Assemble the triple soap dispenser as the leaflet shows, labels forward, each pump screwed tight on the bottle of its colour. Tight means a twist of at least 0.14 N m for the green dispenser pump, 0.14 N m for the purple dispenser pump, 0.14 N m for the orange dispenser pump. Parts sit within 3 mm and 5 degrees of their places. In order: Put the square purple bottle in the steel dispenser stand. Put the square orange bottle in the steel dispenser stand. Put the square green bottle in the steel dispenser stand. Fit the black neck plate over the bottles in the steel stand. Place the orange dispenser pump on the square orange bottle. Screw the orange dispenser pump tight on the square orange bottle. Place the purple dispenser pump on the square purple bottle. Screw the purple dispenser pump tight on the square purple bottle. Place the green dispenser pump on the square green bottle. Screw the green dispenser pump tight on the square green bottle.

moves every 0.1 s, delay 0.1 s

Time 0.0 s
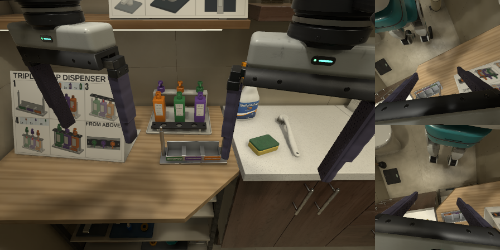C537 R530551298500600500405500530128e592516271 L457550317500600500405500530128e394484276 E518536

hold
B501500504
B504500513
B508500526
B512500539
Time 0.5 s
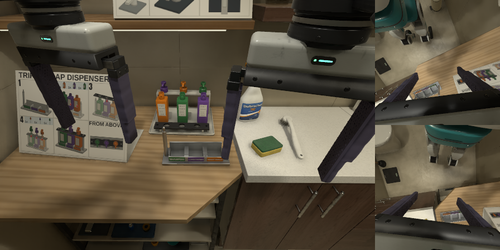C537 R530551298500600500405500530128e593516270 L457550317500600500405500530128e395484276 E518536

R499500501 B515501550
L499500500 B517501559
L498500500 B519501566
R499500500 B521501571
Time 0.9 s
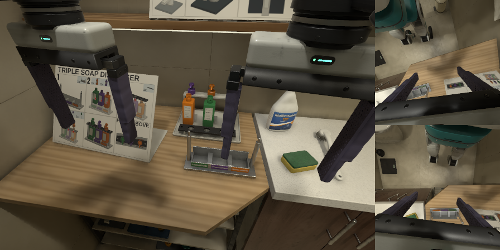C537 R530551298500600500405500530128e593516267 L457550317500600500405500530128e395484277 E518536

B522502573
B522502573
B521501571
B519501567
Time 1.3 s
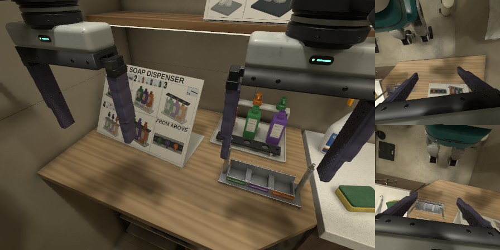C537 R530551298500600500405500530128e593516267 L457550317500600500405500530128e395484277 E518536

B517501559
R500500500 B515501550
B512501539
B508500528
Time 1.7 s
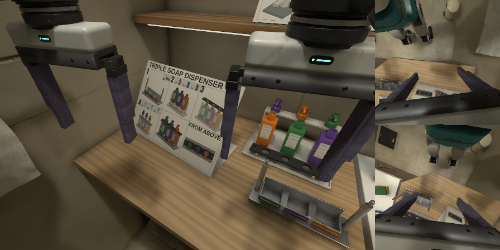C537 R530551298500600500405500530128e593516269 L457550317500600500405500530128e395484276 E518536

R501500499 L501500499 B504500515
L502500499
hold
hold
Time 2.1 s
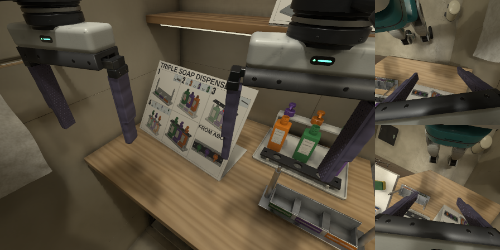C537 R530551298500600500405500530128e592516271 L457550317500600500405500530128e394484275 E518536

R500500500
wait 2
E492501
E469502
E437504
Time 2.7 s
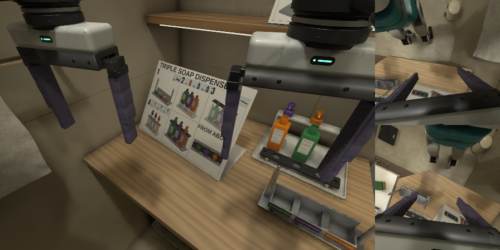C537 R530551299500600500404500529128e592516272 L456550316500600500404500529128e394484275 E517536

E404506
E381507
E373508
E381508
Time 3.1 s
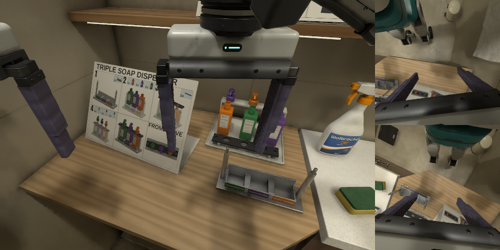C538 R504550305500600500400500494128e572515302 L429550297500600500400500494128e385483236 E497538

E403506
E438504
hold
hold
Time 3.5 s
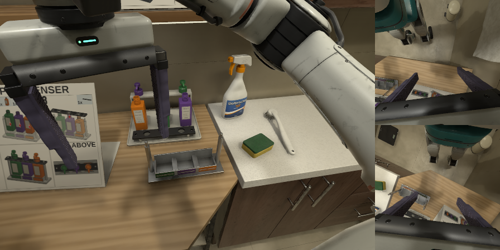C540 R470550300500600500413500451128e533515327 L407549260500600500413500451128e393483186 E471539

hold
hold
hold
hold
R501503512504503505460e515495503
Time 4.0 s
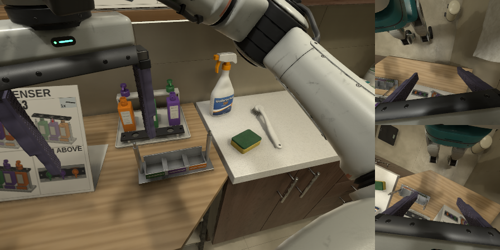C540 R468550299500600500415500448128e529515328 L406549256500600500415500448128e395483182 E469539

R502507527509507511460e534491506
R505511543513509514460e550488506
R508514556514510514460e555491504
R510515562513510511460e547503504
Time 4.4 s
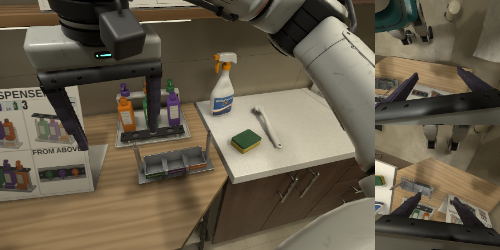C540 R469554314485598516410493457094e542511330 L406549256500600500415500448128e395483182 E469540

R511515563513510508460e536513504
R512516563512509504500e526514503
R513516563511508501500
R513515563510508498500
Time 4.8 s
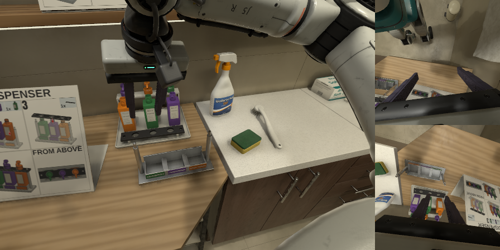C540 R474561341479591536406490468046e559515332 L406549256500600500415500448128e395483182 E469540

R514515562509508496500
R514515562508506497500
R513515561506505498500
R512515559504504498500
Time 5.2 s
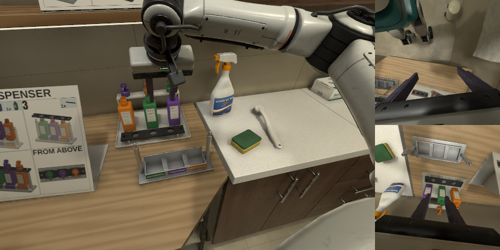C540 R480568369487587548403498477046e563520333 L406549256500600500415500448128e395483182 E469539

R511513555503502499500
R508509543502501499500
R505505529
R502502516
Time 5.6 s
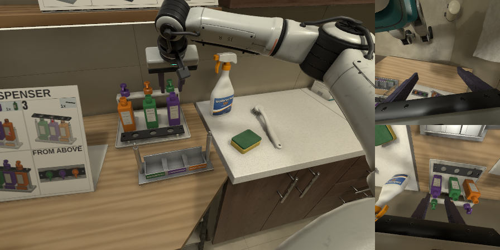C540 R484572390490585551402500480046e562524333 L406549256500600500415500448128e395483181 E469540

R500501507
R500501502
R500500501
hold
hold
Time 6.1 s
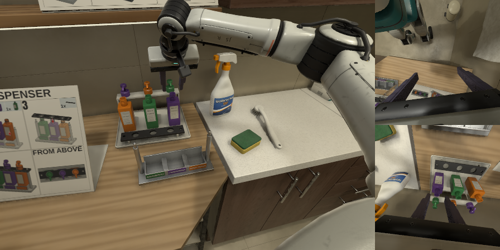C540 R485573394490585551402500480046e562525334 L406549256500600500415500448128e395483182 E469539

R499500500
hold
hold
hold
R500502502501500501500
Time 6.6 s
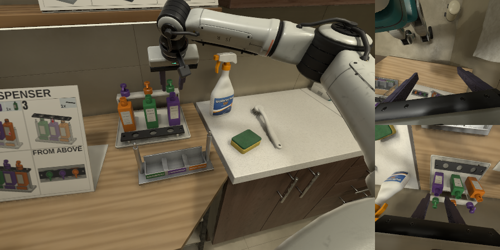C540 R484573394490585552402500480046e561525334 L406549256500600500415500448128e395483182 E469539

R501505505
R501508507
R499511509
R497517511
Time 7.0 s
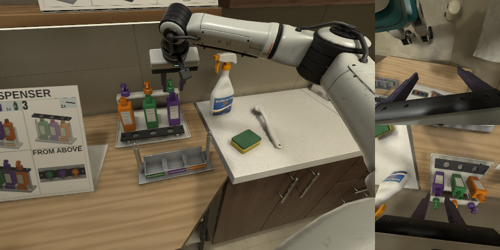C540 R484575396489585552402500480046e562526334 L406549256500600500415500448128e395483182 E469539

R497521513
R498520512
R499515510
R498511507
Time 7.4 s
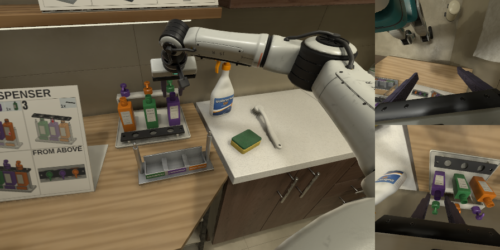C540 R483584401489585552402500480046e559529334 L406549256500600500415500448128e395483182 E469540

R498508505
R499505503
hold
R501500500
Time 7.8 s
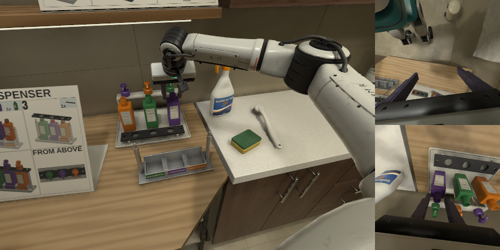C540 R483587403489585552402500480046e558531335 L406549256500600500415500448128e395483182 E469539

R501500500500500500460
R500500500500500500460
R500500500500500500460
hold
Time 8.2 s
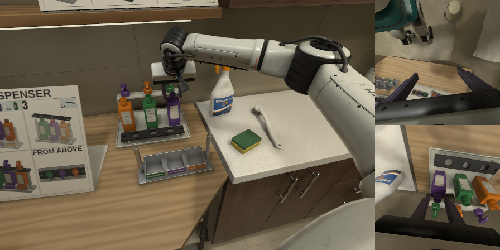C540 R483587403489585552402500480043e558531335 L406549256500600500415500448128e395483182 E469539

R500500500500500500468
hold
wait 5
R500491499
R500481496500499500500
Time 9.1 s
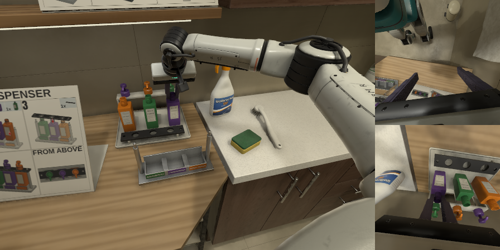C540 R483587403489585552402500480022e558531335 L406549256500600500415500448128e395483182 E469539

R499473485
R499470473500498500500
R499475462
R500483454500499500500
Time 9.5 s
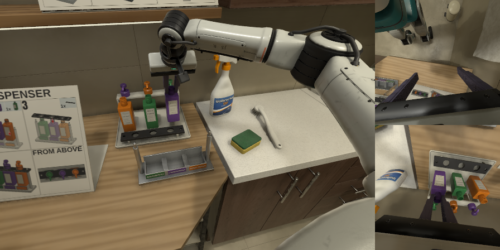C540 R483576397488584552402499478022e561527334 L406549256500600500415500448128e395483182 E469540

R501491450
R503498449499499499500
R503502448
R504503448499499500500
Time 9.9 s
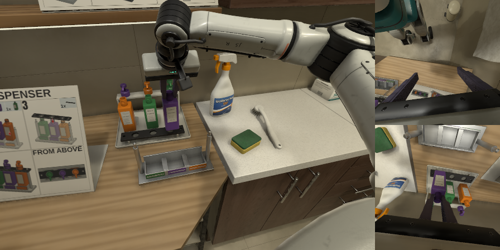C540 R483572376487584553403500477022e566524333 L406549256500600500415500448128e395483182 E469539

R506503448
R508503450
R508503457
R507505466
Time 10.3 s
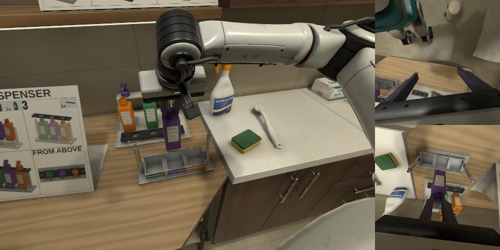C540 R486572353486584553403499476022e569523332 L406549256500600500415500448128e395483182 E469539

R505510479
R503514490
R501512496
R500507499
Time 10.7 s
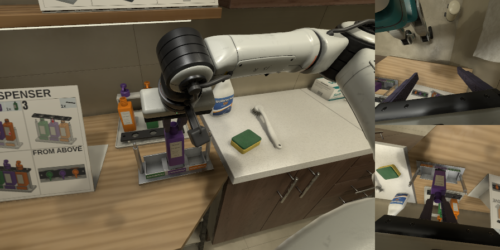C540 R488576343487584552403500476022e568524332 L406549256500600500415500448128e395483182 E469539

R500503500
R500501500
hold
hold
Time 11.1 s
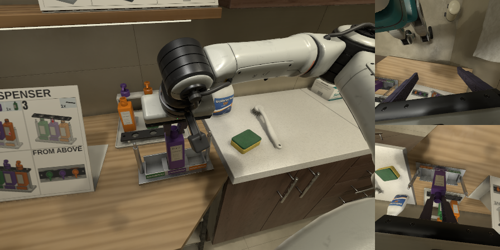C540 R488578343487584552403500476022e568525333 L406549256500600500415500448128e395483182 E469539

hold
hold
R500500500
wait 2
R499501501
R499502503
R498502505
R499502505
R499503503
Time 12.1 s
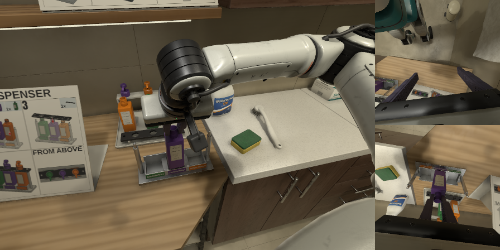C540 R488579344487584552403500476022e568525333 L406549256500600500415500448128e395483182 E469539

R500505501
R500506500
R500505500
R500505500
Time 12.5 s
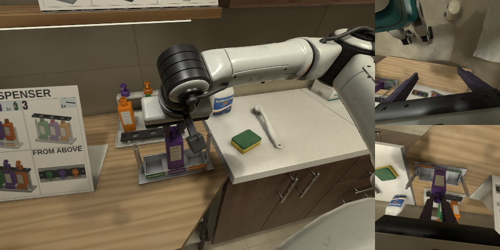C540 R488581345487584552403500476022e568526333 L406549256500600500415500448128e395483182 E469539

R500505500
R500505500
R500506500
R500506500
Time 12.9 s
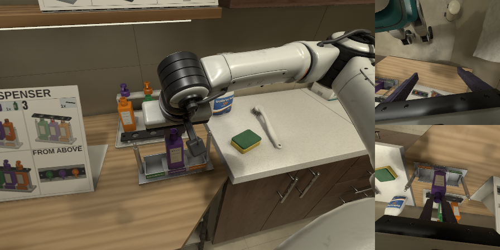C540 R488583345487584552403500476022e568528333 L406549256500600500415500448128e395483182 E469539

R500505500
R500505499
hold
R500502500
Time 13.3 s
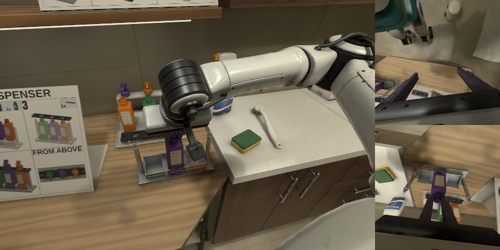C540 R488585345487584552403500476022e568529333 L406549256500600500415500448128e395483182 E469540

hold
hold
R500500500
hold
hold
hold
R500500500500500500518
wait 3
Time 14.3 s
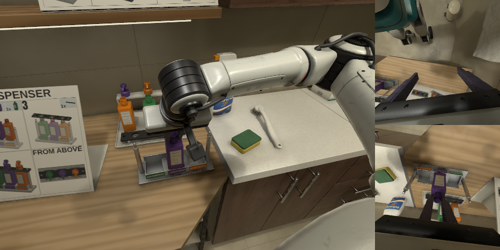C540 R488585345487584552403500476022e568529333 L406549256500600500415500448128e395483182 E469539

hold
hold
hold
R501495496
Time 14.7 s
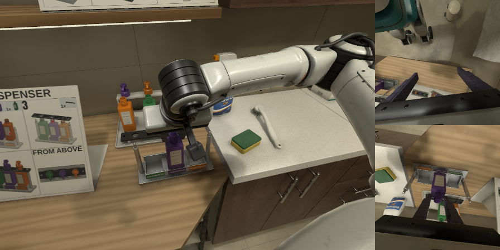C540 R488585345487584552403500476040e568529333 L406549256500600500415500448128e395483182 E469539

R502487491
R501483491500500499500
R498483496500500498506
R487483509499500497500
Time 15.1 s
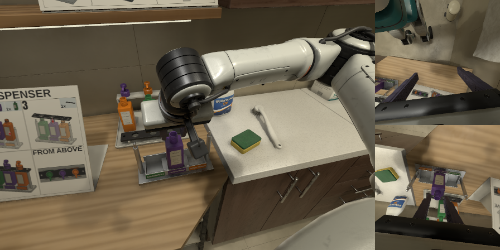C540 R488580342487584552403500476040e567526333 L406549256500600500415500448128e395483182 E469539

R476483522498501496500
R467483532498501497500
R462484538499501498500
R459488540498501499500
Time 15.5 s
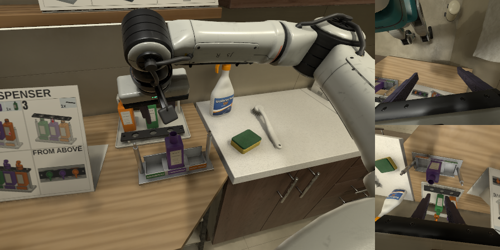C540 R477572352492586550403505477046e557522334 L406549256500600500415500448128e395483182 E469539

R457494541498501500500
R456503541498500501500
R456510540499500502500
R458513540502501503500
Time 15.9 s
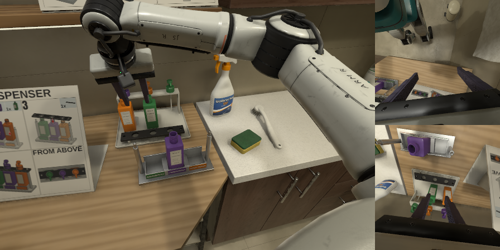C540 R458571370494589545403504478046e539521332 L406549256500600500415500448128e395483182 E469539

R461513538504501504500
R468511531505500504500
R478508522505499503500
R488505513505499502500
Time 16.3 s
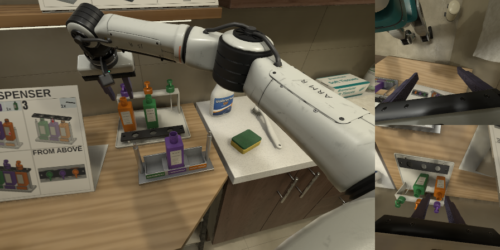C540 R442576384491587548402501479046e521525327 L406549256500600500415500448128e395483182 E469539

R494503507
R497502504
hold
hold
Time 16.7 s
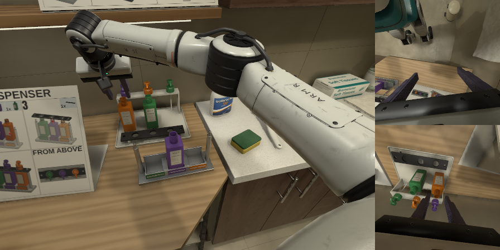C540 R440577387489585551402501479046e517527326 L406549256500600500415500448128e395483182 E469539

hold
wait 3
R500502503500501501500
R501505506
R500509508501501500500
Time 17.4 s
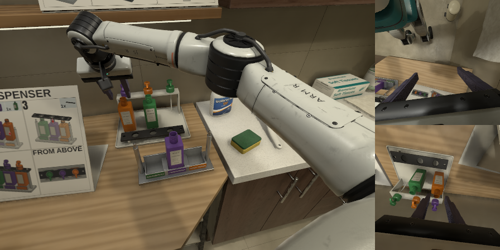C540 R440578388489585552402500480046e517527326 L406549256500600500415500448128e395483182 E469539

R499512509501501500500
R498514509
R499514509
R499512508
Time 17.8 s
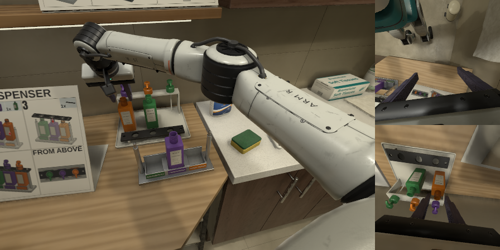C540 R439584392489585552402500480046e515530325 L406549256500600500415500448128e395483182 E469539

R499509506
R499505503
hold
R500500500
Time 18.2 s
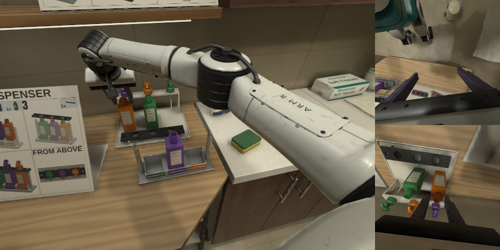C540 R439587394489584552402500480046e513532324 L406549256500600500415500448128e395483182 E469539

R500500500500500500460
R500500500500500500460
R500500500500500500460
hold
R500500500500500500464
hold
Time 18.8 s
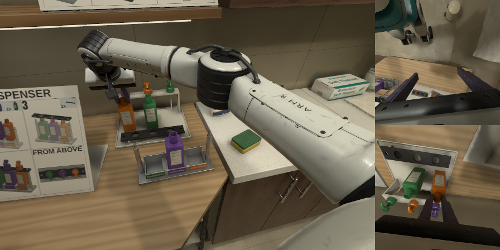C540 R439587394489584552402500480023e513532324 L406549256500600500415500448128e395483182 E469539

hold
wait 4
R501492499
R502484497
R506477489500499500500
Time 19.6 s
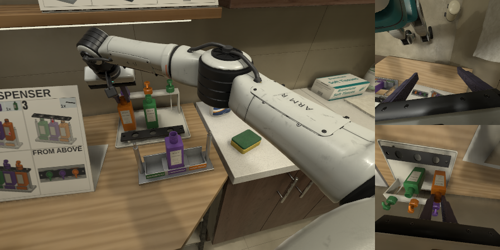C540 R439584393489584553402500480022e513531324 L406549256500600500415500448128e395483182 E469540

R513473479500498500500
R523473473
R531476471499499500500
R538484474
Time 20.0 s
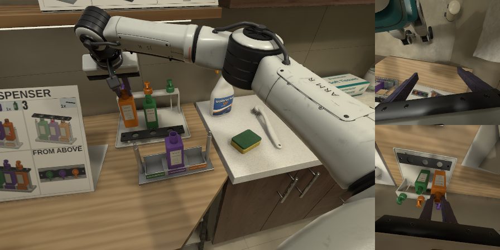C540 R447573384488584553402500478022e525525329 L406549256500600500415500448128e395483182 E469539

R544492478
R548498482
R549502484
R549504484
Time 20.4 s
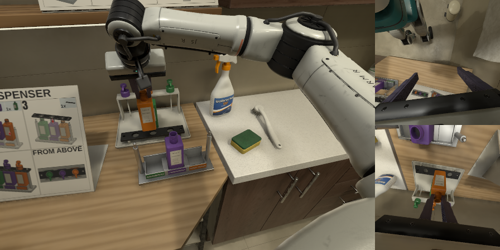C540 R466570375487584553403499478022e546522333 L406549256500600500415500448128e395483182 E469539

R549504483
R548503481
R546503480
R543503479499499499500
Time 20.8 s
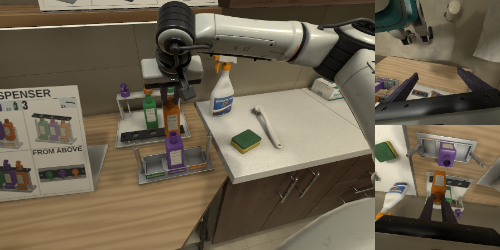C540 R487572367487584552403499478022e568524333 L406549256500600500415500448128e395483182 E469539

R538503478
R527502476
R516501474500499500500
R509501472
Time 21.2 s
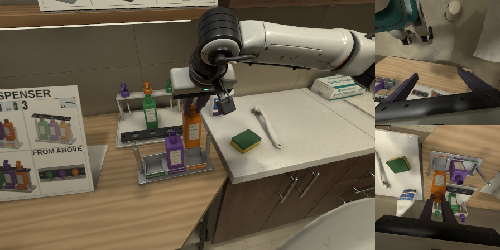C540 R501573357487584552403499476022e584526328 L406549256500600500415500448128e395483182 E469539

R507503472
R505509481
R503514491
R501512497
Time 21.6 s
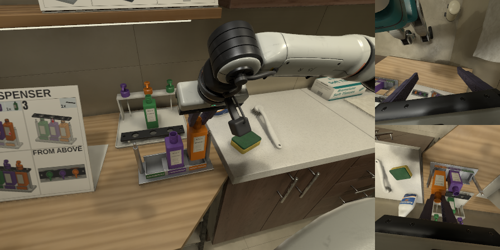C540 R504575348486584552403499476022e587527327 L406549256500600500415500448128e395483182 E469539

R500506499
R500503499
hold
hold
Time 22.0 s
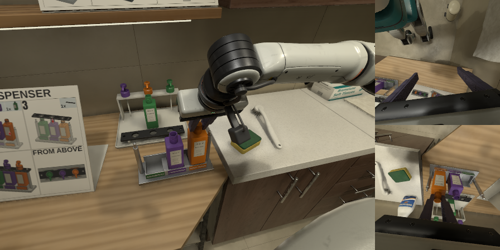C540 R504578347486584552403499476022e587528327 L406549256500600500415500448128e395483182 E469539

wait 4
R499501502
R498501504
R498502504
R499502504500501499500
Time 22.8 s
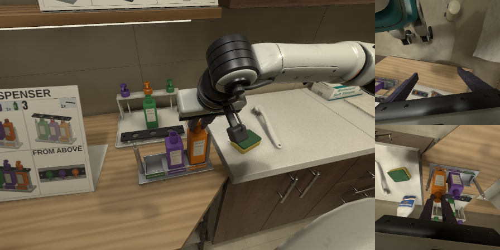C540 R504578348486584552403499476022e587528327 L406549256500600500415500448128e395483182 E469539

R499503503
R500505501500500500500
R500506500
R500505500
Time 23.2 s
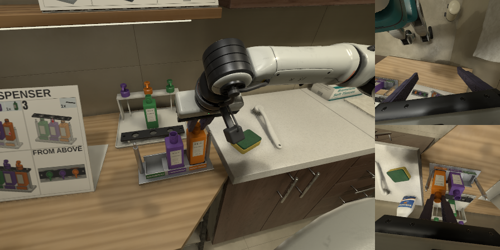C540 R504580349487584552403500476022e586529327 L406549256500600500415500448128e395483182 E469539

R500505500
R500505500e501497499
R500505500e502497499
R500505500e501501500
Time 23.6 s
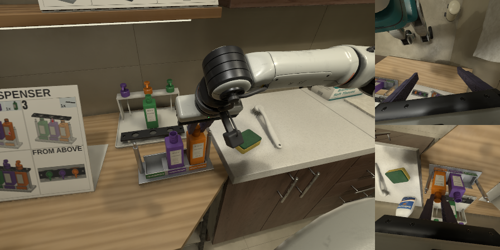C540 R504582349487584552403500476022e586529327 L406549256500600500415500448128e395483182 E469539

R500505500e500504501
R500506500e500502500
R500506500e501503500
R500504499e500501500
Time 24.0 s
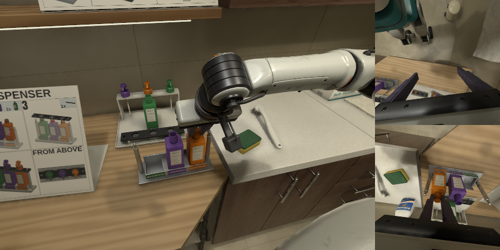C540 R504585349487584552403500476022e586529327 L406549256500600500415500448128e395482182 E469539

hold
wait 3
R500500500500500500500
hold
hold
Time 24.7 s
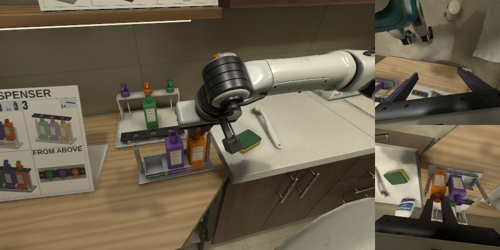C540 R504585349487584552403500476022e586530327 L406549256500600500415500448128e395483182 E469539

hold
R500500500500500500518
hold
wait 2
R500498498
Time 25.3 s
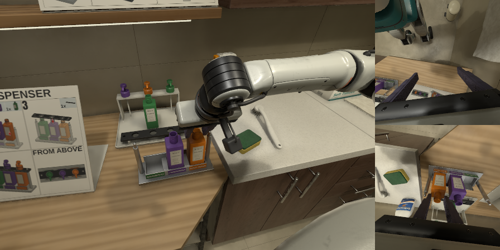C540 R504585349487584552403500476040e586530327 L406549256500600500415500448128e395483182 E469539

R502490493
R502483491499500499500
R498481496
R489482507499500498506
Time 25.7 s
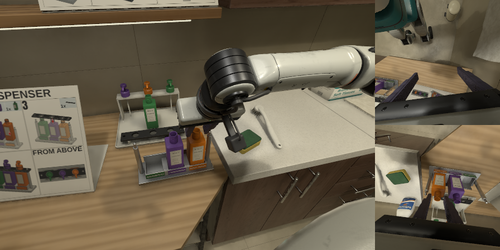C540 R504581346487585552403500476040e586528327 L406549256500600500415500448128e395483182 E469540

R477482524499500497500
R467481537500501498500
R461483544500501499500
R458489546
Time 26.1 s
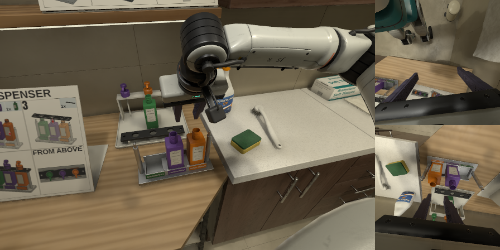C540 R495573355491586551403503477040e575524331 L406549256500600500415500448128e395483182 E469539

R457500547500500502500e459498507
R457509548500500503500e461502505
R458513548501501503500
R462514543502501502500
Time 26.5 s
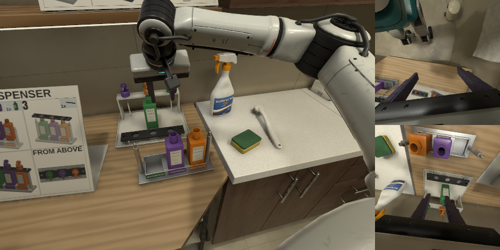C540 R476572376490587549403502478046e557523334 L406549256500600500415500448128e395483182 E469539

R471512533
R481508523502500501500
R490504513
R496502506502500501500
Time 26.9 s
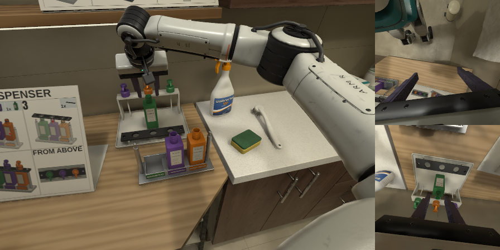C540 R463577390490586550402501479046e541526333 L406549256500600500415500448128e395483182 E469539

R499501503
R499501501
hold
hold
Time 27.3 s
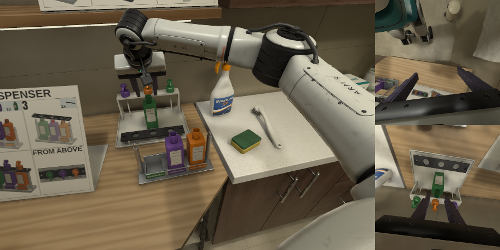C540 R462578392489585551402500479046e540526333 L406549256500600500415500448128e395483182 E469539

hold
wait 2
R501502503500501500500
R501505506501502500500
R500509507
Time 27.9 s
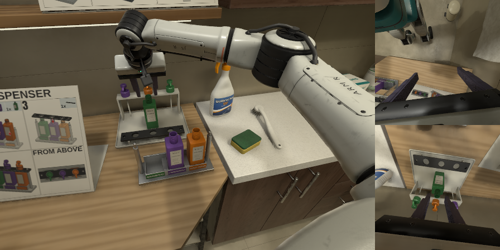C540 R462578393490585552402500480046e540527333 L406549256500600500415500448128e395483182 E469539

R499512508500501500500
R499514509
R498514509
R499512507
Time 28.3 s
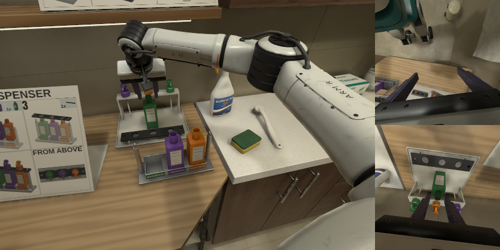C540 R462584397490585552402500481046e538529333 L406549256500600500415500448128e395483182 E469539

R499509505
R499505503
hold
hold
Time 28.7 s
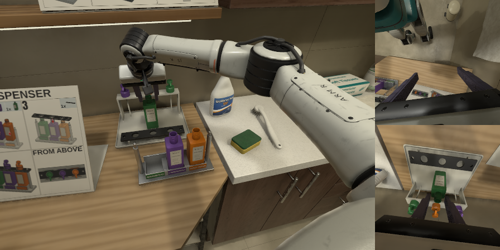C540 R461587398490585552402500481046e537531333 L406549256500600500415500448128e395483182 E469539

R500499500500500500460
R500500500500500500460
R500500500500500500460
R500500500
R500500500500500500466
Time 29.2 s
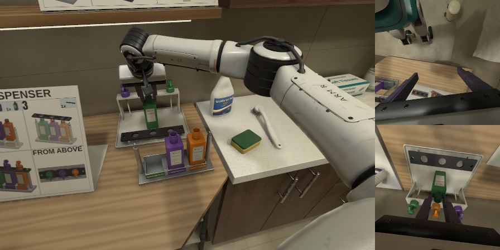C540 R461587398490585552402500481024e537531333 L406549256500600500415500448128e395483182 E469539

hold
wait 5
R500491499
R500482496500499500500
R502475486
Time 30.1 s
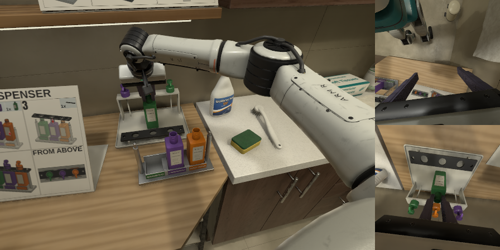C540 R461586398490585552402500481022e537530333 L406549256500600500415500448128e395483181 E469539

R504473474500498500500
R506475463
R507481455500499500500
R508489451500499500500
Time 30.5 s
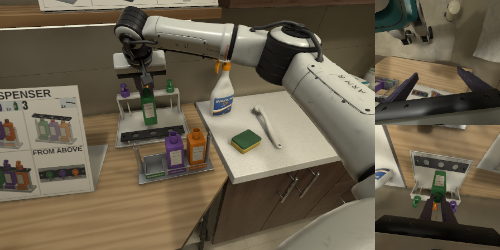C540 R463574388489584552402500479022e543525334 L406549256500600500415500448128e395483182 E469539

R508495449499499500500
R509501449
R509504449499499499500
R510505449
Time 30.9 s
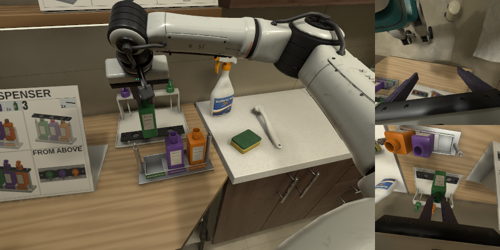C540 R466571366487584553403499477022e550522334 L406549256500600500415500448128e395483182 E469539

R511504451
R510503458
R508504466
R505510478
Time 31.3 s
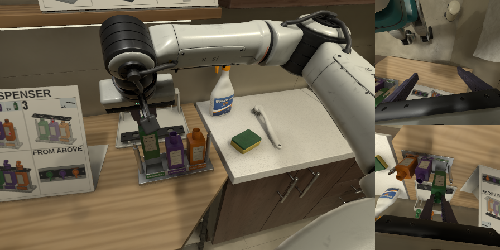C540 R471573345487584553403500476022e551521334 L406549256500600500415500448128e395483182 E469539

R502514490
R501512497
R500507499
R500503499
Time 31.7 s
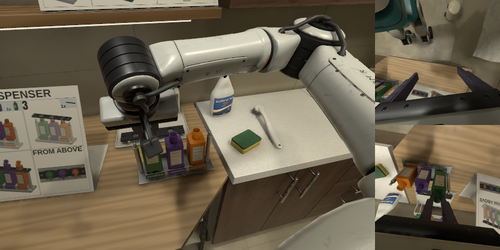C540 R472577339488585552403500477022e550523334 L406549256500600500415500448128e395483182 E469539

hold
R500501500
hold
hold
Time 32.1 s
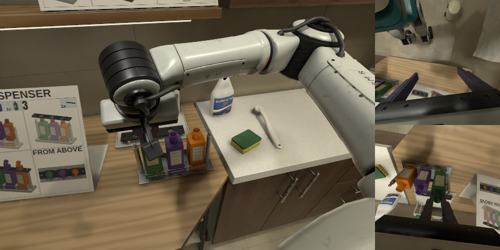C540 R472578339488585552403500476022e550523334 L406549256500600500415500448128e395483182 E469539

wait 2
R500500501
R499501503500499500500
R498502505
R499503505
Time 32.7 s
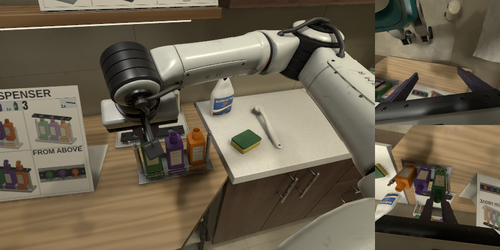C540 R472579340487585552403500476022e550523334 L406549256500600500415500448128e395483182 E469539

R500504503
R500504501
R500505500
R500505500
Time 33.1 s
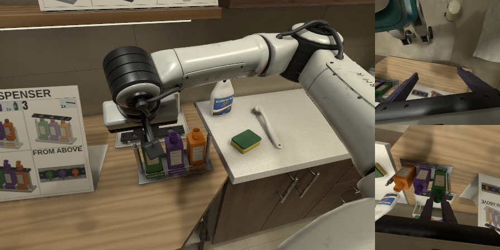C540 R472581341487585552403500476022e550524334 L406549256500600500415500448128e395483182 E469540

R499506500
R500505500
R500505499
R500506500
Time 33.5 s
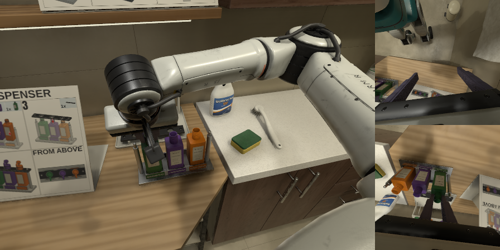C540 R472583341487585552403500476022e550525334 L406549256500600500415500448128e395483182 E469539

R499506500
R500506500
R500505500
hold
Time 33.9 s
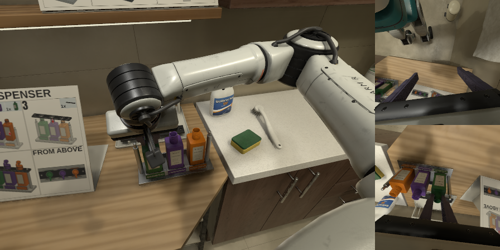C540 R472585341487585552403500476022e550527334 L406549256500600500415500448128e395483182 E469540

hold
R500500500
hold
hold
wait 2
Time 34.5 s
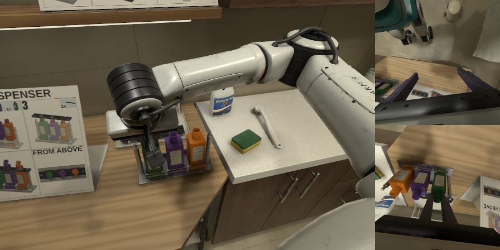C540 R472585341487585552403500476022e550527334 L406549256500600500415500448128e395483182 E469539

R500500500500500500518
hold
hold
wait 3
R500496497
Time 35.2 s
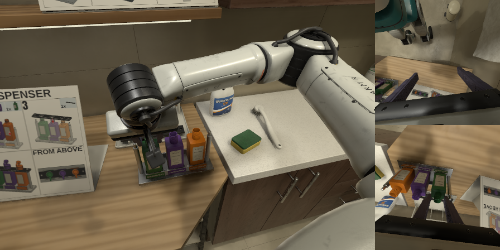C540 R472585341487585552403500476040e550527334 L406549256500600500415500448128e395483182 E469539

R502489492
R503485490498502501500
R502486491495505503500
R500488500491512505522
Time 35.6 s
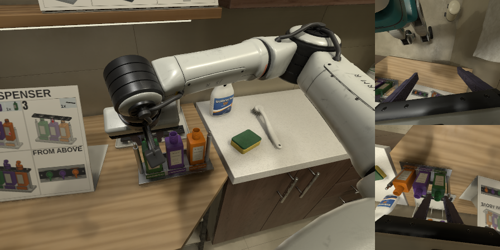C540 R473581338487585551403499477040e550525334 L406549256500600500415500448128e395483182 E469539

R498489513487520508500
R495492526483526512500
R493497537480529515500
R491508543478532516500
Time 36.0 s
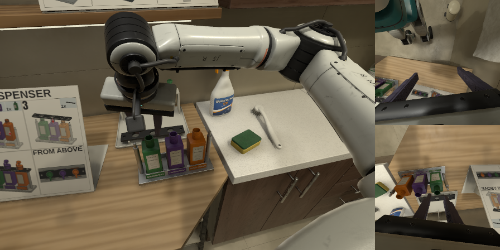C540 R472577343489592537401485506042e552525334 L406549256500600500415500448128e395483182 E469539

R490521544478534517500
R491532542478535517500
R492539539477535516500
R494542535477534514500
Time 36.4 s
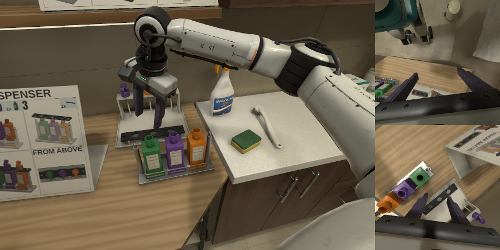C540 R467584362478597512424475560062e554534335 L406549256500600500415500448128e395483182 E469539

R496542532478533512500
R498535526481528509500
R499524518486520506500
R499513511492512503500
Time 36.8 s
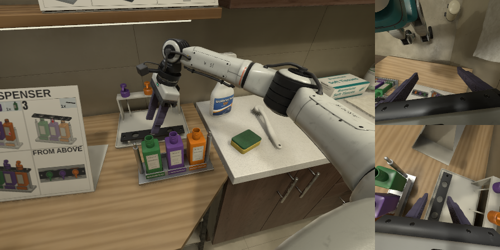C540 R466602376463592493466493594062e551545334 L406549256500600500415500448128e395483181 E469539

R500506505497506501500
R499502502499503501500
R500501502
hold
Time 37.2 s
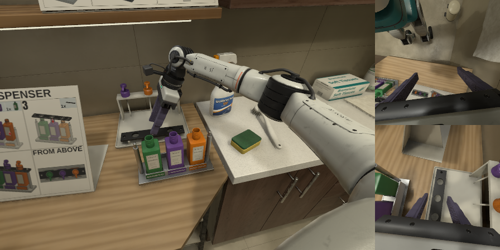C540 R466605379458590490478500598062e549547334 L406549256500600500415500448128e395483182 E469539

hold
hold
hold
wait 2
R498506500500501499500
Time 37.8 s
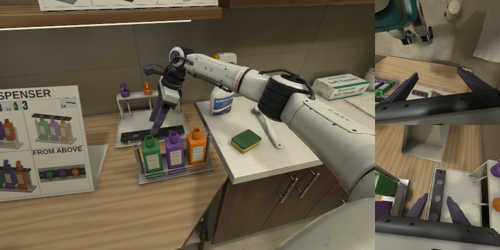C540 R466605379458590491478500598062e549548334 L406549256500600500415500448128e395483182 E469539

R495511499
R494513499
R495512499
R496511499
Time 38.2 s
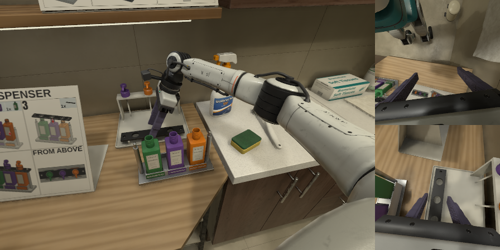C540 R464610379459591491479500598062e547549334 L406549256500600500415500448128e395483182 E469539

R496509499
hold
hold
R500500500501500500460
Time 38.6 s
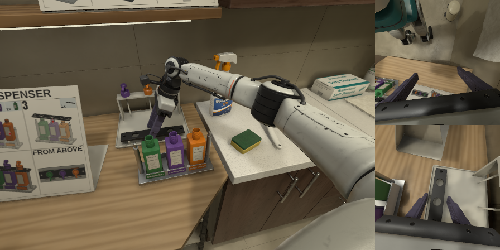C540 R462613378459591491479500598062e545550333 L406549256500600500415500448128e395483182 E469539

R500500500500500500460
R500500500500500500460
hold
R500500500500500500460
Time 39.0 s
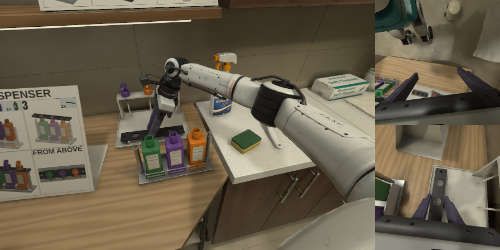C540 R462613378459591491479500598041e545551333 L406549256500600500415500448128e395483182 E469539

R500500500500500500490
R500500500500500500490
R500500500500500500490
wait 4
R501492500500501500500
R502483498500502500500
R505474491500504500500
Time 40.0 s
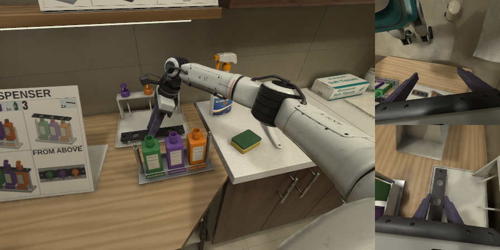C540 R462612378459591491480500598041e546550333 L406549256500600500415500448128e395483182 E469539

R510467484500505500500
R514463478
R516461475499501500500
R517461473
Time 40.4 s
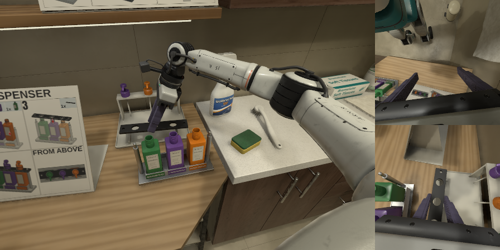C540 R466598372459591495485499599041e557545334 L406549256500600500415500448128e395483182 E469539

R518461472499498500500
R519465470499495500500
R521470468499493500500
R523481465499494500500e528493493
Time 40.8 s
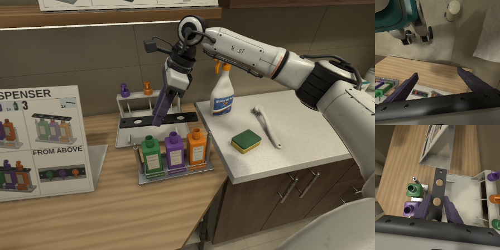C540 R474582360459591494483499599041e568540333 L406549256500600500415500448128e395483182 E469539

R523491464499496500500e530495491
R518500470
R511504479
R506505489
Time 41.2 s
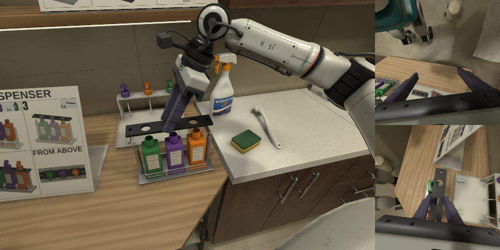C540 R484577346459591491477499597041e580538330 L406549256500600500415500448128e395483182 E469539

R503502495
R501501498
hold
hold
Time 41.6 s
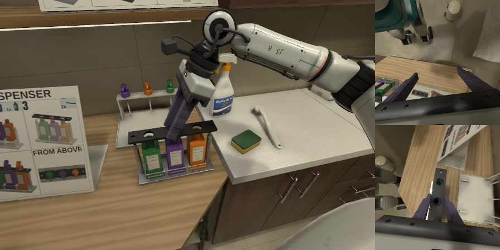C540 R486579342459591490477500597041e583539329 L406549256500600500415500448128e395483182 E469539

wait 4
R500501499
R499502499
R499503500500499500500
R500504500
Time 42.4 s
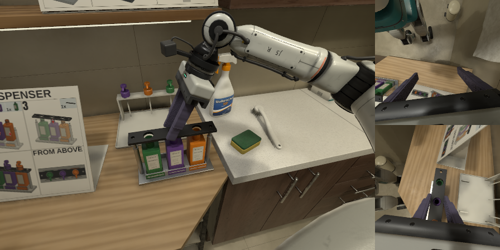C540 R485579342459591490477500597041e583539329 L406549256500600500415500448128e395483182 E469539

R500505500
R500506500
R500506500
R500505500
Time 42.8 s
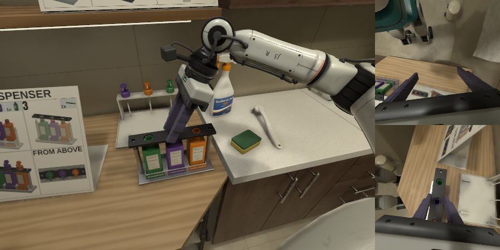C540 R485582342459591490476500597041e583540329 L406549256500600500415500448128e395483182 E469539

R500505500
R500505500
R500506500
R500506500
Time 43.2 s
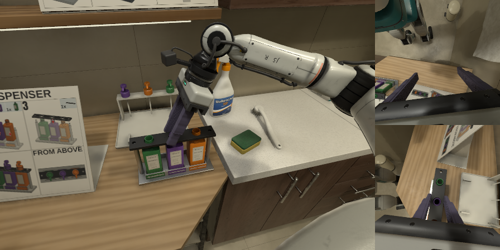C540 R485584342459591490476500597041e583541329 L406549256500600500415500448128e395483182 E469539

R500505500
R500505500
R500506500
hold
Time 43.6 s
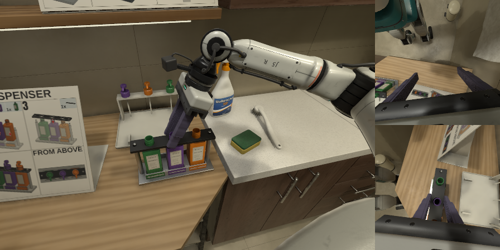C540 R485587342459591490476500597041e583542329 L406549256500600500415500448128e395483182 E469539

hold
R500502500500500500515
hold
hold
hold
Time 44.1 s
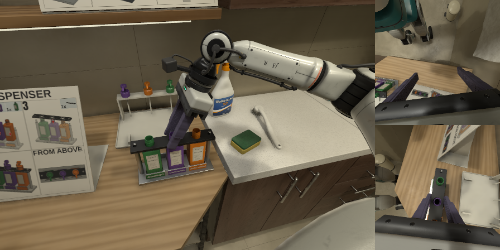C540 R485587342459591490476500597054e583542329 L406550256500600500415500448128e395483182 E469539

R502496501
R506487501
R508481504501499498500
R506480508503495495500
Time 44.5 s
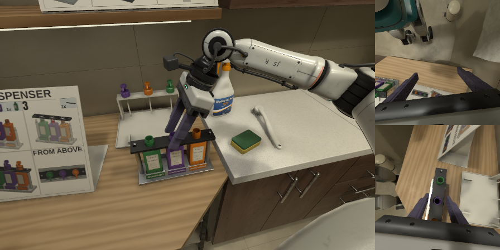C540 R486585342459591490476500597056e584541328 L406549256500600500415500448128e395483182 E469539

R499480516506490491494
R490479531513485486500
R483482544521480482500
R478490552527477479504
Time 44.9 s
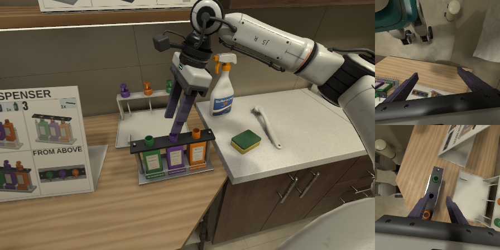C540 R486576350472596495462494592056e572535332 L406549256500600500415500448128e395483182 E469539

R475499557531476477500e438476503
R473505558532475475500
R471508558530474475500
R469509557525474477500
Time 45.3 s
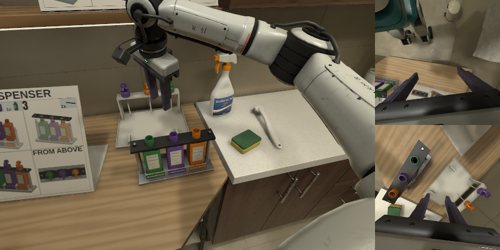C540 R476574374501595531427479565050e546526334 L406549256500600500415500448128e395483182 E469539

R470509556520474480500
R472508554516474483500
R475506547511476487500
R482504535507481491500
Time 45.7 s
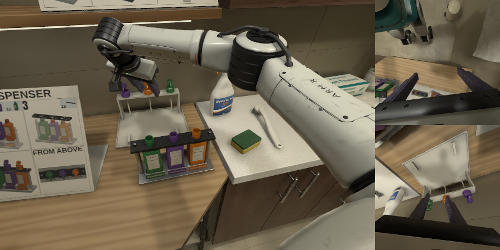C540 R463578398510579560404492527050e526527330 L406549256500600500415500448128e395483182 E469539

R489502523504488495500
R494501513502493498500
R497501506
R499501503501498500500
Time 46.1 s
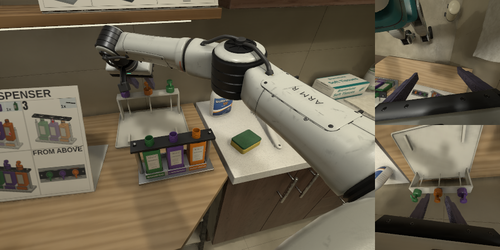C540 R457579409505575566400501507050e519529327 L406549256500600500415500448128e395483182 E469539

hold
hold
hold
hold
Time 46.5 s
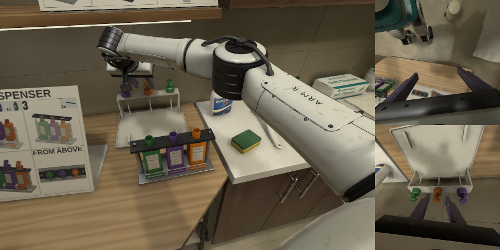C540 R457579410504574567400501505050e520529327 L406549256500600500415500448128e395483182 E469539

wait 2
R501502503
R501504505
R501508508
R501511510
R501513512500500501500
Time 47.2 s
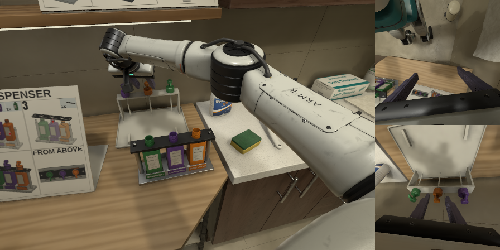C540 R457581412504574567400501505050e519531327 L406549256500600500415500448128e395483182 E469539

R500513512
R500512511
R499509508
R500505504
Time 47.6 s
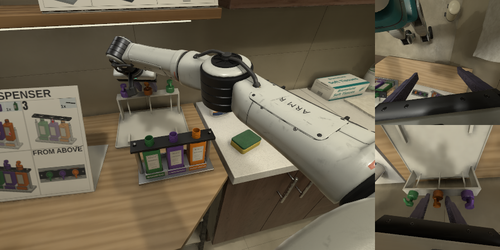C540 R458587417503574567400500505050e514535325 L406549256500600500415500448128e395483182 E469539

hold
hold
R501499500500500500460
R500499500500500500460
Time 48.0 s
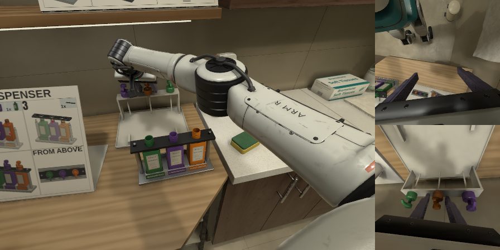C540 R458588418503574567400500505050e513536324 L406549256500600500415500448128e395483182 E469539

R500500500500500500460
R500500500
hold
R500500500500500500467
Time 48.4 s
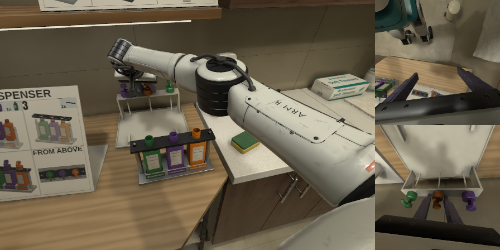C540 R458588418503574567400500505034e513535324 L406549256500600500415500448128e395483182 E469539

hold
hold
R500487499503500500500
R500474498507500499500
R500470493512500499500
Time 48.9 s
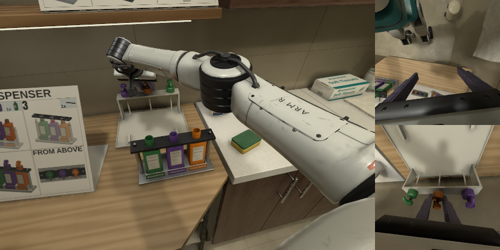C540 R458584418503572570400500505033e514534325 L406549256500600500415500448128e395483181 E469540

R499472487516500499500
R499473484518500499500
R499469479518500499500
R499464473517500499500
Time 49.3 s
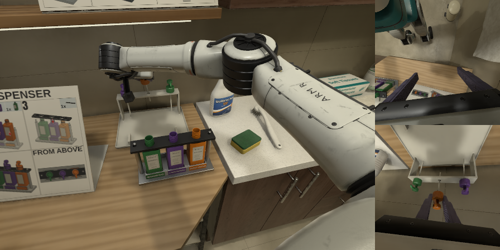C540 R457571412504553585400500505033e524528329 L406549256500600500415500448128e395483182 E469539

R504468474513500499500
R511477477507500499500
R520481474503499499500
R529481466501499500500
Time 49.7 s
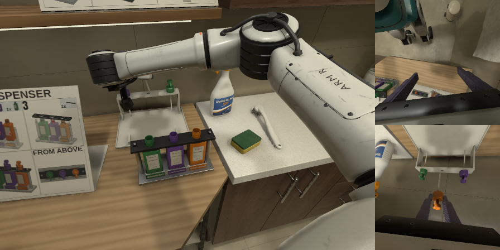C540 R461559400503538593400500504033e531521330 L406549256500600500415500448128e395483182 E469539

R533482462500499500500
R534484461498498500500
R534486461496497500500
R534489460493495500500
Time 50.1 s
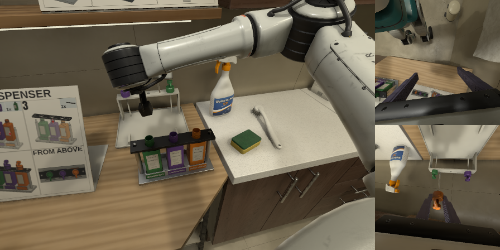C540 R475551383499538593400499499033e547513331 L406549256500600500415500448128e395483182 E469539

R535493458489494500500
R535497457485495500500
R536500457482498499500
R536501457480500497500
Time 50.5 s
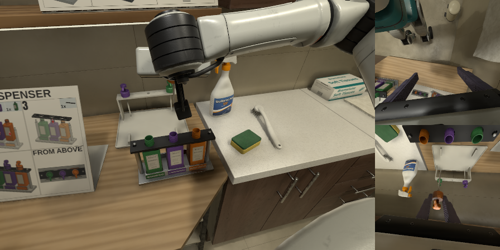C540 R490548365491553584400497491033e567510329 L406549256500600500415500448128e395483182 E469539

R530502464482503497500
R523503473485504497500e509493493
R514503483489504497500e504490494
R507502491e501492496
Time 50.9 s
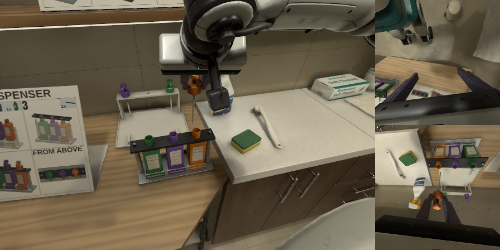C540 R503549351496571570400499495033e577508326 L406549256500600500415500448128e395483182 E469539

R502501496497501499500e500495498
hold
R500500500
hold
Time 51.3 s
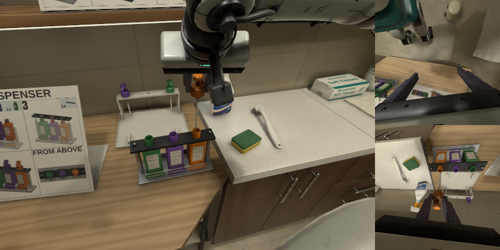C540 R504549349498574567400500497033e577506324 L406549256500600500415500448128e395483182 E469539

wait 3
R501508500
R501518500
R501528500
R500535500
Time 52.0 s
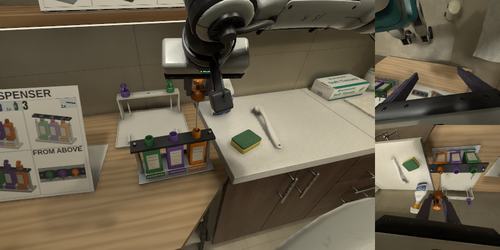C540 R504553349498574567400500497033e577507325 L406549256500600500415500448128e395483182 E469539

R500538500500499501500
R500538499
R500535499
R499530500499500500500
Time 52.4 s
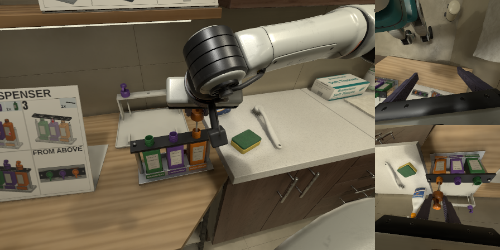C540 R504569349497574567400499497033e577515328 L406549256500600500415500448128e395483182 E469539

R500521500
R500513500
R500510500
R500509499e499501501
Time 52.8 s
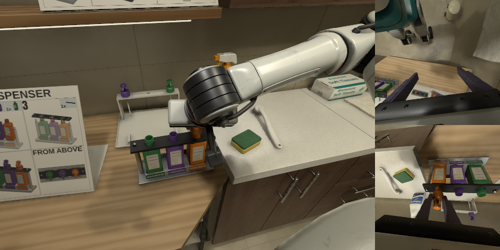C540 R504579349497574567400499497033e576519329 L406549256500600500415500448128e395483182 E469540

R500505500e499499500
hold
hold
hold
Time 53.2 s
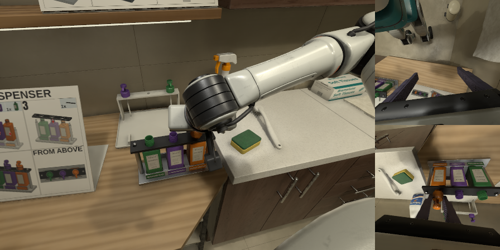C540 R504581349497574567400500497033e576519330 L406549256500600500415500448128e395483182 E469539

R500500500500500500500
hold
hold
hold
R500500500500500500515
R500500500500500500511
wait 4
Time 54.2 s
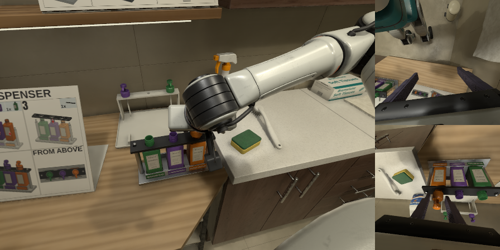C540 R504581349497574567400500497044e575519330 L406549256500600500415500448128e395483182 E469539

R500497498
R500490491
R501484484498499498500
R503481482492495491500
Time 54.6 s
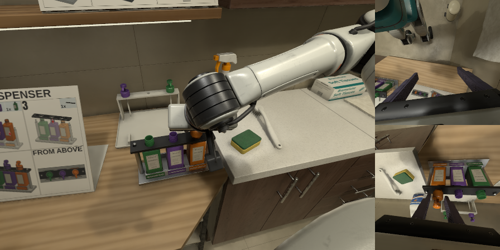C540 R504579348497574567400499497044e575518329 L406549256500600500415500448128e395483181 E469539

R504480484485490486500
R503481489479485485500
R502484495477481487500
R500489501477478492500
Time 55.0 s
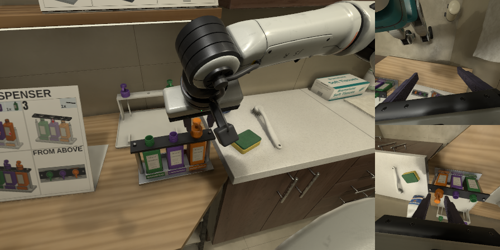C540 R506571341503586551403515481044e576513328 L406549256500600500415500448128e395483182 E469539

R498494505477476496500
R497498508478474497500
R498501510480474497500
R498505511485479498500
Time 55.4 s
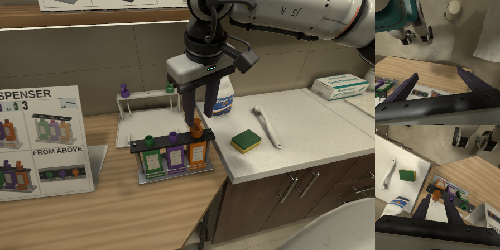C540 R505567342499598518418509443044e579515327 L406549256500600500415500448128e395483182 E469539

R498506510491485498500
R499504506496492499500
R500502503499496499500
hold
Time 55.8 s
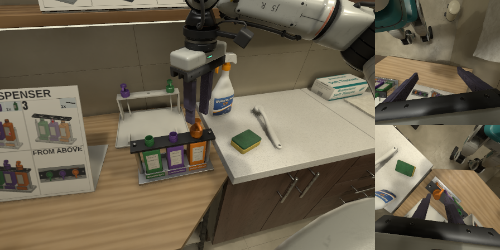C540 R504569346499600500435500424044e576518329 L406549256500600500415500448128e395483181 E469539

R500501501500500500500
hold
R500500501500500500500
hold
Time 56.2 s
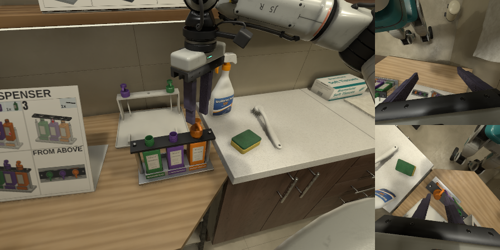C540 R504570347500600500436500423044e576518329 L406549256500600500415500448128e395483182 E469539

hold
hold
R500509500e503500499
R500519500
R501524500
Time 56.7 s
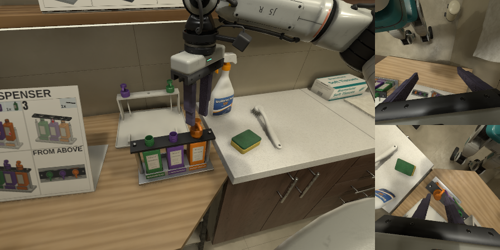C540 R504572347500600500436500423044e576518329 L406549256500600500415500448128e395483182 E469539

R501525500
R500520500
R500514499
R500507500
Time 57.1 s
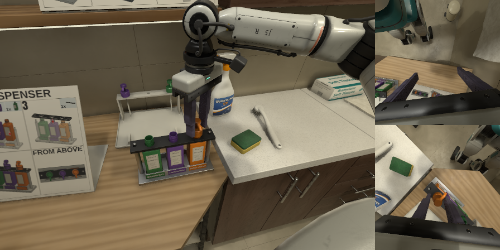C540 R504582347500600500436500423044e577522330 L406549256500600500415500448128e395483182 E469539

hold
hold
R500500500500500500460
R500500500500500500460
R500500500500500500460
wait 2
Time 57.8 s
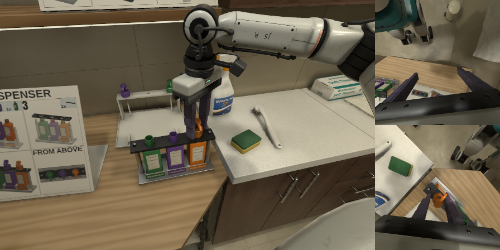C540 R504583347500600500436500423044e577522330 L406549256500600500415500448128e395483182 E469539

R500500500500500500490
R500500500500500500490
R500500500500500500490
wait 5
R500500500500514500500
R500500500500529500500
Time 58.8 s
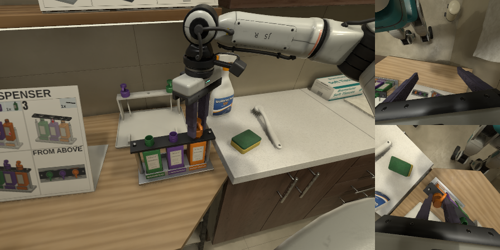C540 R504583347500600500434500425033e577522330 L406549256500600500415500448128e395483182 E469539

R499500499500541501500e500496499
R499500500500550501500
R499500500499555501500
R499500500499556501500
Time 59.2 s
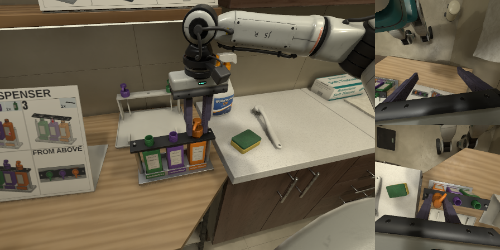C540 R504583347500600500402501483033e577521330 L406549256500600500415500448128e395483182 E469539

R499500500500556501500e500495499
R499500500500556501500
R500500500500555501500
R500500500500555501500e503496498
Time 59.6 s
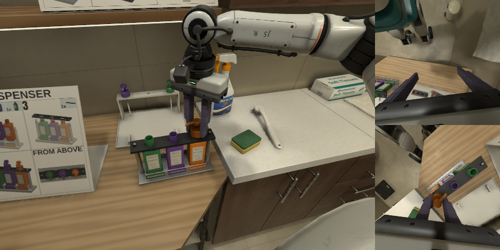C540 R504583347501600500422501563033e577520329 L406549256500600500415500448128e395483182 E469539

R500500500500556501500
R499500500500556500500
R499500500500556500500
R500500500501556500500e501494498
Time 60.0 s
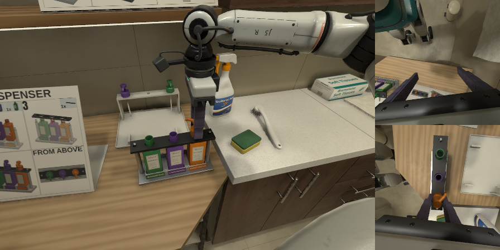C540 R504583347500600499496501600033e577519329 L406549256500600500415500448128e395483182 E469539

R500500500501555501500
R500500500500555501500
R500500501500556500500e499495499
R500500501500556500500
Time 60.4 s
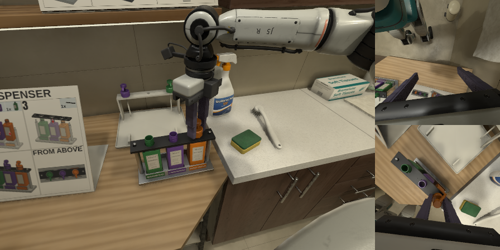C540 R504583347499600500572501569033e578517328 L406549256500600500415500448128e395483182 E469539

R500500500500556500500
R500500500500556500500e500494498
R500500500500555500500
R500500500500555500500
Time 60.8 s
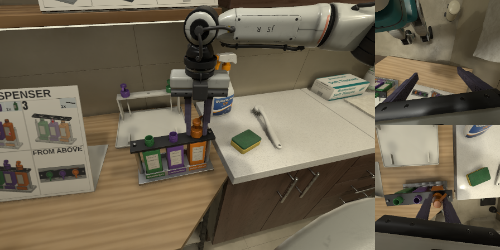C540 R504583347499600500600501491033e577515328 L406549256500600500415500448128e395483182 E469539

R500500500500556500500
R500500500499554500500e498492498
R500500500499546500500
R500500499500535500514
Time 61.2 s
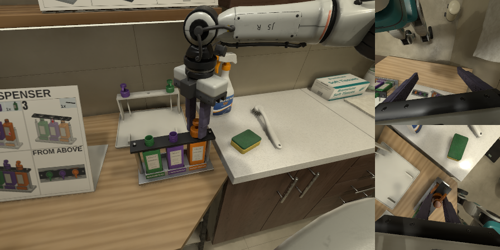C540 R504584347499600500562501421033e577512327 L406549256500600500415500448128e395483182 E469540

R500500499500519500511
hold
hold
hold
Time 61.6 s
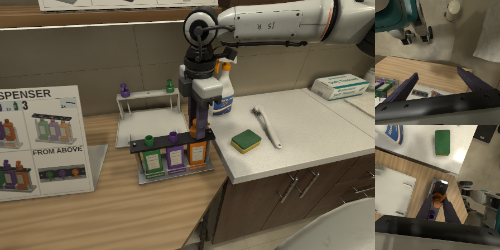C540 R504584347499600501541501409033e577511327 L406549256500600500415500448128e395483182 E469539

hold
hold
hold
R500498500
R500487500500498500500
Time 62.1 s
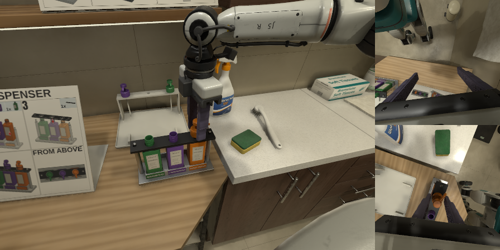C540 R504583347499600501541501409044e577511327 L406549256500600500415500448128e395483182 E469539

R500476500500495500500
R500471500500493500500
R500473500500487500500
R500484501500469500500
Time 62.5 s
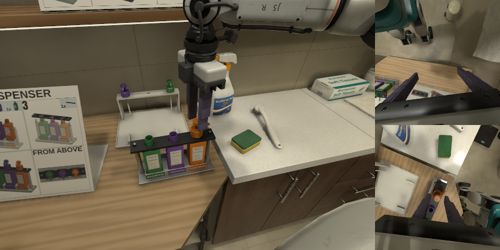C540 R504573347499600501549501413044e577509326 L406549256500600500415500448128e395483182 E469539

R500495500500452500500
R500501500500444499500e500504502
R500501500501442500500
R500500500501442500500
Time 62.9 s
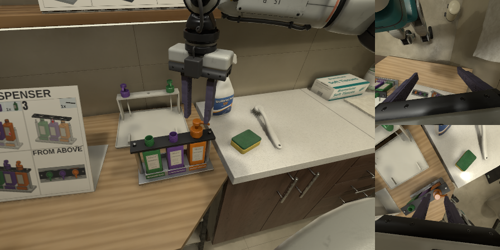C540 R504571347499600500595501468044e577510326 L406549256500600500415500448128e395483182 E469540

R500500500500442500500
R500500500500442500500e499505502
R500500500501442500500
R500500500501442500500
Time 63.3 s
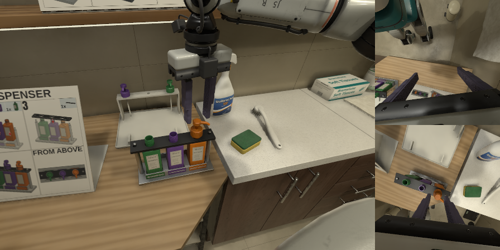C540 R504571347499600500585501553044e577512327 L406549256500600500415500448128e395483182 E469540

R500500500500442500500e499503501
R500500500500442500500
R500500500500442500500
R501501500500442499500
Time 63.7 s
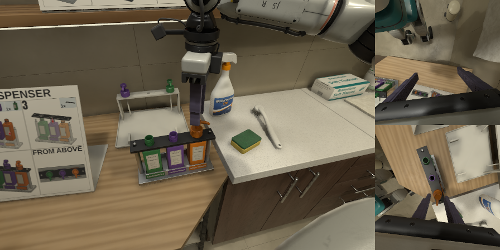C540 R504570347499600500512500599044e577514328 L406549256500600500415500448128e395483182 E469540

R500500501501442500500e500503501
R500500500500442500500
R500500500500442500500
R500500500500442500500
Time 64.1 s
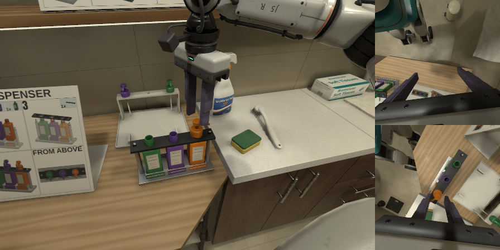C540 R504571347500600500431500572044e576516329 L406549256500600500415500448128e395483182 E469539

R500500500500442500500e499502501
R500500500501442500500
R500500500501442500500
R500500500500442499500
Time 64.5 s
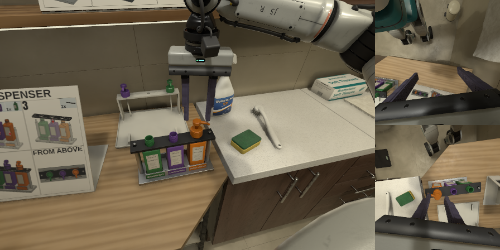C540 R504571347499600500400499492044e576518329 L406549256500600500415500448128e395483182 E469539

R500502500500445499500e499502501
R500513500500462500500
R500524500500480500500
R500529500500490500500
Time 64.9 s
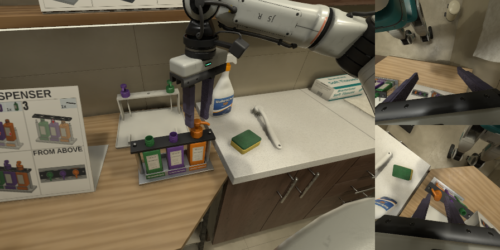C540 R504575347500600500427500431044e576521330 L406550256500600500415500448128e395483182 E469539

R500526500501494500460
R500516500501497500460
R500505500500500500460
hold
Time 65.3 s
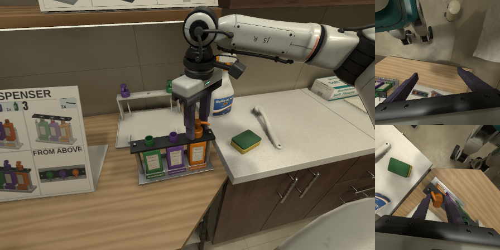C540 R504584347500600501433501425044e577525330 L406550256500600500415500448128e395483182 E469539

R500500500500500500462
hold
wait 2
R500500500500514500500
R500500500500529500500
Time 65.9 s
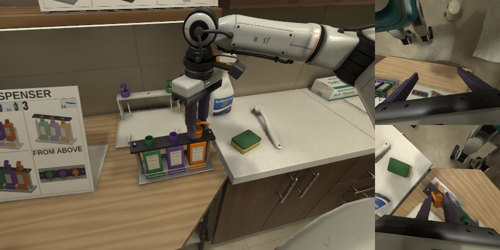C540 R504584347500600500433500426033e577525330 L406549256500600500415500448128e395483182 E469539

R500500500500542500500
R500500500500552500500e501496499
R500500500500556501500
R500500500500557501500
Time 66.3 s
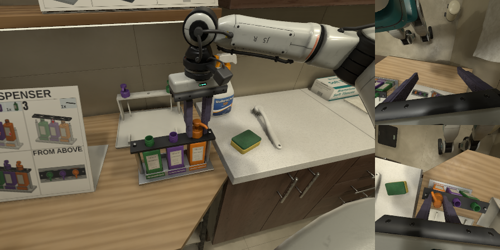C540 R504584347500600500403500477033e577524330 L406549256500600500415500448128e395483182 E469539

R500500500499557500500e500495499
R500500500499557500500
R500500500500558500500
R500500500500558500500
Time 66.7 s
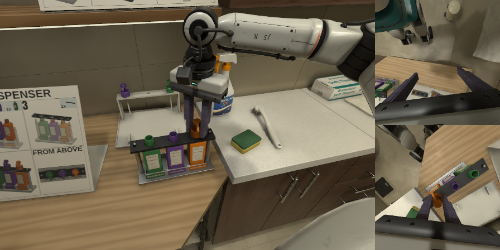C540 R504584347500600500420500560033e577523330 L406549256500600500415500448128e395483182 E469539

R500500500500557501500e501496499
R500500500500557501500
R500500500500557501500
R500500500500557500500
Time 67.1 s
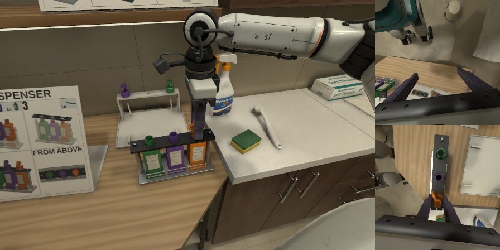C540 R504584347500600500494500600033e578522329 L406549256500600500415500448128e395483182 E469539

R499500500500557500500e500495499
R500500500500558501500
R500500500500558501500
R500500500500557500500e499495499
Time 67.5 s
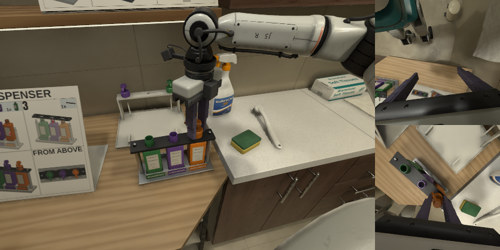C540 R504584347500600500573500568033e578520329 L406549256500600500415500448128e395483182 E469539

R499500500500557500500
R499500500500555500500
R500500500500546501500
R500500500500535501514e502495498
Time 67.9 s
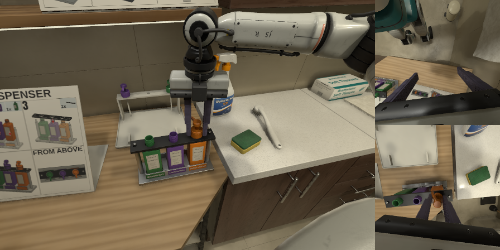C540 R504584347500600500599500489033e577519329 L406549256500600500415500448128e395483182 E469539

R500500500500520500511
hold
hold
R500498500500498500500
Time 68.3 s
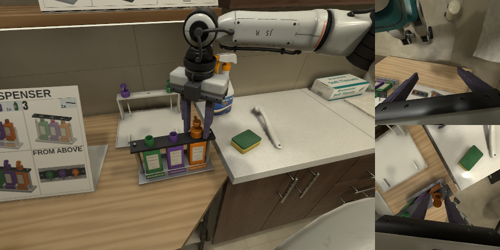C540 R504584347500600500590500457047e577517328 L406549256500600500415500448128e395483182 E469539

R500488500500487500500
R500476500500473500500
R500471500500459500500
R500473500500449500500
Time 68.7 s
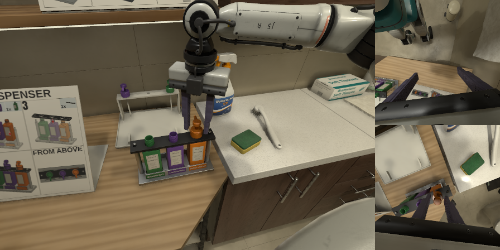C540 R504579347500600500597501476044e577516328 L406549256500600500415500448128e395483182 E469539

R500484500500447500500
R500496500500447500500e498501501
R500501500500448500500e499502501
R500500500500448500500
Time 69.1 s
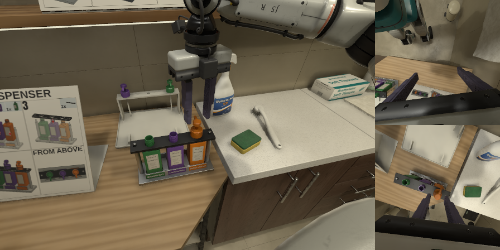C540 R504571347499600500585500552044e577516328 L406549256500600500415500448128e395483182 E469539

R500500500500448500500
R500500500500448500500
R500500500501448500500e501502500
R500500500501448500500
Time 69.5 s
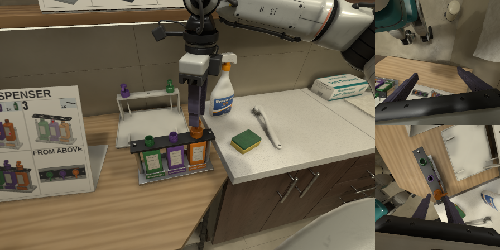C540 R504571347500600500522500597044e576518329 L406549256500600500415500448128e395483182 E469539

R500500500500448500500
R500500500500448500500
R500500500500448500500
R500503500500448499500e499502501
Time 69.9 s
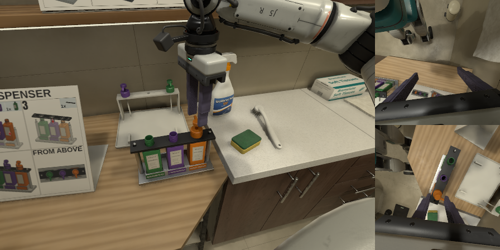C540 R504571347499600500446499584044e576519329 L406549256500600500415500448128e395483182 E469539

R500513500500446500500
R500523500500446500500
R501528500500455500500
R500527501501467500460
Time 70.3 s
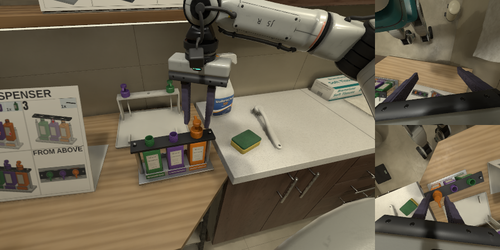C540 R504577347500600500402500519044e576523330 L406549256500600500415500448128e395483182 E469539

R500516500501482500460
R500505500500494500460
hold
hold
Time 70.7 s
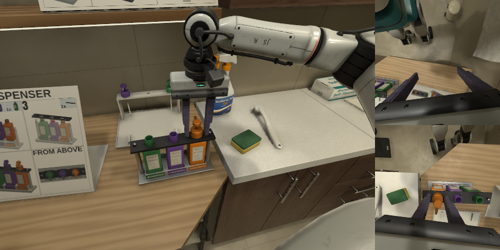C540 R504584347500600500401500487044e577527330 L406549256500600500415500448128e395483182 E469539

R500500500500500500490
R500500500500502500490
R500500500500514500490e501495499
R500500500500528500500
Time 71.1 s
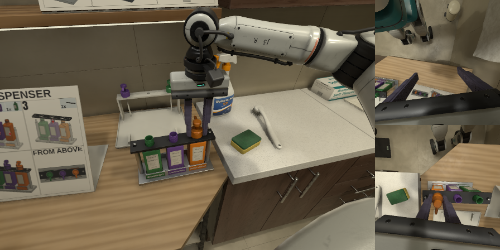C540 R504584347500600500401500488033e577527330 L406549256500600500415500448128e395483182 E469539

R500500500500541500500
R500500500499551500500
R500500500499555500500
R500500499500556500500
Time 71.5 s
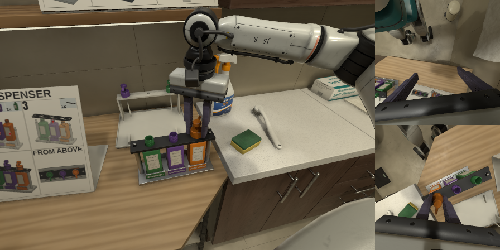C540 R504584347500600500411500545033e577525330 L406549256500600500415500448128e395483182 E469539

R500500499500556500500e501496499
R500500500499556501500
R500500500499556501500
R500500500499556500500e501496499
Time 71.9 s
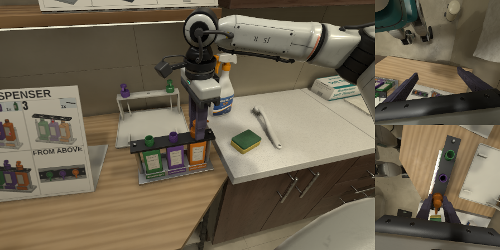C540 R504584347500600500475500597033e577524330 L406549256500600500415500448128e395483182 E469539

R499500499500556500500
R499500499500557500500
R499500500500557501500
R500500500500554501500e501497499
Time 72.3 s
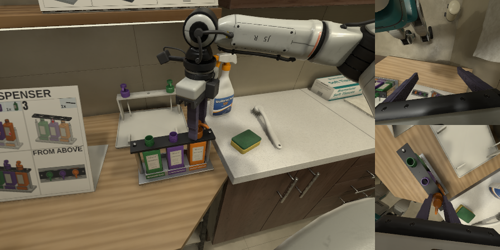C540 R504584347500600500557500582033e577523330 L406549256500600500415500448128e395483182 E469539

R500500500500544501500
R499500500500532501500
R499500500500524501500
R499500500500519501500
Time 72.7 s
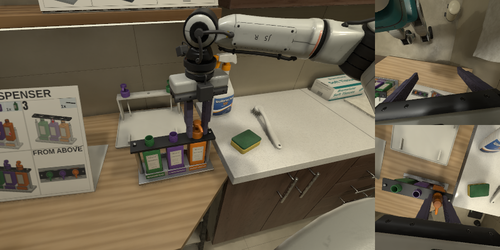C540 R504584347500600500596500529033e577522330 L406549256500600500415500448128e395483182 E469539

R500500500500514501500
R500500500500512500500
hold
hold
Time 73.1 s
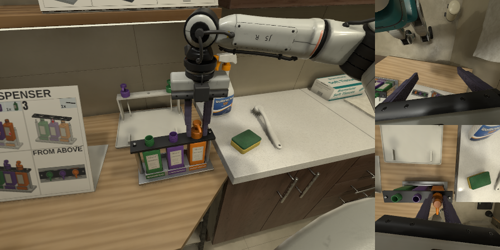C540 R504584347500600501600500508033e578522330 L406549256500600500415500448128e395483182 E469539

hold
hold
R500500500500502501514
R500500500500502501511
R500500500500502500500
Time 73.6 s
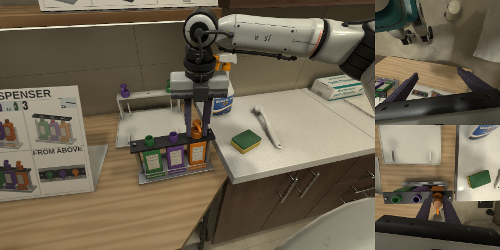C540 R504584347499600500600500507033e578522330 L406549256500600500415500448128e395483182 E469539

hold
hold
hold
R500498500e501496499
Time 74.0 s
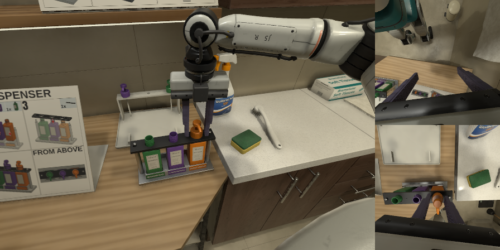C540 R504584347500600500600500506044e578522330 L406549256500600500415500448128e395483182 E469539

R500488500e501492498
R500477500500499500500
R500473501502496499500
R499475502504490498506
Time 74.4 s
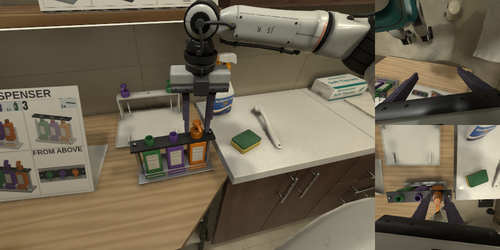C540 R504579347499600500600501506044e577519329 L406549256500600500415500448128e395483182 E469539

R494480507508478495500
R487486514511468492500
R475487523513460489500
R464486530514455487500e458484503
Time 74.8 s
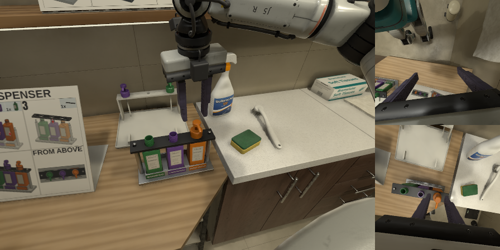C540 R501570350504599512593491536050e572515329 L406549256500600500415500448128e395483182 E469539

R456486534514453485500
R453487536514453483500
R454492534513453482500
R457497530512453482500
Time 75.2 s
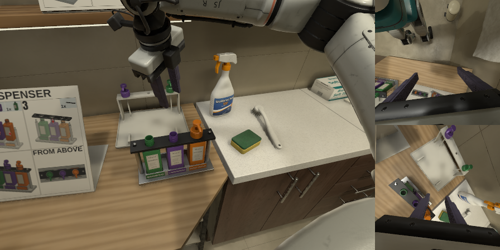C540 R484564364509592537544463582050e552509330 L406549256500600500415500448128e395483182 E469539

R461503527512454481500
R463507525513454479500
R464509526513455477500
R464511527512456476500
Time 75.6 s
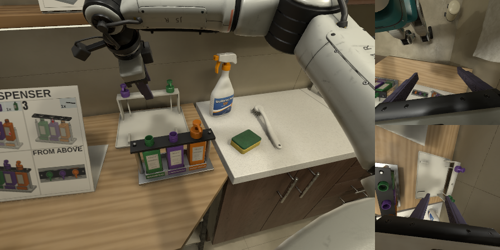C540 R466564376502582557469446578050e539510329 L406549256500600500415500448128e395483182 E469539

R464514530513458474500e478506497
R463516533514459472500
R463519536514461471500
R466522536514464471500
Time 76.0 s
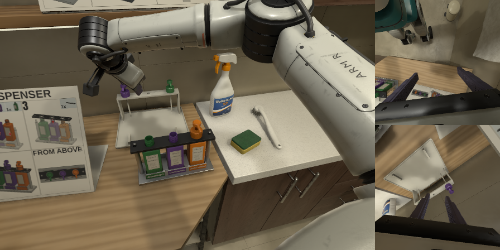C540 R450570389492571570413461529050e528513327 L406549256500600500415500448128e395483182 E469540

R473520530512472476500
R481516521508481483500
R489510513505489491500
R495505507503494496500
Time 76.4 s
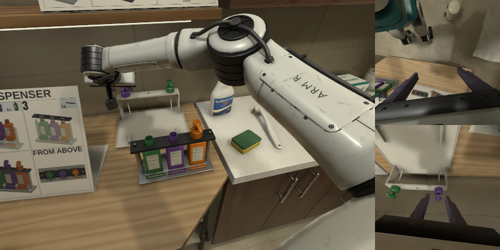C540 R438578402485563576401495485050e517522325 L406550256500600500415500448128e395483182 E469540

R499503504
hold
R500501500500500500500
R500500500
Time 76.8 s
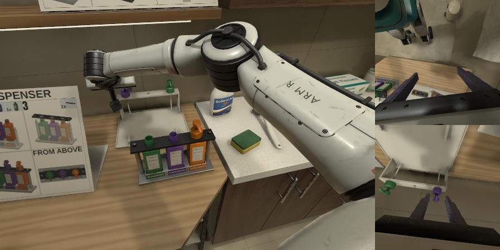C540 R436580404483562577402499479050e516523324 L406549256500600500415500448128e395483182 E469539

hold
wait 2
R500503502
R501506505
R500508509
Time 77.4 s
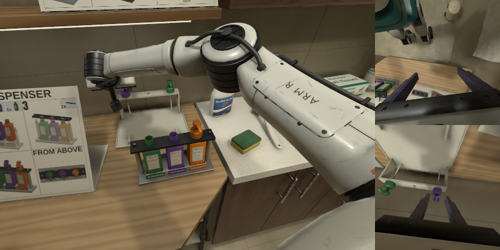C540 R436580404483562577402500479050e516524324 L406549256500600500415500448128e395483182 E469539

R499510512
R497511514
R497512514
R497509512501499500500
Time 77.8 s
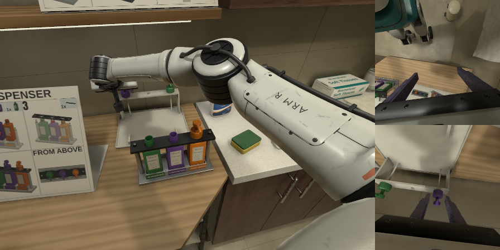C540 R436585410484562577402500479050e513529323 L406549256500600500415500448128e395483182 E469539

R498507509
R499504505
hold
hold
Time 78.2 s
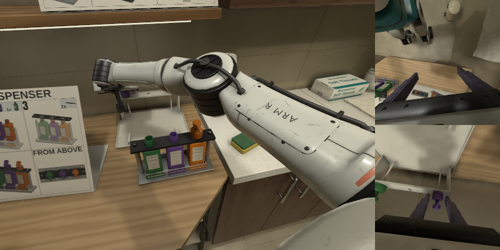C540 R435588413483561577402500479050e509534322 L406549256500600500415500448128e395483182 E469539

R500500500500500500460
R500499500500500500460
R500500500500500500460
R500500500500501500460
R500500500
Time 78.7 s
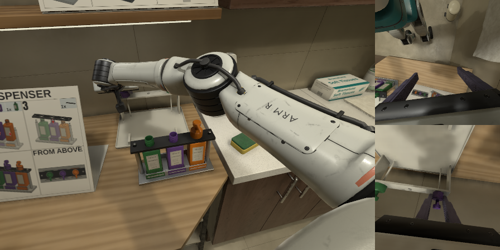C540 R435587413483561577402500479033e509533322 L406549256500600500415500448128e395483182 E469539

hold
hold
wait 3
R500489500501500500500
R500475498503500500500
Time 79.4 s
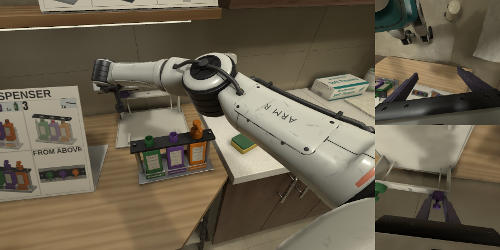C540 R435587413484561577402500479033e509534321 L406549256500600500415500448128e395483182 E469539

R502460494509500502500
R503452489513500503500
R504452486512500502500
R504458485509500502500
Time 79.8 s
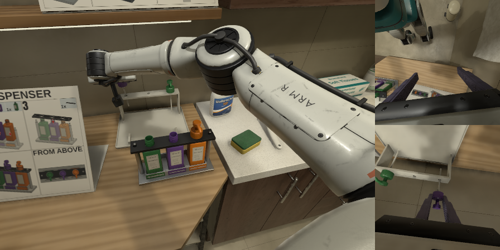C540 R435572410482551584402500479033e515522324 L406549256500600500415500448128e395483182 E469539

R508470484507501501500
R514481481506502500500
R522486473505503500500
R529487465504503499500
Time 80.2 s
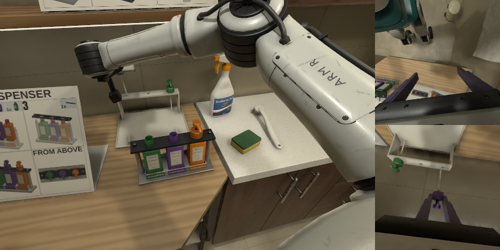C540 R439558403482540590402501480033e522511324 L406550256500600500415500448128e395483182 E469539

R533487462503502499500
R533489461501502499500
R533490461
R533491461
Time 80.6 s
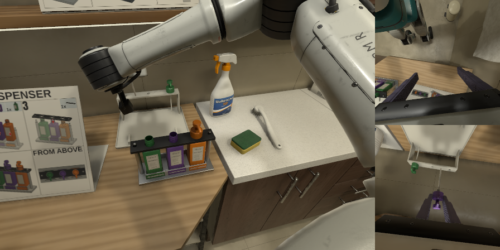C540 R453552386484535592402502482033e534501324 L406549256500600500415500448128e395483182 E469539

R533492461498501498500e525481493
R533493461495500497500e526481491
R534495461491499497500
R535498461487497497500
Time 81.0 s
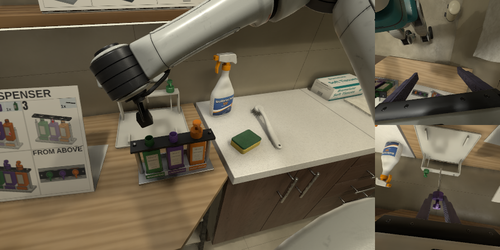C540 R467548369484538591402503482033e546493321 L406549256500600500415500448128e395483182 E469540

R535501461486495497500
R532503462487495498500
R525504470489496499500
R517503479492497500500
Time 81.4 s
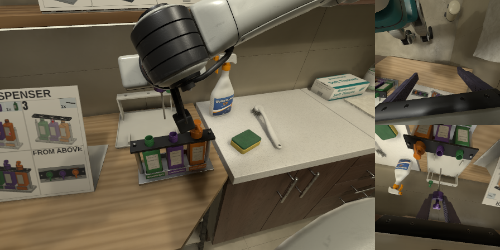C540 R482548352480555581403502474033e565491319 L406549256500600500415500448128e395483182 E469539

R509503488495498500500
R504502495
R501501498499499500500
hold
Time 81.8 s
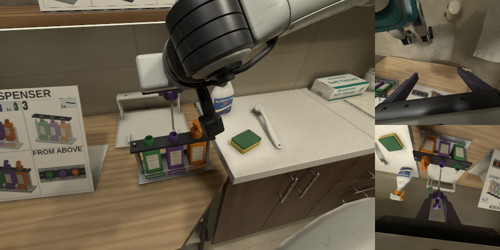C540 R488549346477561576404500471033e573492318 L406549256500600500415500448128e395483182 E469539

hold
R500500500
hold
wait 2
R500503500
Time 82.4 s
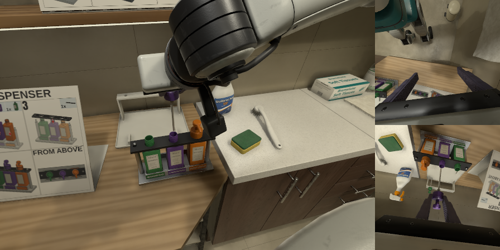C540 R488549346477561576404500470033e573493318 L406549256500600500415500448128e395483182 E469539

R499506499
R499510499
R500515499e494500502
R500524500
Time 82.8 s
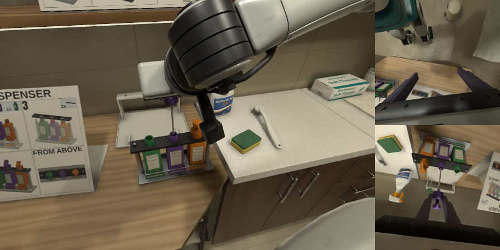C540 R488552345477561576404500471033e572493319 L406549256500600500415500448128e395483182 E469539

R500532500
R500537500
R500538500
R500535500
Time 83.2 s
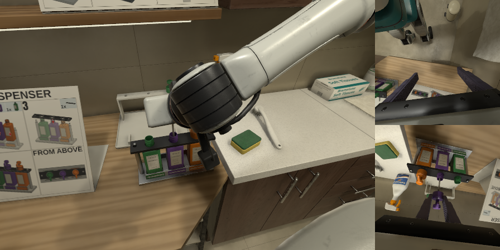C540 R488567346477561576404500471033e568497322 L406550256500600500415500448128e395483182 E469540

R500530500
R501521500e490507504
R501513499499500500500e493504501
R500509499
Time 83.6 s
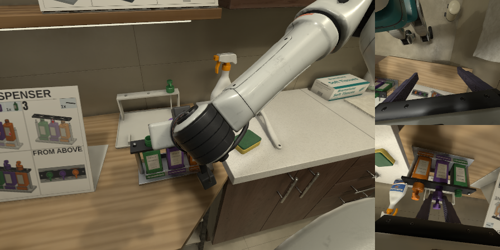C540 R488578346477561576404500471033e562502326 L406549256500600500415500448128e395483181 E469540

R500510500
hold
hold
R501502500500500500514
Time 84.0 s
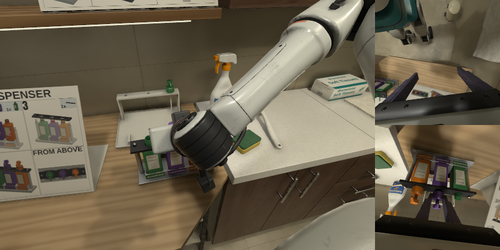C540 R488581346477561575404500471033e561504327 L406549256500600500415500448128e395483182 E469539

R500502500500500500511
hold
R500502500
hold
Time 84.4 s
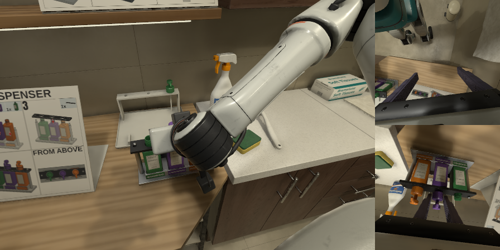C540 R488581345477561575404500471047e561504328 L406549256500600500415500448128e395483182 E469539

hold
R501498499
R503493492
R505487485499500498500
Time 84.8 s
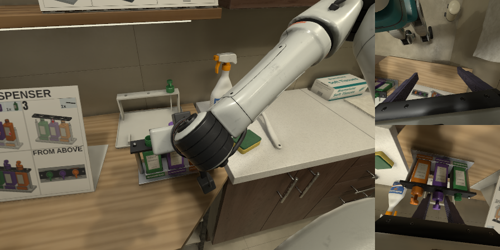C540 R488581345477561575404500471044e561504327 L406549256500600500415500448128e395483182 E469539

R505485482493499492500
R505485484487496485500
R503483488479493481500
R500480492474491480500
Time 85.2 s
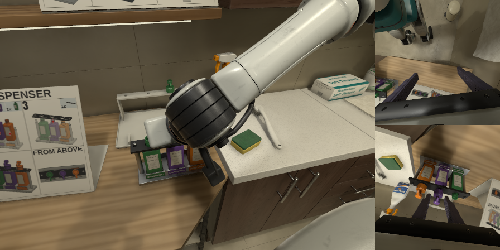C540 R490574338485574565407511466044e563498324 L406549256500600500415500448128e395483182 E469539

R497482497472489485500
R496489502473487489500
R497496508474484491500
R498500511476481492500
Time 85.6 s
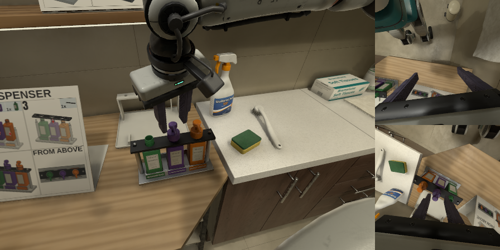C540 R489567337495596528417512445044e567498323 L406549256500600500415500448128e395483182 E469539

R499504512481482494500
R499506511488486496500
R499505507494491498500
R500503504498496499500
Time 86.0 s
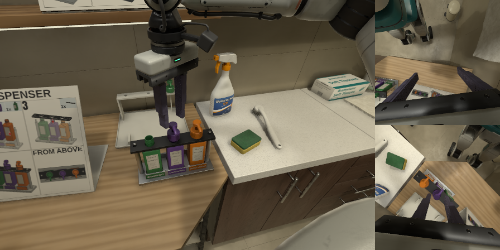C540 R488569342500600502434501425044e563504327 L406549256500600500415500448128e395483181 E469539

R500501502
R500500501500499500500
hold
hold
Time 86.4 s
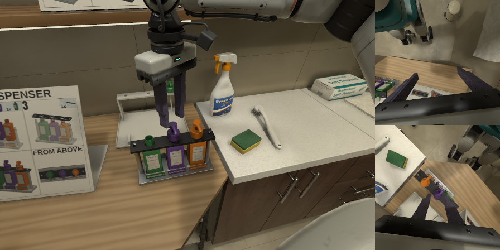C540 R488569343500600500436500423044e562505328 L406549256500600500415500448128e395483182 E469539

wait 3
R500510500
R500520500
R501525501e502507503
R500525501e501506502
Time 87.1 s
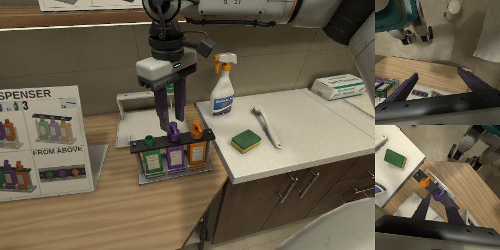C540 R488574343500600500436500423044e562507329 L406549256500600500415500448128e395483182 E469539

R500520499
R500514499
hold
R500502500
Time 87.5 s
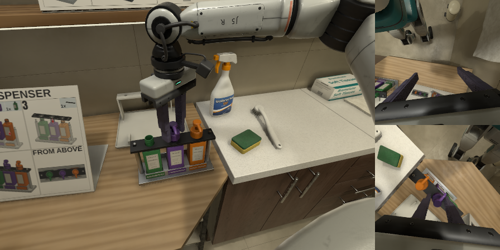C540 R489582343500600500436500423044e562509329 L406549256500600500415500448128e395483182 E469540

hold
R500500500500500500460
R500500500500500500460
R500500500500500500460
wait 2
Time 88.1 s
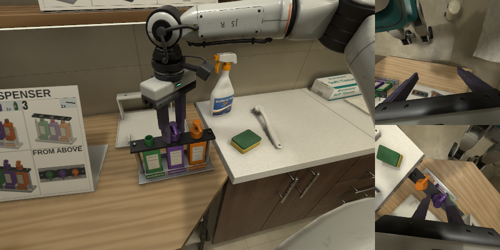C540 R488583343500600500436500423040e562509330 L406549256500600500415500448128e395483182 E469539

R500500500500500500467
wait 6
R500500500500513500500
R500500500500529500500
R500500500499542500500e499494498
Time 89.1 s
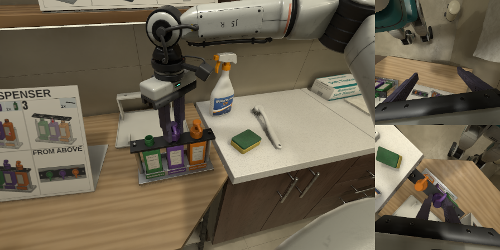C540 R488583343500600501430500429033e562509329 L406549256500600500415500448128e395483182 E469539

R500500500499550500500
R500500500499554500500
R500500499500555500500e499491496
R500500499500555500500
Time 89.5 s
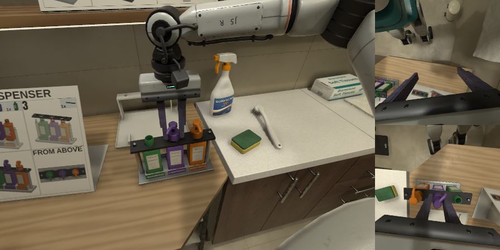C540 R488583343500600500400500493033e561507329 L406549256500600500415500448128e395483182 E469539

R500500500499555500500e499490496
R500500500499555500500
R500500500500555500500
R500500499500555500500e499490495
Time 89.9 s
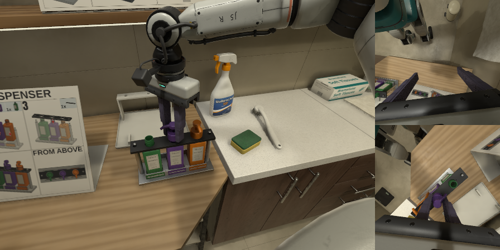C540 R488583343500600499428501570033e560503327 L406549256500600500415500448128e395483182 E469539

R500500500500555500500e500496498
R500500500500555500500
R500501500499555500500e501501500
R500500500500555500500
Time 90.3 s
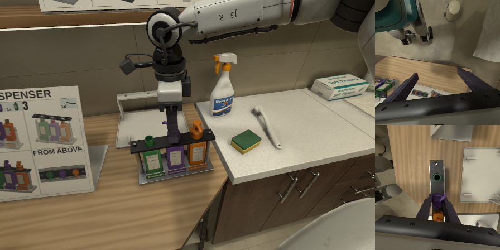C540 R488584343500600500504500600033e560500326 L406550256500600500415500448128e395483182 E469539

R500500500500555500500e501500500
R500500500500555500500e502504502
R500501500500555500500
R500501500500555500500e501501500
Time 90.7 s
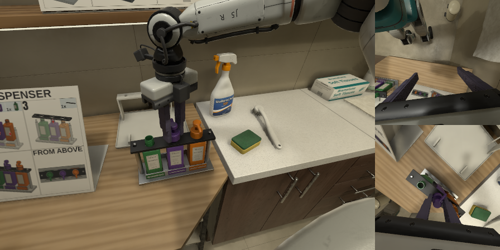C540 R488584343499600500577501564033e561501326 L406549256500600500415500448128e395483182 E469539

R500500500500555500500
R500500500499555500500e500498499
R500500500499555500500e500500500
R500500500500555500500
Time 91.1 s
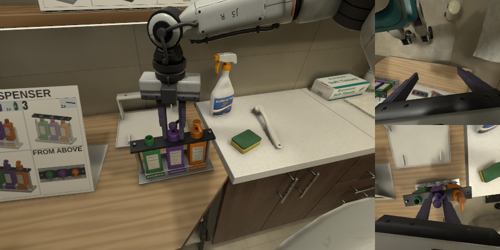C540 R488584343499600500599501485033e560500326 L406549256500600500415500448128e395483182 E469540

R500500500500554500500e500501501
R500500500500546500500
R501500500499534500514
R500500500500519500511
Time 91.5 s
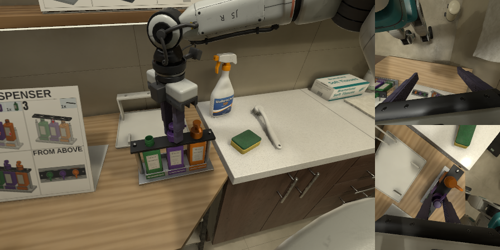C540 R488584343499600501560501420033e560500326 L406549256500600500415500448128e395483182 E469539

hold
hold
R500498500
R500488500499497500500
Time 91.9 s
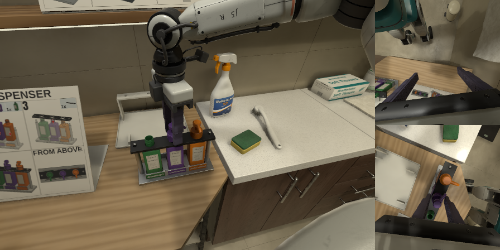C540 R488584343499600501545501411044e560499325 L406549256500600500415500448128e395483182 E469539

R500476500500495500500
R501471500500493500500
R501473500500487500500
R500484500500469500500
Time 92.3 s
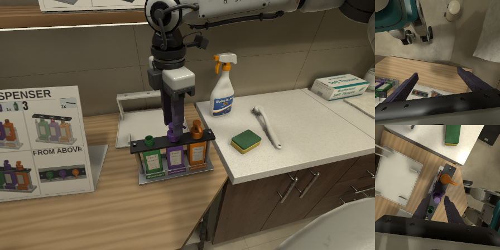C540 R489575343499600501551501414044e561497324 L406549256500600500415500448128e395483182 E469539

R499496500500451500500
R500501500500444499500
R500500500501442500500
R500500500500442500500e502508504
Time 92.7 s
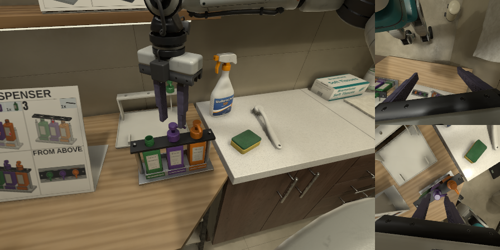C540 R489571343499600500593501462044e562500325 L406549256500600500415500448128e395483182 E469539

R500501500500442500500
R499500500500442500500
R500500500500442500500
R501500500500442501500e502506502
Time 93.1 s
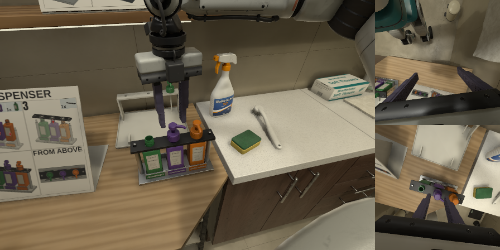C540 R488571343499600500588501548044e562504327 L406550256500600500415500448128e395483182 E469539

R501500500501442501500
R500500500501442500500
R500501500500442500500
R500500500500442500500
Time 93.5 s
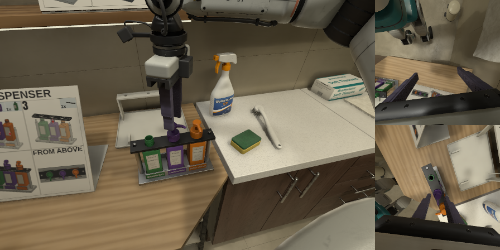C540 R489571343499600500518500598044e563508329 L406549256500600500415500448128e395483182 E469539

R500500500500442500500e499505502
R500500500500442500500
R500500500500442500500
R500500500501442500500
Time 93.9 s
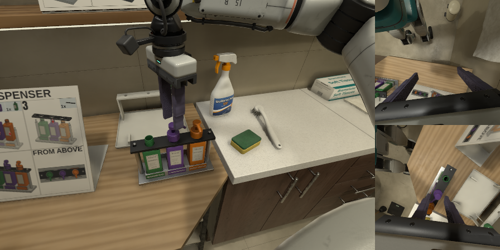C540 R489571343500600499435500576044e562511330 L406549256500600500415500448128e395483182 E469539

R500500500501442500500e498505502
R500500500500442500500
R500500500500442500500
R500501500500442500500e500504501
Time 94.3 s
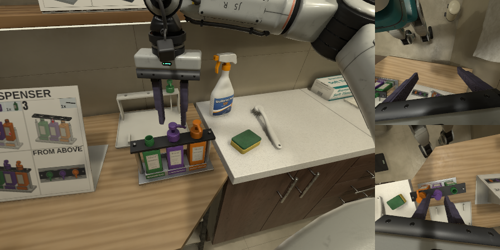C540 R489571343500600500400500497044e562514331 L406549256500600500415500448128e395483182 E469539

R500502500501445500500
R500512500501462500500
R500524500500480500500
R500529500500490500500
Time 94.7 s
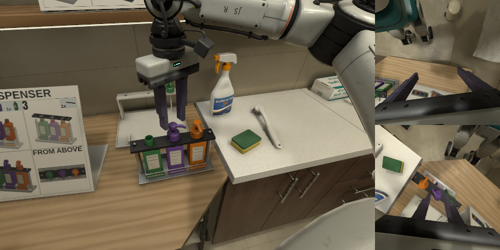C540 R489573343500600500429500429044e562517332 L406549256500600500415500448128e395483182 E469539

R500527500500494500460
R500516500500497500460
R500505500500500500460
R500500500500501500462
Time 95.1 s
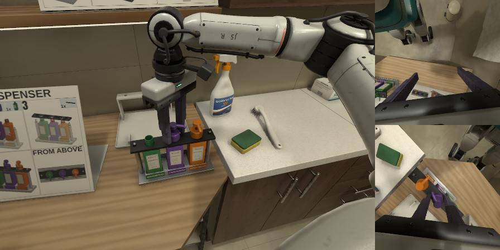C540 R489584343500600500438500422038e563522333 L406549256500600500415500448128e395483182 E469539

hold
R500500500500500500500
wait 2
R500500500500514500500
R500500500500529500500
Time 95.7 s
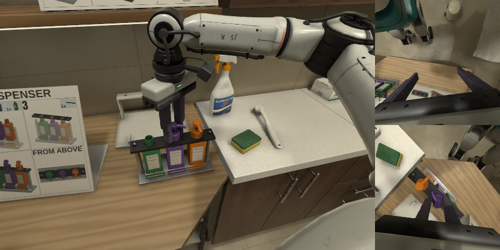C540 R489584343500600500435500424033e563522333 L406549256500600500415500448128e395483182 E469539

R500500500499542500500e499494499
R500500500499552500500
R500500500500556500500
R500500500500557500500
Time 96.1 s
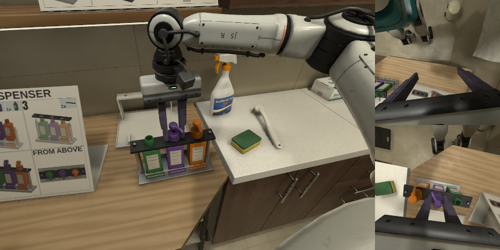C540 R489584343500600500402500482033e563520333 L406549256500600500415500448128e395483182 E469539

R500500500499557500500e499495499
R500500500499557500500
R500500500500557500500
R500500499500558500500e500493498
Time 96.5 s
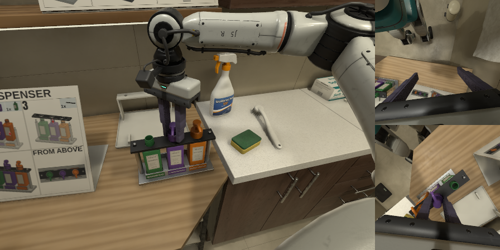C540 R488584343500600499423500564033e563518332 L406549256500600500415500448128e395483182 E469539

R500500500500558500500
R500500500499557500500
R500500500499557500500
R500500500500557500500e500492498
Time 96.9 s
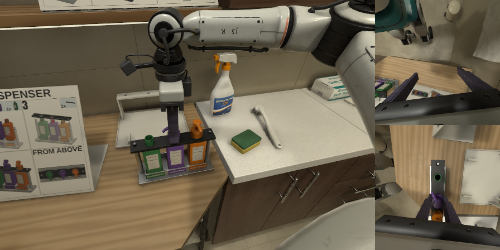C540 R488584343499600499500501600033e563516332 L406549256500600500415500448128e395483182 E469539

R500500499500557500500
R500500499500557500500
R500500500499557500500
R500500500499557500500e499491497
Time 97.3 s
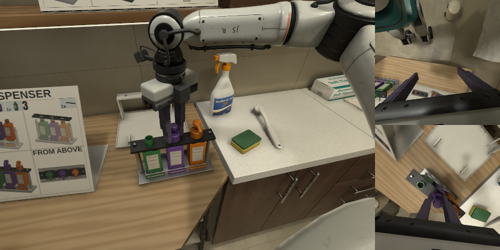C540 R488584343499600500577501564033e563513331 L406549256500600500415500448128e395483182 E469539

R500500500499558500500
R500500500500556500500
R500500500500546500500
R500500500500535500514
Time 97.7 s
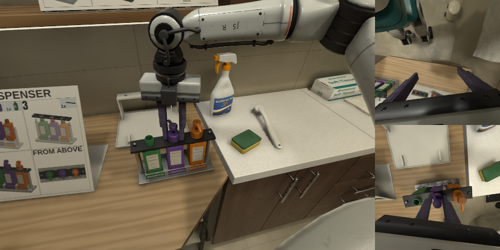C540 R488584343499600500599501486033e563510330 L406549256500600500415500448128e395483182 E469539

R500500500500520500511
hold
hold
hold
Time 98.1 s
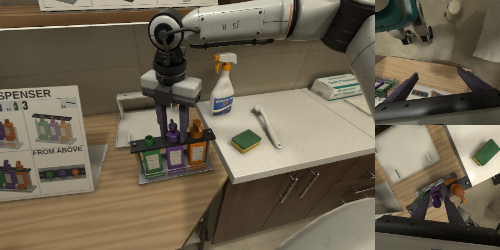C540 R488584343499600500592501462047e563509329 L406549256500600500415500448128e395483182 E469539

hold
R500498500500498500500
R500488500500487500500
R500476500500474500500
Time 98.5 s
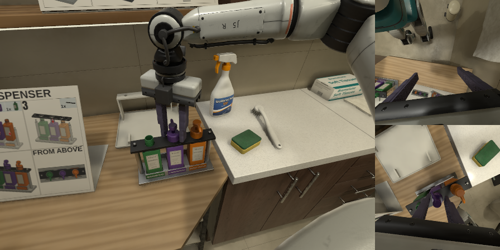C540 R489583343499600500594501465044e563509329 L406549256500600500415500448128e395483182 E469539

R500471500500459500500e500492497
R500473500500449500500
R500484500500446500500
R500496500500447500500
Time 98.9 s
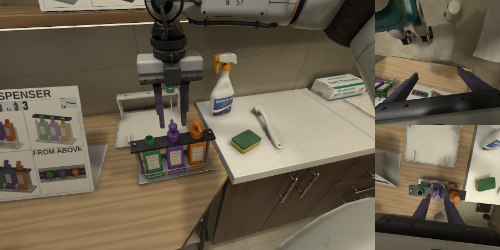C540 R488572343499600500596501530044e563507329 L406549256500600500415500448128e395483182 E469539

R500501500500448500500
R500500500501448500500e500505502
R500500500501448500500
R500500500500448500500
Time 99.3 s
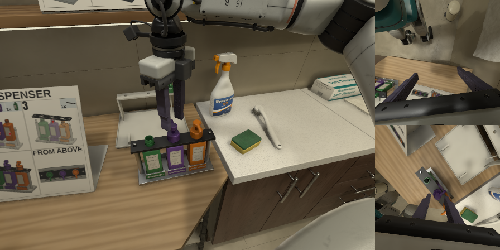C540 R488572343499600500545500589044e563510330 L406549256500600500415500448128e395483182 E469540

R500500500500448500500
R500500500500448500500e500504501
R500501500500448500500
R500500500500448500500
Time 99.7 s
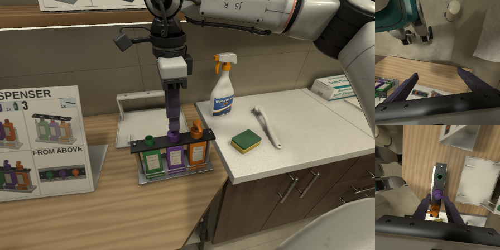C540 R489571343499600499468500595044e562513331 L406549256500600500415500448128e395483182 E469540

R500500500500448500500
R500502500500448500500e500504501
R500513500501446500500
R500524500501446500500
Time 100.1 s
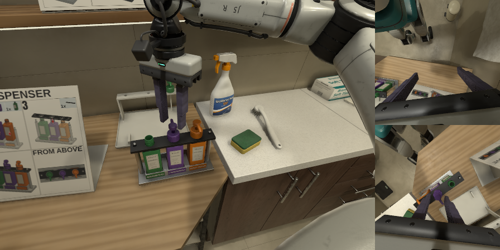C540 R488572343500600500410500543044e562515331 L406549256500600500415500448128e395483182 E469540

R500529500500455500500
R500526500500467500460
R500516500500482500460
R500505500500494500460
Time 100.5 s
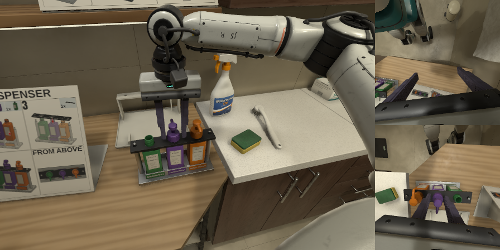C540 R489584343500600500401500483044e563522333 L406549256500600500415500448128e395483181 E469540

hold
hold
R500500500500501500490
R500500500500503500490
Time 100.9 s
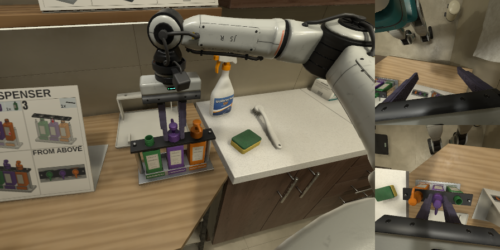C540 R489584343500600500402500481033e563522333 L406549256500600500415500448128e395483182 E469539

R500500500500514500490
R500500500500527500500e500495499
R500500500500541500500
R500500500500552500500
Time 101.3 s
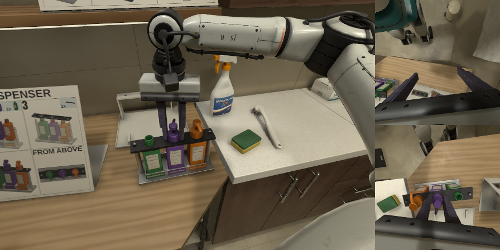C540 R488584343500600500401500511033e563522333 L406549256500600500415500448128e395483182 E469539

R500500500500557500500
R500500500499557500500e500494499
R500500500499557500500
R500500500500557500500
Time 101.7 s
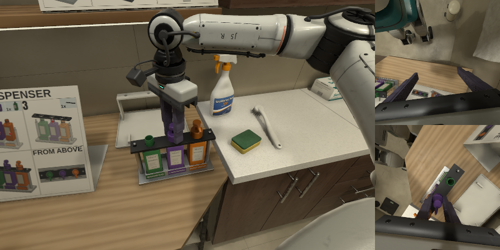C540 R488585343499600499443500582033e563520333 L406549256500600500415500448128e395483182 E469539

R500500500500557500500
R501500500499557500500e500493498
R501500500499558500500
R500500499499558499500
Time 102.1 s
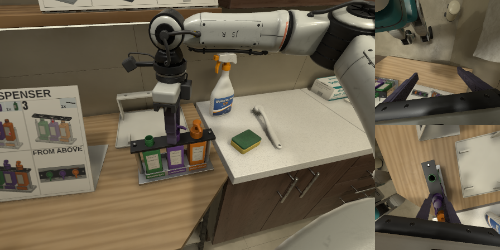C540 R488584343499600499526501596033e563518332 L406549256500600500415500448128e395483182 E469539

R500500499500557499500
R500500499500555500500
R500500500499545500500e501493498
R500500500499533500500
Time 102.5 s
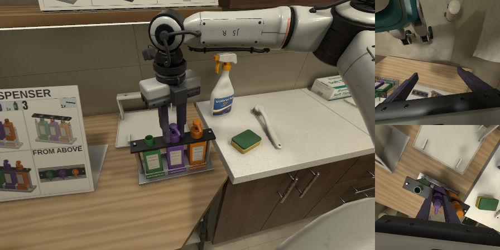C540 R488585343499600500589501545033e564516331 L406549256500600500415500448128e395483182 E469539

R500500499499524500500
R500500499500518500500
R500500500500514500500
R500500501499512500500
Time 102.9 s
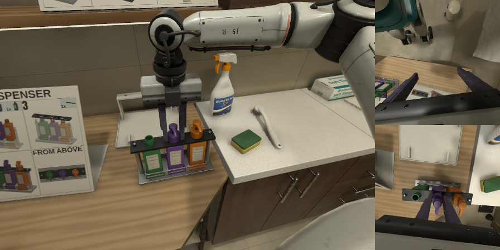C540 R488585343499600500599501515033e563514331 L406549256500600500415500448128e395483182 E469539

R500500501499508500500
R500500500
hold
hold
R500500500500502500514
R500500500500502500511
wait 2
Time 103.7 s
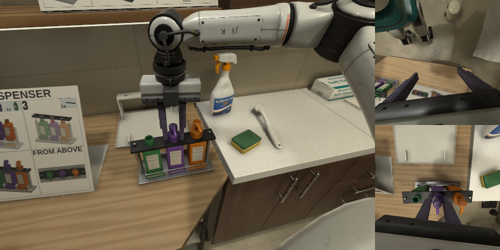C540 R488585343499600500600501508033e563514331 L406549256500600500415500448128e395483182 E469539

hold
hold
R500494500
R500483500
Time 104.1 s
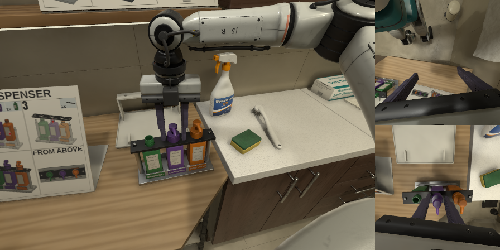C540 R488585343499600500600501506044e563514331 L406549256500600500415500448128e395483182 E469539

R500473501501496500500
R500468501502488499500
R500470505504477497506
R498478510506466494500
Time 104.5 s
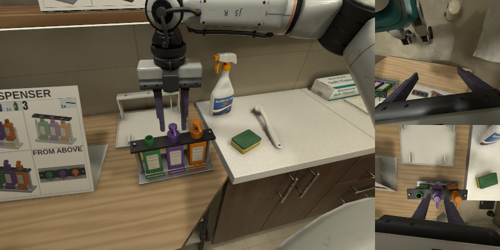C540 R488574343500600501599500514044e563510330 L406549256500600500415500448128e395483182 E469539

R496486516507458492500e485491498
R495490521508455491500
R496492525509453489500
R496496528509453488500
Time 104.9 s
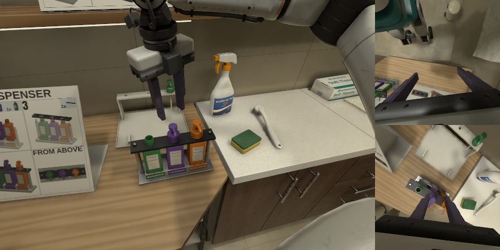C540 R487567350506599513573486567050e557507329 L406549256500600500415500448128e395483182 E469539

R497500530509453486500
R498503532509453484500
R498505534509454483500e497500500
R497507537509455482500
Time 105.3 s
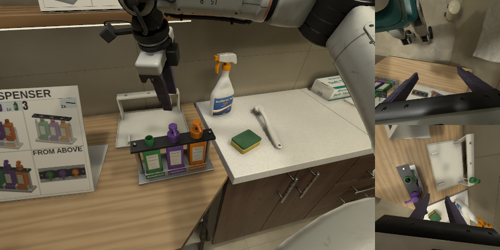C540 R486566363510594533507466594050e553507329 L406549256500600500415500448128e395483182 E469539

R497509540508455481500
R497513543508455481500
R497514548508455481500
R496515551508455480500
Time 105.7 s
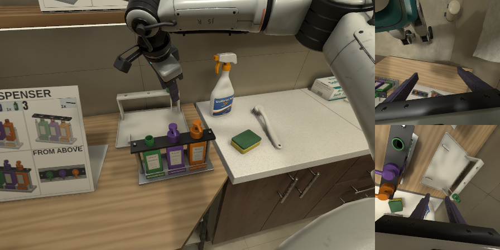C540 R484570381507586551437464569050e553509330 L406549256500600500415500448128e395483182 E469539

R495515552509456480500
R494514552510457480500e503510503
R495511546509464483500
R495507534507474488500
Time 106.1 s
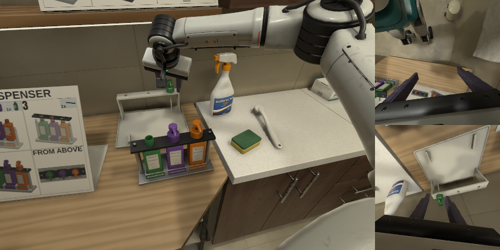C540 R482577403494578562401486509050e554515332 L406549256500600500415500448128e395483181 E469539

R497504521505484493500
R498502511503491497500
R499500505501496499500
R499500502
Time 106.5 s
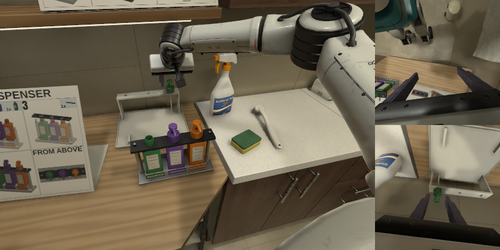C540 R481579414486575565402499480050e554518333 L406549256500600500415500448128e395483182 E469540

R499500501501500500500
hold
R500500500500500500500
hold
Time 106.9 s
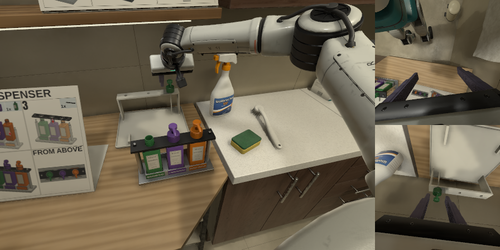C540 R480579415486574566402500479050e554518333 L406549256500600500415500448128e395483182 E469539

hold
hold
R501503502
R501505504
R500508507
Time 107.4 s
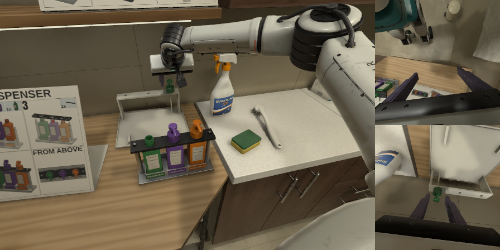C540 R480579415486574565402500479050e554518333 L406549256500600500415500448128e395483182 E469539

R498510509
R497513512
R497515513
R498512511
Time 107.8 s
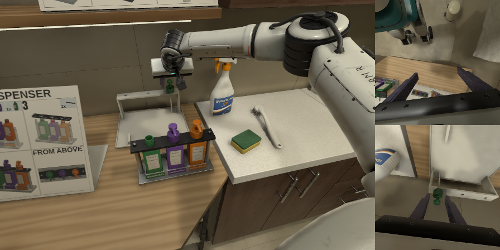C540 R480584419486575565402500479050e551521334 L406549256500600500415500448128e395483182 E469539

R498509507
R499504504
R500501501
hold
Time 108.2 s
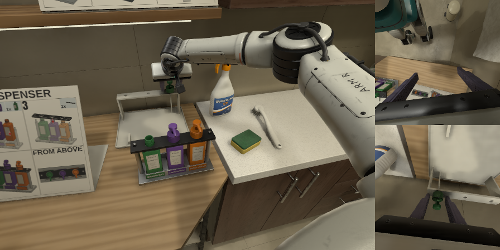C540 R479588422486575565402500479050e548524334 L406549256500600500415500448128e395483182 E469539

R500500500501500500460
R500500500501500500460
R500500500500500500460
hold
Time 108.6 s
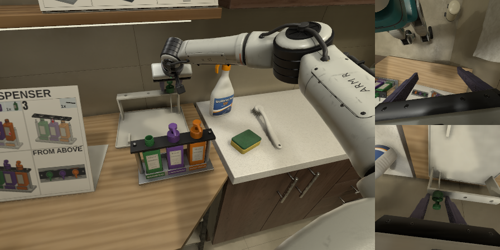C540 R479588422486574566402500479050e548524334 L406549256500600500415500448128e395483182 E469539

R500500500
R501500500500500500467
hold
R500500500
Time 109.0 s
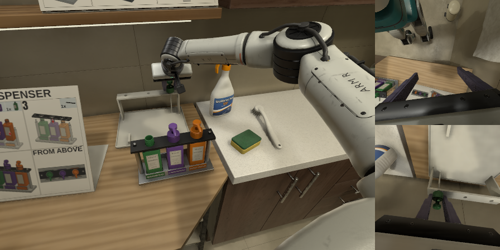C540 R479588422486574566402500479033e548524334 L406549256500600500415500448128e395483182 E469539

hold
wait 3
R500488499502500500500
R501475497506500501500
R503465491515500503500
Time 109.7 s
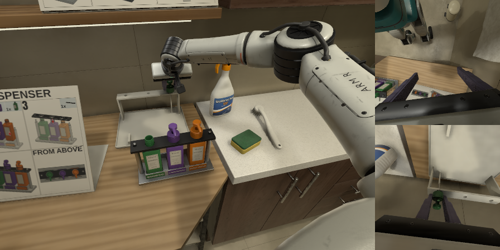C540 R479586422486573567402500479033e549523334 L406549256500600500415500448128e395483181 E469539

R504462483523500504500
R505461476523500505500
R505461472520500505500
R503469472513500503500
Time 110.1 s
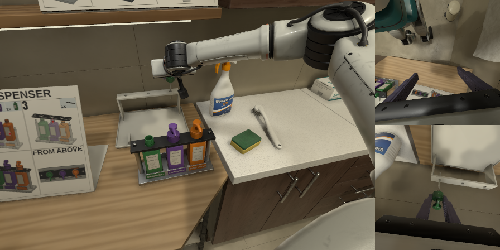C540 R481570415482550584402500479033e561517332 L406549256500600500415500448128e395483182 E469539

R500478474
R496482468501500500500
R494483458
R493484452
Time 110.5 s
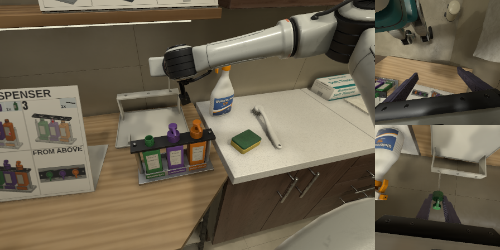C540 R481558402480539590402499478033e567513330 L406549256500600500415500448128e395483182 E469539

R493485450
R492486449499500499500e488482495
R492487449497500498500
R492489449494499498500
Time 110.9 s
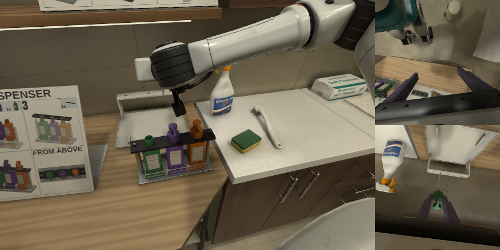C540 R478551380479539590403499478033e564507328 L406549256500600500415500448128e395483182 E469539

R491492448489498497500
R491497447482497495500
R491502446477496494500
R492504455479497494500
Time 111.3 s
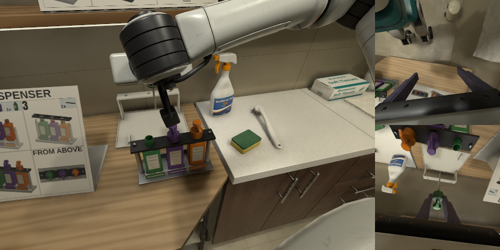C540 R475548357479554582403500475033e559499325 L406549256500600500415500448128e395483182 E469540

R494505467484498495500
R496504480490498497500
R498502491495499499500
R499501496
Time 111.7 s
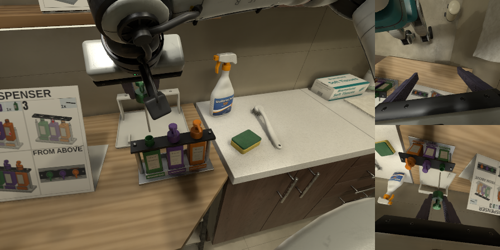C540 R472549342480573566404500471033e556497324 L406549256500600500415500448128e395483182 E469539

R499501498499500500500
hold
hold
hold
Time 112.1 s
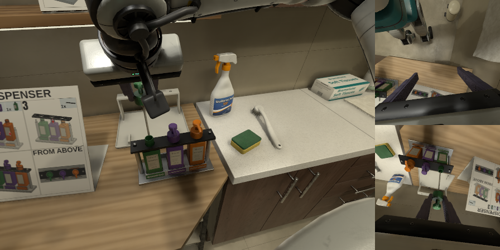C540 R472550341480574564404500471033e555497324 L406549256500600500415500448128e395483182 E469539

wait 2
R500503500
R500508501
R499516501
R500524501
R500533500e496510505
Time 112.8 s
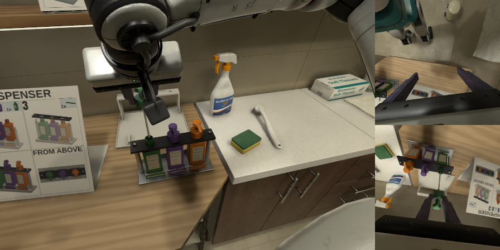C540 R472553341481574564404500471033e555498325 L406549256500600500415500448128e395483182 E469539

R500541500e494513507
R500543500e492516508
R500540500
R500530500
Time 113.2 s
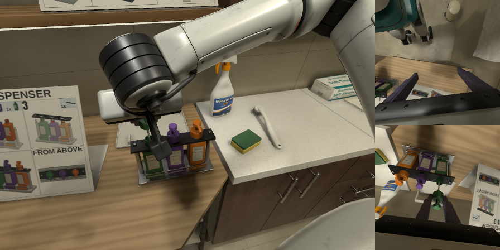C540 R472570341481574564404500471033e552504328 L406549256500600500415500448128e395483182 E469539

R500519499
R500513499
R500511500
R501509500
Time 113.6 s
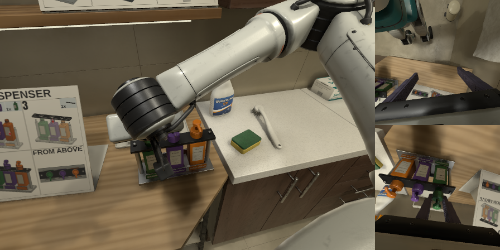C540 R472580341480574565404499471033e549509330 L406549256500600500415500448128e395483182 E469540

hold
hold
R500500500
hold
hold
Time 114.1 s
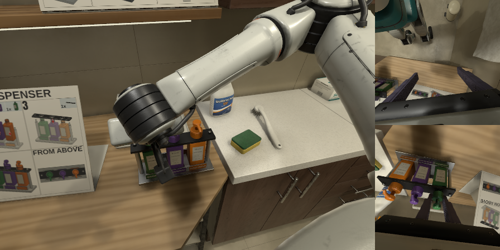C540 R472581341480574564404500471033e549509330 L406549256500600500415500448128e395483182 E469539

hold
R500500500500500500514
R500500500500500500511
hold
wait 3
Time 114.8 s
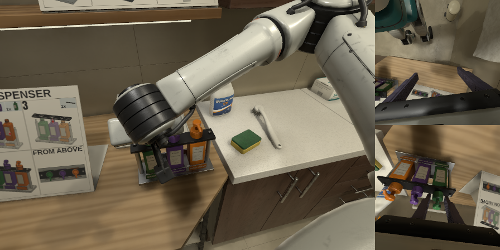C540 R472581341480574564404500471044e549509330 L406549256500600500415500448128e395483182 E469539

R501498498
R503492492
R505485486497499498500
R505481482492497493500
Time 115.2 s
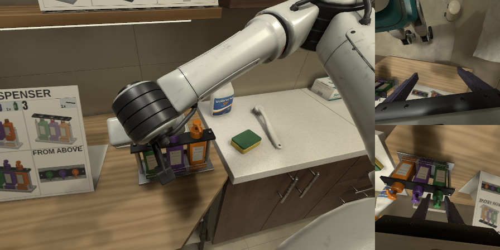C540 R473579339481574564404500471044e549509330 L406549256500600500415500448128e395483182 E469540

R504481483486494489500
R502483487480490486500
R501485493477487485500
R500489499478486487500
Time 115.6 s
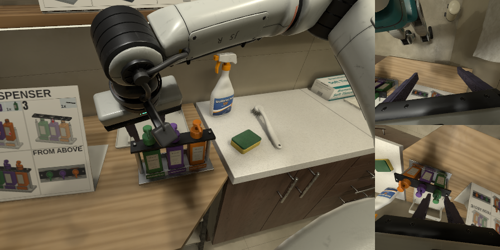C540 R474571332489590542409508459044e552504328 L406549256500600500415500448128e395483182 E469539

R498493503479484490500
R497497509481481491500
R498501513484481493500
R498504513488484495500
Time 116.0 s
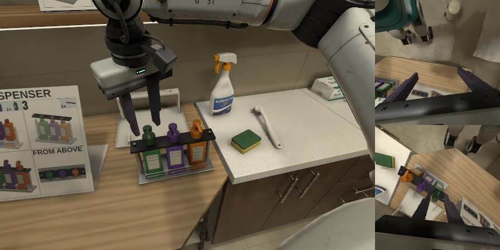C540 R473568335497599511424505435044e551508329 L406549256500600500415500448128e395483182 E469539

R498505511493488497500
R498503507497494499500
R499502503499498500500
R500501502500499500500
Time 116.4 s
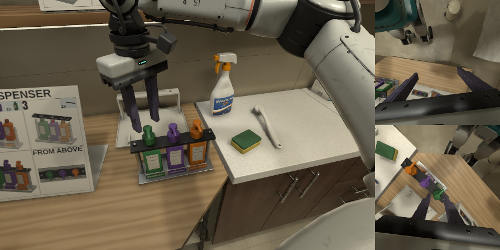C540 R472569339500600500435500424044e547512331 L406549256500600500415500448128e395483182 E469539

hold
hold
hold
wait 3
R499510500500499500500
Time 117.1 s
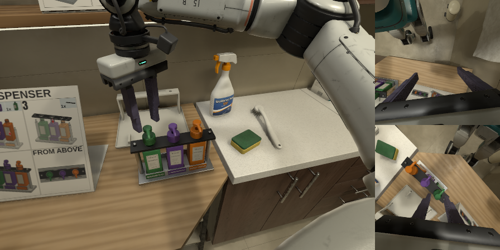C540 R473570339500600500435500424044e546512331 L406549256500600500415500448128e395483182 E469539

R499519500
R500525500
R500525500
R500520500
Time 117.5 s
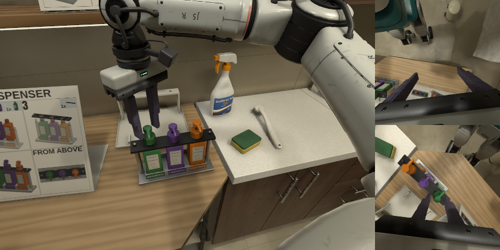C540 R472577339500600500436500423044e547515332 L406549256500600500415500448128e395483182 E469539

R500513500e502503501
R500506500e501499500
R500502500
hold
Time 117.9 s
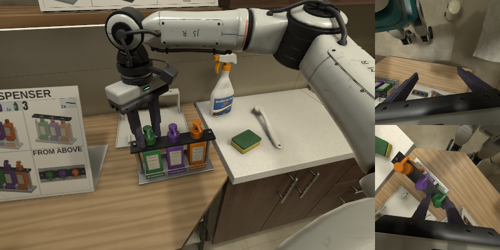C540 R472583339500600500436500423044e547517332 L406549256500600500415500448128e395483182 E469539

R500500500500500500460
R500500500500500500460
R500500500500500500460
R500500500500500500467
hold
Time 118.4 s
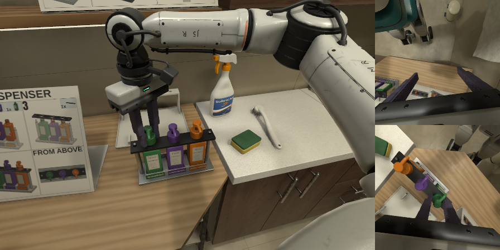C540 R472583339500600500436500423033e547517332 L406549256500600500415500448128e395483182 E469539

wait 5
R500500500500513500500
R500500500500528500500
R500500500500541500500
R500500500500550500500
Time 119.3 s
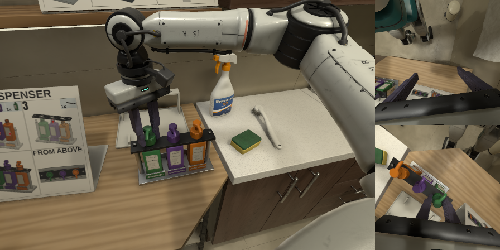C540 R472583339500600500422500438033e547517332 L406549256500600500415500448128e395483182 E469539

R500500500499553500500e501491497
R500500500499554501500
R500500499500554500500
R499500499500554500500
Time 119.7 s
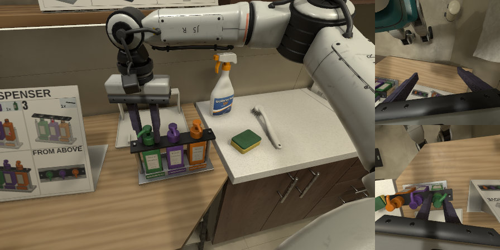C540 R472583339500600500401500512033e547514331 L406549256500600500415500448128e395483182 E469539

R499500500499554500500
R500500500499554501500
R500500499500554501500e502491497
R499500499500554501500
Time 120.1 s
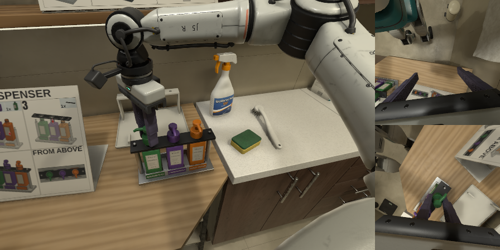C540 R472583339500600500441500581033e547512331 L406549256500600500415500448128e395483182 E469539

R499500500500554500500
R499500500499554501500
R500500500500554501500e500490496
R499500500500554501500
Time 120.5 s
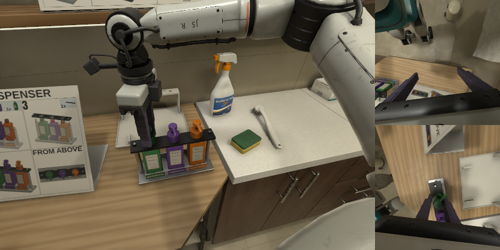C540 R472583339500600500520500598033e547508329 L406549256500600500415500448128e395483182 E469539

R499500500500554501500
R499500500500554501500
R499500500500554501500e498488495
R499500500500553501500
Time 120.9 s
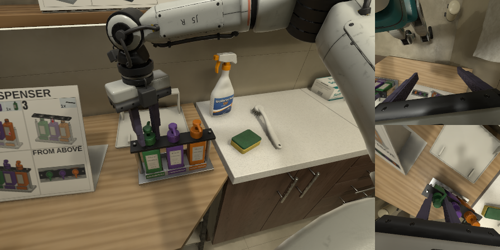C540 R472583339500600500586500552033e546504328 L406549256500600500415500448128e395483182 E469539

R500500500500553500500
R500500500500554500500
R500500501500554501500
R500500500500553500500
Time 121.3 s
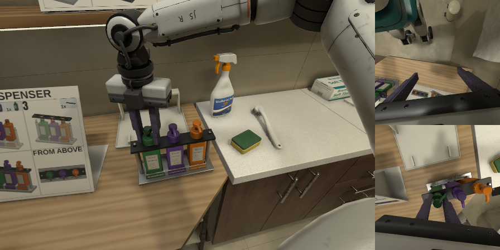C540 R472584339500600500596500473033e544500325 L406550256500600500415500448128e395483182 E469539

R500500500500545500500e498496497
R500500500500534500514
R500500501500519500511
hold
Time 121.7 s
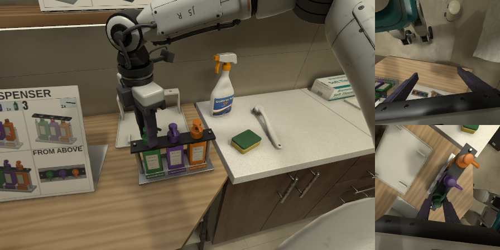C540 R472584339500600500558500419033e544497324 L406549256500600500415500448128e395483182 E469539

hold
R500498499
R500487499500498500500
R500476500500495500500
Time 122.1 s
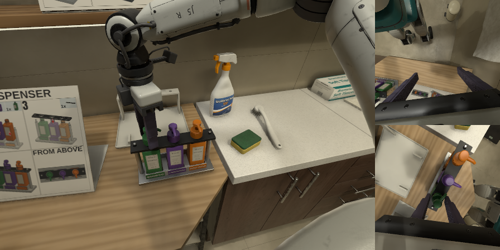C540 R472583339500600500554500416047e543497323 L406549256500600500415500448128e395483182 E469539

R501472500500492500500
R500474500500487500500
R500484500500470500500
R500495500500452500500
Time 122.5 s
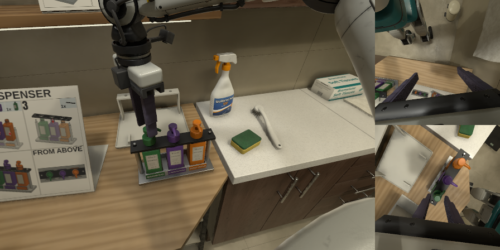C540 R472572339499600501564501423044e545494322 L406549256500600500415500448128e395483182 E469539

R500500501500443500500
R500500501500442500500
R500500500501442500500
R500501499501442500500e502509505
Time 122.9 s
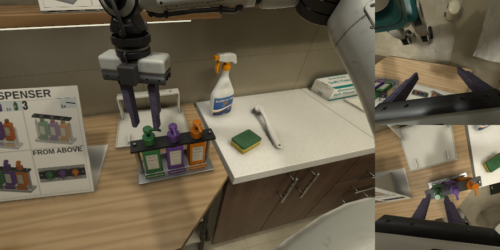C540 R472571339499600500600501493044e546499325 L406549256500600500415500448128e395483182 E469540

R500501499500442500500
R500500500500442500500
R500500501500442500500
R500500501500442500500e500507503
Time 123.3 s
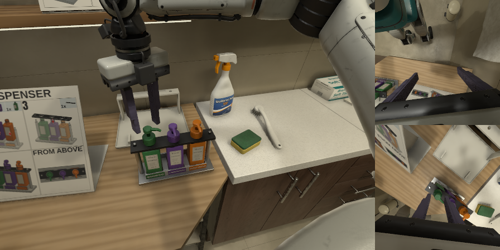C540 R472571339499600500569501573044e547504328 L406549256500600500415500448128e395483182 E469539

R500500500500442500500
R500500499501442500500
R500500500500442500500
R500500500500442500500
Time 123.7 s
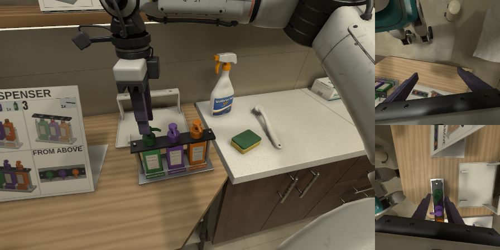C540 R472571339499600500487500599044e547507329 L406549256500600500415500448128e395483182 E469539

R500500500500442500500e500506502
R500500500500442500500
R500500500500442500500
R500501500501442500500
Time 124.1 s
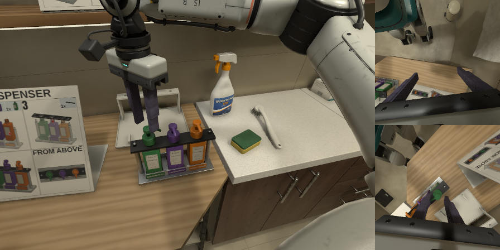C540 R472571339500600499415500552044e547511330 L406549256500600500415500448128e395483182 E469539

R500501500501442500500e498505502
R500500500500442500500
R500500500500442500500
R500502500500445500500
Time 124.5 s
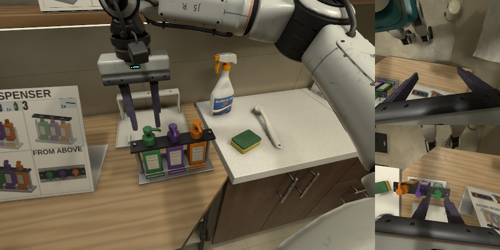C540 R472571339500600500406500467044e546514332 L406549256500600500415500448128e395483182 E469539

R500512500501462500500
R500524500501481500500e503508502
R500529500500491500500
R500526500500494500460
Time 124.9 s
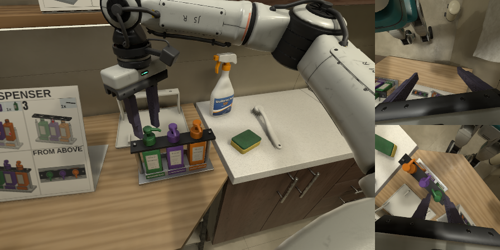C540 R472576339500600500440500420044e547518333 L406549256500600500415500448128e395483182 E469539

R500516500500497500460
R500505500500499500460
hold
R500500500500500500465
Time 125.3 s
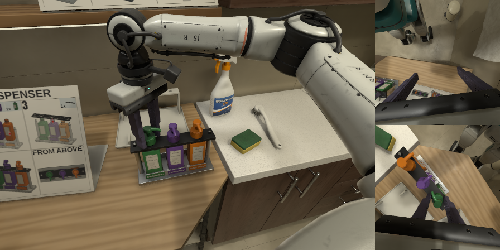C540 R472584339500600500445500417036e547521333 L406549256500600500415500448128e395483182 E469540

hold
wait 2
R500500500500514500500
R500500500500529500500
R500500500500542500500
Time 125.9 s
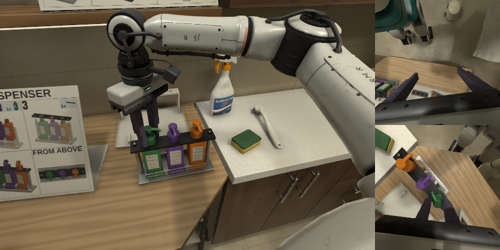C540 R472584339500600500438500422033e547521333 L406549256500600500415500448128e395483182 E469539

R500500500500552500500
R500500500499556500500e500494499
R500500500499557500500
R500500499500557500500
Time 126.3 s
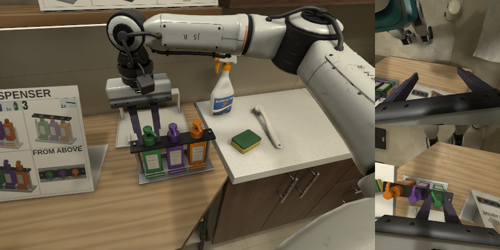C540 R472584339500600500401500484033e547520333 L406549256500600500415500448128e395483182 E469539

R500500499500557500500
R500500500499558500500e501493498
R499500500499558501500
R499500499500557501500
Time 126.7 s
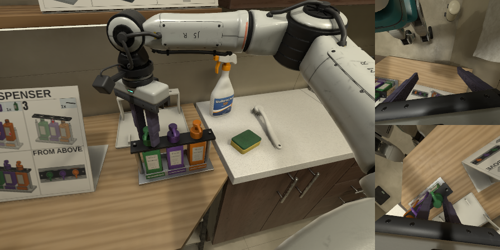C540 R472584339500600500425500566033e547517332 L406549256500600500415500448128e395483182 E469539

R499500500500557501500
R499500500499557501500e501493498
R499500500499557501500
R499500500500557501500
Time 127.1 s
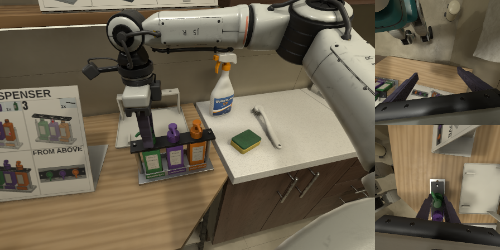C540 R472584339500600500502500600033e547514332 L406549256500600500415500448128e395483182 E469539

R499500500500558501500
R500500500500558501500e501491497
R499500500500557501500
R499500500500557501500
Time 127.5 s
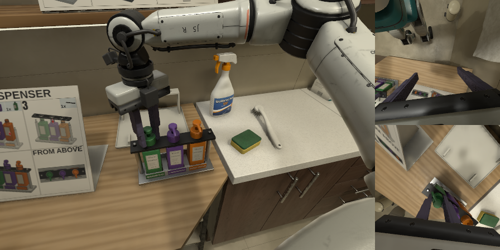C540 R472584339500600500578500562033e547511330 L406549256500600500415500448128e395483182 E469539

R499500500500555500500
R500500500500546500500
R500500500500535501514e500492497
R500500501500520501511
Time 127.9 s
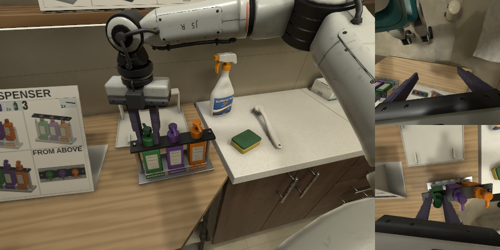C540 R472584339500600500599500488033e546508329 L406549256500600500415500448128e395483182 E469539

hold
hold
R500500500
hold
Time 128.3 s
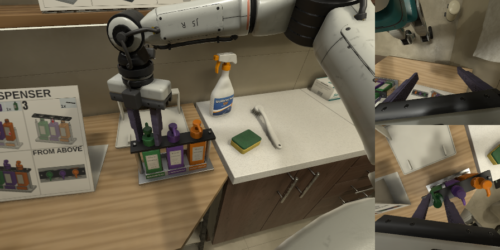C540 R472584339499600500595501470044e546506329 L406549256500600500415500448128e395483182 E469539

R500498500500498500500
R500488500500487500500
R500476500501474500500
R500471500501460500500
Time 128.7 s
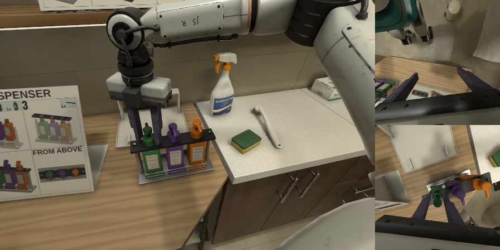C540 R472582339499600500598501479044e547506329 L406549256500600500415500448128e395483182 E469539

R500474500500449500500
R500485500500446500500
R500495500500447500500
R500500500500448499500e499505502
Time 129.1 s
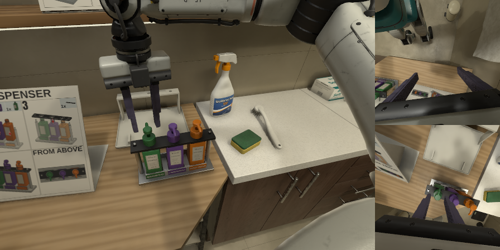C540 R472572339499600500588501547044e547506329 L406549256500600500415500448128e395483182 E469539

R500500500501448500500
R500500500500448500500
R501501500500448500500
R500501500500448500500
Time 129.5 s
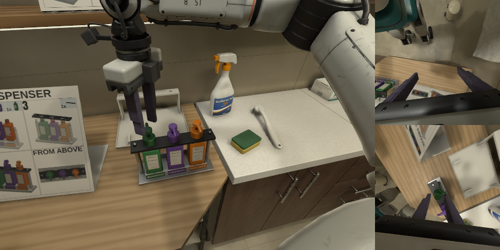C540 R472571339499600500528501596044e547509330 L406549256500600500415500448128e395483182 E469539

R500500499500448500500
R500500500501448500500e499504501
R500500500501448500500
R500499500500448500500
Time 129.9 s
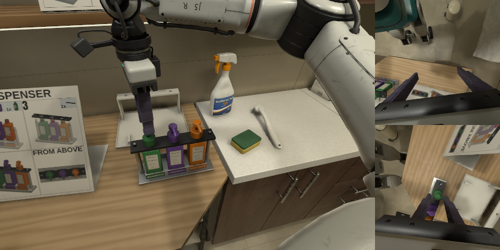C540 R472572339499600500451500587044e547512331 L406549256500600500415500448128e395483182 E469539

R500502500500448500500
R500513501500446500500
R500524500500446499500e499514504
R500529500500455500500e500514504
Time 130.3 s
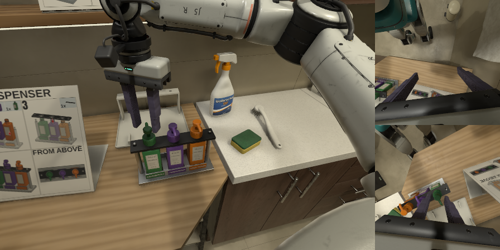C540 R472573339499600500403500524044e547516332 L406549256500600500415500448128e395483182 E469540

R500527500500467500460e502513503
R500516500501482500460
R500505500501494500460
hold
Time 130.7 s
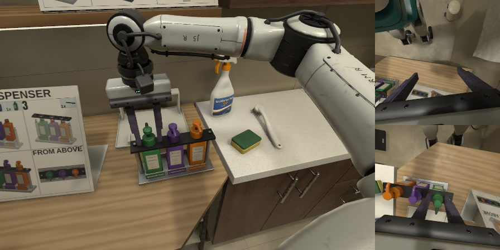C540 R472584339500600500404500473044e547521333 L406549256500600500415500448128e395483181 E469539

R500500500500500500467
hold
R500500500499503500500
R500500500499514500500
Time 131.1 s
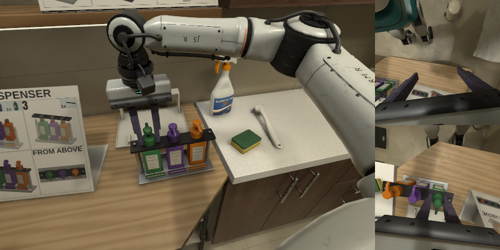C540 R472584339500600500404500472033e547521333 L406549256500600500415500448128e395483182 E469539

R500500499500527500500
R500500499500539500500
R500500499499547500500
R500500500499550500500
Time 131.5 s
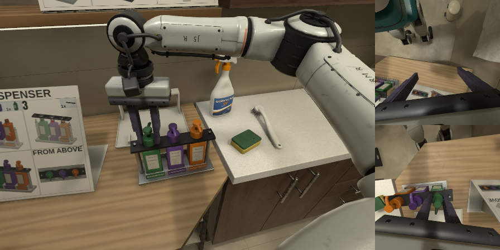C540 R472584339500600500401500510033e547521333 L406549256500600500415500448128e395483182 E469539

R500500500499550500500e499494499
R500500499499550500500
R499500499500551501500
R499500499500551501500
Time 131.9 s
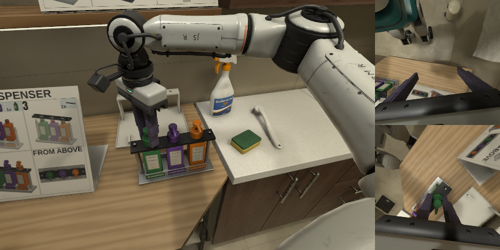C540 R472585339500600500435500576033e547519333 L406549256500600500415500448128e395483182 E469539

R499500500499551501500e502493498
R499500500499551501500
R499500500500551501500
R499500500500550501500
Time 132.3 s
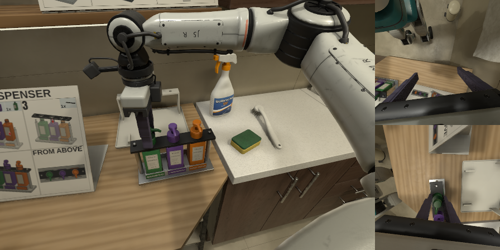C540 R472584339500600500508500600033e547516332 L406549256500600500415500448128e395483182 E469539

R500500500499550501500
R500500500500551501500
R500500500500550501500
R499500500500541501500e500493498
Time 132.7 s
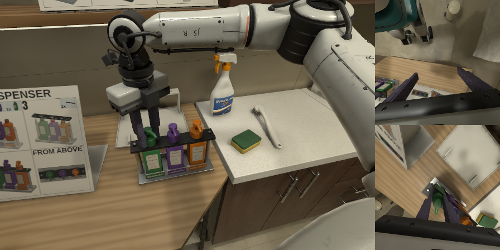C540 R472584339500600500575500566033e547514332 L406549256500600500415500448128e395483182 E469539

R499500500500531500500
R499500500500524501500
R499500500500519501500
R500500500500514501500
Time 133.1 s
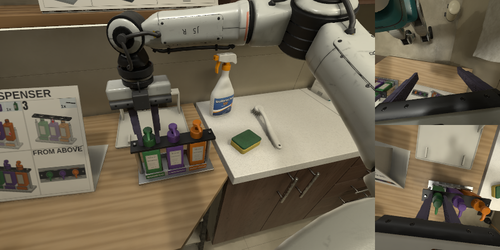C540 R472585339500600500598500522033e547512331 L406549256500600500415500448128e395483182 E469539

R500500500500511500500
R500500500499508500500
hold
hold
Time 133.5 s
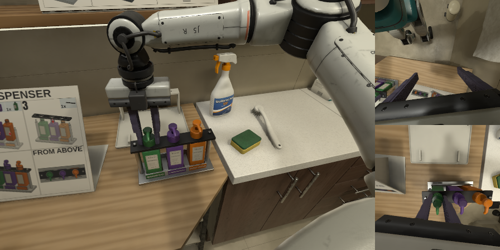C540 R472585339500600500600500507033e547512331 L406549256500600500415500448128e395483182 E469539

R500500500500502500514
R500500500500502500511
hold
hold
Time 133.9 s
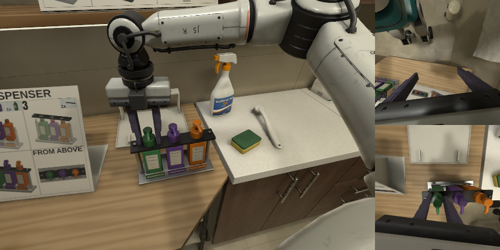C540 R472585339500600500600500506044e547512331 L406549256500600500415500448128e395483182 E469539

R500499500
R500491500
R500482500
R500473500
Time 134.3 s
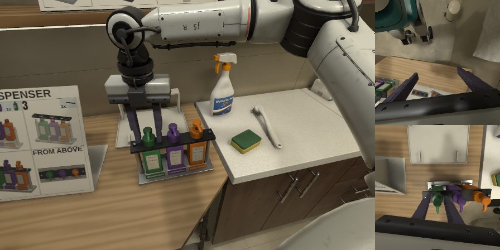C540 R472582339499600500600501505044e547511331 L406549256500600500415500448128e395483182 E469540

R500468498500499500536
R502467491
R504469484
R506472477e507482492
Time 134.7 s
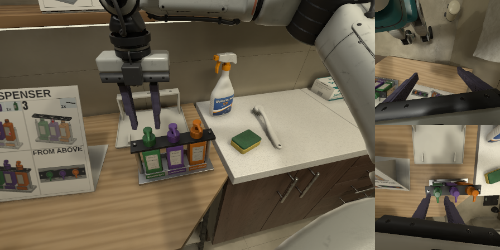C540 R473568337499600500600501506044e548506329 L406549256500600500415500448128e395483182 E469539

R508476473
R506483477
R504490484
R502495491
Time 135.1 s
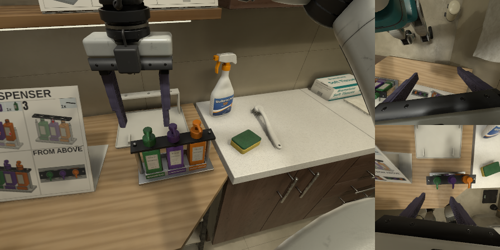C540 R475559326499600501600501506080e551500326 L406549256500600500415500448128e395483182 E469539

R501498495
hold
hold
hold
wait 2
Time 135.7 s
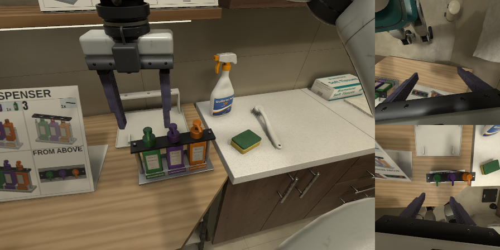C540 R476558324499600500600501506080e551499325 L406549256500600500415500448128e395483182 E469539

hold
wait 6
R500499500
hold
hold
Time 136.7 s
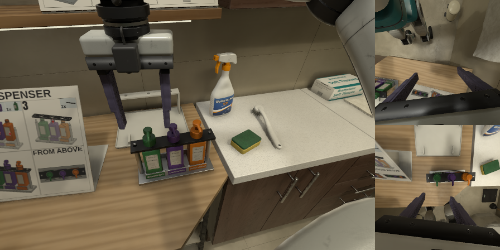C540 R476558324499600500600501506080e551499325 L406549256500600500415500448128e395483182 E469539

done
